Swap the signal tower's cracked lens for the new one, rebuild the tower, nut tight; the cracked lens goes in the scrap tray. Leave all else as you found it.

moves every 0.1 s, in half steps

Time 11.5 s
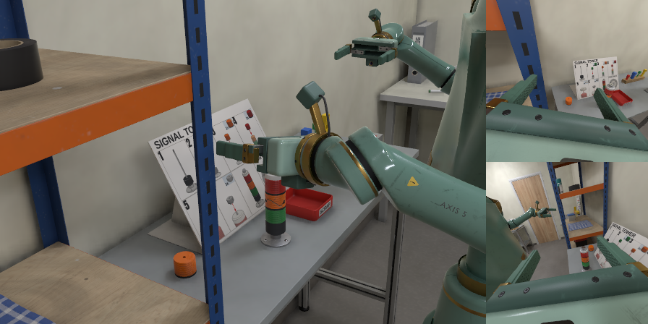C522 R572561577441508420420499560110e658589586 L500563435441516579580521556110e596571361

hold
B501496503
B504486511
B508473522
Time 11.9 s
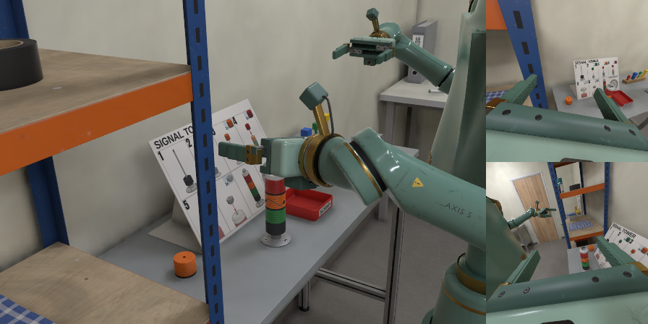C522 R570561579442508419418499558110e657589589 L501563435439516578579520557110e598571363

B512461531
B514452537
B516448541
B516449541
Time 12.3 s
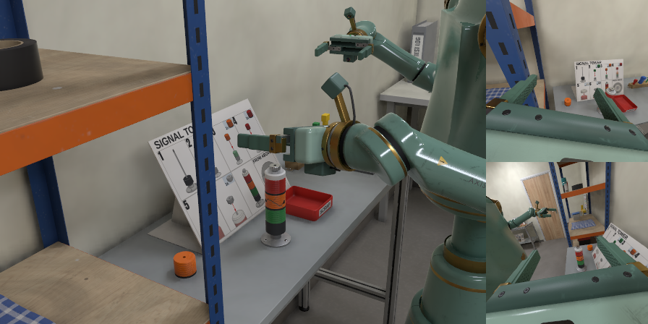C522 R560561594451508413413499549110e647589611 L508562444431516571573521566110e610571380

B514454537
B511463529
R501498496 L501500496 B507475519
hold
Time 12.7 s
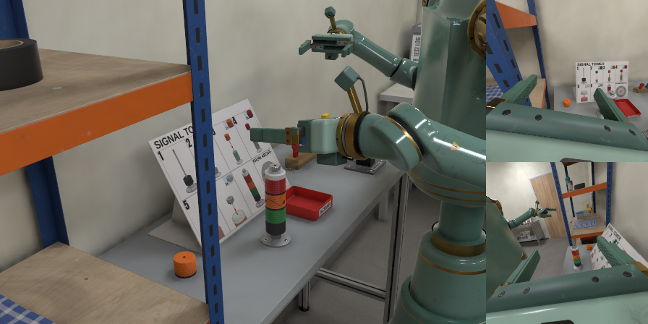C522 R552561603458507410409499542110e636589628 L511562450426517566568521571110e620571395

hold
hold
hold
hold
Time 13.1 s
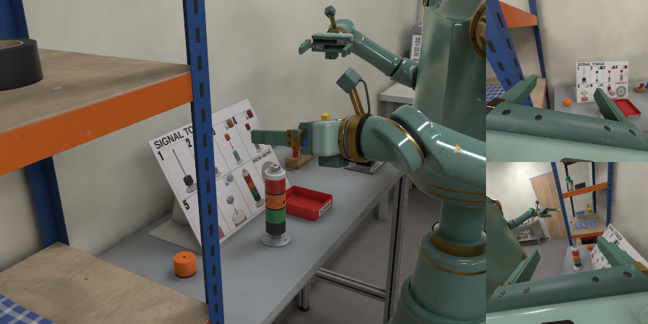C522 R552561602458508410409499542110e636589629 L511563448426516566568521571110e620571395

hold
hold
hold
hold
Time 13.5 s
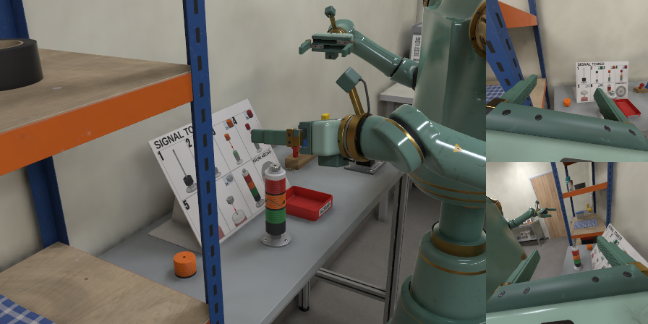C522 R553561602458508410409499542110e636589629 L511563448426516566568520571110e620571395

hold
hold
R500504500e505498507 L500504500
R500516498e515500518 L500518498e500498490
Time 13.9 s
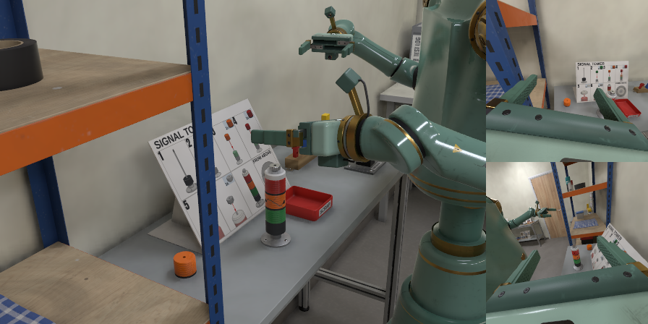C522 R552562602458508410409499542110e636589629 L511563449426516566568521571110e620571395

R500534500e520508523 L500534500e501506484
R500548500e520518521 L500548500e502520487
R500556500e519524517 L500556500e501532496
R500550500e512528512 L500550500e501534496
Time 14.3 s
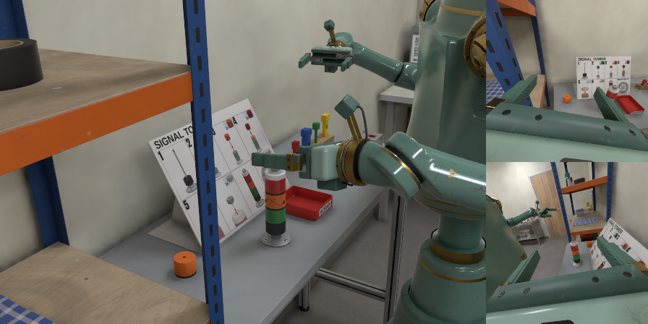C522 R552572602458508410409499542110e640592633 L511574449426516566568521571110e621574393

R500546500e508532509 L500546500e500536498
R500542502e505532507 L500542500e500536498
R500542502e505532507 L500540500e500534498
R500540500e505532507 L500538500e500534498
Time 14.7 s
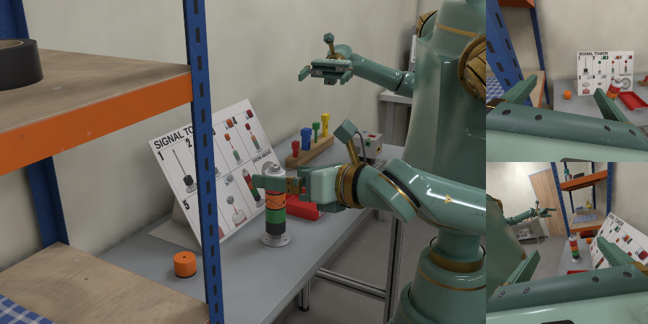C522 R552581603458508410409499542110e642598635 L511583449426516566568521571110e621582393

R502538500e505532507 L502538500e500534498
R502528500e504532510 L502530500e499530496
R502514500e501518508
Re501504504
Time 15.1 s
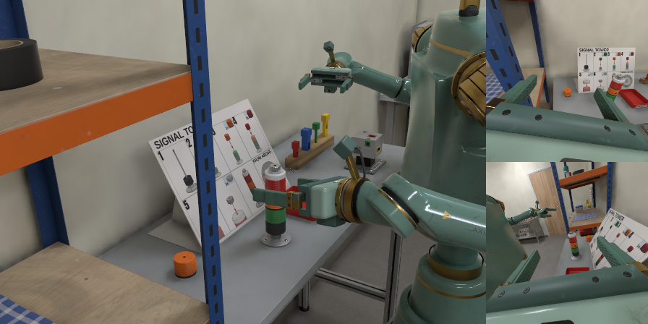C522 R552586603458508410409499542110e642604637 L511587448426516566568521571110e621588392

hold
hold
hold
hold
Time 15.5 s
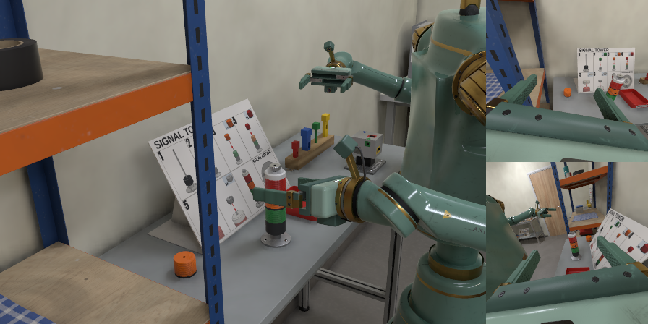C522 R552586602458508410409499542110e643604637 L511587449426516566568521571110e621587392

hold
L498500502497500505500
L494500503493502509500
L491500506490504514500
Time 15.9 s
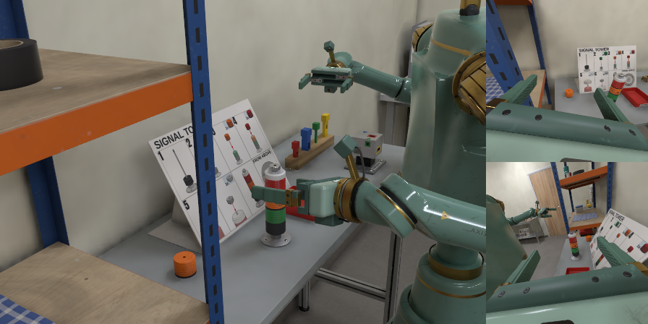C522 R553586603458508410409499542110e643604637 L510587449426515566567526569110e620588392

L487500508487504516500
L484500511484506523500
L480500516480508528500
L477498520477508532500
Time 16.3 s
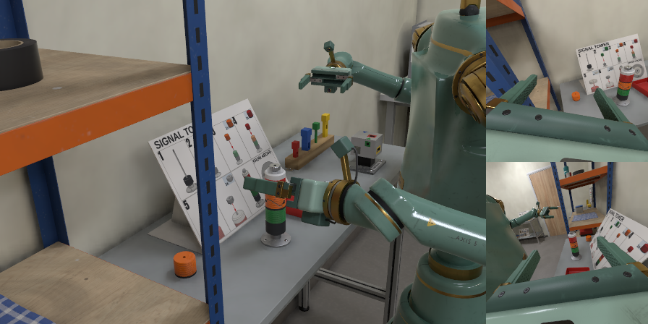C522 R553586602458508410409499542110e643604637 L506588452427511568564546562110e616593395

L472498525472508537500
L469496534469510544500e456532518
L467492542466512548500
L466488550462512551500
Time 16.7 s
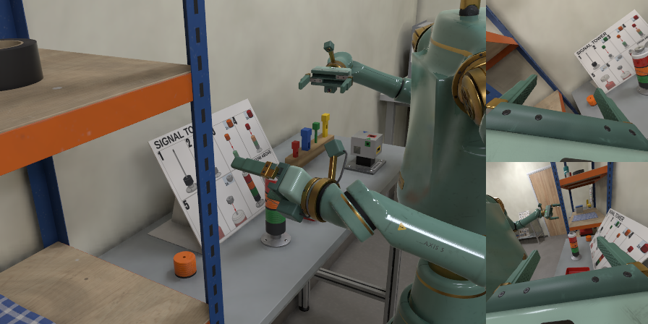C522 R552586602458508410409499542110e643604637 L500586459430504571548576543110e607600398

L463484559459514556500e434528528
L463478569455516560500e425522527
L463476579455518567500e418518532
L469474592451522571500e413514537
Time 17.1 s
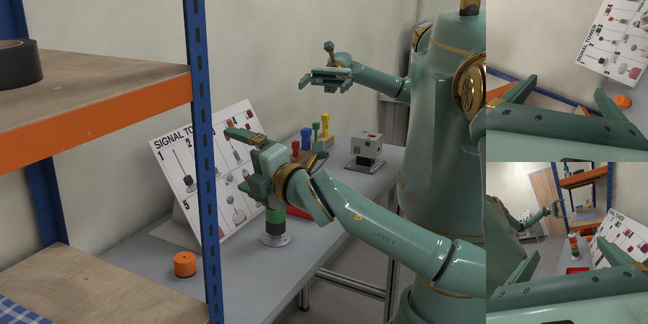C522 R552586602458508410409499542110e643604637 L491582475438499579511599510110e592606405

L480478609446526576500e409506540
L497484626443534581500e406500544
L518496643438546588500e404494553
L540508651435558594500e402484557
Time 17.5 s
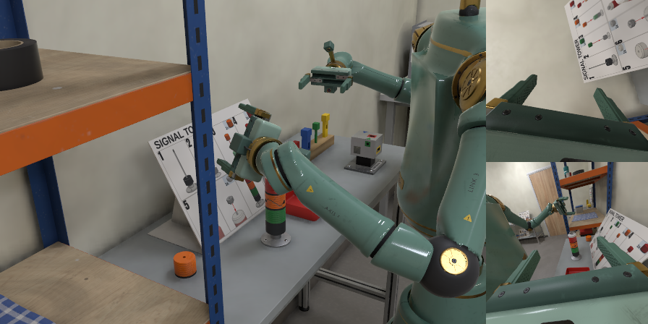C522 R552586602458508410409499542110e643604637 L492580502462505592450583475110e572606414

L562518652436568600500e403474561
L578528637441576603500e407466560
L587536619443584607500e411456562
L590542598447590608500e415446563
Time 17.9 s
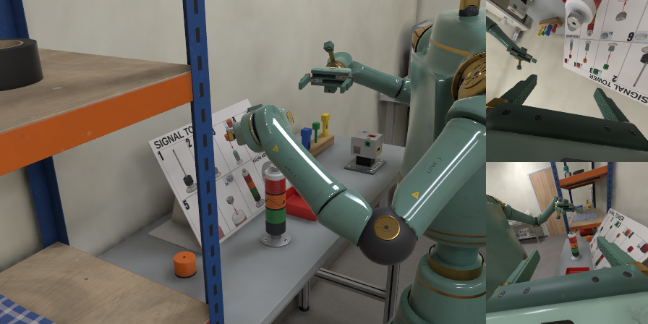C522 R552586603458508410409499542110e643604637 L507586530501533594401514497110e553600427

L581544573453594605500e423436562
L571546549456598601500e431430560
L555546525461600594500e439426557
L538544506464598585500e448426553
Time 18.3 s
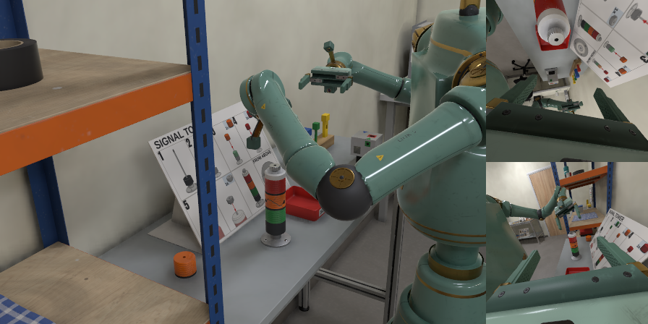C522 R552586603458508410409499542110e643604637 L520596539524569568435459564110e538587440

L521538492464596577500e456426550
L507530483463592569500e464424549
L494522475463586559500e473428543
L485514470466578548500e480434536
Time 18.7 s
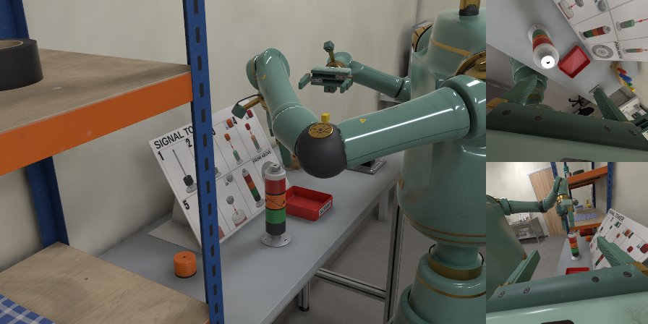C522 R552586603458508410409499542110e643604637 L521602535518593532508467594110e531572449

L480508469468570540500e485442531
L479502471471558531500e489448528
L477496473474548525500e493456519
L482494479479538520500e495466519
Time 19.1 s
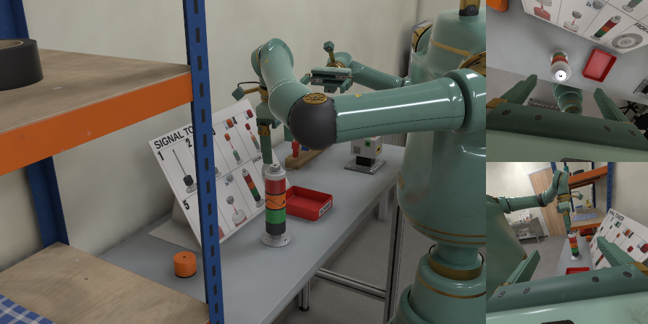C522 R552586603458508410409499542110e643604637 L516602529505600507550492586110e528561455

L487494484484526513500e498476511
L492496489489516508500e499486506
Le499492506
hold
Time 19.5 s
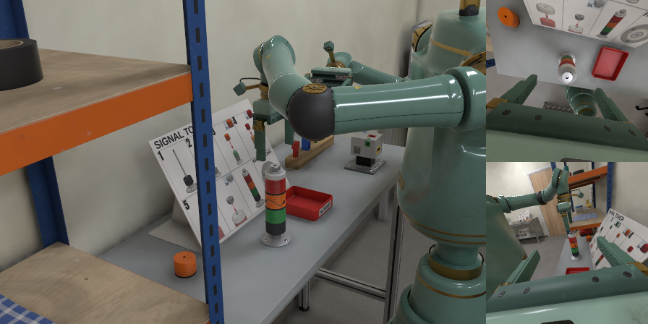C522 R552586603458508410409499542110e643604637 L515602528500600500559500581110e528558457

L500500500500500500500
hold
L500500500500500500460
L500512500500500500460
L498530500500500500460
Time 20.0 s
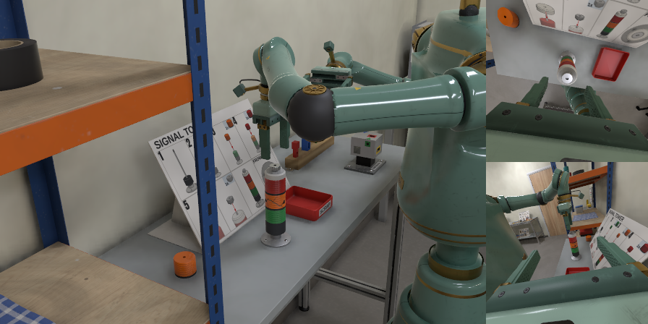C522 R552586603458508410409499542110e643604637 L515604528500600500559500581070e528558457

L498540500500500500471
L498538500500500500470
L498532500
L500526500
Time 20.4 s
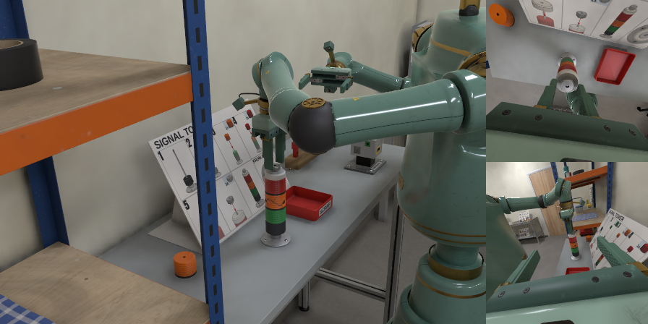C522 R552586603458508410409499542110e643604637 L514611528500600500559500581038e528564457

L500518500
hold
hold
L502498500500500500462
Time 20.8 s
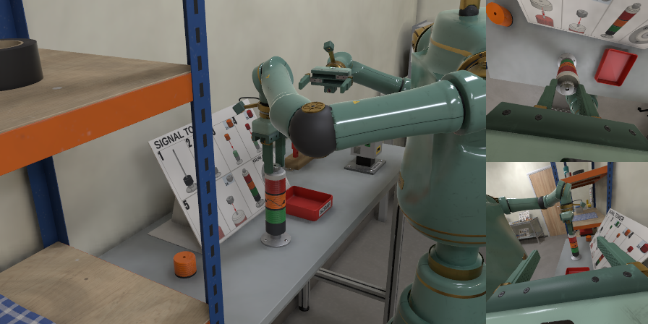C522 R552586603458508410409499542110e643604637 L514613528500600500559500581038e529566457

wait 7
L500498498
hold
hold
L500498498500484500500
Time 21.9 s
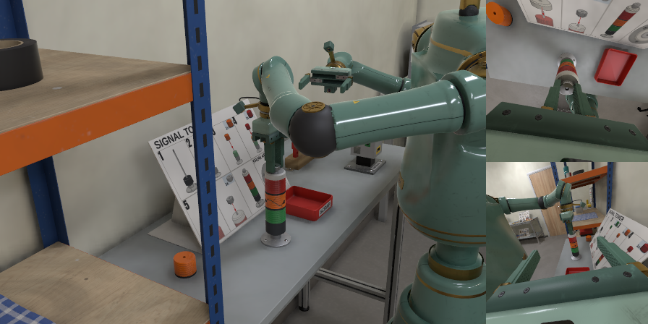C522 R552586603458508410409499542110e643604637 L514613528500600500559500581025e529566457

L500498498500468500500
L500498498500458500500
L500498498500458502500
L500498498500458502500
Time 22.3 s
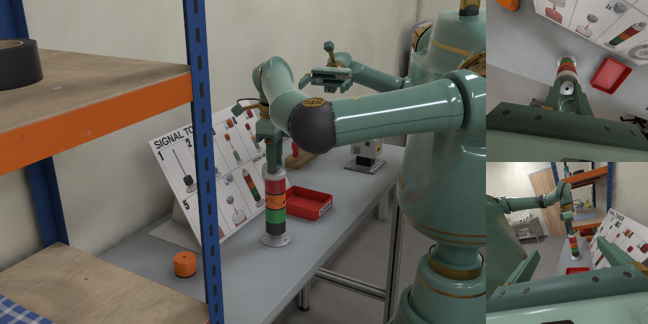C522 R552586603458508410409499542110e643604637 L514613528500600500538500593025e528563457

L500498498500458500500
L500498498500456500500
L500498498500452500500
L500498498500426500500
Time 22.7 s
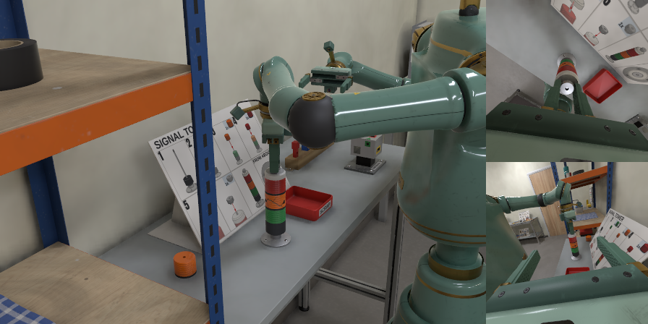C522 R552586603458508410409499542110e643604637 L514613528500600501509499600024e528561457

L500498498500400500500
L500498498500386498500
L500498498500386498500
L500496498498384498500
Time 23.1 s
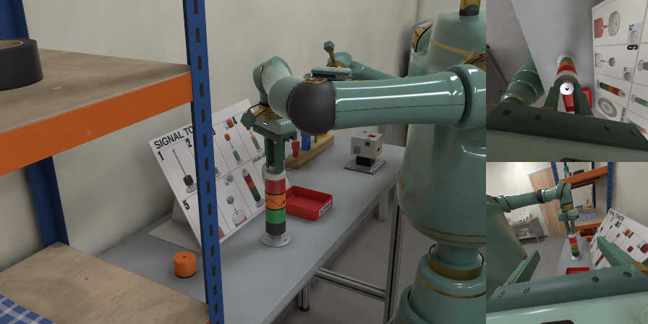C522 R553586603458508410409499542110e643604637 L514613528500600501439499579024e528554456

L500496498498386500500
L500496498498384500500
L500496498498386498500
L499496496498384498500
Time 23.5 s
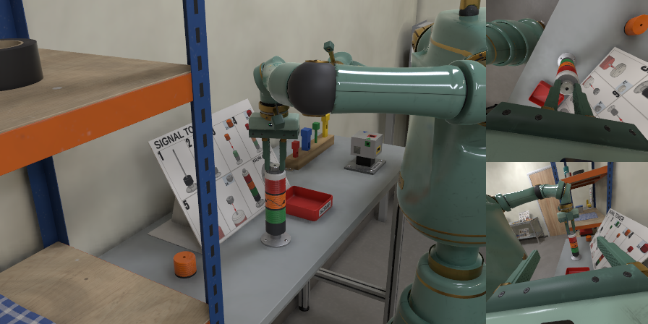C522 R553586603458508410409499542110e643604637 L514613528500600501400500509024e528546458

L499496496498386500500
L499496496498386500500
L499496496500384500500
L499494496498384500500
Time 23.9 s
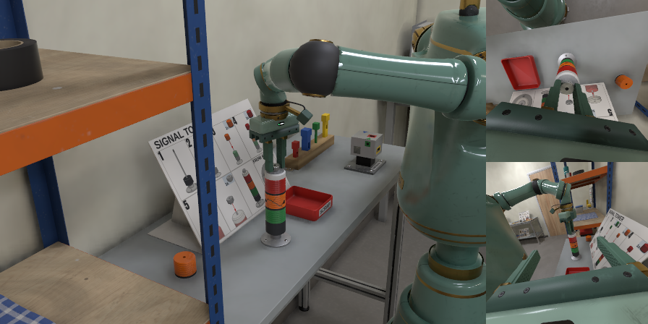C522 R553586603458508410409499542110e643604637 L514613528500600501425500434024e529539459

L499494496498384498500
L497494496500384498500
L497494496498386500500
L497494496498386500500
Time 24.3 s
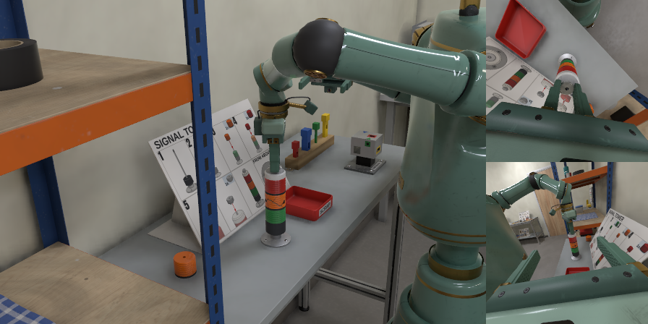C522 R553586603458508410409499542110e643604637 L514613528500600501498501400024e531531463

L497494494498394500500
L497494494498430500500
L497494494498472500500
hold
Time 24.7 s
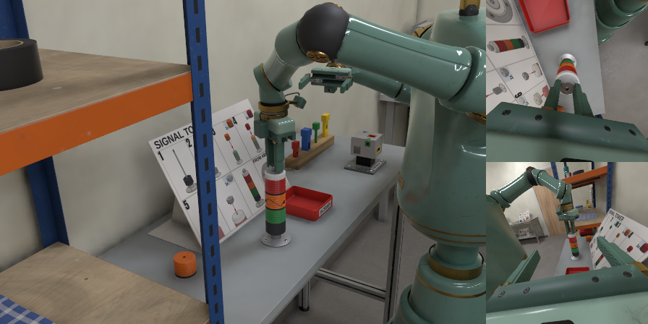C522 R553586603458508410409499542110e643604637 L514612528501600501546501411024e532526465

hold
L497494494498500502510
hold
hold
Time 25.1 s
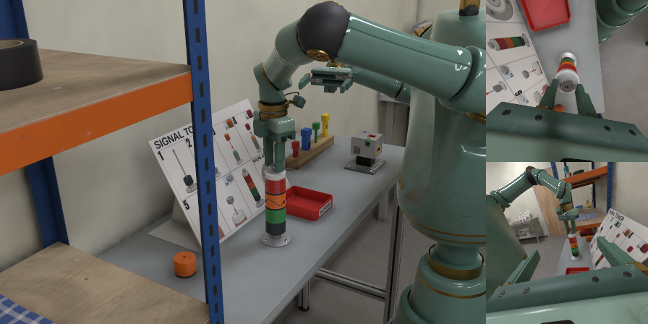C522 R552586603458508410409499542110e642604637 L514612528499600501547501412034e533526465

hold
L502500502500508498500
L502500502500550500500
L502500500500596500500
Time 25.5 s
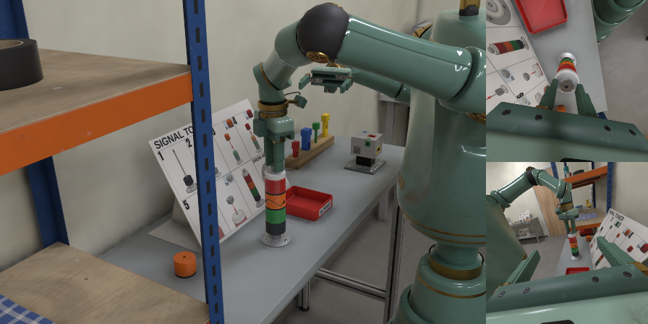C522 R552586603458508410409499542110e643604637 L514612528500600501534501406034e532527464

L502500498500618500500
L500500500500624500500
L500500500500626500500
L500500500500626500500
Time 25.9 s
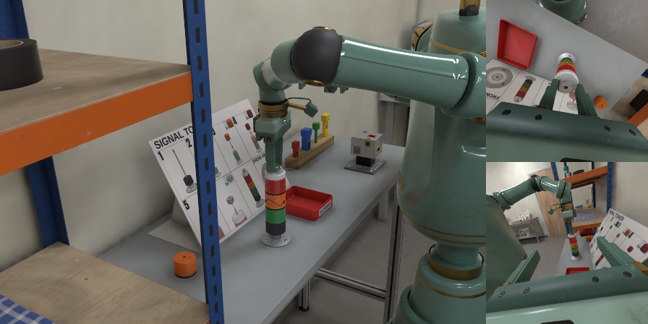C522 R552586603458508410409499542110e643604637 L514612528500600500450500413034e529536460

L500500500500624500500
L502500500500624500500
L502500500502624500500
L502500502502624500500
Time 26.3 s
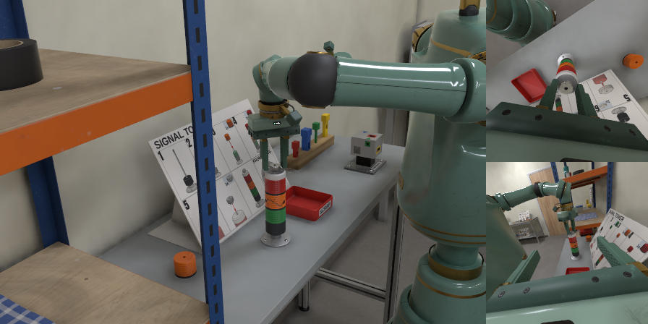C522 R552586603458508410409499542110e643604637 L514612528500600500401500485034e528545458

L500500500500626502500
L500500500500626502500
L500500500500624500500
L500500500500624500500
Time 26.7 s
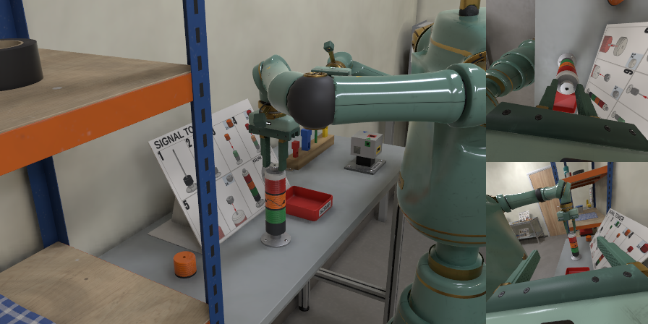C522 R552586603458508410409499542110e643604637 L514612528500600500427500568034e528553457

L502500500502624502500
L502500500502626502500
L502500500500624502500
L500500502500624500500
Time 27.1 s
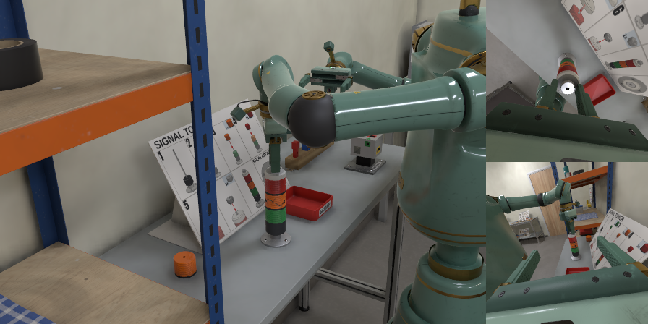C522 R552586603458508410409499542110e643604637 L514612528500600501508499600034e528561456

L500500502500624500500
L500500500500626502500
L500500498500624502500
L502500500500624500500
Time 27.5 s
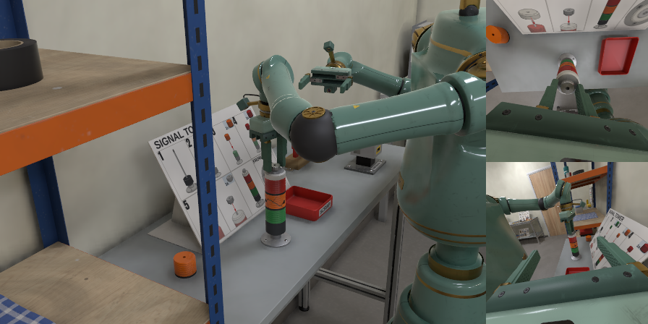C522 R552586603458508410409499542110e643604637 L514612528500600500583500556034e529569458

L502500500500624500500
L500500500500624500500
L500500500500624500500e512542512
L502500500500616500466
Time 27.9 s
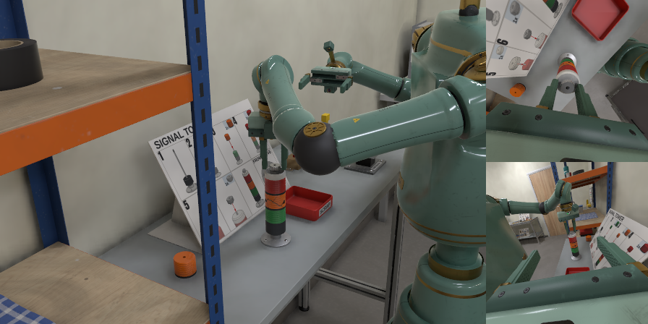C522 R552586603458508410409499542110e643604637 L514612528500600500595500470034e531576460

L502500500500574500500
L500500500500530502500
hold
L500500500500492500500
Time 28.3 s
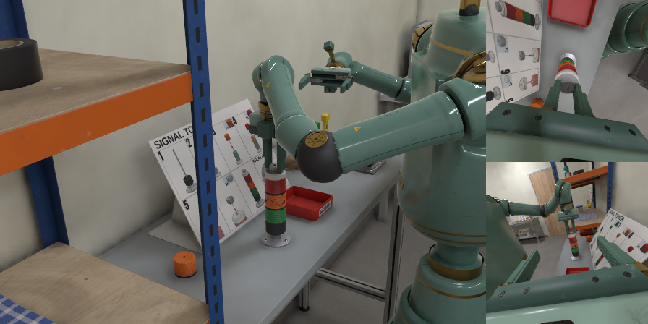C522 R552586603458508410409499542110e643604637 L514612528500600500580500440024e532579461

L500500500500450500500
L500500500500404500500
L500500500500380500500
L500500500500374500500e490466490
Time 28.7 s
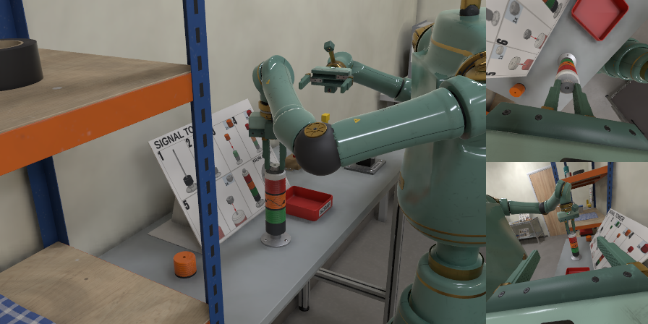C522 R553586602458508410409499542110e643604637 L514612528500600500600500492024e530574459

L500500500500374500500
L500500500500374500500
L498500500500374498500
L498500500500376498500
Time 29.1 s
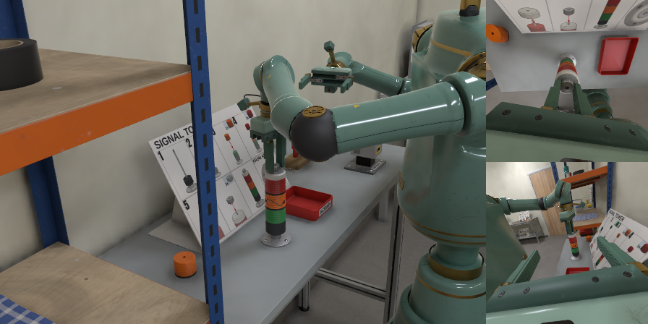C522 R553586602458508410409499542110e643604637 L514612528500600501568500573024e529566457

L498500498500376500500
L498500498498376500500
L498500498498374500500
L498500498498374500500
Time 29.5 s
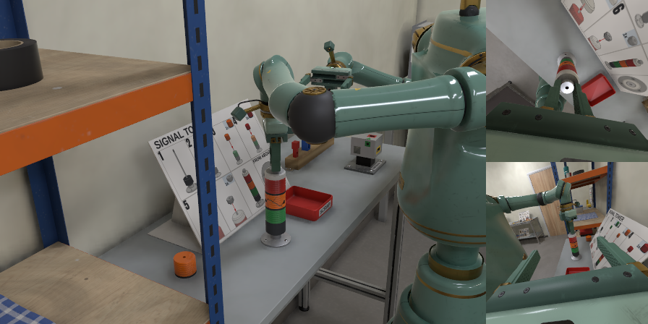C522 R553586603458508410409499542110e643604637 L514612528500600501486499599024e528558457

L498500498498374500500
L497500496498376500500
L497500496498376498500
L497500496498374498500
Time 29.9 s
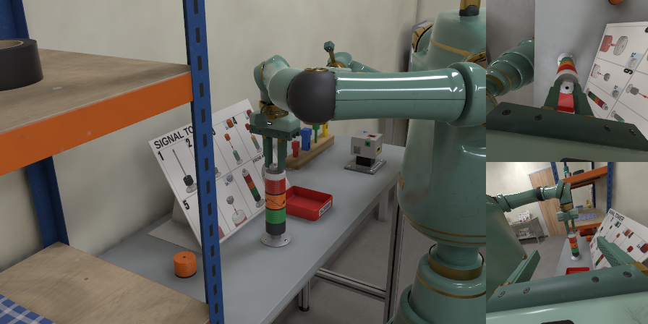C522 R553586603458508410409499542110e643604637 L514612528500600501413499550024e528550457

L497500496498376498500
L499500494498376500500
L499500494498376500500
L499500494498374498500
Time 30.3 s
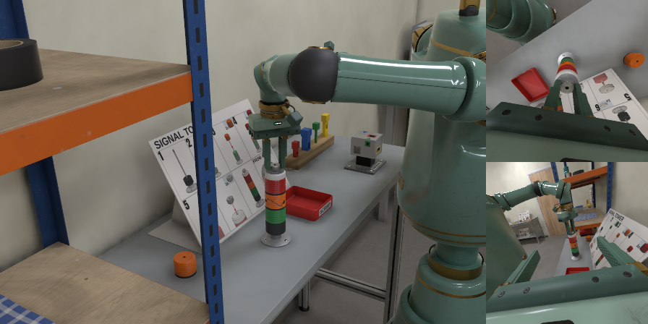C522 R553586603458508410409499542110e643604637 L514612528500600501407500464024e528541459

L499500494498374498500
L499500494498374498500
L499500494498376500500
L501500494498376500500
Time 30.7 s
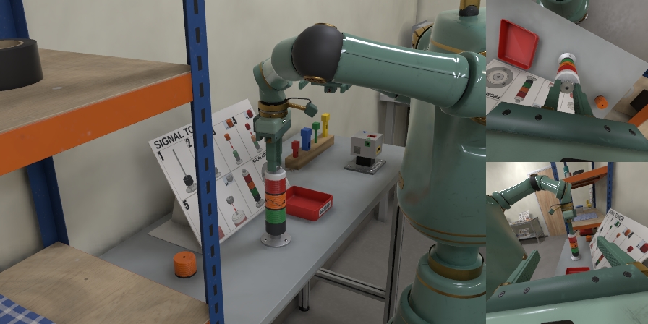C522 R553586603458508410409499542110e643604637 L514612528500600501471501404024e530533462

L501500494498374500500
L501500496498384498500
L499500496498426498500
L499500496498470500500
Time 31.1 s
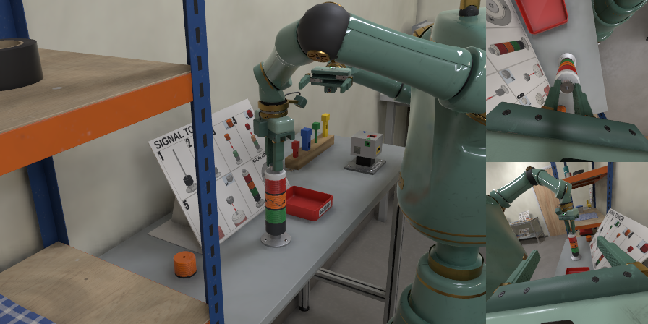C522 R553586603458508410409499542110e642604637 L514612528500600501545501411024e533526465

hold
hold
L499500496498502500510
hold
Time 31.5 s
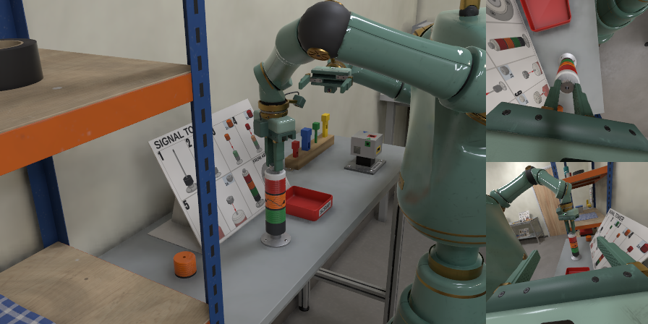C522 R553586603458508410409499542110e643604637 L514612528500600501547501412030e533525465

hold
hold
L502500500500508500500
L502500500500550500500
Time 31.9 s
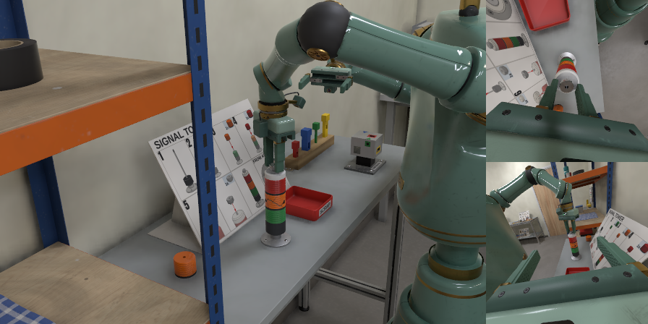C522 R552586603458508410409499542110e642604637 L514612528500600500545500411034e533526465

L502500500500596500500
L502500500500620500500
L500500500502624500500
L502500500502626500500
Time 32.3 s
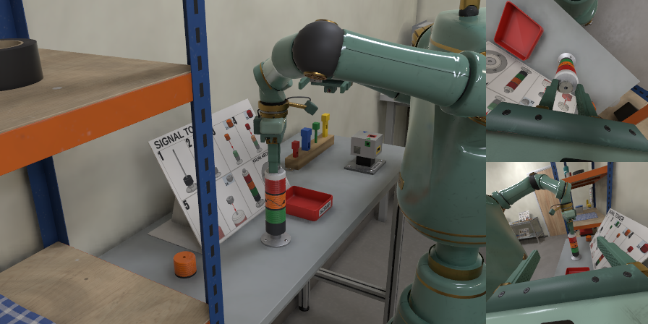C522 R552586603458508410409499542110e643604637 L514612528500600500470500404034e530534461

L500500500500624500500
L500500500500624500500
L500500500500624500500
L502500500500626502500
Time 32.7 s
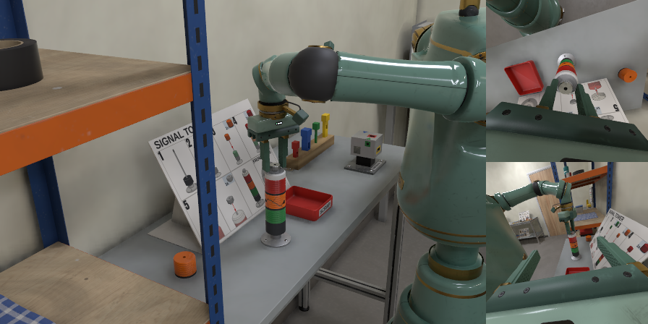C522 R552586603458508410409499542110e643604637 L514612528500600500407500463034e528543458

L502500502500626502500
L500500500500626500500
L500500500500624500500
L500500500502624500500
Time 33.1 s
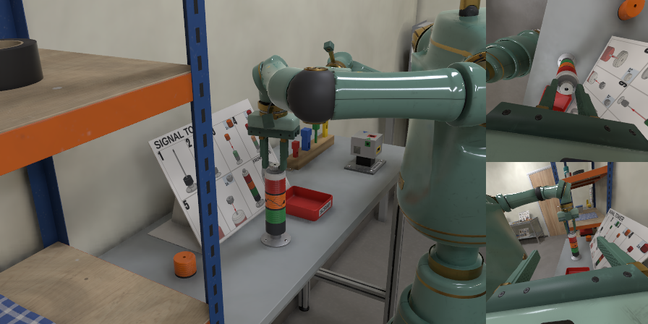C522 R552586603458508410409499542110e643604637 L514612528500600500414500551034e528551457

L502500500502624502500
L502500500500626502500
L502500500500626502500
L500500502500624500500
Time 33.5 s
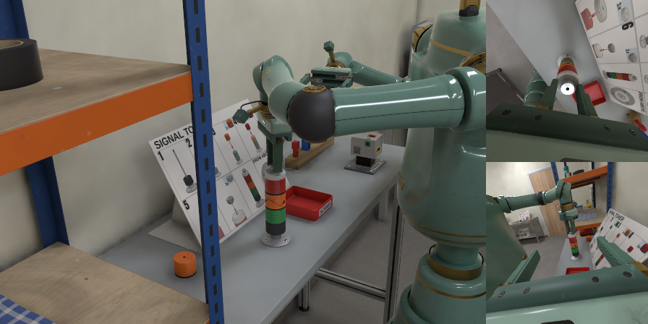C522 R552586603458508410409499542110e643604637 L514612528500600501486499599034e528559456

L500500500500624500500
L500500500500624502500
L502500500500624502500
L502500500500624500500
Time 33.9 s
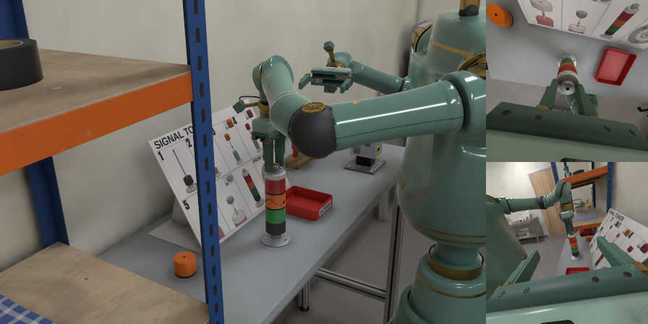C522 R552586603458508410409499542110e643604637 L514612528500600500568500573034e529566457

L500500500500624500500
L500500500500624500500
L500500500500626502500e512544510
L502500500502626500500
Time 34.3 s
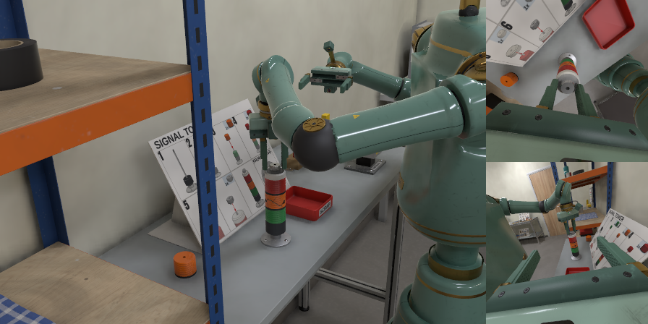C522 R552586603458508410409499542110e643604637 L514612528500600500600500492034e530574459

L502500500500616500466
L500500500500574500500
hold
L500500500500504500500
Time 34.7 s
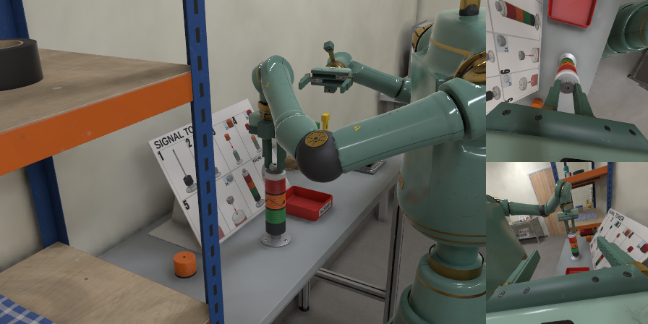C522 R552586603458508410409499542110e643604637 L514612528500600500580500440025e532579461

L500500500500492500500
L500500500500450500500
L500500500500404500500e492476489
L500500500500380500500
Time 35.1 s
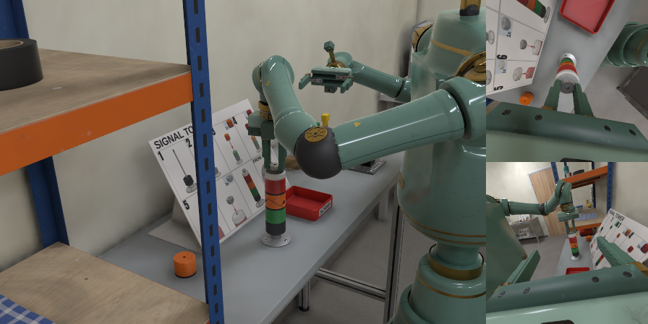C522 R553586602458508410409499542110e643604637 L514612528500600501596500471025e531576460

L500500500500376500500
L500500500500374500500
L498500500498374498500
L498500500500374498500
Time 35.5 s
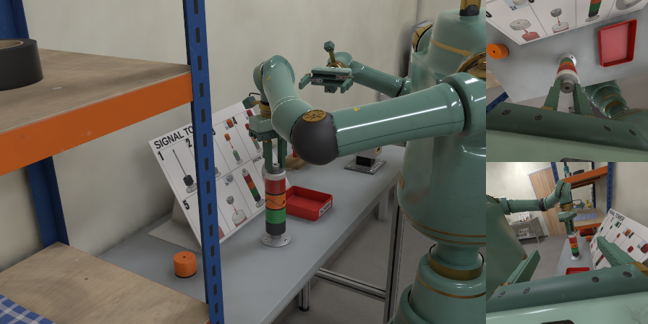C522 R553586602458508410409499542110e643604637 L514612528500600501582500557025e529568457

L498500500500376500500e495468495
L498500498500376500500
L498500498500376500500
L498500498498374500500
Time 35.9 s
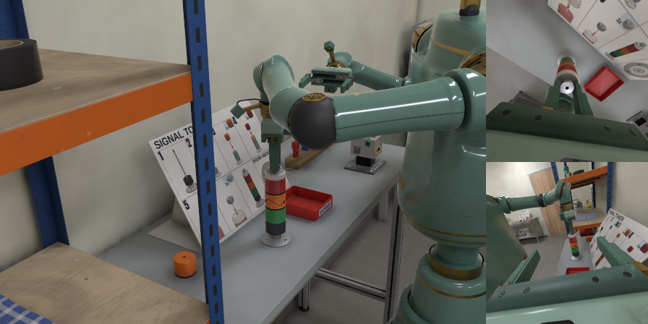C522 R553586603458508410409499542110e643604637 L514612528500600501508499600024e528561456

L498500498498374500500
L498500498498374500500
L497500496498376498500
L497500496498374498500
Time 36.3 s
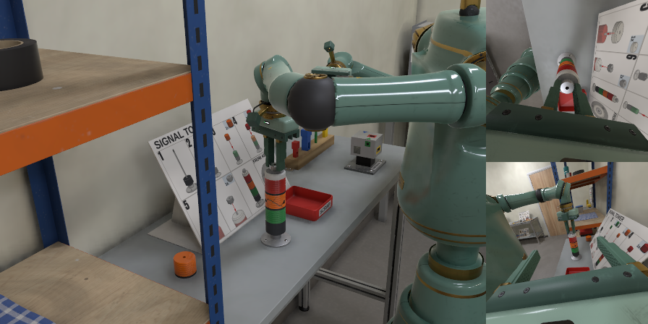C522 R553586603458508410409499542110e643604637 L514612528500600501427499568024e528552457

L497500496498374498500
L497500494498376500500
L499500494498376498500
L499500494498376498500
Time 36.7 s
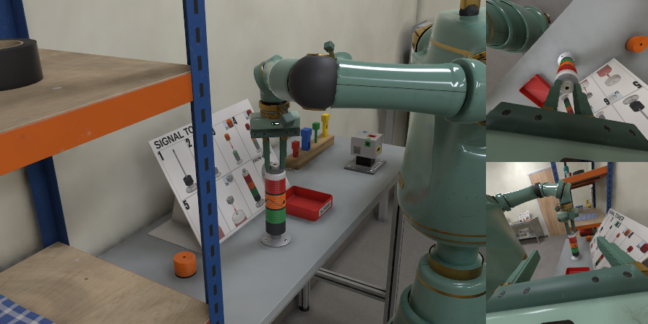C522 R553586603458508410409499542110e643604637 L514612528500600501401500485024e528544458

L499500494498376498500
L499500494498374498500
L499500494498374498500
L501500494498374498500
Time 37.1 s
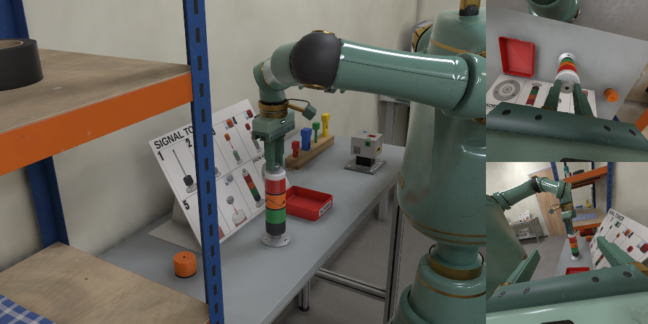C522 R553586603458508410409499542110e643604637 L514612528500600501450501413024e530536461

L501500494498374500500
L501500494498374500500
L501500496498384500500
L501500496498426500500
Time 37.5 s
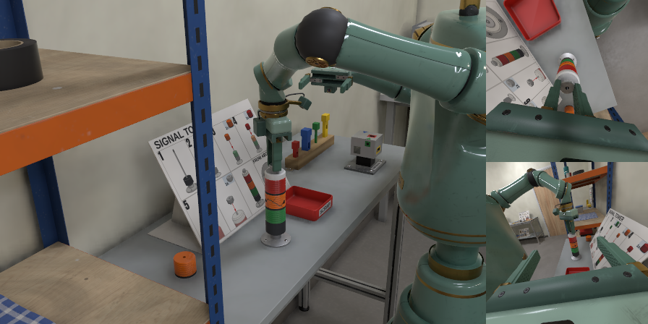C522 R553586603458508410409499542110e643604637 L514612528500600501535501406024e532527464

hold
L499500496498496498500
hold
L499500496498500500500
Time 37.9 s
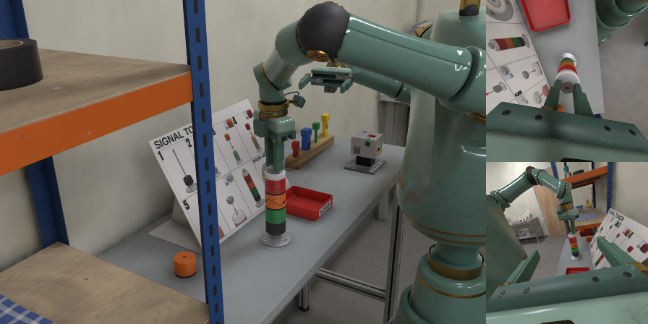C522 R553586603458508410409499542110e643604637 L514612528500600501547501412024e533526465

hold
hold
L499500496500502500510
hold
L502500498500510500500
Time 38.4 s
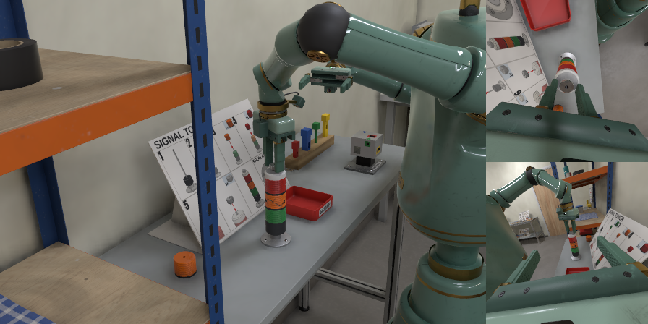C522 R552586603458508410409499542110e643604637 L514612528500600501547501412034e533526465

L504500501498550500500
L502500502500596500500
L500500500500622500500
L500500498500626500500
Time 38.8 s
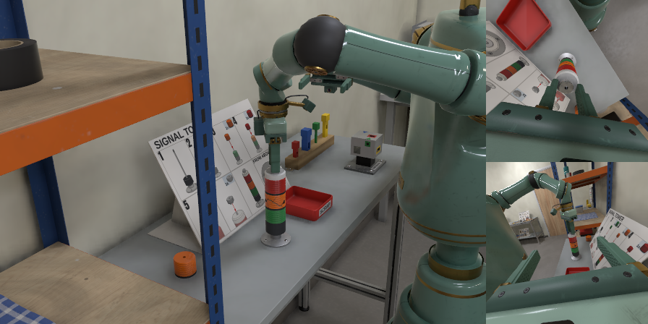C522 R552586603458508410409499542110e643604637 L514612528500600501492501400034e530532462

L502500500500624500500
L502500500500624500500
L500500500500626502500
L500500500502624500500
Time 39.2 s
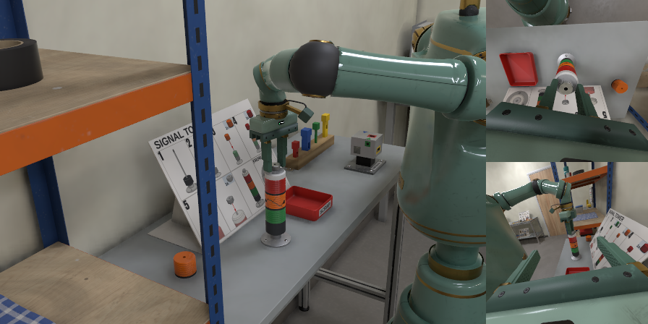C522 R552586603458508410409499542110e643604637 L514612528500600500417500444034e529541459

L500500500500624500500
L500500500500624500500
L502498500500624502500
L502498500502624500500
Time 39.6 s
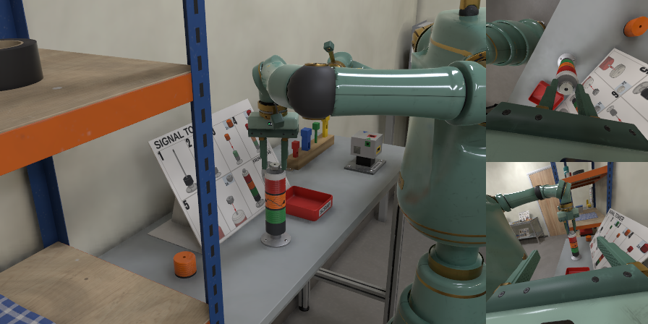C522 R552586603458508410409499542110e643604637 L514612528500600500404500529034e528549457

L500500500500626500500
L500500500500626502500
L500500502500624502500
L502500502500624500500
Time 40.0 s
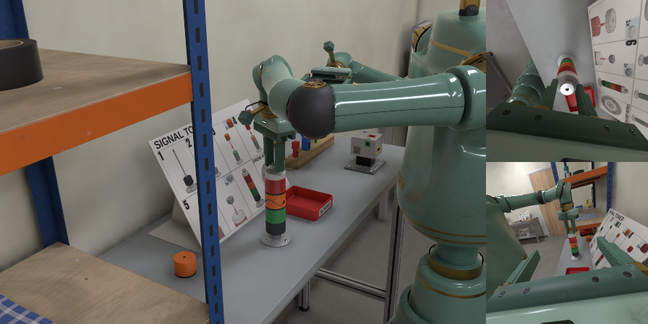C522 R552586603458508410409499542110e643604637 L514612528500600500464500593034e528557456

L502500500500624500500
L502500500502624500500
L500500500502624500500
L500500500500624502500
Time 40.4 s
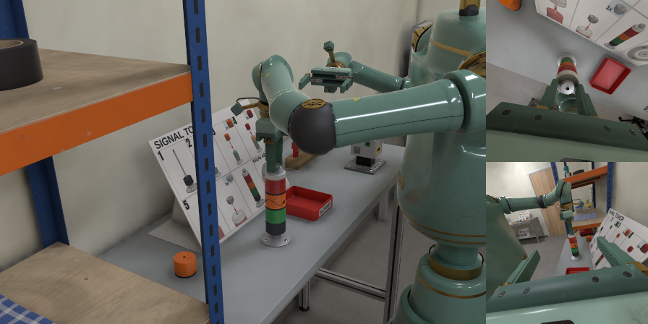C522 R552586603458508410409499542110e643604637 L514612528501600501550499587034e528565457

L500498500500626502500
L502498500500626502500
L500500500500624500500
L500500500500624500500
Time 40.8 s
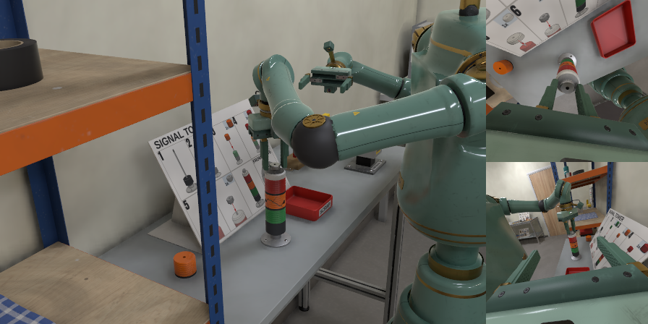C522 R552586603458508410409499542110e643604637 L514612528500600500599500514034e530572458

L500500500500624500500e512542512
L502500500500616500466
L502500500500574500500
L500500500500530500500
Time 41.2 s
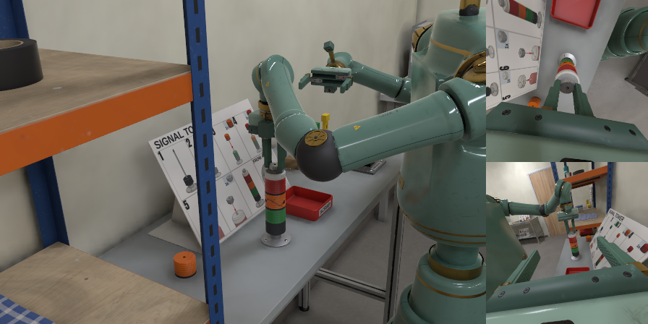C522 R552586603458508410409499542110e643604637 L514612528500600500582500442025e532579461

L500500500
L500500500500490500500
L500500500500448500500
L500500500500404500500
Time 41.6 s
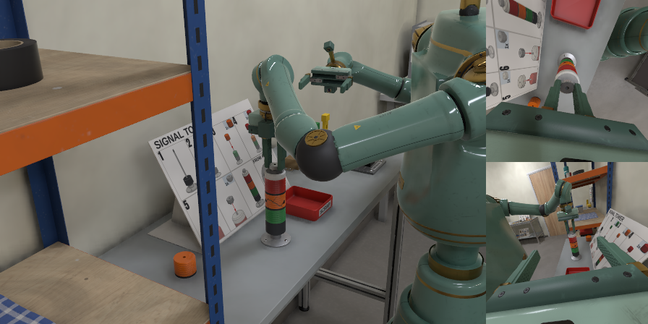C522 R553586602458508410409499542110e643604637 L514612528500600500588500452024e531578460

L500500500500380500500
L500500500500376500500e490466490
L500500500498376500500
L500500500498376500500
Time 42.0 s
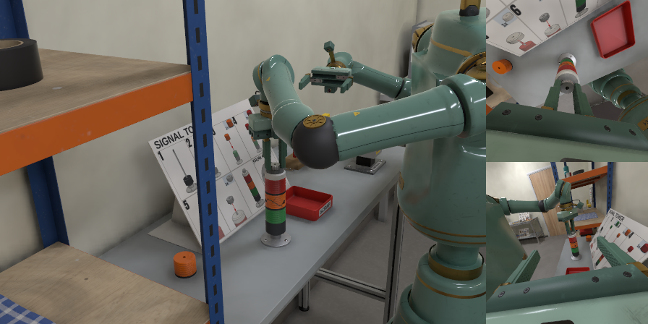C522 R553586602458508410409499542110e643604637 L514612528500600501593500536024e529570458

L498500500500374500500
L498500500500376500500
L498500498500376500500
L498500498500374500500
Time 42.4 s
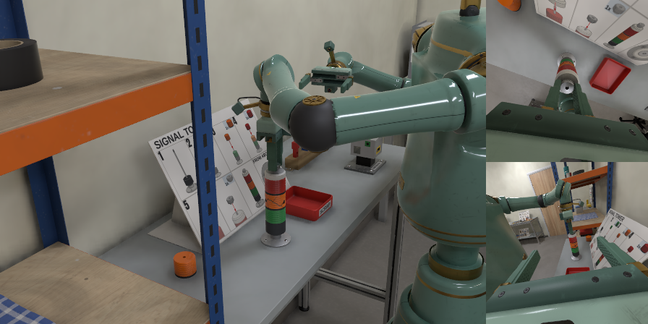C522 R553586603458508410409499542110e643604637 L514612528500600501530499595024e528562457

L498500498498374498500
L498500498498374498500e498468502
L498500498498376500500
L497500496498376500500
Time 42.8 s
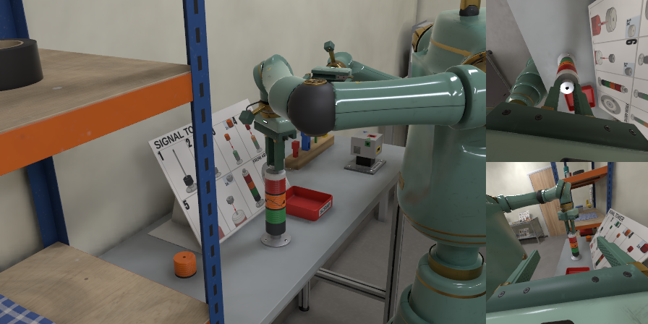C522 R553586603458508410409499542110e643604637 L514612528500600501443499582024e528555457

L497500496498376500500
L497500496498374498500
L497500496498374498500
L499500496498376498500
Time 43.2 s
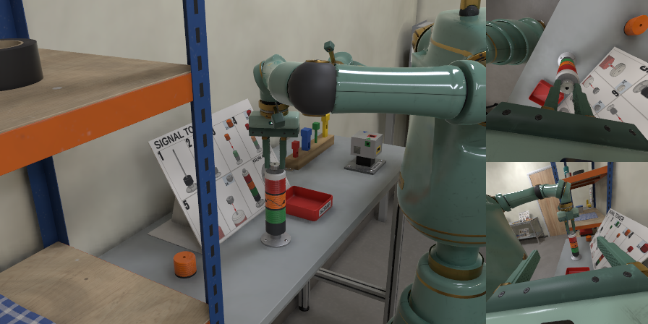C522 R553586603458508410409499542110e643604637 L514612528500600501400500507024e528546458

L499500494498374498500
L499500494498376498500
L499500494498374498500
L499500494498374500500
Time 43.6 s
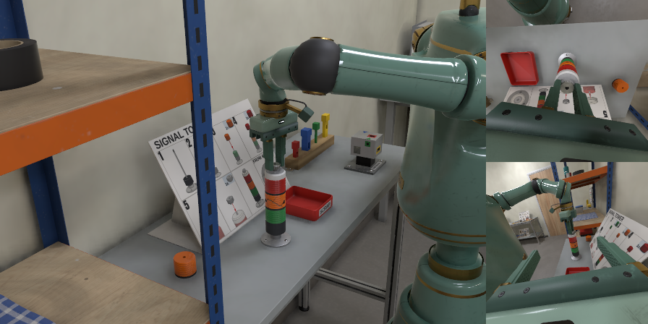C522 R553586603458508410409499542110e643604637 L514612528500600501432501427024e529538460

L499500494498374500500
L499500494498376498500
L501500494498374498500
L499500496498382500500
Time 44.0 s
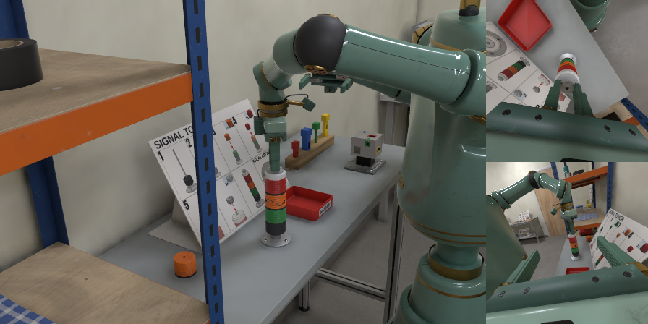C522 R553586603458508410409499542110e643604637 L514612528500600501515501401024e531529463

L499500496498424500500
hold
L499500496498496500500
hold
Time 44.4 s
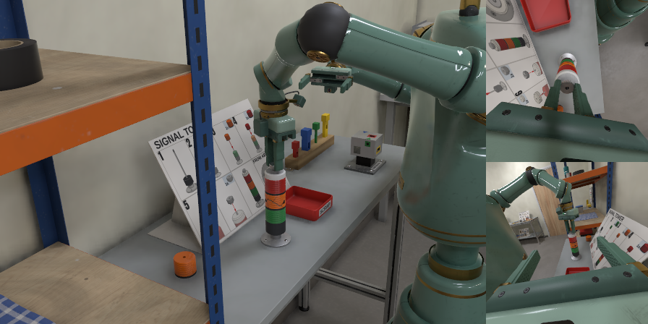C522 R553586603458508410409499542110e643604637 L514612528500600501548501412024e533526465

hold
L499500496498502500510
hold
hold
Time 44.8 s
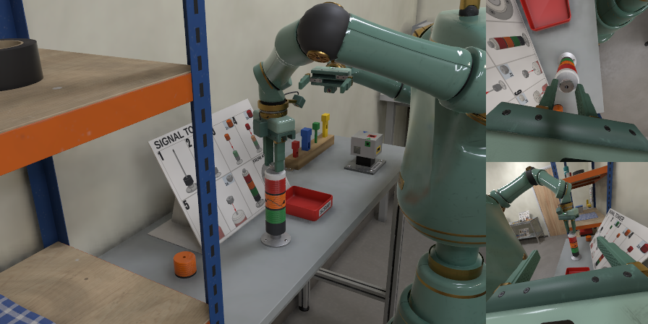C522 R552586602458508410409499542110e642604637 L514612528500600501547501412034e533526465

L502500500
L502500500500510500500
L502500500500550500500
L502500500500596500500
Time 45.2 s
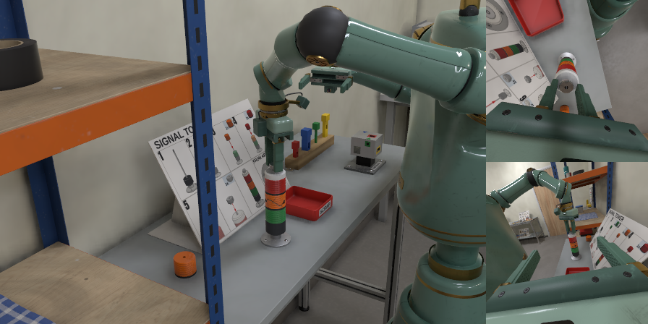C522 R552586603458508410409499542110e642604637 L514612528500600500526501403034e532527464

L502500500500620500500e487540482
L500500500500626500500
L500500500500626500500
L500500500500624500500
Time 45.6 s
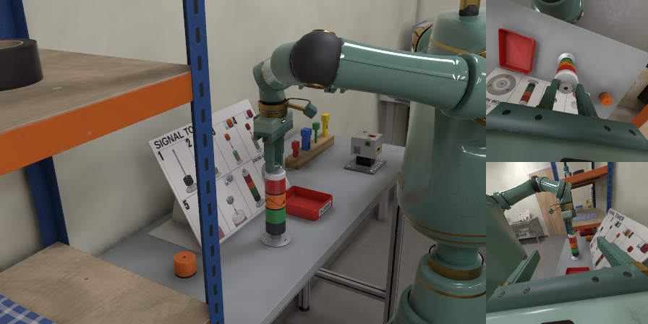C522 R552586603458508410409499542110e643604637 L514612528500600500441500420034e529536460

L502500500500626500500
L502500500500624500500
L500500500500624500500
L500500502502624500500
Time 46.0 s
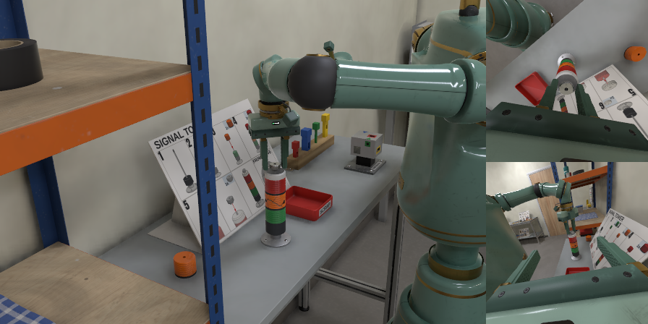C522 R552586603458508410409499542110e643604637 L514612528500600500400500496034e528545458

L500500500502626500500
L502500500500624502500
L502500500500624502500
L500500500500626502500
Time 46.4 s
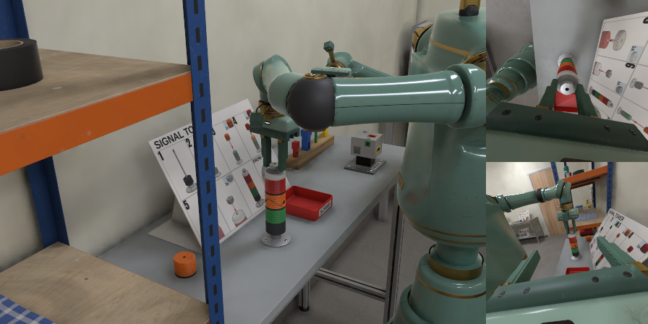C522 R552586603458508410409499542110e643604637 L514612528500600500435500576034e528553457

L500500500500626500500
L502500500500624500500
L502500500500626500500
L500500500502624500500
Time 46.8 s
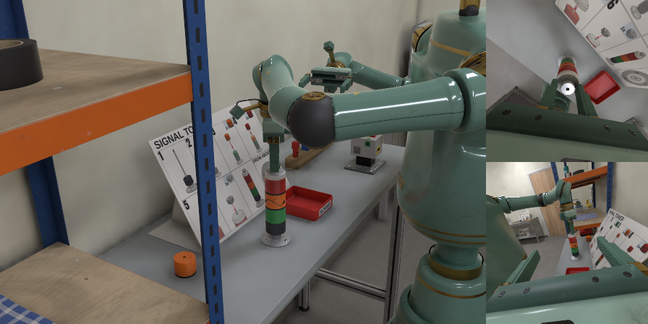C522 R552586603458508410409499542110e643604637 L514612528500600500519500598034e528561457

L500500502502624500500
L500500500500624502500
L502498500500624502500
L502498500500624502500
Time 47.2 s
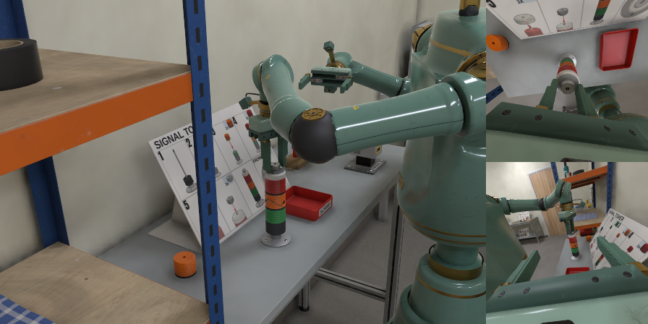C522 R552586603458508410409499542110e643604637 L514612528500600500588500547034e529568458

L500500500500624500500
L500500500500626500500
L500500500500626500500e512544512
L502500500500616500466
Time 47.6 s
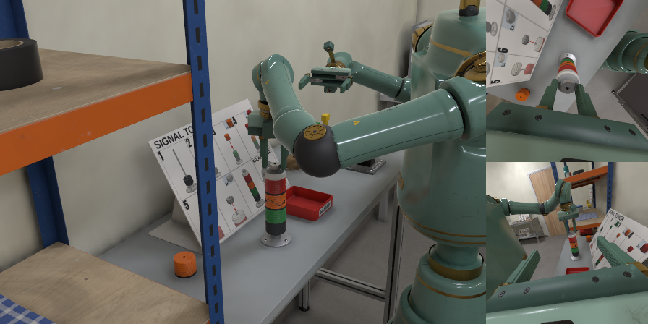C522 R552586603458508410409499542110e643604637 L514612528500600500592500460033e531576460

L502500500500574500500
hold
L500500500500504500500
L500500500500492500500
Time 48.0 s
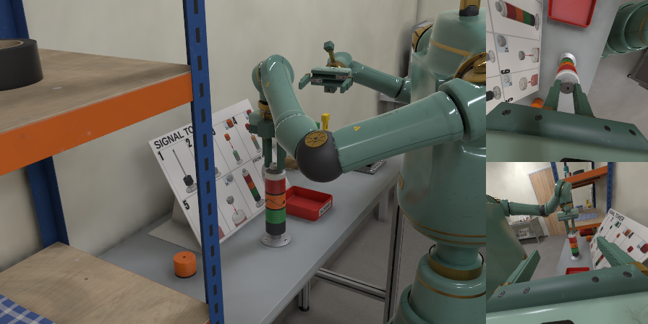C522 R552586603458508410409499542110e643604637 L514612528500600500580500441025e532579461

L500498500500454500500
L500498500500410500500
L500498500500388500500
R500500500 L500498500500382500500e492466489
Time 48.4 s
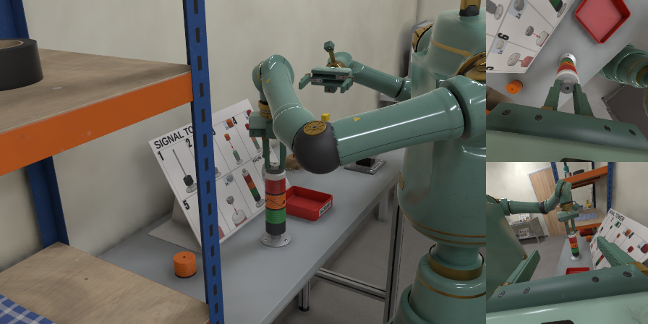C522 R553586602458508410409499542110e642604637 L514612528500600501600500499025e530574459

L500498500500384500500
L500498500500384500500
L498498500500384500500
L498496500500382500500
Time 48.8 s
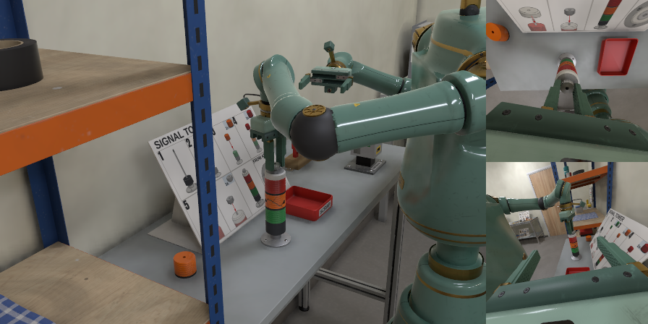C522 R553586602458508410409499542110e643604637 L514612528500600501568500574025e529567457

L498496498500384498500
L498496498500384498500
L498496498498384500500
L498496498498382500500
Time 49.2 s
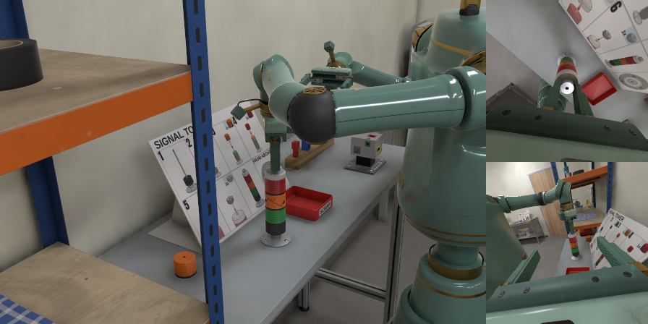C522 R553586603458508410409499542110e643604637 L514612528500600501490499599024e528559457

L498496498498384500500
L497494496498384500500
L497494496498382500500
L497494496498384500500
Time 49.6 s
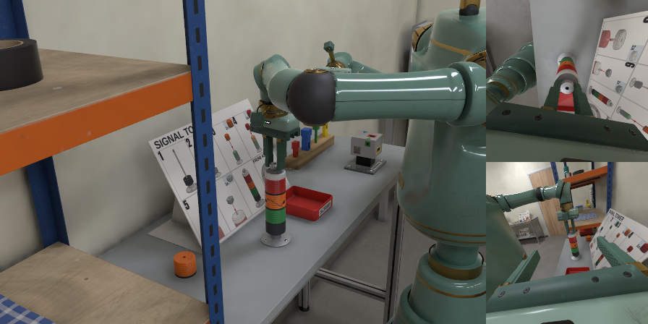C522 R553586603458508410409499542110e643604637 L514612528500600501420499559024e528551457

L497494496498384500500
L497494496498382498500
L499494496498384498500
L499494494498384500500
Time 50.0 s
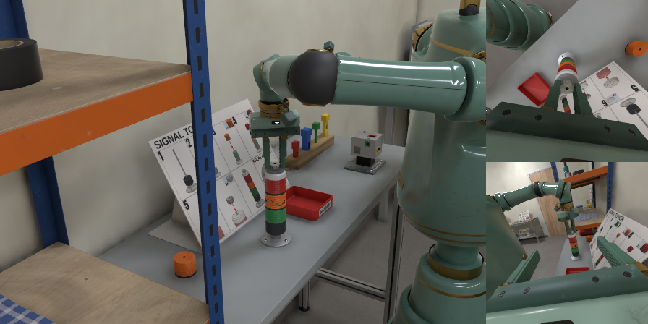C522 R552586603458508410409499542110e643604637 L514612528500600501402500480024e528543458

L499492494498384500500
L499492494498392500500
L499496496498430500500
L499498496500472500500
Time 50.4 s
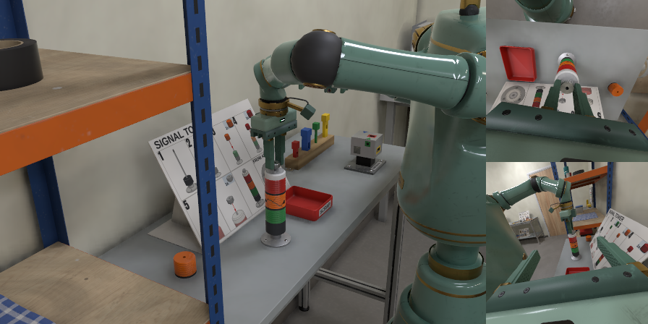C522 R553586603458508410409499542110e643604637 L514611528500600501432500427024e529536460

hold
hold
L499490496498502500500
L499480496
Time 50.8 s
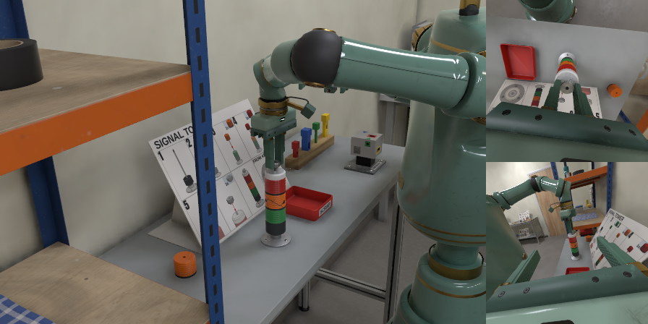C522 R552586603458508410409499542110e643604637 L514610528500600501433500426024e530536460

L497468494498506500500
L493466493500510500500
L477484484500526498500
L461510474500542498500
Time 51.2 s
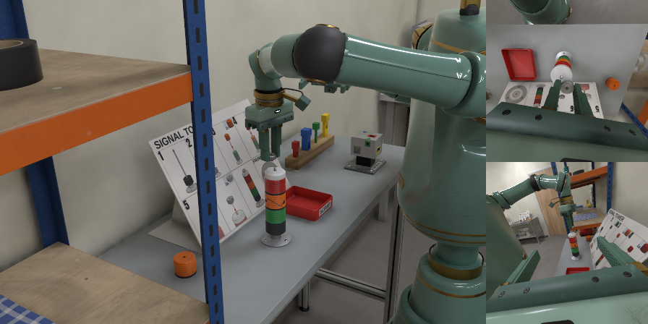C522 R553586603458508410409499542110e643604637 L511605525500600500424500435024e530534458

L455532471500550500500
L457542471500554502500
L463544474500554502500
L468544477500552502500
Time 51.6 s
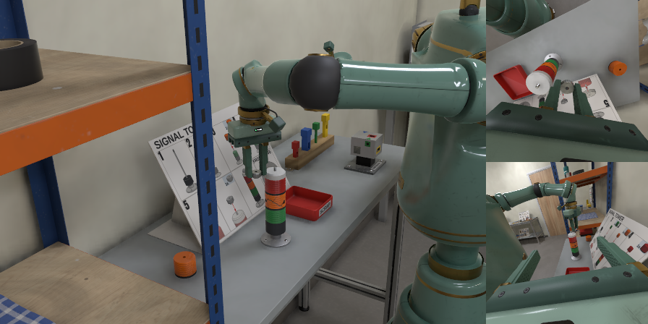C522 R552586603458508410409499542110e643604637 L502614520500600500405500468024e528544454

L470546481500552502500
L475550482500554500500
L477554484500554500500
L477558484500554502500
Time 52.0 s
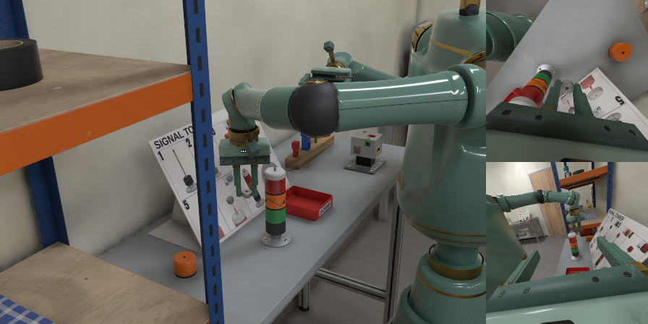C522 R552586603458508410409499542110e643604637 L496625516501600500400501507024e528555453

L479560485500554502500
L479560485500552502500
L480560487500552500500
L482560489500552500500
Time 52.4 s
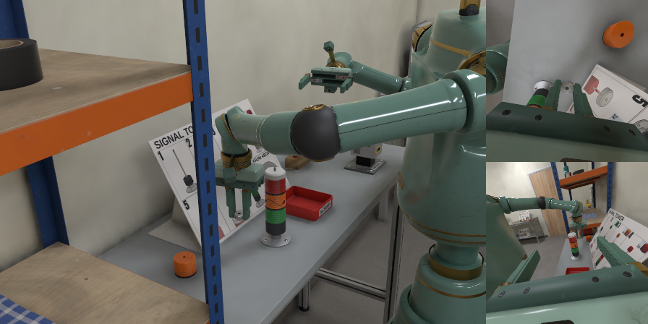C522 R552586602458508410409499542110e643604637 L492638513501600500410501543024e529565453

L484564491500548502500
L488566492502540502500
L491576493502524502500
L493578497500510502500
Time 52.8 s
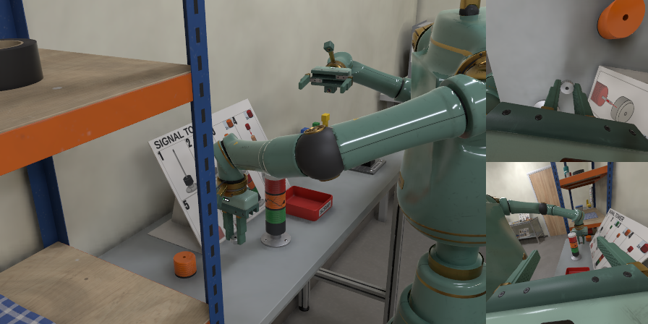C522 R552586602458508410409499542110e643604637 L489653511501600500423500563024e531575456

L498564498
L500540500500500502516
L500518502
hold
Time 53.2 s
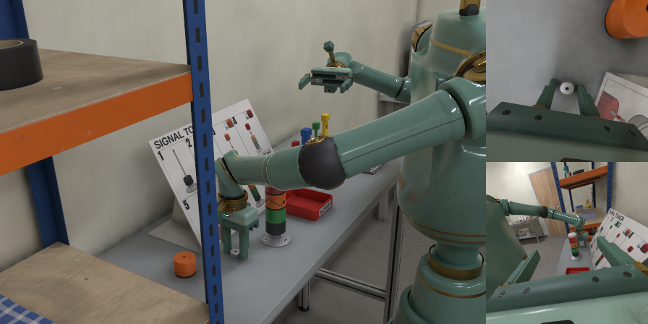C522 R552586602458508410409499542110e643604637 L489660511500600500423500564040e533581459

hold
hold
hold
L502472500
L502446500500502500503
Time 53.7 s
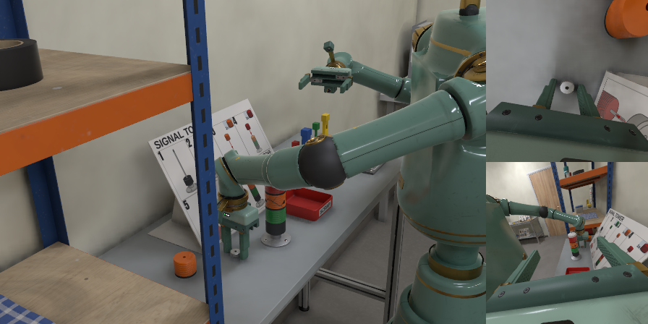C522 R552586603458508410409499542110e643604637 L489659511500600500423500564040e532580458

L503430506502510502500
L508428513505520505505e487458474
L514428522506532509500
L517432526506542513505
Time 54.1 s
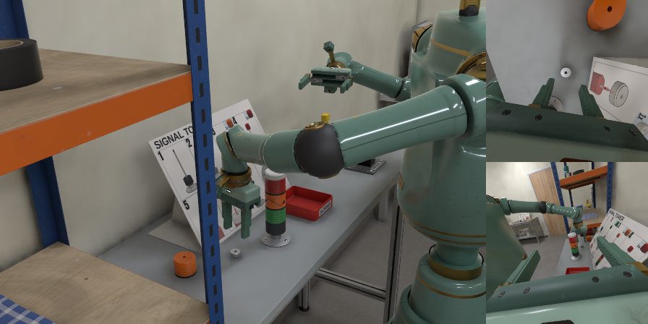C522 R552586603458508410409499542110e643604637 L491644514496600503432495573048e530572452

L519434529507548515500
L519436529507550515505
L519436529505548515500
L519436529503548518506
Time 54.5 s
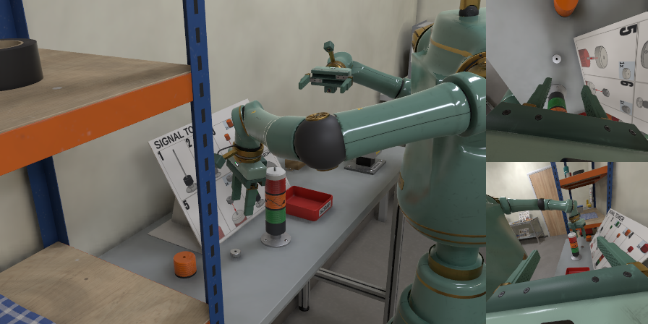C522 R552586602458508410409499542110e642604637 L494631520486599510462486591058e530567448

L521438527501548520500
L524442524501548520505
L528446520499548520500
L531450515499546520500
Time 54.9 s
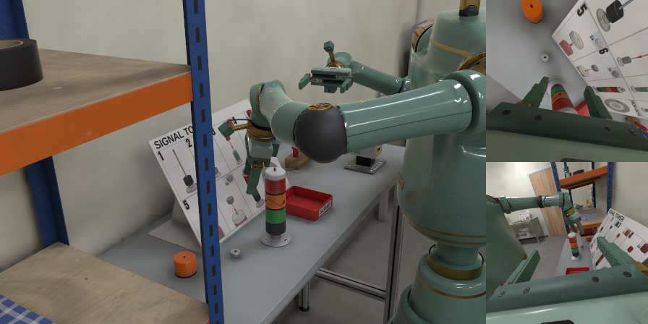C522 R552586603458508410409499542110e642604637 L499619525476596517498482598069e530562446

L536452510497546521500
L543454505498544523500
L549460500496544523500
L552464495494544525500
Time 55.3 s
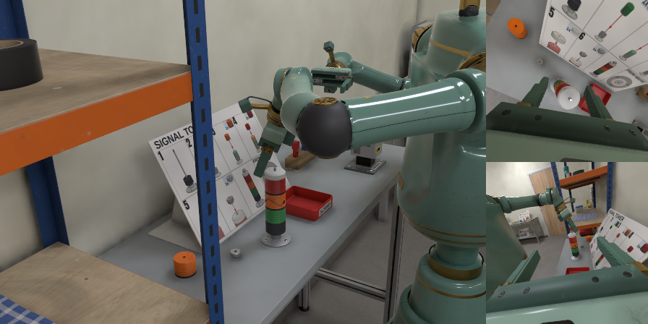C522 R552586603458508410409499542110e642604637 L508609526467591524532487594069e530559441

L554472493492544526500
L547484492494540523500
L524504500494528515500
L505522507497512507500
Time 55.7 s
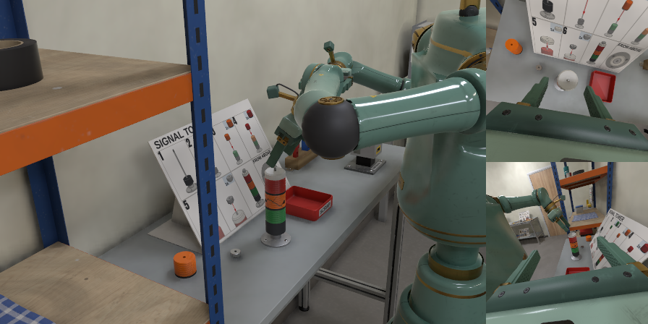C522 R553586602458508410409499542110e642604637 L516606525460587529558499582069e531558437

L497520509
L497508505500500500500
hold
hold
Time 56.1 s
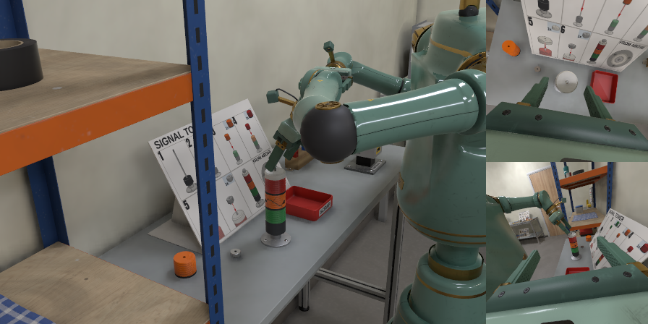C522 R552586603458508410409499542110e642604637 L516609526460587529559500581069e531560438

L491516506
L484536513
L484552513
L490554510500500500497
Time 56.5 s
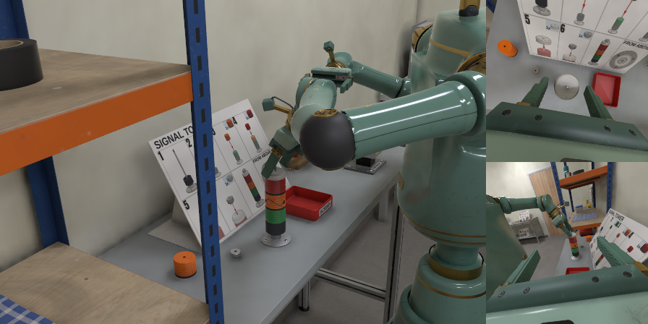C522 R552586603458508410409499542110e643604637 L513615528460587529559500581069e531565440

L495546505
L498532500
L500516500
hold
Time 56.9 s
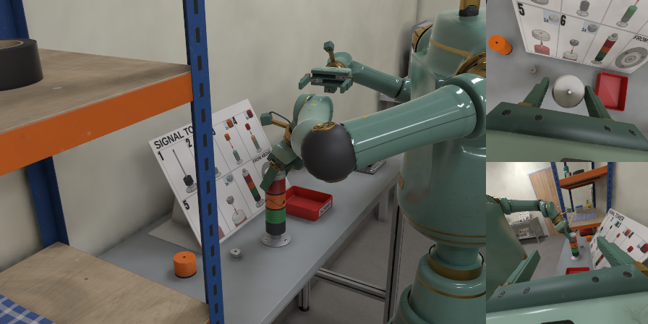C522 R552586602458508410409499542110e643604637 L512622529460587529559500581066e532569441

L502500500
L502500500500500502460
L502500500500500500460
L502498500500500500460
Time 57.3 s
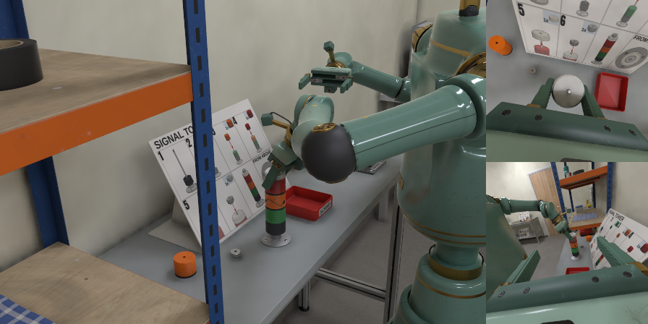C522 R552586602458508410409499542110e643604637 L512622529459587529559500581049e532570441

L500498500500500500490
L500500500500500500490
L500500500500500500490
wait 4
L502486498
L500470498
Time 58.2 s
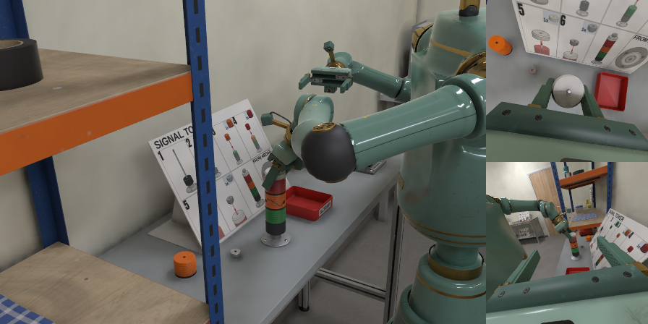C522 R552586603458508410409499542110e643604637 L512622529459587529559500581049e532569441

L500450500
L500436500
L500430500
L500434498
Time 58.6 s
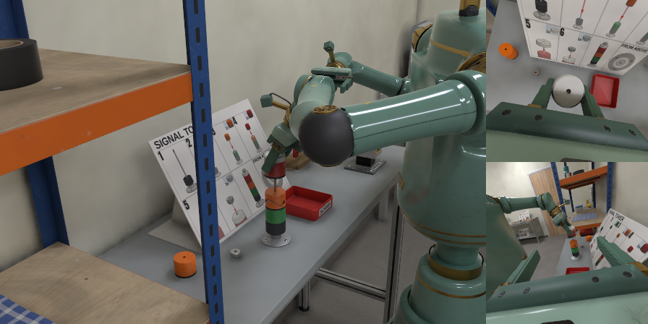C522 R552586603458508410409499542110e643604637 L512610529459587529559500581049e531561441

L497444492
L493458483500498500500
L485486458500494500500
L477514437500490500500
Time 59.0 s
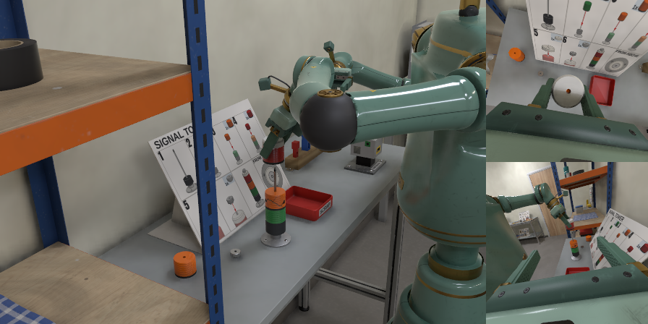C522 R552586603458508410409499542110e643604637 L511602525459587528557500582049e531555437

L476548429500488500500
L479574435500484500500
L483592448500484500500
L487598460500486500500
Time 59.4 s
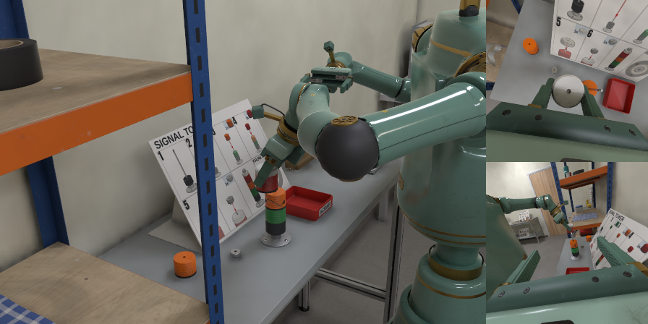C522 R552586602458508410409499542110e643604637 L506615512457587524549500587049e536564426

L490602463500486500500
L490604467500486500500
L493602473500488502500
L494600479500492502500
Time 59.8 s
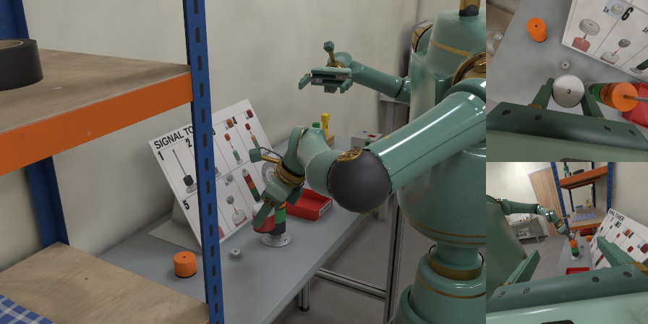C522 R552586602458508410409499542110e643604637 L504637505455587520540500592049e541576424

L498594486
L499584494500498500500
L502562500
L502540502500500500515
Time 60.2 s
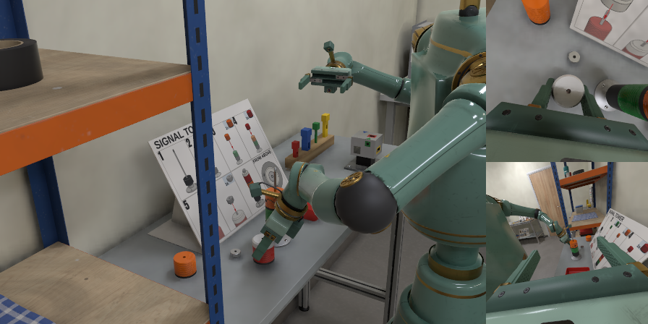C522 R552586602458508410409499542110e643604637 L503654503454587519538500592049e543585425

L502518500
L500504500
hold
hold
hold
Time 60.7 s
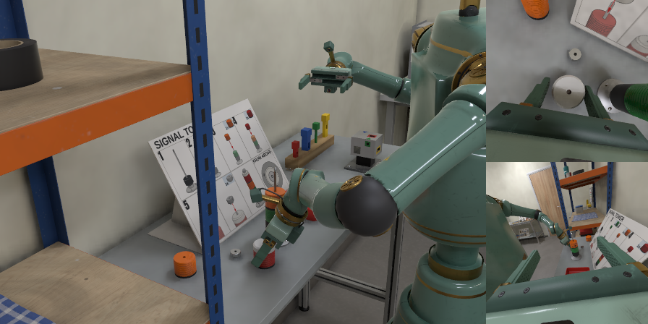C522 R552586603458508410409499542110e643604637 L503657503454587519538500592064e544586426

hold
L506476497
L511450496
L513428496
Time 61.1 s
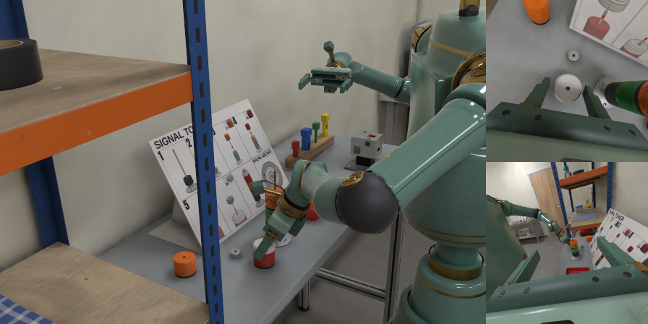C522 R552586602458508410409499542110e642604637 L505650503454587519538500592064e544584424

L518420499
L520412511500506500500
L525408526500514500503
L527408538500518498500
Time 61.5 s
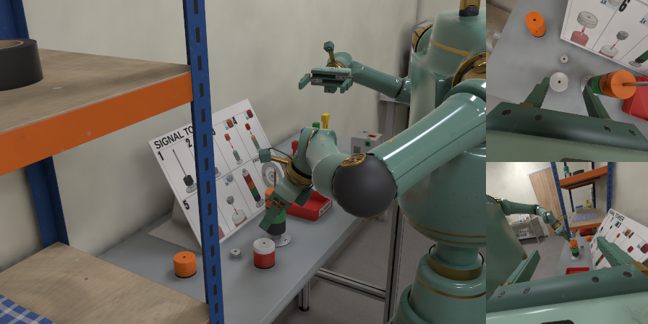C522 R552586602458508410409499542110e643604637 L510632506455587522544500590067e541576422

L530408546498520498504
L535416553498520498500
L540430558500518498500
L536458559500514498500
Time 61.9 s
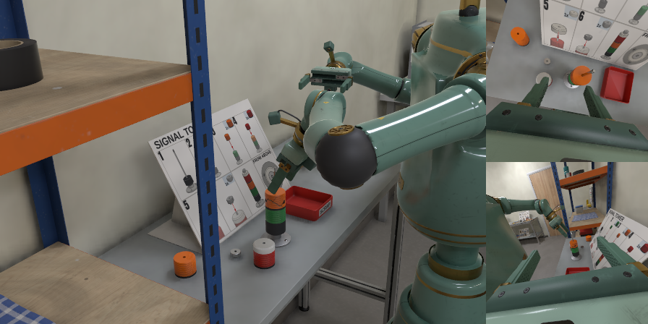C522 R552586602458508410409499542110e643604637 L517616517459587527555500583068e536567429

L525488553500512498500
L503526544
L484554535
L474568529
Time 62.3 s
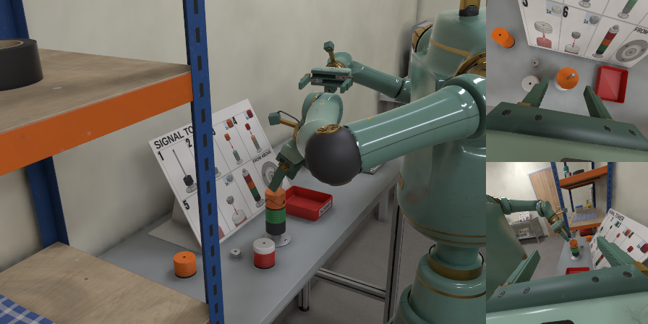C522 R552586602458508410409499542110e643604637 L516623526461588528559500581068e533569437

L472566525500502502497
L478550516
L487534508
L494518503
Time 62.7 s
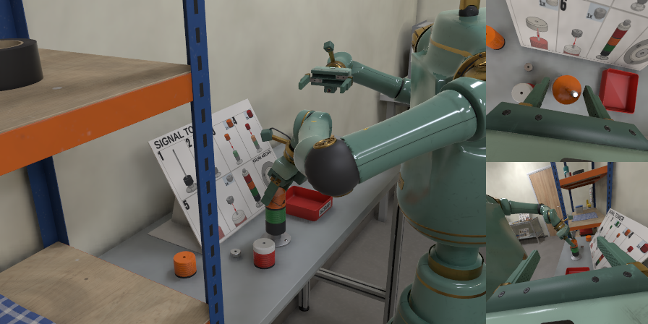C522 R552586603458508410409499542110e643604637 L512632529461588528559500581065e533576441

hold
hold
L502498500500500500460
L502500500500500500460
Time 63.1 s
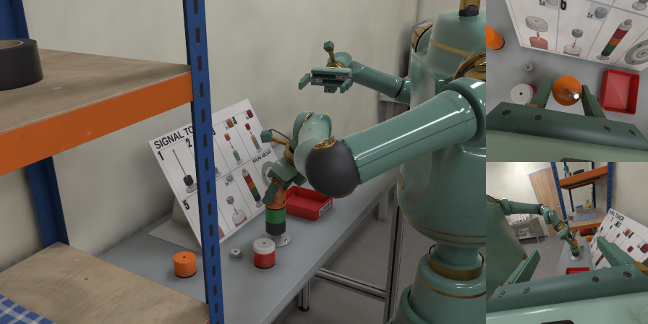C522 R552586603458508410409499542110e643604637 L512633529461587528559500581049e534577441

L500500500500500500460
L500500500500500500490
L500500500500498500490
L502500500500500500490
hold
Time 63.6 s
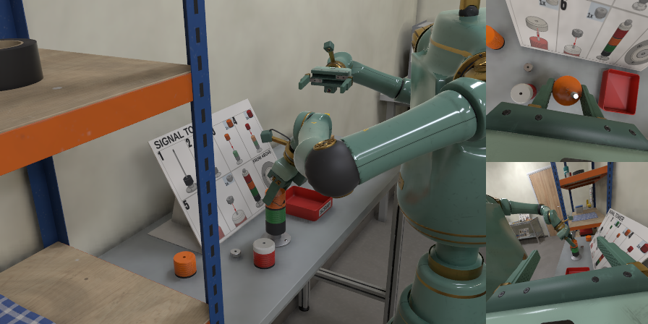C522 R552586603458508410409499542110e643604637 L512633529461587528559500581049e534577442

hold
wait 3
L500484500
L500466498
L500444498
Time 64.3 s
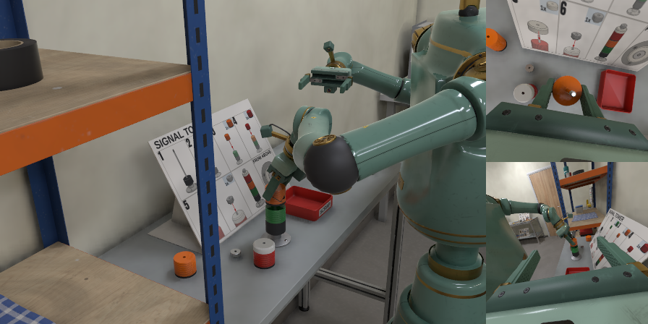C522 R552586603458508410409499542110e643604637 L512628529461587529559500581049e533575441

L500432500
L500424500
L498422500
L498424498
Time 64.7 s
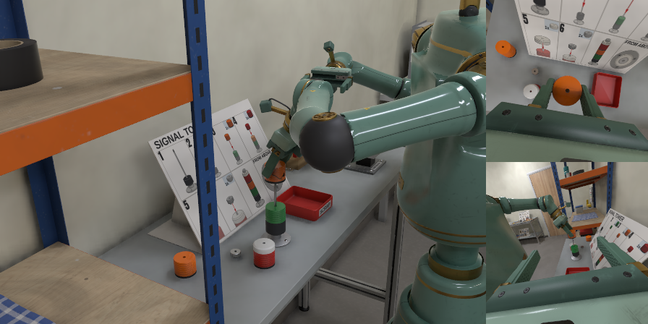C522 R552586602458508410409499542110e643604637 L512613529461587529559500580049e531565441

L500426500
L503438506
L509456517500502500500
L523488541500506500500
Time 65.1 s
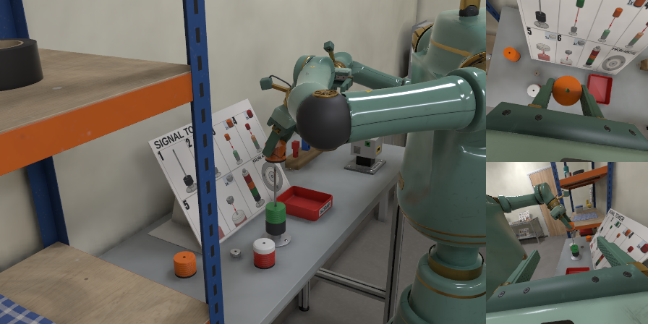C522 R552586602458508410409499542110e643604637 L514602531461587529560500580049e530556442

L537514563500512500500
L548542577500518500500
L550558581502522500500
L548570577502524500500
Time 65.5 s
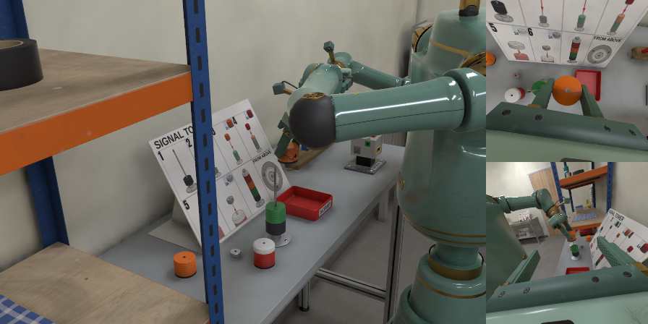C522 R552586603458508410409499542110e643604637 L523611547465588533570500571049e528561456

L545576572502522500500
L545580572502522500500
L544582570502520502500
L541584562502520502500
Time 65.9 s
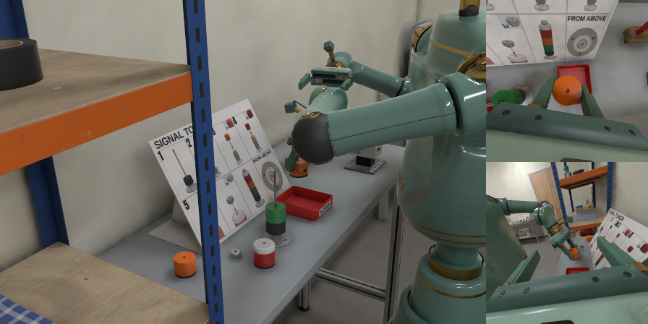C522 R552586603458508410409499542110e643604637 L531628562471588538580500560049e530573469

L535588551502518500500
L522582533
L511568514
L505542503
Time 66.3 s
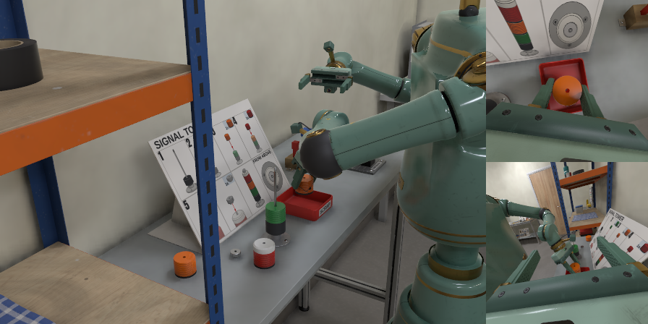C522 R552586603458508410409499542110e643604637 L535644568474588540583500555049e535584476

hold
hold
hold
L491512510
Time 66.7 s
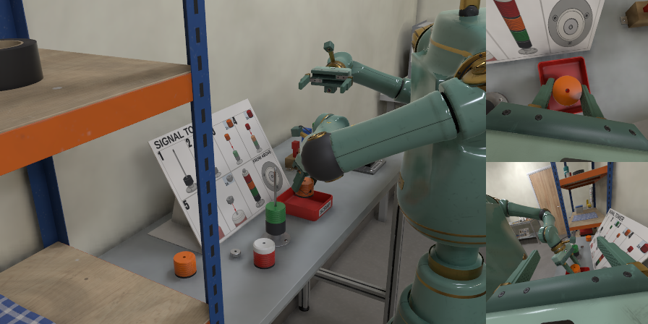C522 R552586603458508410409499542110e643604637 L535645568473587541583500555049e536585476

L483526519
L487540516
L495546509
L500540502
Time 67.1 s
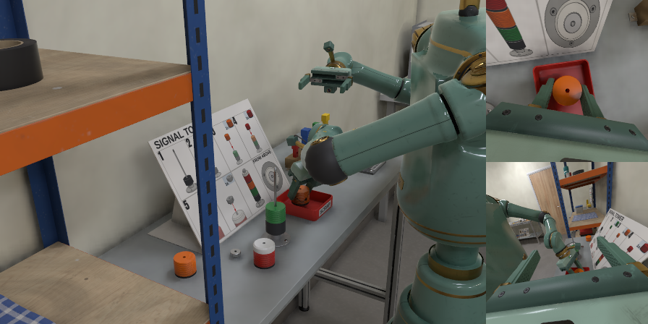C522 R552586603458508410409499542110e643604637 L533653571474588540583500555049e538589479

L502530498500500502510
L500514498500500502509
L500504500500500500500
hold
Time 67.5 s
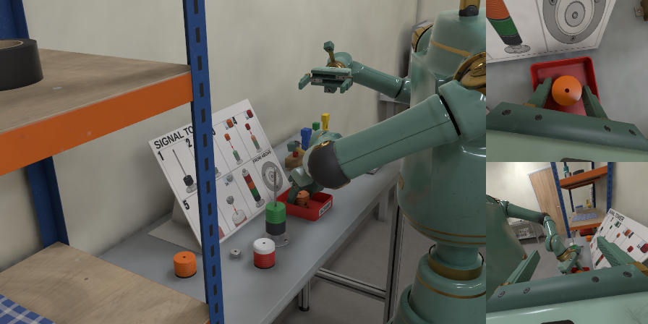C522 R552586603458508410409499542110e643604637 L533656571473588540583500555058e539591479

hold
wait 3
L502474498
L501446494
L490424491500498500500e482466487
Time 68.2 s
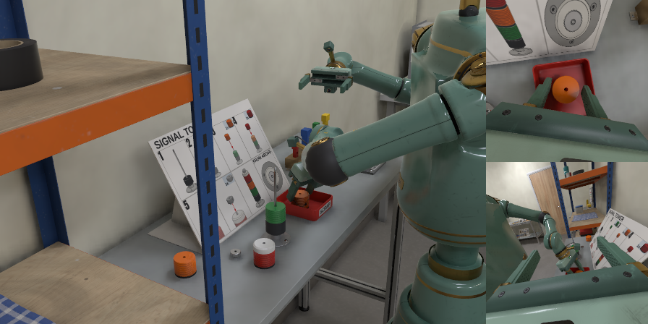C522 R552586603458508410409499542110e643604637 L533651570473587540583500555058e538588478

L474420490500494500506
L446424491500490502500
L419434491500488502510
L405440492500484502500
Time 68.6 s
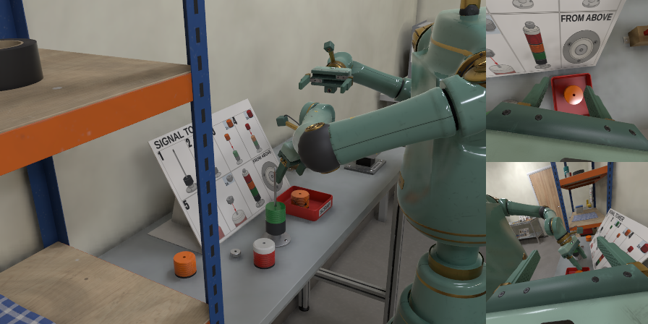C522 R553586603458508410409499542110e643604637 L523635569470587539580500560068e534580475

L405442488500484502504
L405450476502482502500
L404458460502482502500
L413476440500482502500
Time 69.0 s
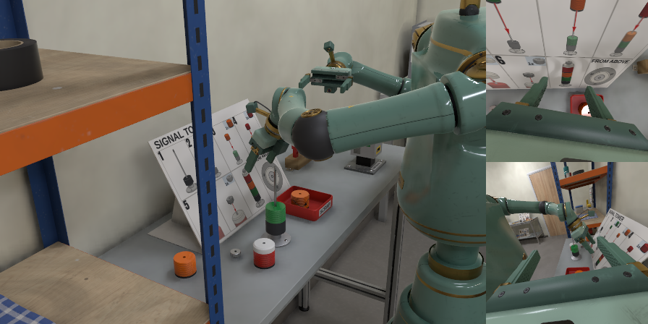C522 R553586603458508410409499542110e643604637 L503625563465586536572500570072e531573472

L422492424500482502500
L436508411502482502500
L445518404502484502500
L449522401500484502500
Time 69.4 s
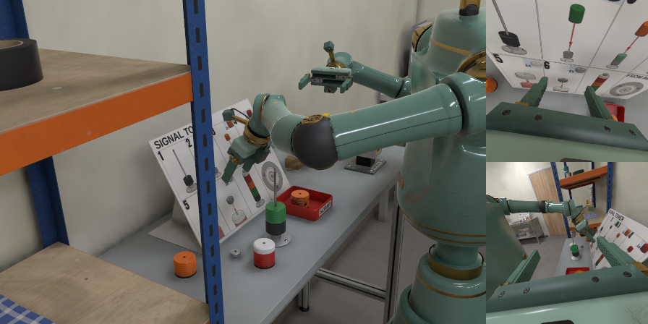C522 R552586603458508410409499542110e643604637 L489625546460586532562500578072e530573459

L449524401500484502500
L449524401500484502500
L449524401500484502500
L451524401500484502500
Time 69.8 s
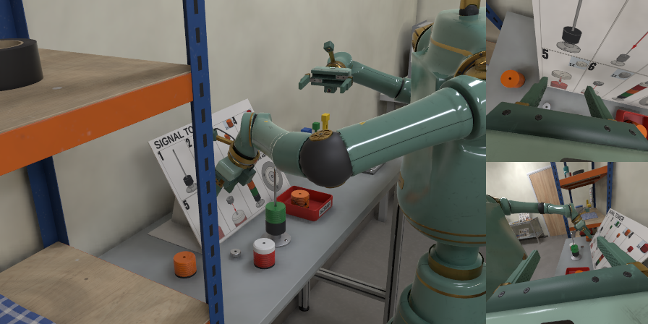C522 R552586603458508410409499542110e643604637 L478630525455585528553500585072e532575445

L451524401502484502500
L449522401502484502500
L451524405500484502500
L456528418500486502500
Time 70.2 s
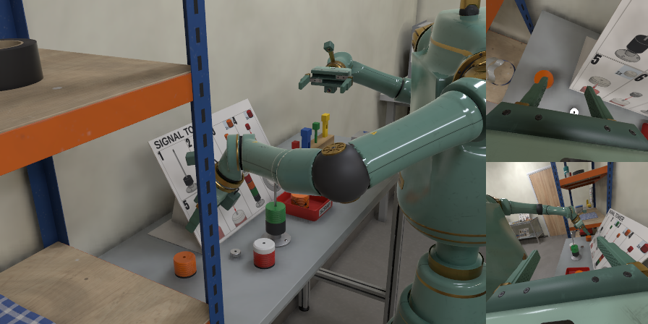C522 R552586602458508410409499542110e643604637 L468635505451584523543500590072e536576434

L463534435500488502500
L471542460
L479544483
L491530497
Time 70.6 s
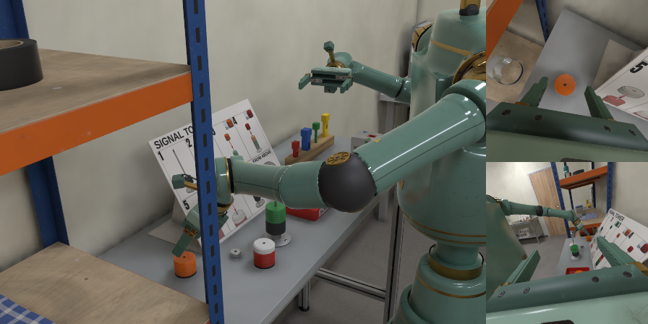C522 R552586602458508410409499542110e643604637 L461644496450584521538500592072e537579434

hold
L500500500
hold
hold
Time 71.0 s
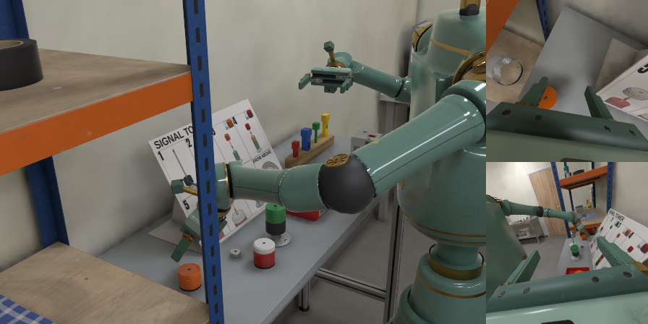C522 R552586602458508410409499542110e643604637 L461645495449584521538500592072e537580434

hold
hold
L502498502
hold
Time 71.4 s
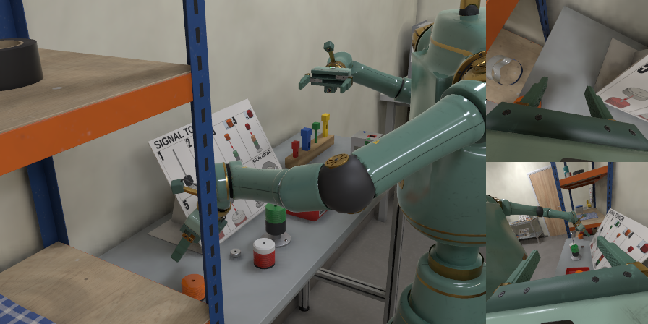C522 R552586602458508410409499542110e643604637 L461645496449584521538500592072e537580434

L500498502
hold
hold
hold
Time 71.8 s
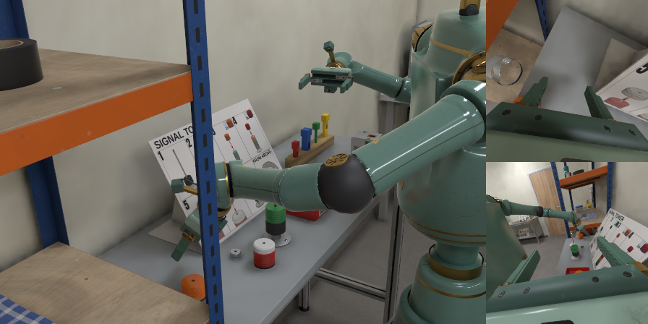C522 R552586602458508410409499542110e643604637 L461645496449584521538500592072e537580434

L508500476500490500500
L516500451500480500500
L524500427500472500500
L527500418500468500500
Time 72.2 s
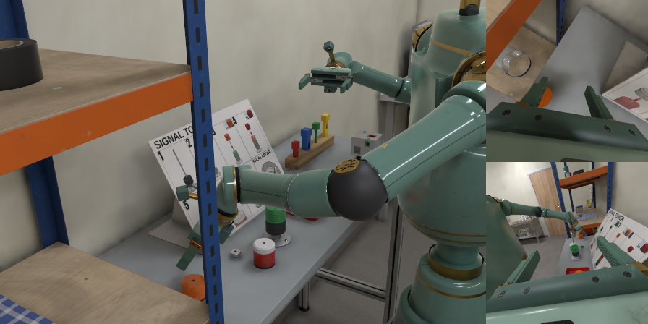C522 R552586602458508410409499542110e643604637 L464645485447584513524500597072e540580428

L523500423500470500500
L520500438500476500500
L512500463500486500500
hold
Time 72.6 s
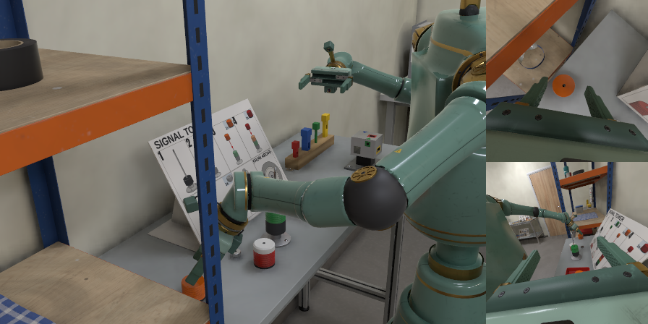C522 R552586602458508410409499542110e643604637 L468645474445583506510500600072e545580420

hold
hold
L493516497
L487532496
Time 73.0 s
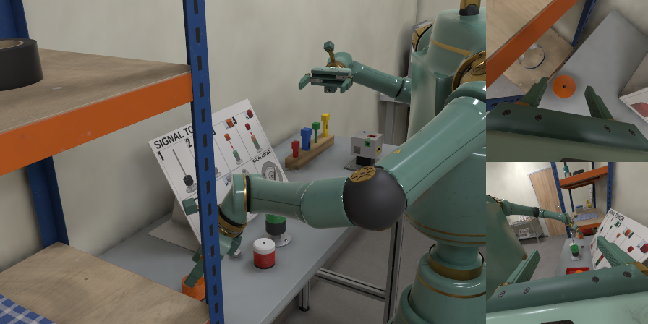C522 R553586602458508410409499542110e643604637 L467648474445584505510500600072e545580420

L487544496
L490544500500500500494
L496538499
L498526500
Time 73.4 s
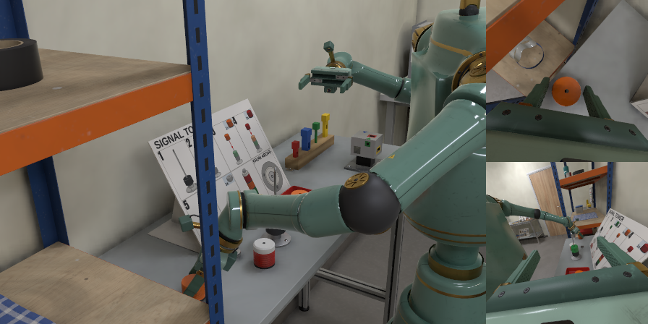C522 R552586603458508410409499542110e643604637 L465656474446584505510500600066e544584424

L500514500
L500504500
hold
L502498500500500500460
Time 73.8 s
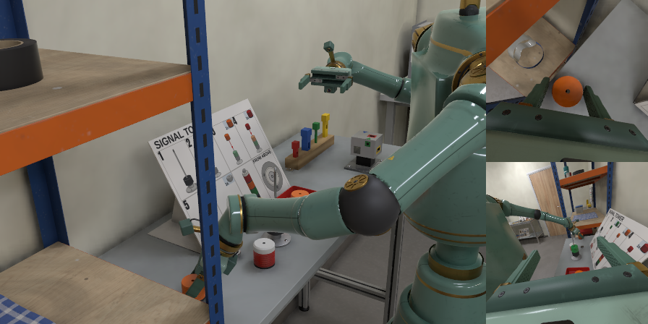C522 R552586602458508410409499542110e643604637 L465657474445584505510500600066e544585425

L502498500500500500460
L500498500500500500460
L500500500500500500490
L500498500500500500490
L500498500500500500490
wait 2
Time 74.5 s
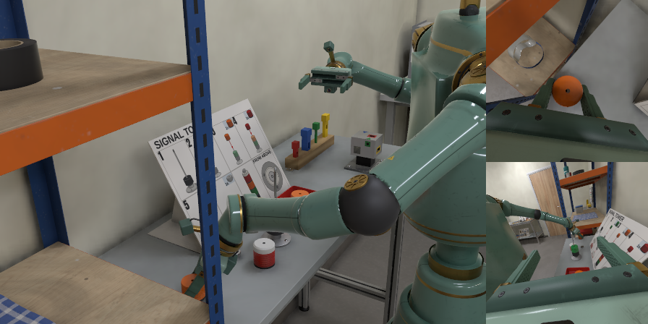C522 R552586602458508410409499542110e643604637 L465657474446584505510500600049e544585425

hold
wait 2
L502472502
L505444505
L520426525500506500500
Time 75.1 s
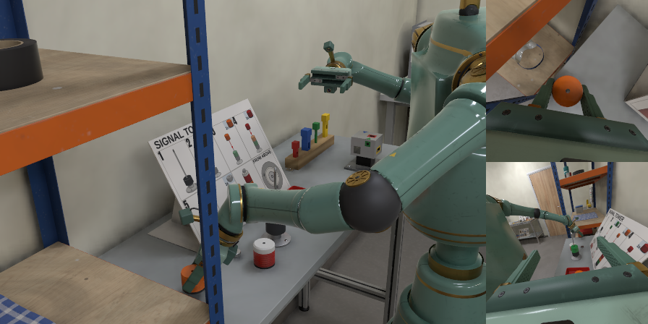C522 R552586602458508410409499542110e643604637 L466650475445584506510500600049e544583423

L540424544500514500500
L555428562500518500500
L561432571500520498500
L564436576500520498500
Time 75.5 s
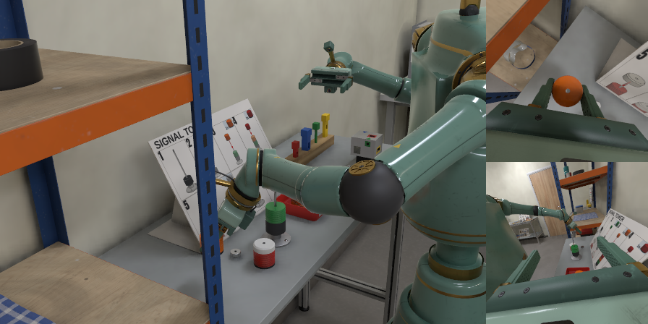C522 R552586602458508410409499542110e643604637 L477635488446584512523500597049e544577420

L566438576500522498500
L566438576500522500500e482474513
L566438576500522500500
L566436576500520498500
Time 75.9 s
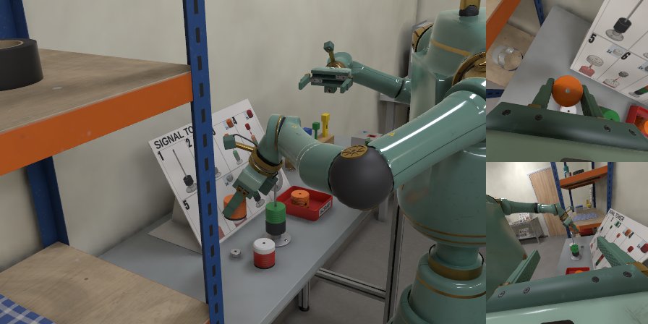C522 R552586602458508410409499542110e643604637 L490623503449583520537501593049e540572423

L566436576500520498500
L566436576500522500500
L568436576502522500500
L565438574502520498500
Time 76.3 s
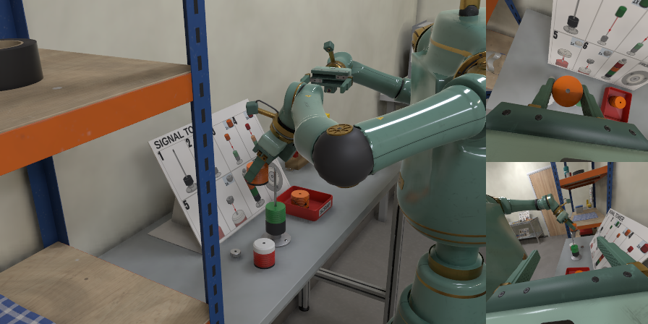C522 R552586602458508410409499542110e643604637 L503610519452583528550500586049e535567430

L561444571500520498500
L548464555500516500500
L532486535500510500500
L515500516
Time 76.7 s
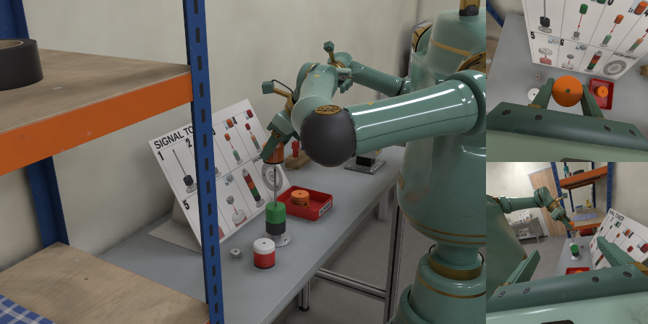C522 R552586603458508410409499542110e643604637 L512604529456584532559500581049e531562439

hold
L502500500
hold
L502500500
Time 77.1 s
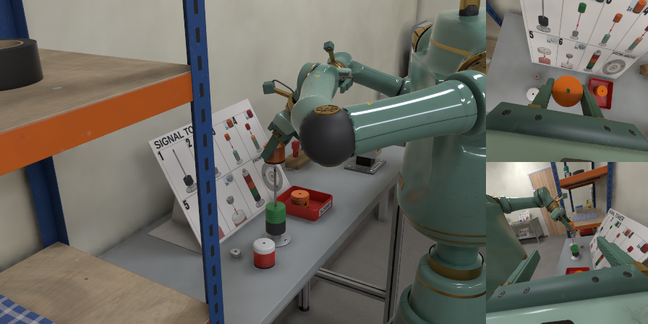C522 R552586603458508410409499542110e643604637 L512604529456584532559500581049e531562440

L502512500
L502524500
L502528498
L502522498
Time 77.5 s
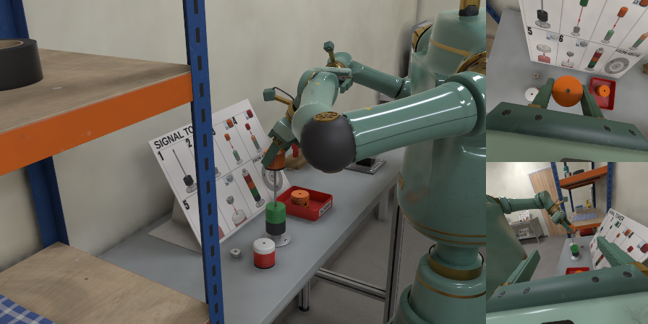C522 R552586603458508410409499542110e643604637 L512608529456584532559500581049e531565440

L502512500
hold
hold
hold
L500522500
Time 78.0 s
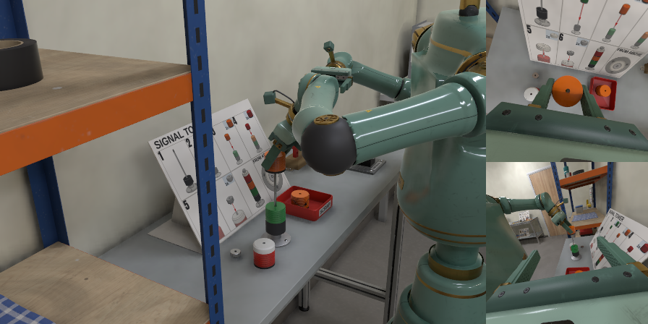C522 R552586603458508410409499542110e643604637 L512610529456584532559500581049e531566440

L500548500
L502566500
L502572500
L502572500
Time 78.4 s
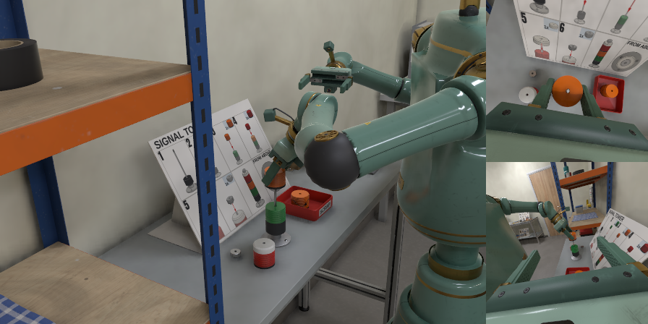C522 R552586602458508410409499542110e643604637 L512622529456584532559500581049e533574440

L502568500
L502552500
L502534500502502500515
L502516500
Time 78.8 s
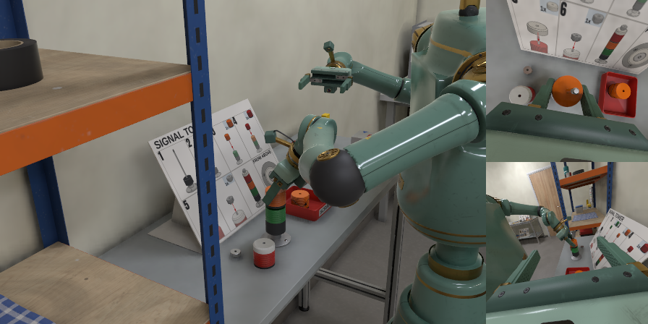C522 R552586602458508410409499542110e643604637 L512633529456584532559500581049e535580440

L502506500500500500500
hold
hold
hold
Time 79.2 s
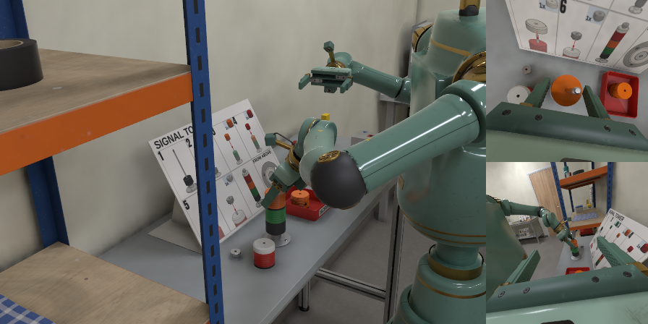C522 R552586603458508410409499542110e643604637 L512634529456584532559500581064e536581440

hold
L514480489
L527462477
L533450466
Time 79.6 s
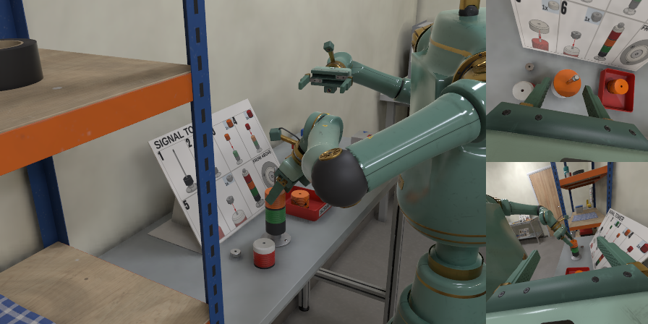C522 R552586603458508410409499542110e643604637 L516629526456584532559500581064e536579437

L529448458500498500505
L505466446500490498500
L478488433497484496503
L458514422497478494500
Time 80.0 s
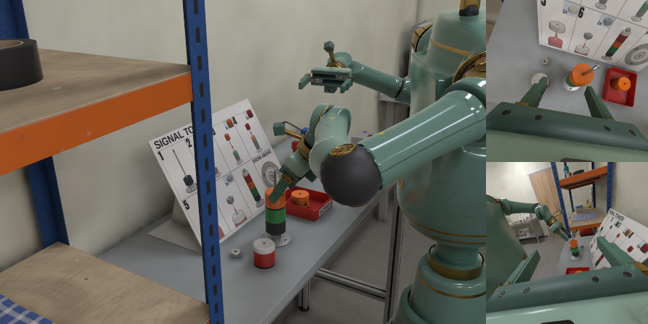C522 R552586603458508410409499542110e643604637 L515624514454584528553500585072e538574428

L452532419497476494500
L458556434497476494500
L468570457497480496500
L478570479498488498500
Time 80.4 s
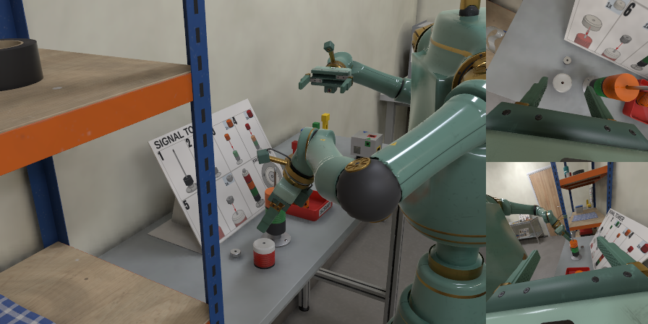C522 R552586602458508410409499542110e643604637 L507636502454587520539500592072e543577421

L485558494
L492534499
hold
hold
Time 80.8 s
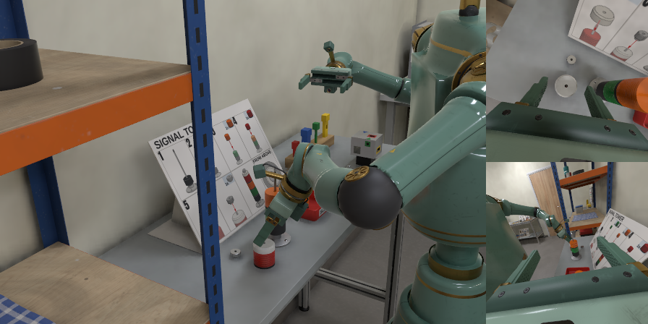C522 R552586602458508410409499542110e643604637 L505642502454587519538500592072e544580422

hold
L496518503
L491540506
L491554506
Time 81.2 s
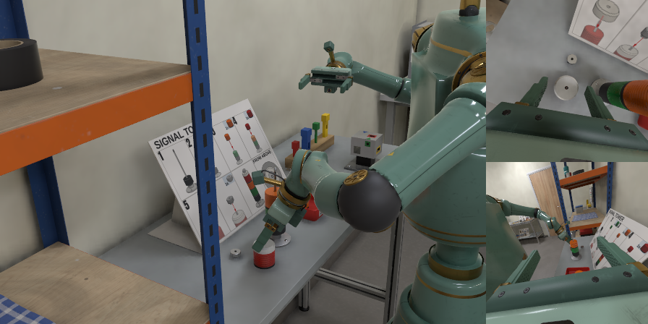C522 R552586602458508410409499542110e643604637 L504647503454587519538500593072e544582423

L495554505500500500494
L498544500
L500532500
L500516500
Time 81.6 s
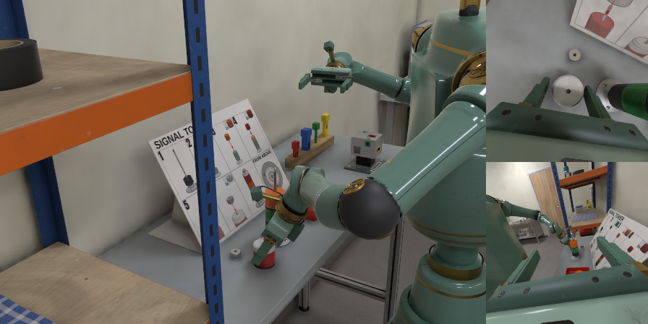C522 R552586602458508410409499542110e643604637 L504656503454587519538500593066e545587425

hold
hold
L502500500500500500460
L500500500500500500460
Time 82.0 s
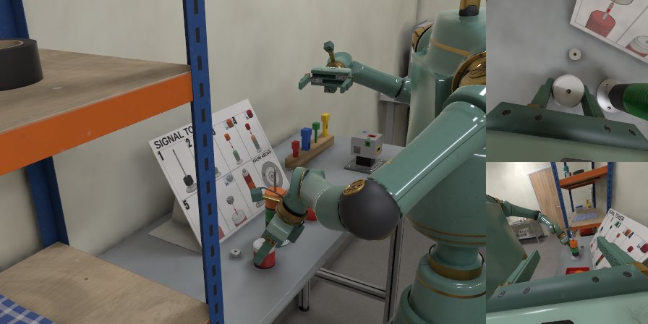C522 R552586602458508410409499542110e643604637 L504656503454587519538500593049e545587425

L500500500500500500460
L500500500500500500490
L500500500500500500490
L500500500500500500490
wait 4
L500472500
L500442502
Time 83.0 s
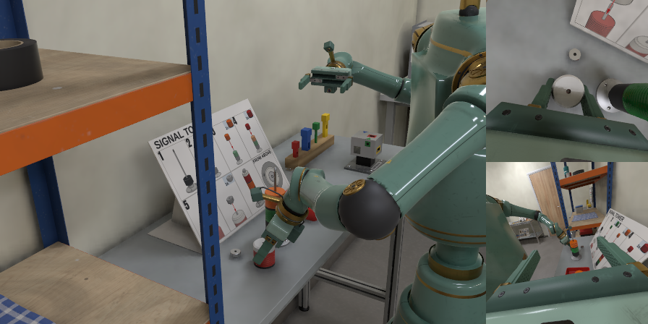C522 R552586602458508410409499542110e643604637 L504655503454587519538500592049e545587425

L504414513500504500500
L508402525500508500500
L512394534500512500500
L513394542500514500500
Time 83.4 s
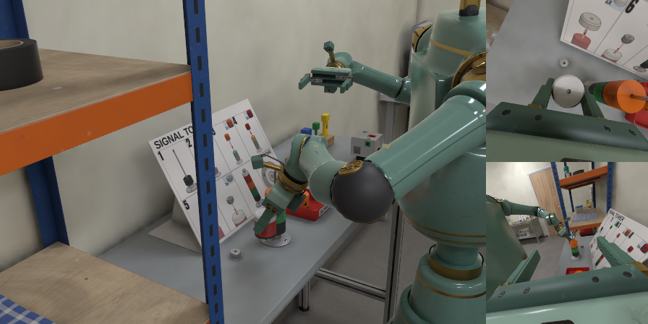C522 R552586602458508410409499542110e643604637 L505636507455586521542500591049e541578425

L514394546500514500500
L516394546500514500500
L516394548500516500500
L517398552500516500500
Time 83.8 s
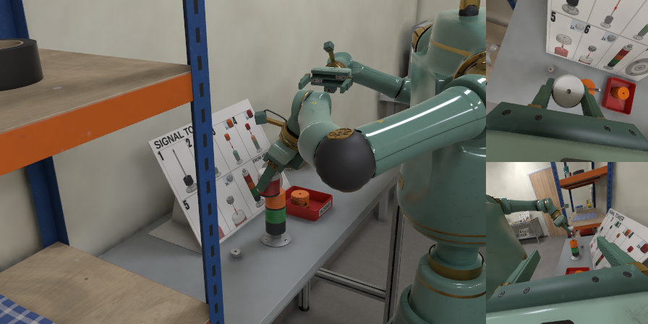C522 R552586602458508410409499542110e643604637 L508614517457586526552500586049e535567430

L520414557500514500500
L520436557500512500500
L516474544
L508502525500504500500
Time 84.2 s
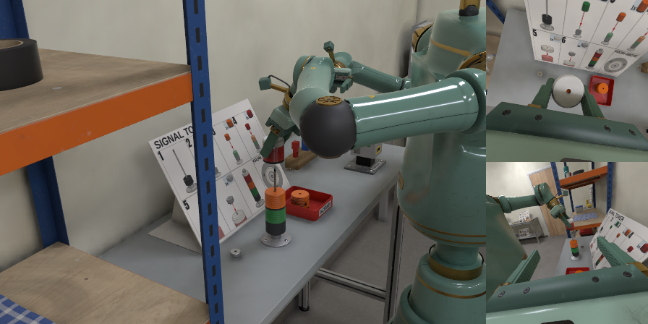C522 R552586603458508410409499542110e643604637 L512601528459587529558500581049e531558440

L504512510
hold
hold
hold
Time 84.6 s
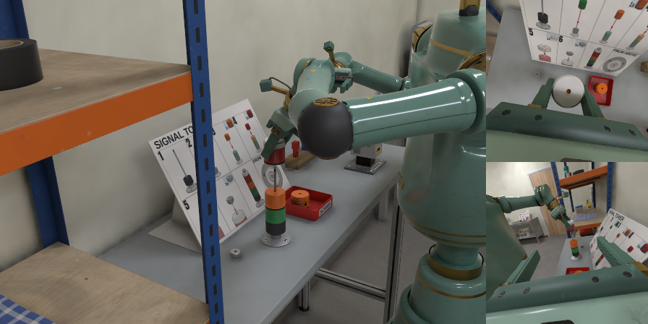C522 R552586603458508410409499542110e643604637 L512603529459586530559500581049e530559441

L502510498
L501522496
L502526498
L500522500
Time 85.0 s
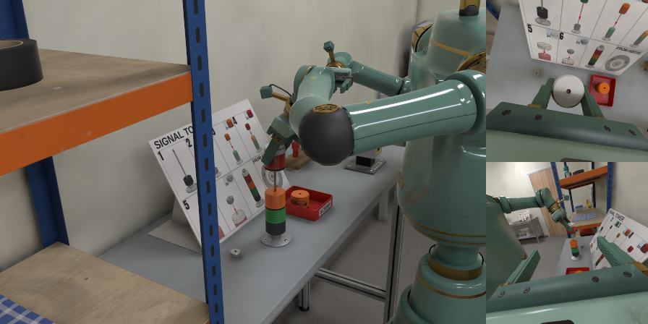C522 R552586602458508410409499542110e643604637 L512607529460587530559500581049e531562440

L500512500
hold
hold
hold
L502520500
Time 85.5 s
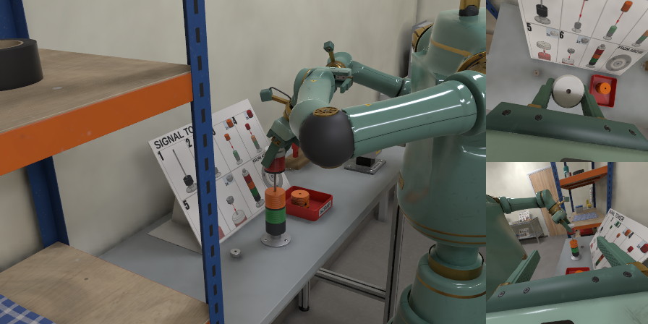C522 R552586602458508410409499542110e643604637 L512608529459586530559500581049e531563440

L502542500
L502556500
L502554500
L502544500
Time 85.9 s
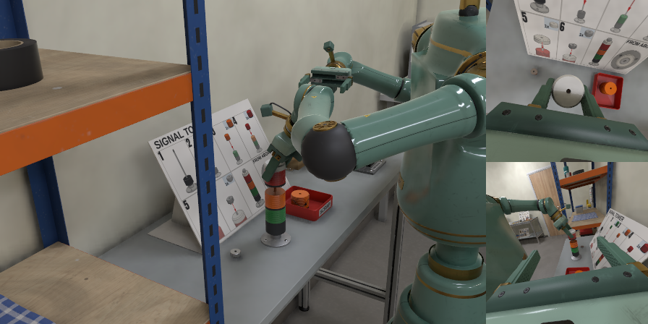C522 R552586602458508410409499542110e643604637 L512618529460587530559500581049e532570441

L502530500500500500515
L500514500
hold
hold
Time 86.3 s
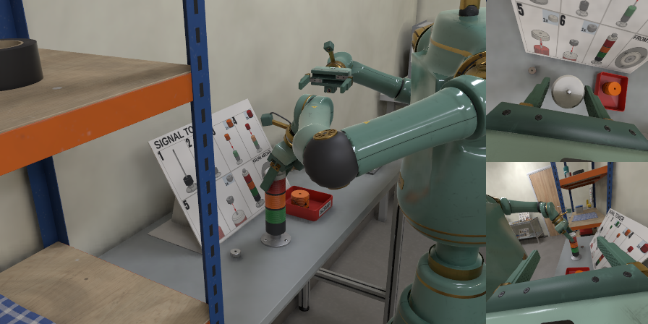C522 R552586603458508410409499542110e643604637 L512623529460587530559500581064e533572441

hold
hold
L514480489
L527460479
L531444470500498500500
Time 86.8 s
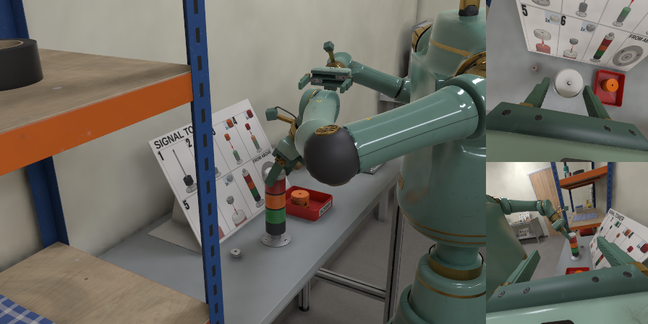C522 R552586603458508410409499542110e643604637 L516617526459586530559500581064e533570439

L525438467501494496491
L497446468504478485500
L465464473506462475485
L446482479505454471500
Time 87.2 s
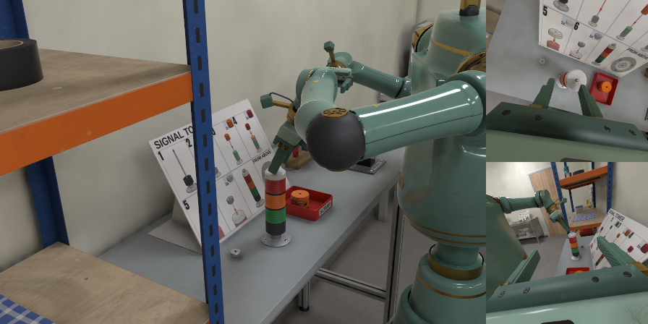C522 R553586602458508410409499542110e643604637 L513608520465590526542491590047e533561434

L442496481505452471497
L448512482506450475500
L457524483504450475500
L463538486502450475500
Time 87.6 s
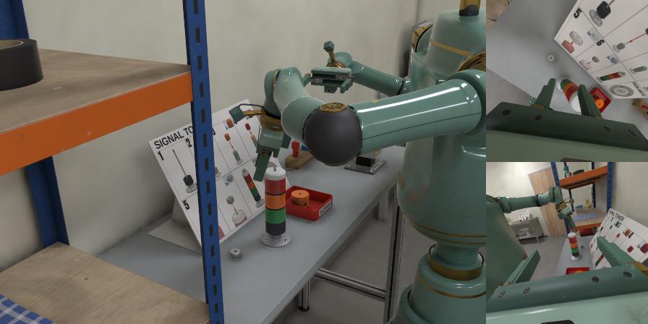C522 R552586602458508410409499542110e643604637 L503611517475595518505482598044e532560435

L467546487500450478500
L471558487498448478500
L472564489499448480500
L474568488497448480500
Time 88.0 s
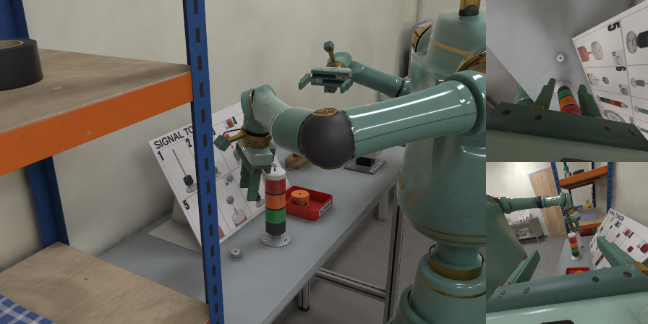C522 R552586602458508410409499542110e643604637 L497624514486598511466485593044e531563441

L474572488495448481500
L474570490495448483500
L476572488493446485500
L478570490492452487500
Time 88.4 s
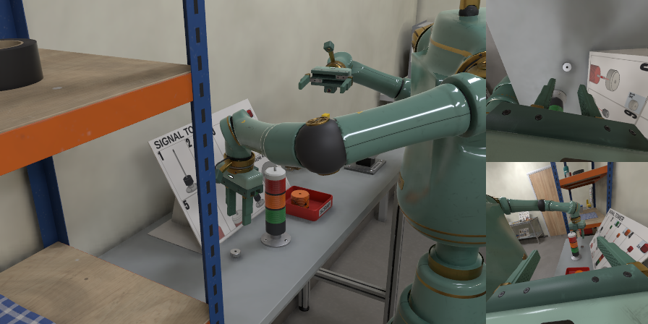C522 R552586603458508410409499542110e643604637 L491639512496600503433495574044e530569448

L483570493492460489500
L489568496495476495500
L493560497
L498536498
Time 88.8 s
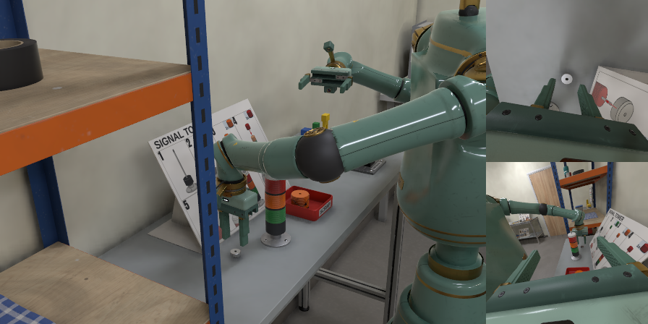C522 R552586603458508410409499542110e643604637 L489652511500600500422501563044e531577456

hold
L502500500
hold
L500502500500500500497
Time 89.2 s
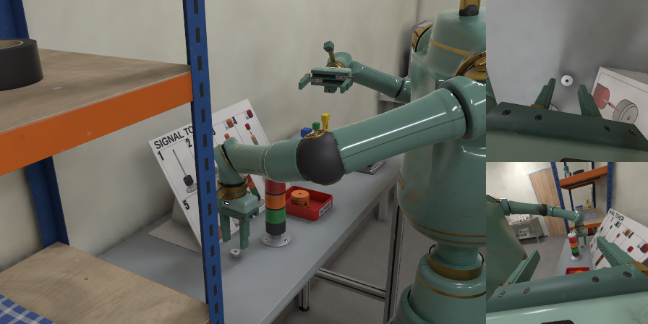C522 R552586603458508410409499542110e643604637 L489653511500600500423500563042e532578456

L500516498
L499530496500500500497
L499536496
L500530498
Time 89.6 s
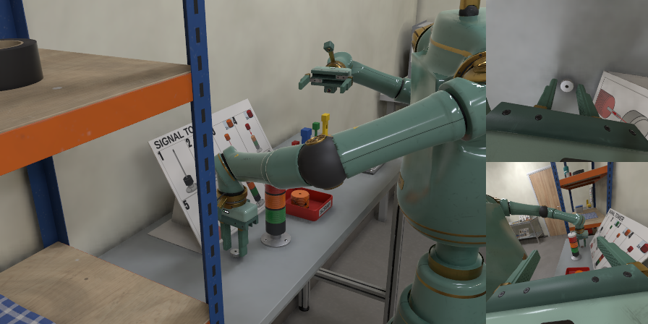C522 R552586603458508410409499542110e643604637 L489659510500600500423500563038e532581458

L502518500
hold
hold
L500500500500500500462
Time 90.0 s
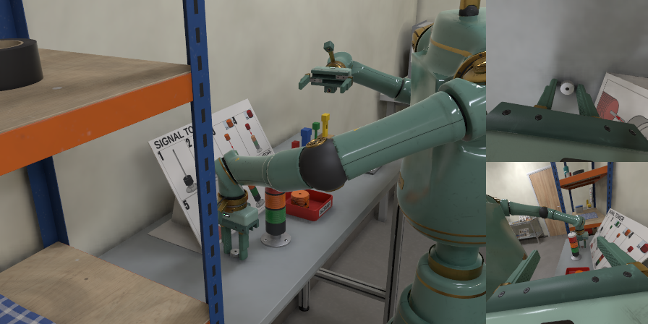C522 R552586603458508410409499542110e643604637 L489660511500600500423500563038e533582458

hold
hold
hold
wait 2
L502470498
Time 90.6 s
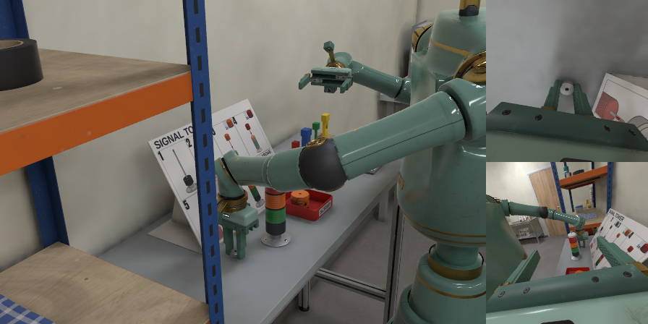C522 R552586603458508410409499542110e643604637 L489660511500600500423500563024e533582458

L504442499
L510426498500488500500
L518428499500476500500
L526428498500466500500
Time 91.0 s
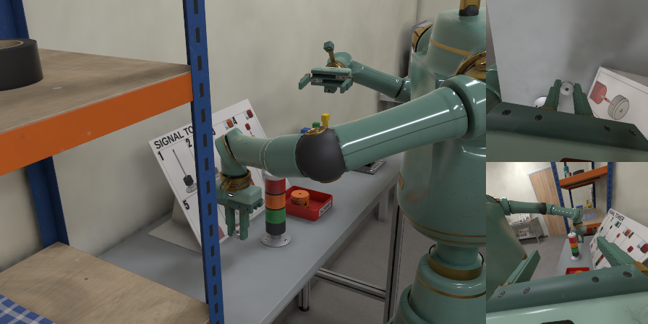C522 R552586603458508410409499542110e643604637 L492646511499600500416499555024e531575453

L532430499500462498500
L534432496500460498500e493448473
L534432496500458498500e494444477
L534432498500458498500
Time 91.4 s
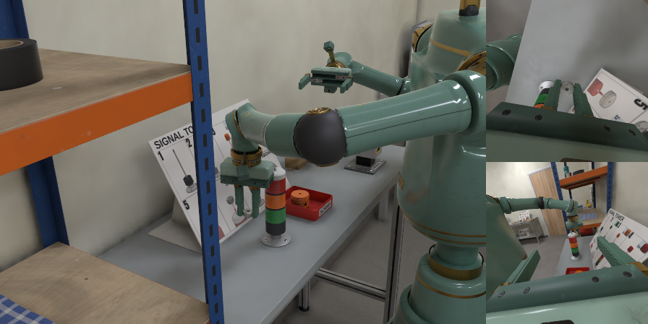C522 R552586603458508410409499542110e643604637 L498632510499600500404499528024e530565447

L535432500500458498500
L533436504500458498500
L532440511500458498500
L532444519500458498500
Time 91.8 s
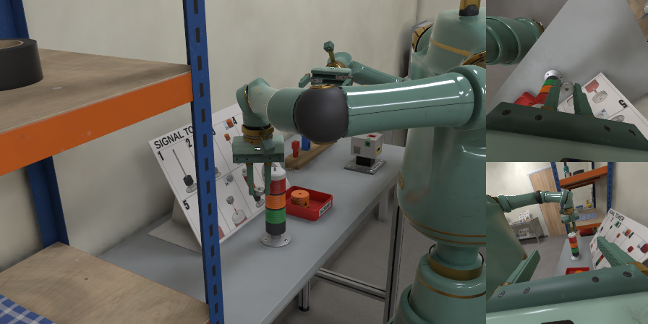C522 R552586602458508410409499542110e643604637 L505619512500600500400500499024e529554444

L531450525500458498500
L528452534500458500500
L527456540498458500500
L527462550498458500500
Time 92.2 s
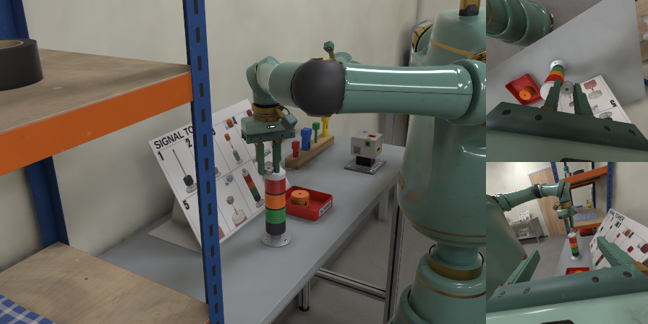C522 R552586602458508410409499542110e643604637 L511610519500600499405499469024e529545449

L523470553500460500500
L518488546502470500500
L511504531502480500500
L506508513
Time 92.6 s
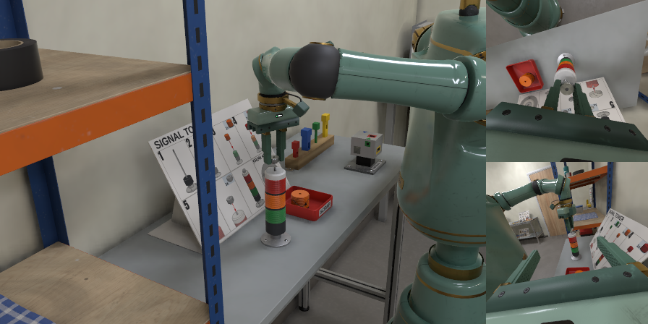C522 R552586603458508410409499542110e643604637 L514608528500600500413500451024e529540458

L503504504
hold
hold
L502508500
L504518501
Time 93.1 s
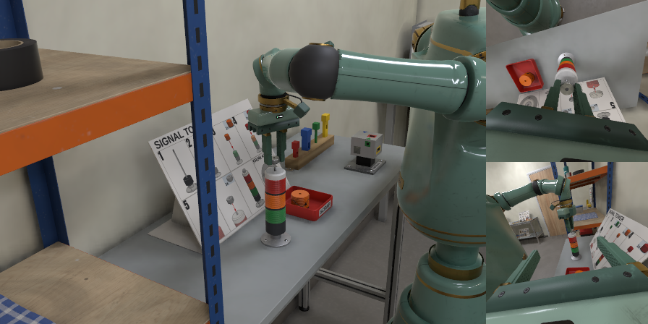C522 R552586603458508410409499542110e643604637 L514609528500600500413500451024e529541458

L504522501
L502516500
L500510500
hold
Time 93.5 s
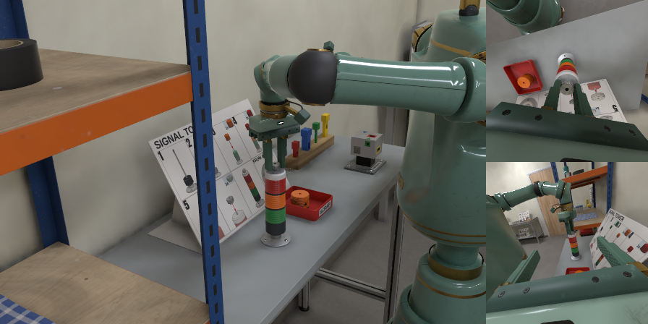C522 R552586602458508410409499542110e643604637 L514612528499600500413499451024e528543459

hold
hold
L502502500500546500500
L502502500500594500500
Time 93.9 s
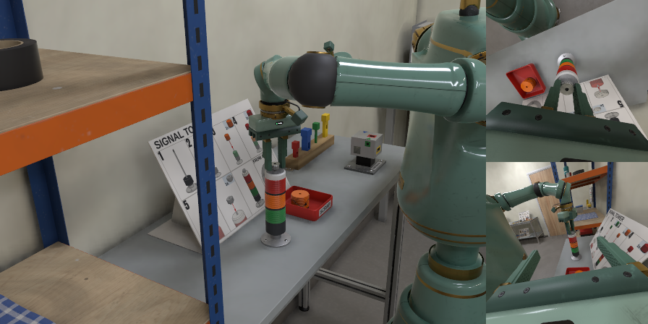C522 R552586603458508410409499542110e643604637 L514612528499600500405499470024e528544458

L502502500500618498500
L502502502500620498500
L502502502502620500500
L502502502502622498500
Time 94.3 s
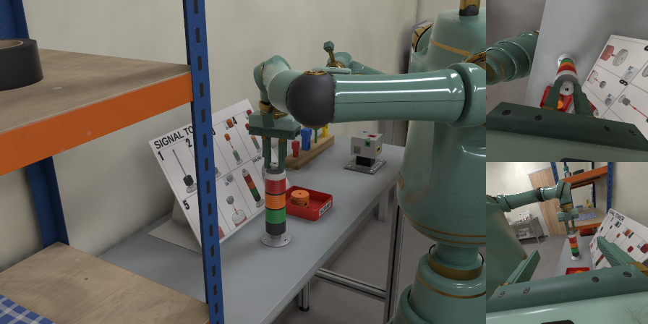C522 R552586602458508410409499542110e643604637 L514612528499600500414499552024e528552457

L502502502502620498500
L502502502502622500500
L502502502502620500500
L502502502500620500500
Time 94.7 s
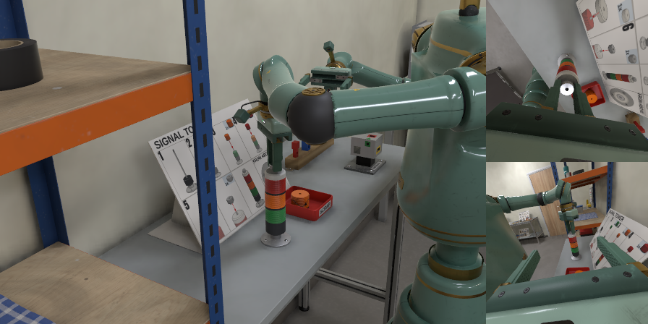C522 R552586602458508410409499542110e643604637 L514612528500600500483500599024e528559457

L502502502500620500500
L502502502502620500500
L502502502502622500500
L502502502500622500500e507544507
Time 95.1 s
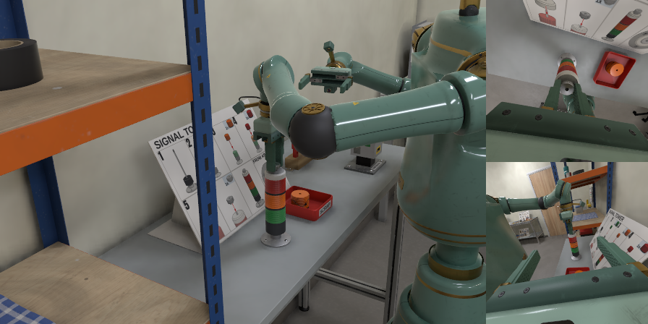C522 R552586602458508410409499542110e643604637 L514612528499600500564500577024e529566458

L502502502500622498500
L502502502502620498500
L502502502502620500500
L502500502502612500500
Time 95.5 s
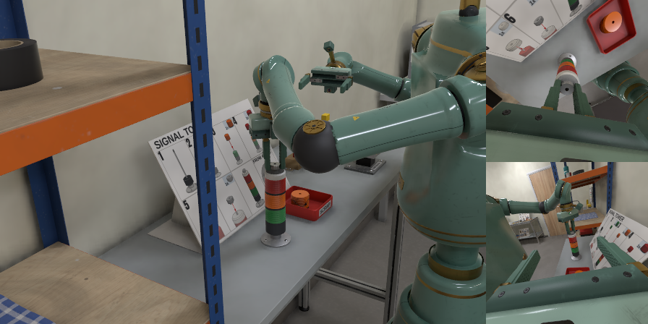C522 R552586602458508410409499542110e643604637 L514613528500600500600500504024e530574459

L502496500502574500500
L502492500e505512505
L502492500500506498500e502504502
hold
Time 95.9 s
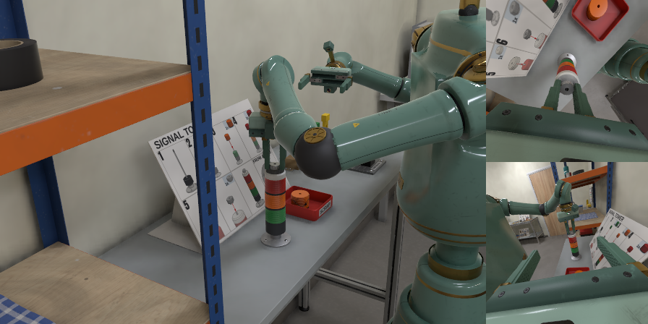C522 R552586603458508410409499542110e643604637 L514613528500600500598500481024e531577460

hold
hold
L502492502500500500510
hold
hold
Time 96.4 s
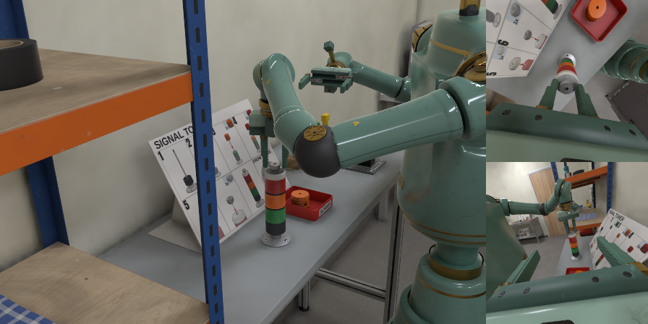C522 R553586602458508410409499542110e643604637 L515611528500600500598500481034e531577461

hold
L500502498500492500500
L500500498500450500500
L500500498500406500500
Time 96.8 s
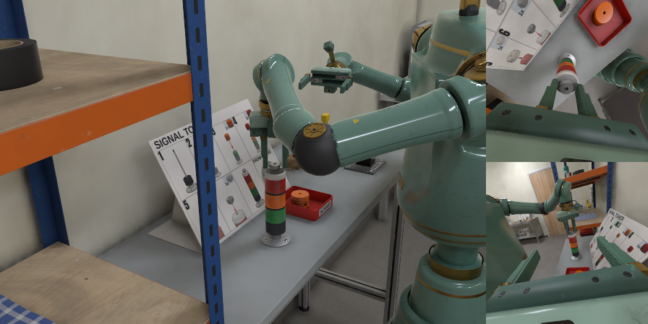C522 R552586602458508410409499542110e643604637 L514612528500600500600500504034e531575460

L500500500500382500500
L500500500500376500500
L500500498500374500500
L502498498500376500500e495466493
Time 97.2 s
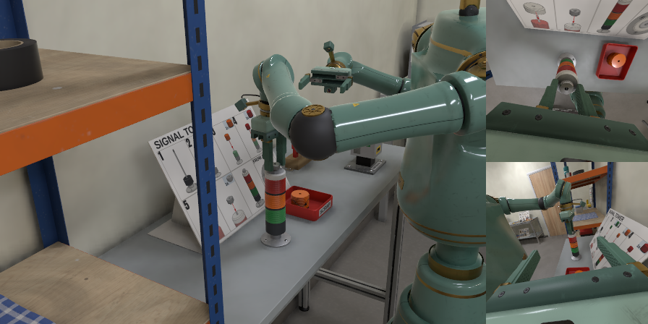C522 R552586603458508410409499542110e643604637 L514612528500600500560500580034e529567458

L502498500500376500500
L500500500500374500500
L500500498500374500500
L500500498500376500500
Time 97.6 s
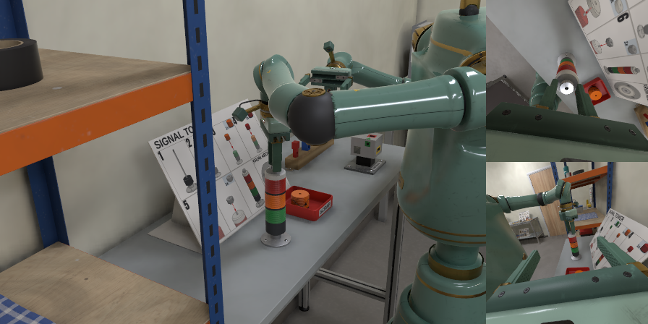C522 R552586603458508410409499542110e643604637 L514612528500600500475500597034e528560457

L502498500500376500500
L502500500500376498500
L502498500500376498500
L500500500498374500500
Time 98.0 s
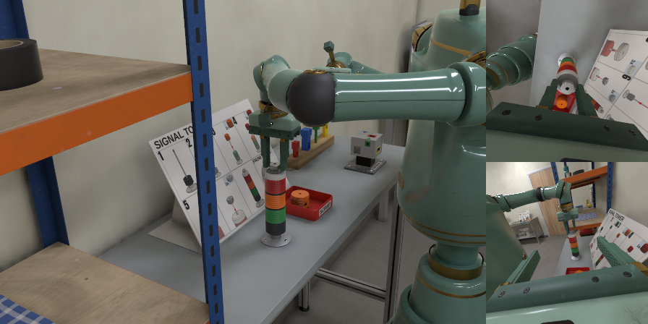C522 R552586603458508410409499542110e643604637 L514612528500600500409500541034e528551457

L500500500498376500500
L500500498500374500500
L502498498500374500500
L502498500500376500500
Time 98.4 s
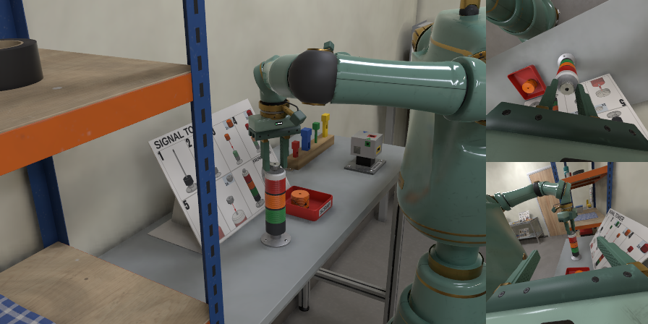C522 R552586602458508410409499542110e643604637 L514612528500600500411500454034e528543459

L502498500500376500500
L500500500500376500500
L500500498500376500500
L500498498500374500500
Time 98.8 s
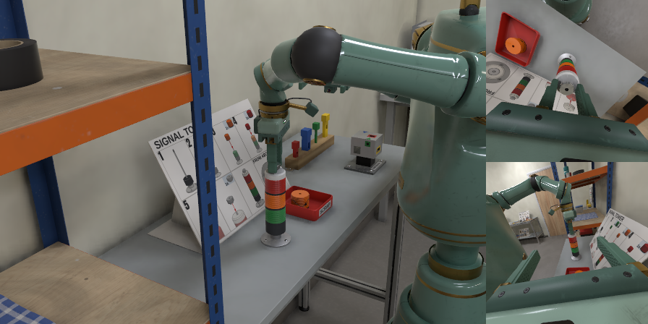C522 R552586603458508410409499542110e643604637 L514612528500600500480500402034e530535461

L502498500500374500500
L502498500500376500500
L500500500500376500500
L500500498498384500466
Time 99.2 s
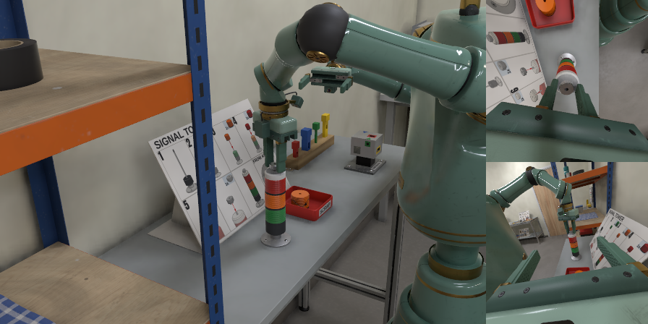C522 R552586603458508410409499542110e643604637 L514612528500600500564500423034e532526465

L500498498498424500500
L500498500500472500500
hold
L502498500500510500500
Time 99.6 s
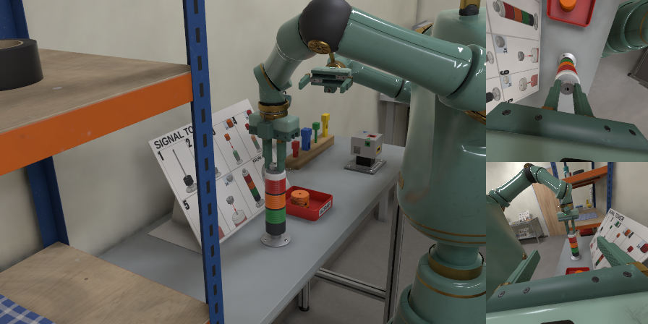C522 R552586603458508410409499542110e643604637 L514612528500600500579500439024e534523468

L502498500500550500500
L502498500502596500500
L502498500502620500500
L502498500502626500500
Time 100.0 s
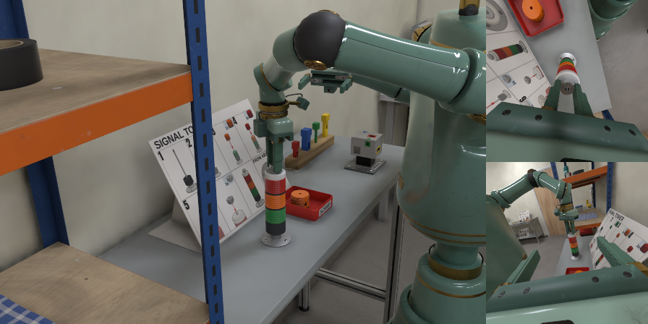C522 R552586603458508410409499542110e643604637 L514613528500600500524500403024e531529464

L504498499502624498500
L504498499502624498500
L504498499502624498500
L504498499500624500500
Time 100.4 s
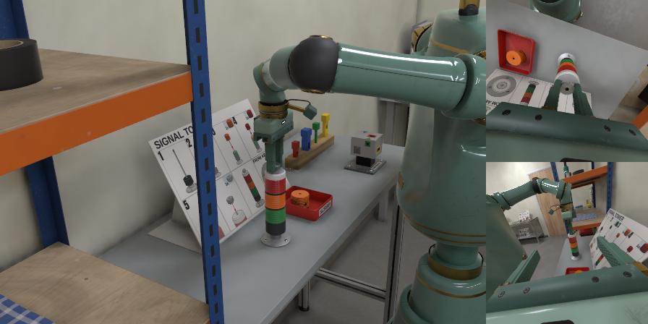C522 R552586603458508410409499542110e643604637 L514613528500600500439500421024e529538460

L504498499502624500500
L502498500502624498500
L502498498500626500500
L502498498500626500500
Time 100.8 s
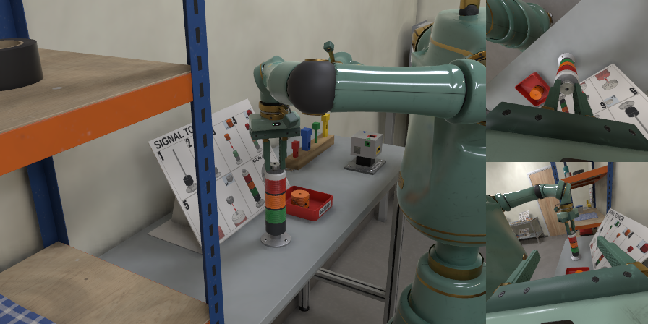C522 R552586603458508410409499542110e643604637 L514613528500600500400500498024e528547458

L502498498500624498500
L502498500502624500500
L502498500502624500500
L502498500500626500500
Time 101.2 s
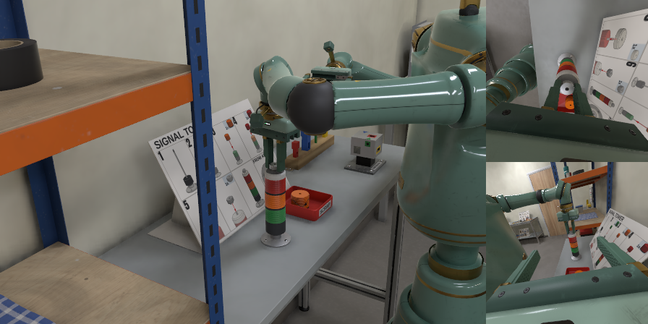C522 R552586603458508410409499542110e643604637 L514613528500600500435500576024e528555457

L500498500500624500500
L500498500500624500500
L500498500500624500500
L500498500502626500500
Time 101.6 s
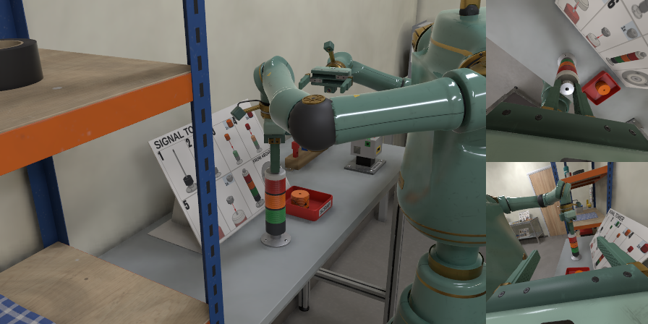C522 R552586602458508410409499542110e643604637 L514613528500600500519500598024e528562457

L500498502502626500500
L500496502500624500500
L500496502500624500500
L500496502502624500500e508540511
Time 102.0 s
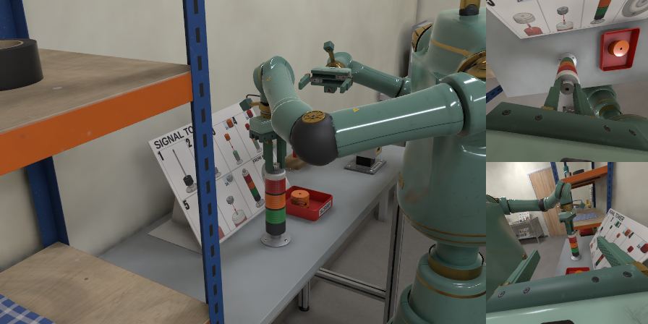C522 R552586602458508410409499542110e643604637 L514613528500600500588500547024e529570458

L500496502502626500500
L500496502502618500500
L503496504502574500500
L503496504500530500500
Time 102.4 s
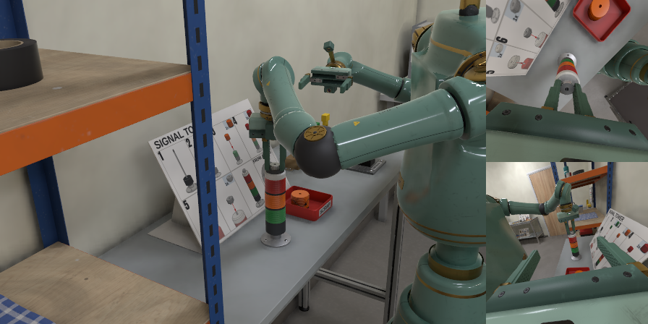C522 R552586602458508410409499542110e643604637 L514613528500600500598500482024e531576460

hold
hold
L502496502500498500510
hold
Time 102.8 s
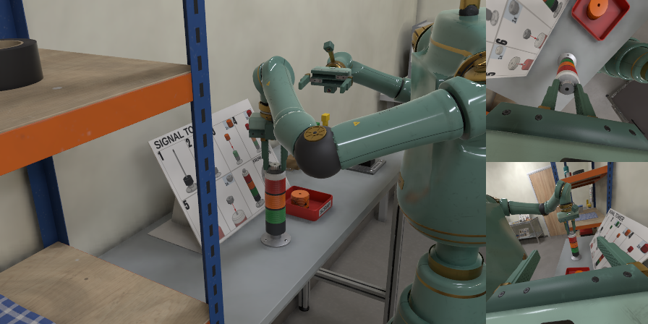C522 R552586602458508410409499542110e643604637 L514613528500600500598500481034e531577460

hold
L502500502
L500500500500492500500
L500500500500452500500
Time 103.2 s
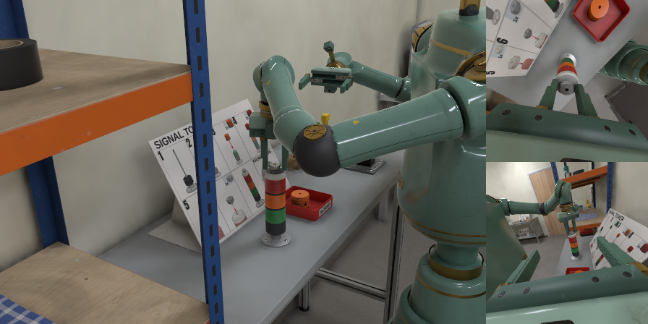C522 R552586603458508410409499542110e643604637 L514613528500600500599500487034e531576460

L502500500500406500500e494480491
L502500500500380500500
L500498498500376500500
L500498498500376500500
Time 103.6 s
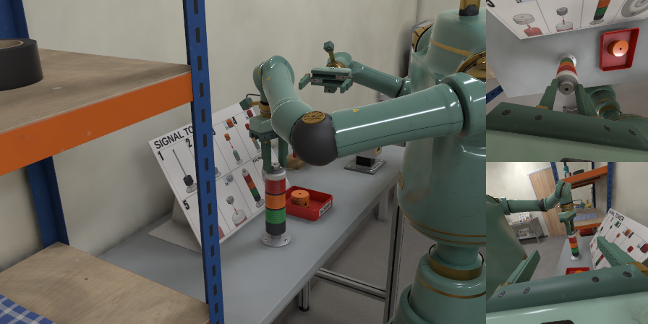C522 R552586603458508410409499542110e643604637 L514613528500600500576500565034e529570458

L502498500500376500500
L502498500500376500500
L500498500500376500500
L500500498500374500500
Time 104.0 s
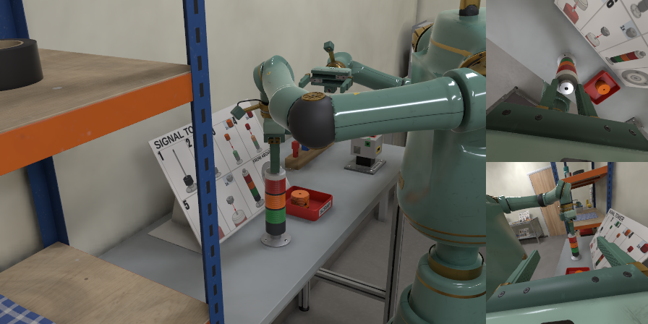C522 R552586603458508410409499542110e643604637 L514613528500600500497500600034e528561457

L500500498500376500500
L502498500500376500500
L502498500500376500500e499468504
L502498500500376500500
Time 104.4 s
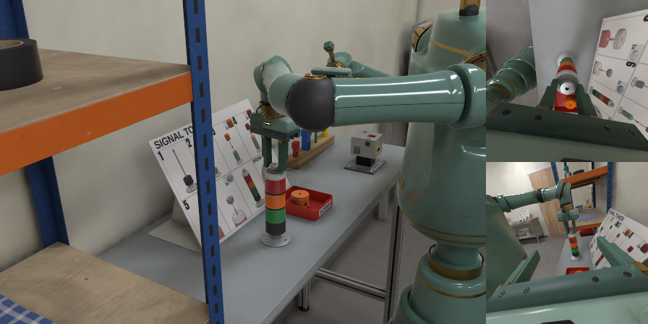C522 R552586603458508410409499542110e643604637 L514613528500600500420500560034e528554457

L500500500500376500500
L500498500500376500500
L500498498500376500500
L502498498500374500500
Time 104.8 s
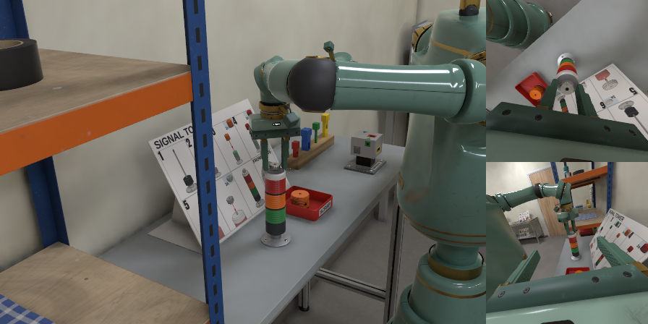C522 R552586603458508410409499542110e643604637 L514613528499600500403499475034e528546458

L502498500500376498500
L500498500500376498500
L500498500500376500500
L500498498498376500500
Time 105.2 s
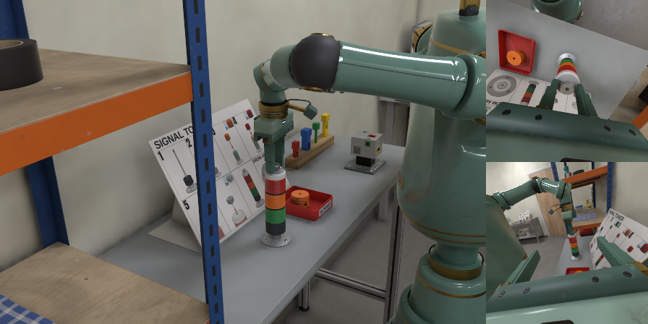C522 R552586603458508410409499542110e643604637 L514612528500600500458500409034e529538460

L502498498498376500500
L500498498500374500500
L502498500500376500500
L502500500500376500500
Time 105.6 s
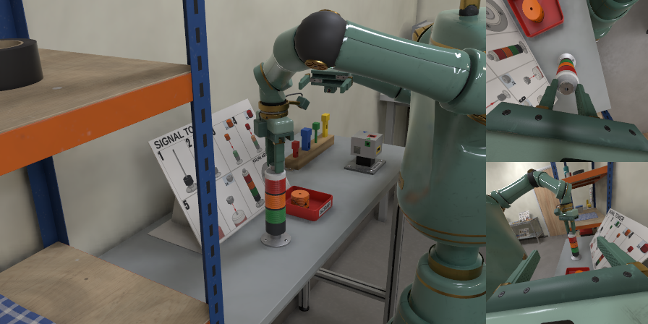C522 R552586602458508410409499542110e643604637 L514612528500600500545500411034e531529464

L500498500498384502466
L500498498500424500500
L500498498500470500500
hold
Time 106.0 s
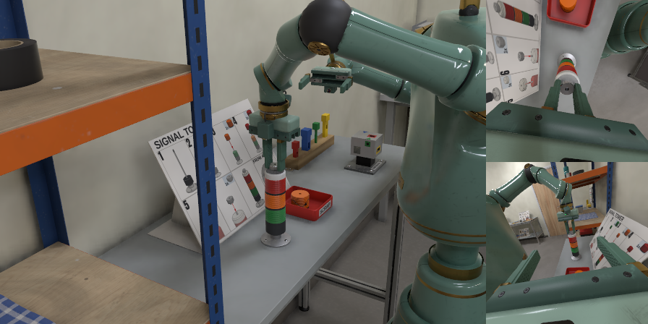C522 R552586603458508410409499542110e643604637 L514612528500600500580500440024e534524467

L502498498500510500500
L502498498500552500500
L502498498500596500500e489526482
L502498498500620500500
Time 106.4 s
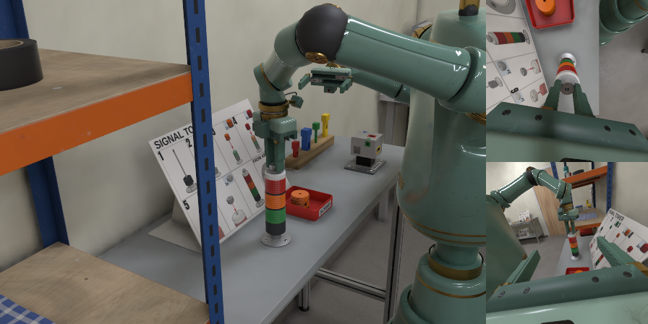C522 R552586603458508410409499542110e643604637 L514612528500600500545500411024e532527465

L502498498500624500500
L502498500500626500500
L502498500502624500500
L502498500502626498500
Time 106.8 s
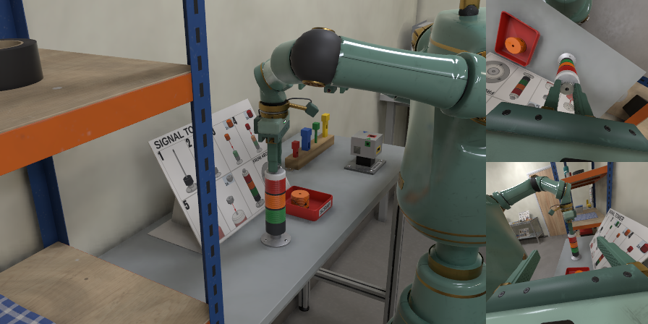C522 R552586603458508410409499542110e643604637 L514613528500600500459500409024e530535461

L502498500502624498500
L502498500502624500500
L502498500502626500500
L502498500502626500500
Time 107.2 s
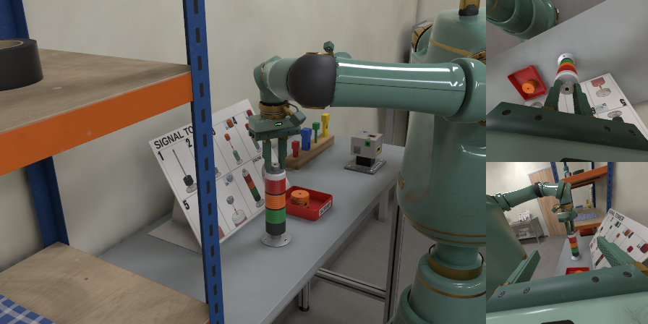C522 R552586603458508410409499542110e643604637 L514613528500600500403500475024e528544458

L502498500500624500500
L502498500500624498500
L502498500500624498500
L502498500502624500500
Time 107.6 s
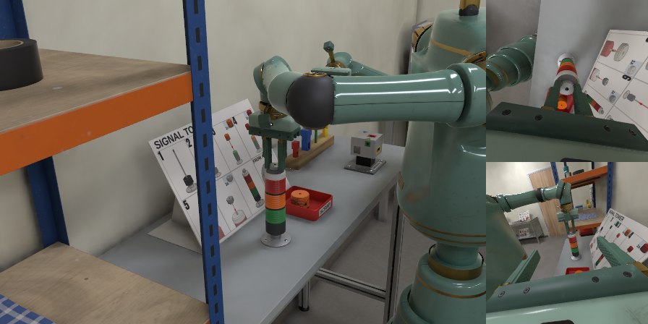C522 R552586603458508410409499542110e643604637 L514613528500600500420500560024e528553457

L502498500502624500500
L502498500500624500500
L502498502500624500500
L502498502502624500500
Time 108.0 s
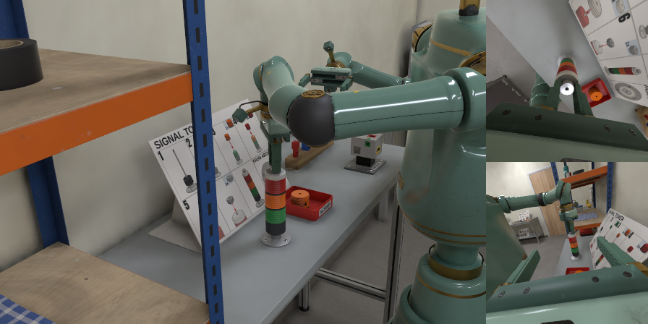C522 R552586602458508410409499542110e643604637 L514613528500600500497500600024e528560457

L502498502502626500500
L502498502500624500500
L502498502502624498500
L502498502502626498500e508542509
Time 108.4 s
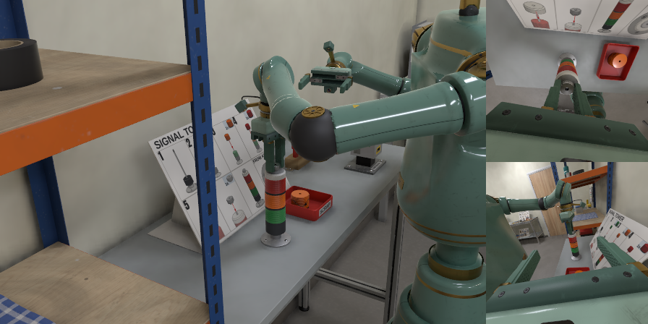C522 R552586602458508410409499542110e643604637 L514613528500600500576500565024e529568458

L502498502502626500500
L502498502502624500500
L502498502502616500500
L502498502502574500500
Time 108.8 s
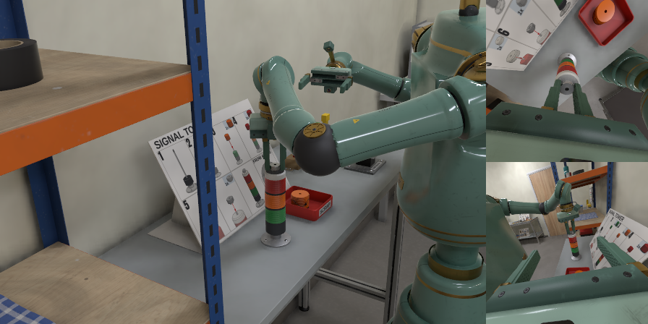C522 R552586602458508410409499542110e643604637 L514613528500600500599500487024e531575460

L502496502502530500500e505514505
hold
hold
L502496502500500500510
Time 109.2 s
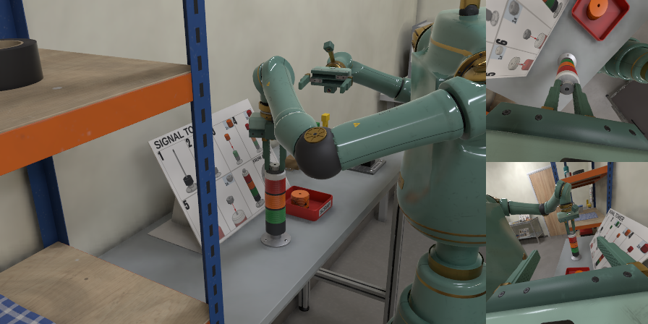C522 R552586602458508410409499542110e643604637 L514613528500600500598500481024e531577460

hold
hold
hold
L500502498500490500500
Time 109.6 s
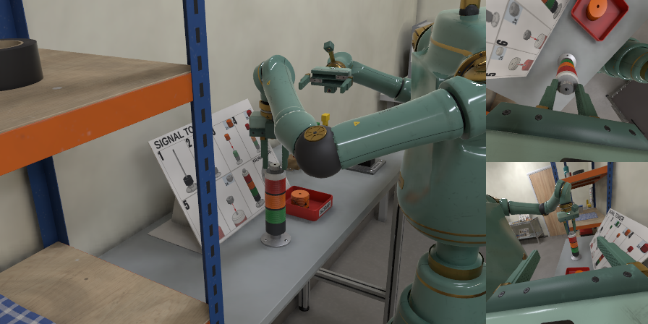C522 R552586603458508410409499542110e643604637 L514612528500600500598500481034e531577460

L500500498500450500500
L500500500500406500500
L500498500500380500500
L500500498500374500500
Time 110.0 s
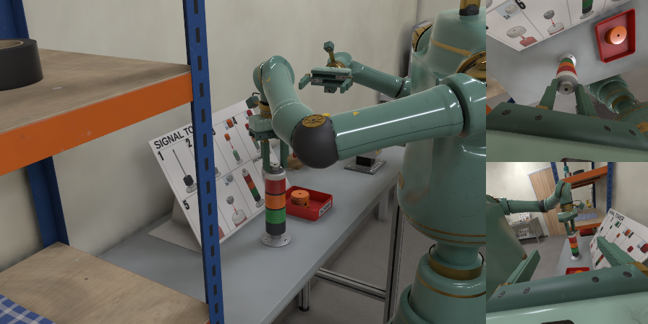C522 R552586603458508410409499542110e643604637 L514613528500600500588500547034e530571459

L500498498500374500500e492468491
L502498500500376500500
L502498500500376500500
L500498500500376500500
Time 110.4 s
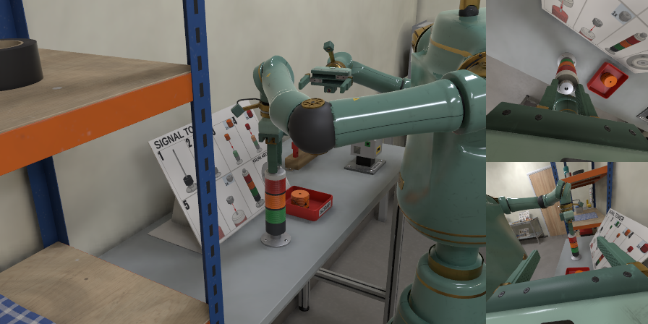C522 R552586603458508410409499542110e643604637 L514613528500600500519500598034e528564458

L500500498500376500500
L502500498500376500500
L502498500500376500500
L502498500500376500500
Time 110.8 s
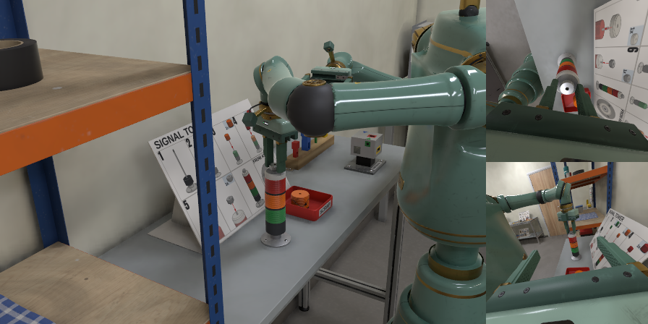C522 R552586602458508410409499542110e643604637 L514613528500600500435500576034e528556457

L500498500500376500500
L500500500500376500500
L500500500500376498500
L502498498500376498500
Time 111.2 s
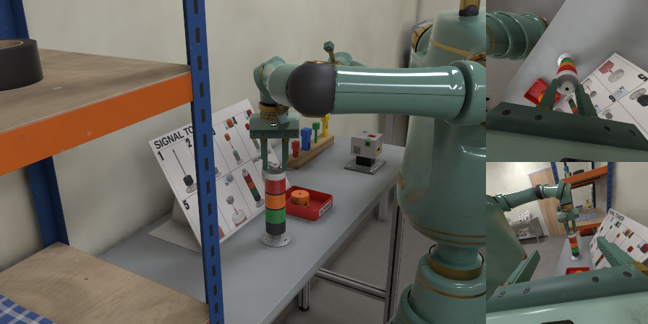C522 R552586603458508410409499542110e643604637 L514613528500600500400500497034e528548458

L502498498498376500500
L502498500498376500500
L500498500500378500500
L500498500500374500500
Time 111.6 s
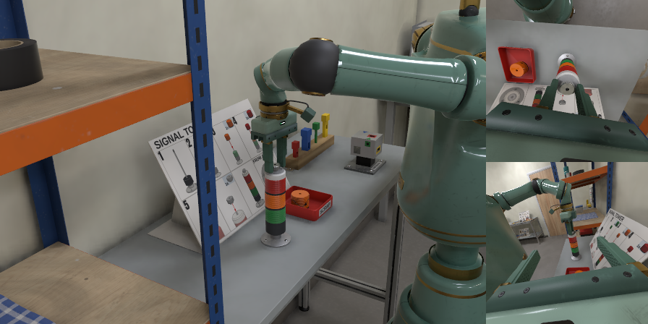C522 R552586603458508410409499542110e643604637 L514613528500600500439500421034e529539460

L500500498500374500500
L502498498500376500500
L502498500500378500500
L500498500500376500500
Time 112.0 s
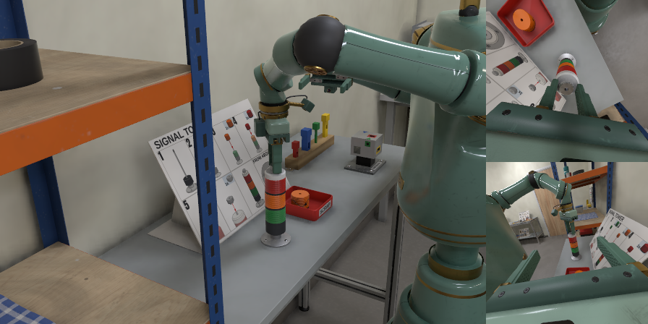C522 R552586602458508410409499542110e643604637 L514613528500600500524500403034e531531463

L500500500498376500500
L500498498498384500466
L500498498500426500500
L502498498500470500500
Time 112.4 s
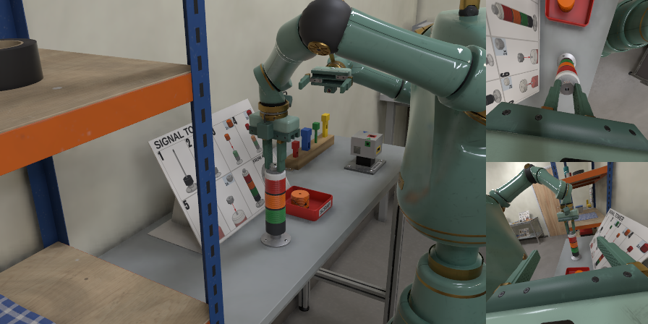C522 R552586603458508410409499542110e643604637 L514613528501600500579500439025e534524468

hold
L502498498500510500500
L502498498500552500500
L502498498500596500500
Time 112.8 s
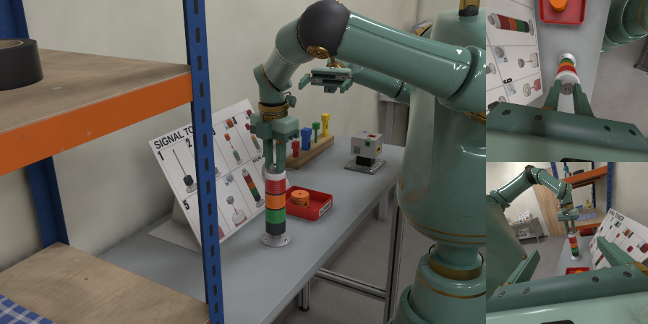C522 R552586603458508410409499542110e643604637 L514613528500600500564500423025e533525467

L502498498500620500500
L502498498502626500500
L502498500502626500500
L502498500502624500500
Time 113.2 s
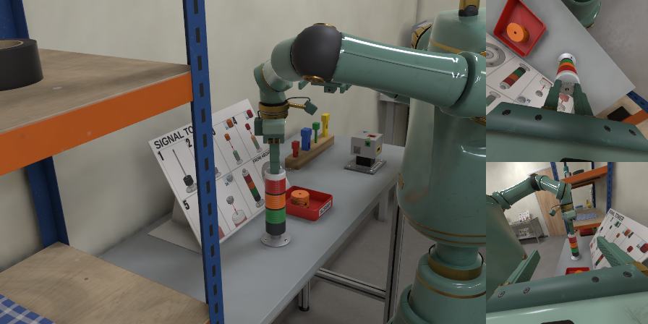C522 R552586603458508410409499542110e643604637 L514613528500600500480500402024e530534462

L502498500502624500500
L502498500502624500500
L502498500502624498500
L502498500502624498500
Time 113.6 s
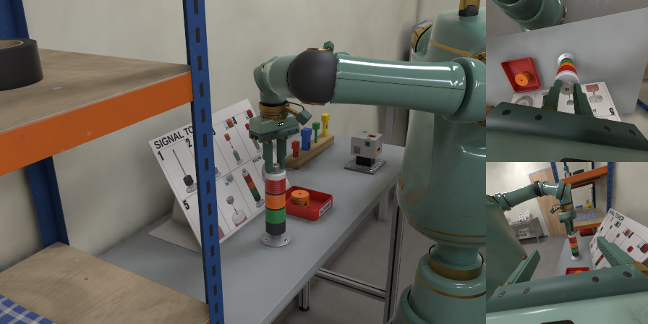C522 R552586603458508410409499542110e643604637 L514613528500600500411500455024e528543459

L502498500502624500500
L502498500502624500500
L502498500500624500500
L502498500500626500500
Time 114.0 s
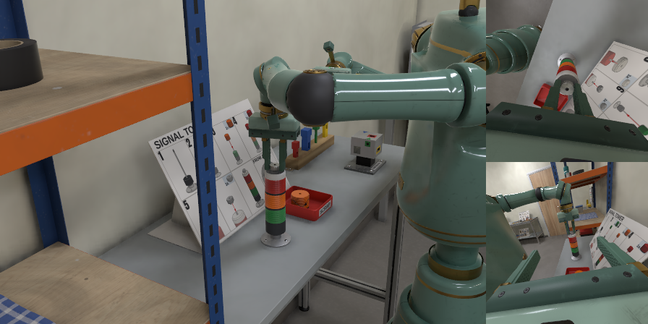C522 R552586603458508410409499542110e643604637 L514613528500600500409500541024e528551457

L502498500500624500500
L502498500500624500500
L502498500500624500500
L502498502500626500500
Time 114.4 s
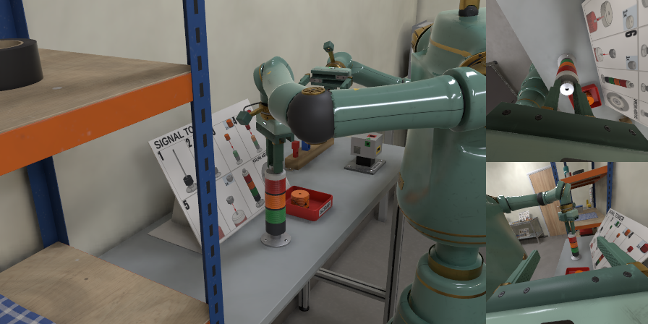C522 R552586603458508410409499542110e643604637 L514613528499600500475500597024e528559457

L502498502500626498500
L502498502500624498500
L502498502502624500500
L502498502502626500500
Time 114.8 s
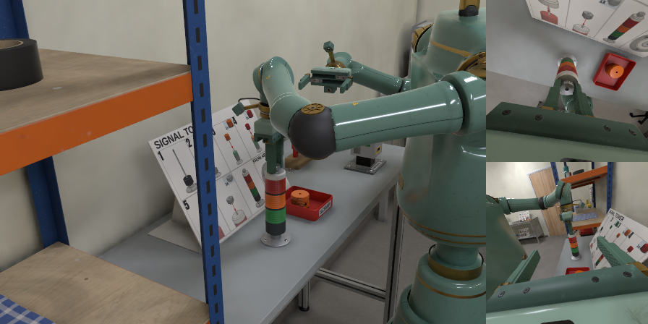C522 R552586603458508410409499542110e642604637 L514613528500600500560500580024e529566458

L502498502502624500500
L502496502502624500500e510542509
L502496502502624500500
L502496502502616498500
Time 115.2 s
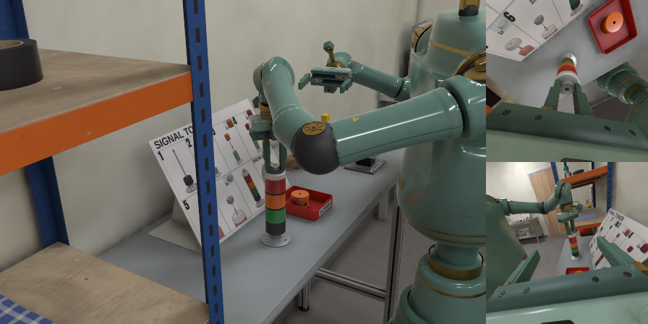C522 R552586603458508410409499542110e643604637 L514613528500600500600500504024e530574459

L502496502502576498500
L502496502502530500500
hold
L502496502500500500500
hold
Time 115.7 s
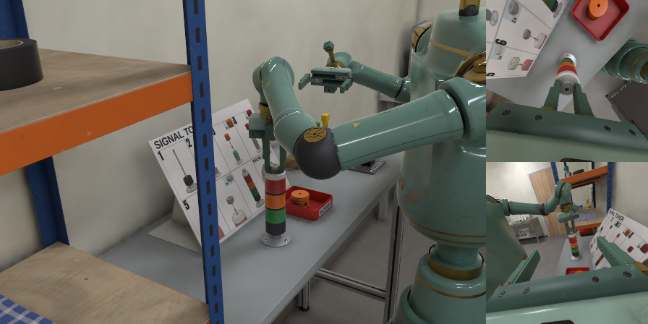C522 R552586602458508410409499542110e643604637 L514613528500600500598500481024e531577460

L502496502500500500510
hold
L502498500500492500500
L500500498500450500500
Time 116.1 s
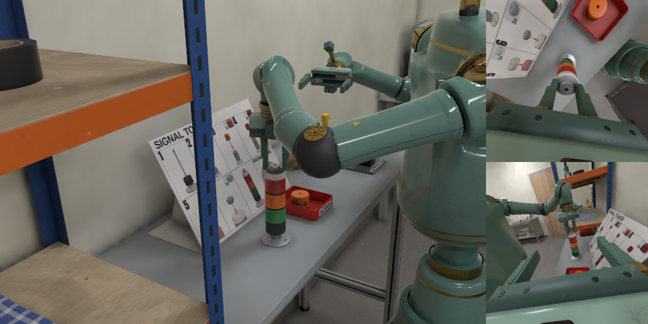C522 R553586603458508410409499542110e643604637 L515613528500600500599500483034e531577460

L500500498500404500500
L500500498500380500500e492468491
L500500500500374500500
L502500500500376500500
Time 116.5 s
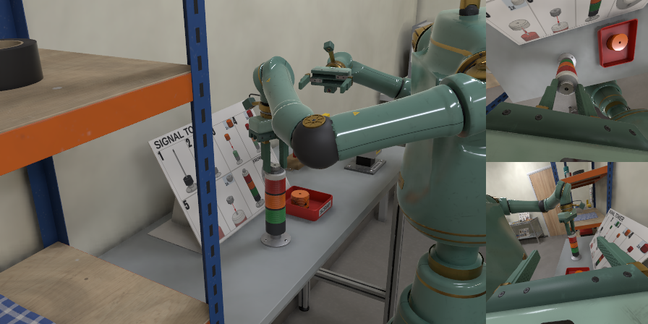C522 R552586603458508410409499542110e643604637 L514613528500600500582500557034e530570458

L502500500500376500500
L500498498500376500500
L500498498500376500500
L500498500500374498500
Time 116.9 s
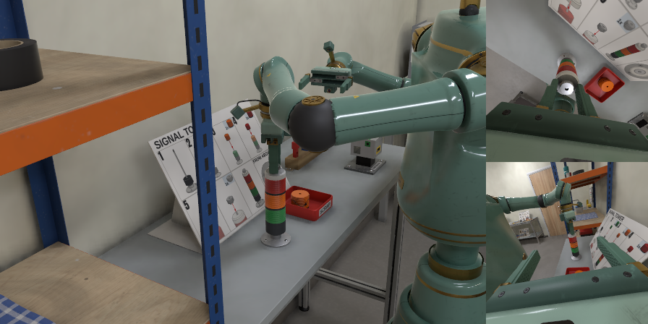C522 R552586603458508410409499542110e643604637 L514613528499600500507500600034e528562457

L502498500500376498500
L502498500500376500500
L500498498498374500500
L500498498500374500500
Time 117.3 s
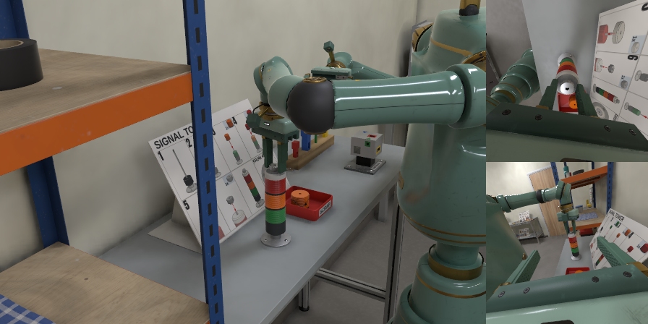C522 R552586602458508410409499542110e643604637 L514613528500600500427500568034e528554457

L502498500500376500500
L502498500500376500500
L500498500500374500500
L500498500500374500500
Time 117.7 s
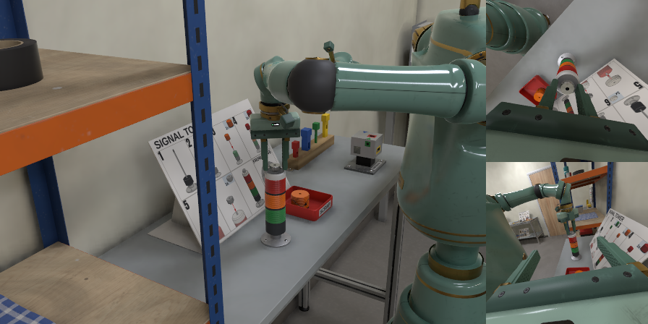C522 R552586603458508410409499542110e643604637 L514613528500600500401500485034e528545458

L502500498500374500500
L502500498500376500500
L500498500500376498500
L500496500500376498500
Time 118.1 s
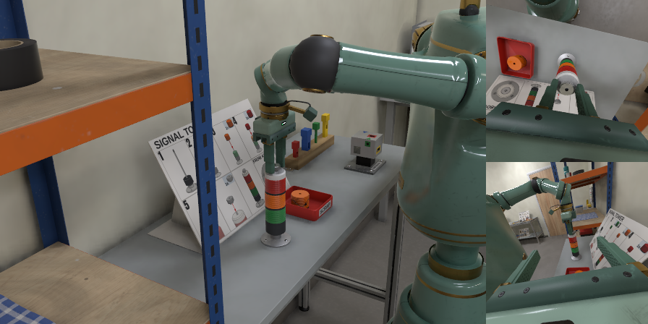C522 R552586602458508410409499542110e643604637 L514613528500600500451500413034e529537461

L500498500498376500500
L500498498498376500500
L502498498500376500500
L502498500500374502500
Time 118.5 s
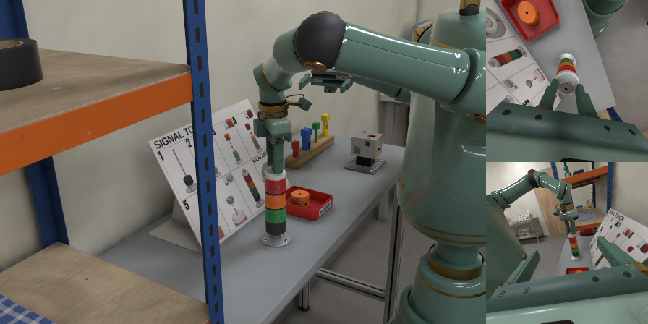C522 R552586603458508410409499542110e643604637 L514613528500600500537500407034e532529464

L500498500500384502466
L500498500500424500500
hold
L502498498500496500500
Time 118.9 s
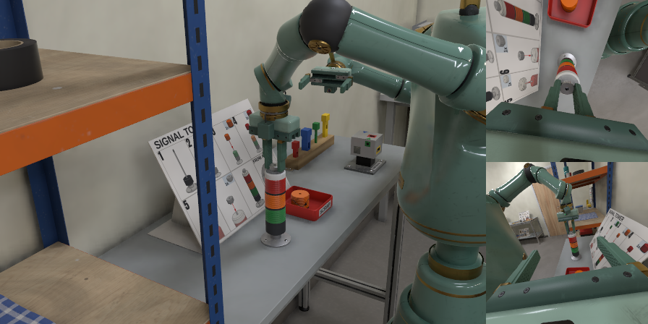C522 R552586603458508410409499542110e643604637 L514613528500600500581500441025e534523468

L502498498500508500500
L502498498500548500500
L502498498500592500500
L502498498500614500500
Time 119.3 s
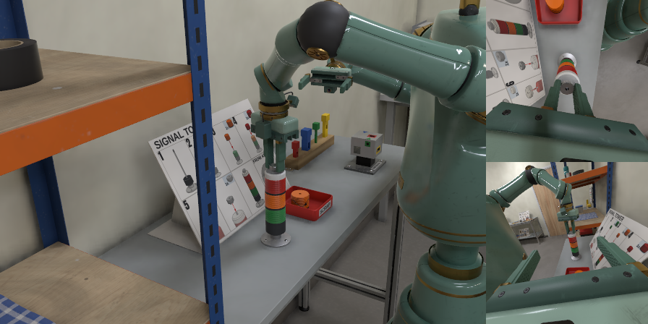C522 R552586603458508410409499542110e643604637 L514613528500600500558500418025e532526466

L502496498500618500500
L502496500500618498500
L502496500500618498500
L502494500500618500500
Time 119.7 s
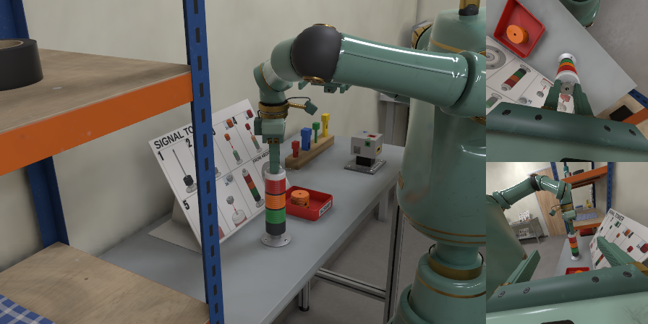C522 R552586603458508410409499542110e643604637 L514613528500600500477500403025e530535461

L502494500502618500500
L502494500502618500500
L502492500502618500500
L502492500502618500500
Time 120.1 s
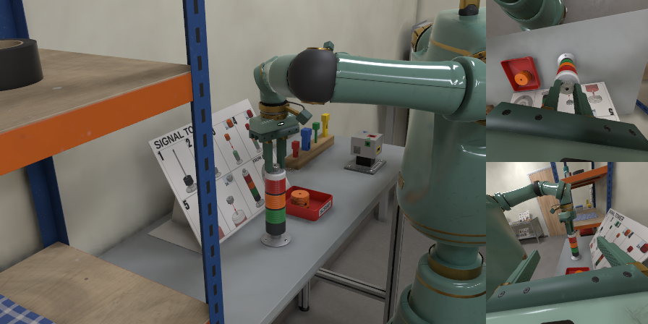C522 R552586603458508410409499542110e643604637 L514613528500600500412500453025e528544459

L502492500500616500500
L502492500500618500500
L502490500500618498500
L502490500502618498500
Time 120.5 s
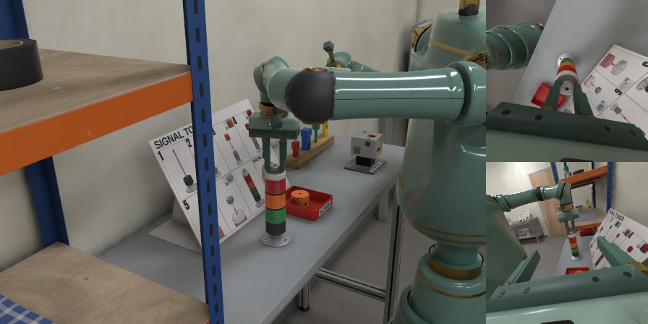C522 R552586603458508410409499542110e643604637 L514613528500600500406500535025e528551457

L502490500502618500500
L502488500502618500500
L502488500502618500500
L502488500502618500500
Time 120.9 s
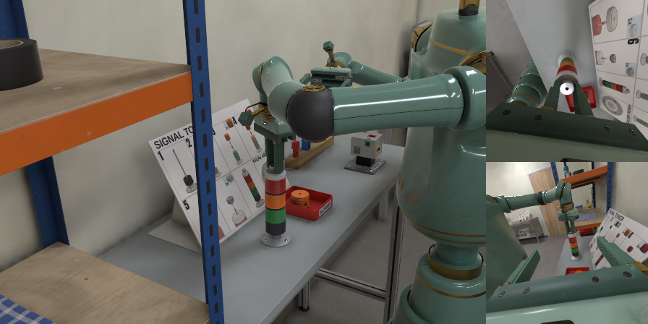C522 R552586603458508410409499542110e643604637 L514613528501600500464500593025e528559457

L502488502502616502500
L502486502502606502500
L502486502502596502500
L502486502502592500500
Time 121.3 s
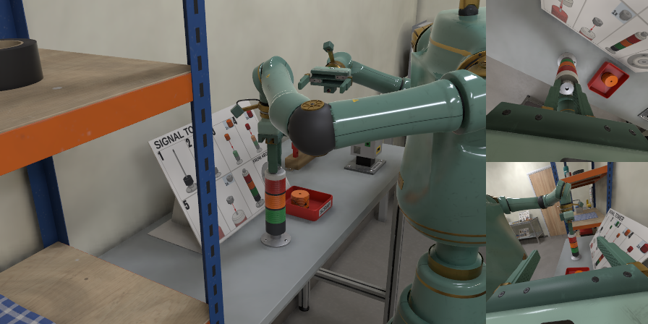C522 R552586602458508410409499542110e643604637 L514613528500600500539500592025e529565457

L502486502502590500500
L502488502502590500500e505528505
L502488502500590502500
L502492500500588500500
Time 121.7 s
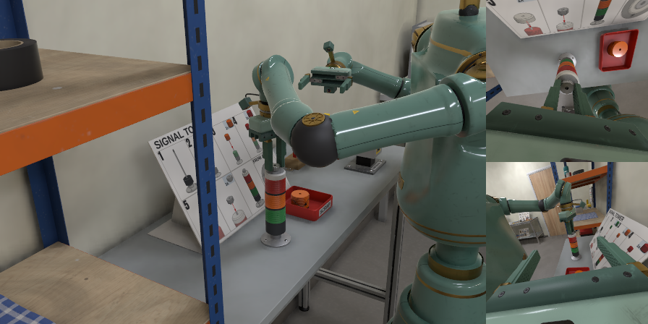C522 R552586603458508410409499542110e643604637 L514612528500600500586500551025e530571459

L502492500502590500500
L502492500502592500500
L502494500500586500500
L502494500500556500500
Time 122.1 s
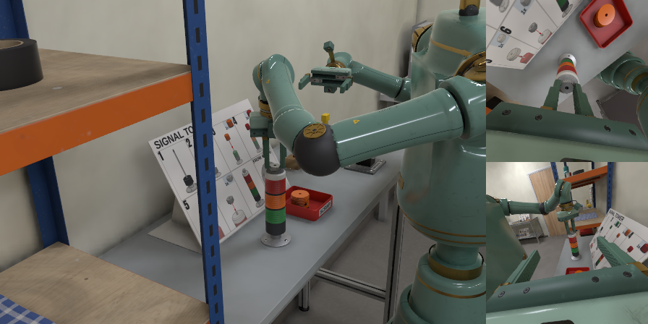C522 R552586603458508410409499542110e643604637 L514612528500600500600500491025e531576460

L502496500500524500500
hold
hold
L502496500500500500522
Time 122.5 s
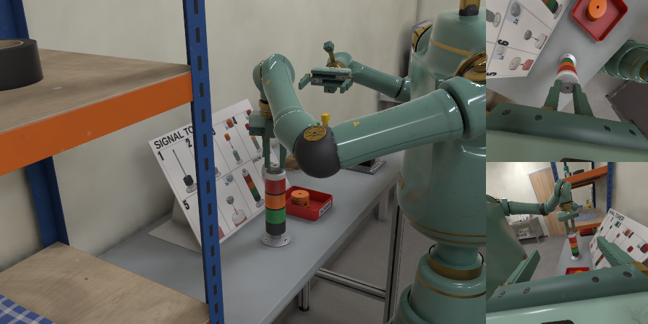C522 R552586603458508410409499542110e643604637 L514612528500600500598500481024e531577460

hold
hold
hold
L500496500
L500476498
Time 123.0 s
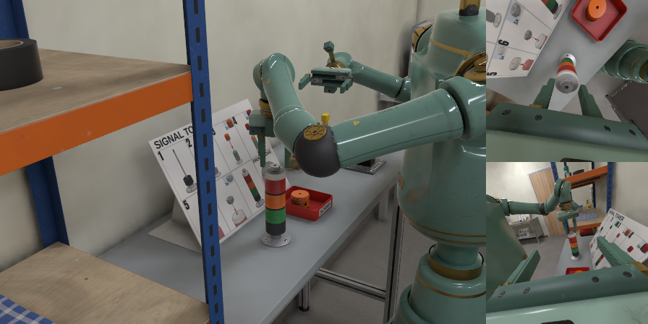C522 R552586603458508410409499542110e643604637 L514611528500600500598500481046e531576460

L504452497500500500510
L512436490505500507500e491462481
L524428484513500516514e494468465
L532428474518500525500e499476445
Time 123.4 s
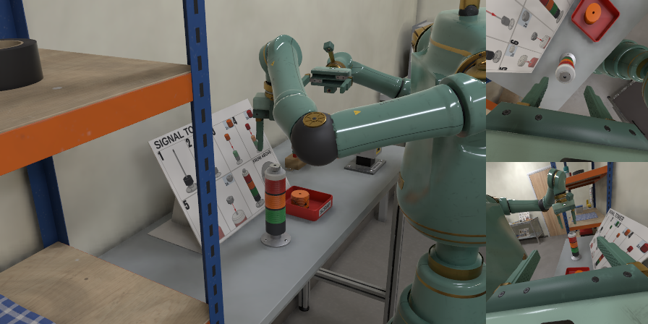C522 R552586603458508410409499542110e643604637 L517599527494600504598507481070e529569456

L538428471521500529510
L536436472520500525500
L529448479516500520500
L518468487510500512500
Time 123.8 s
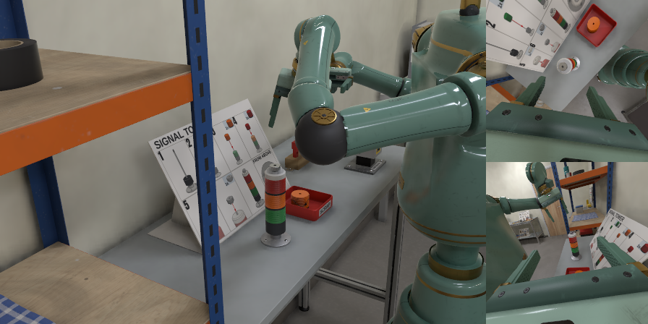C522 R553586602458508410409499542110e643604637 L524586521476595518595527483080e530564446

hold
hold
hold
L500500500
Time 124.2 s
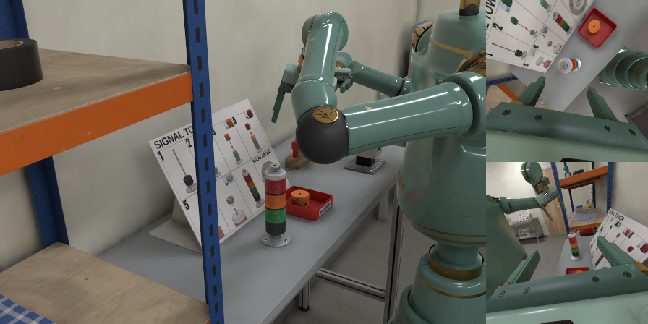C522 R552586603458508410409499542110e643604637 L525585521474594520594530484080e530563445

hold
hold
hold
hold
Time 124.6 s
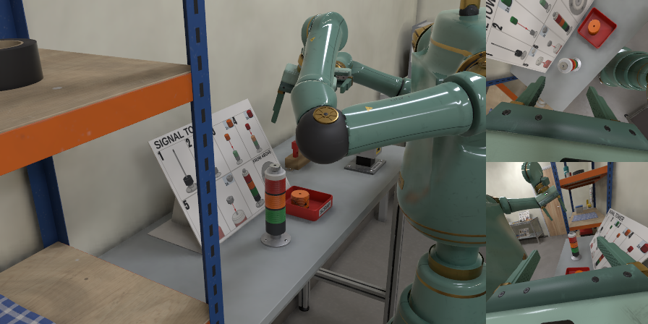C522 R552586602458508410409499542110e643604637 L524585521474594520594530484080e530563445

hold
hold
hold
hold
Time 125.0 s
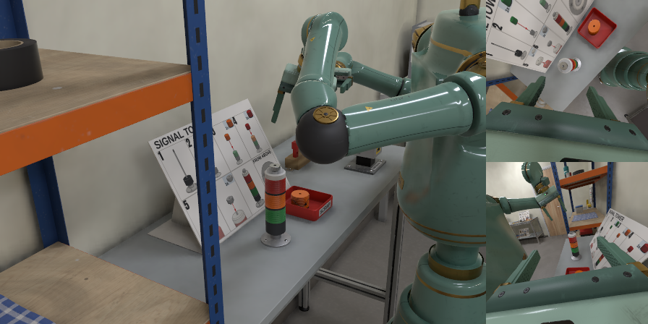C522 R552586602458508410409499542110e643604637 L525585521474594520594530484080e530563445

done
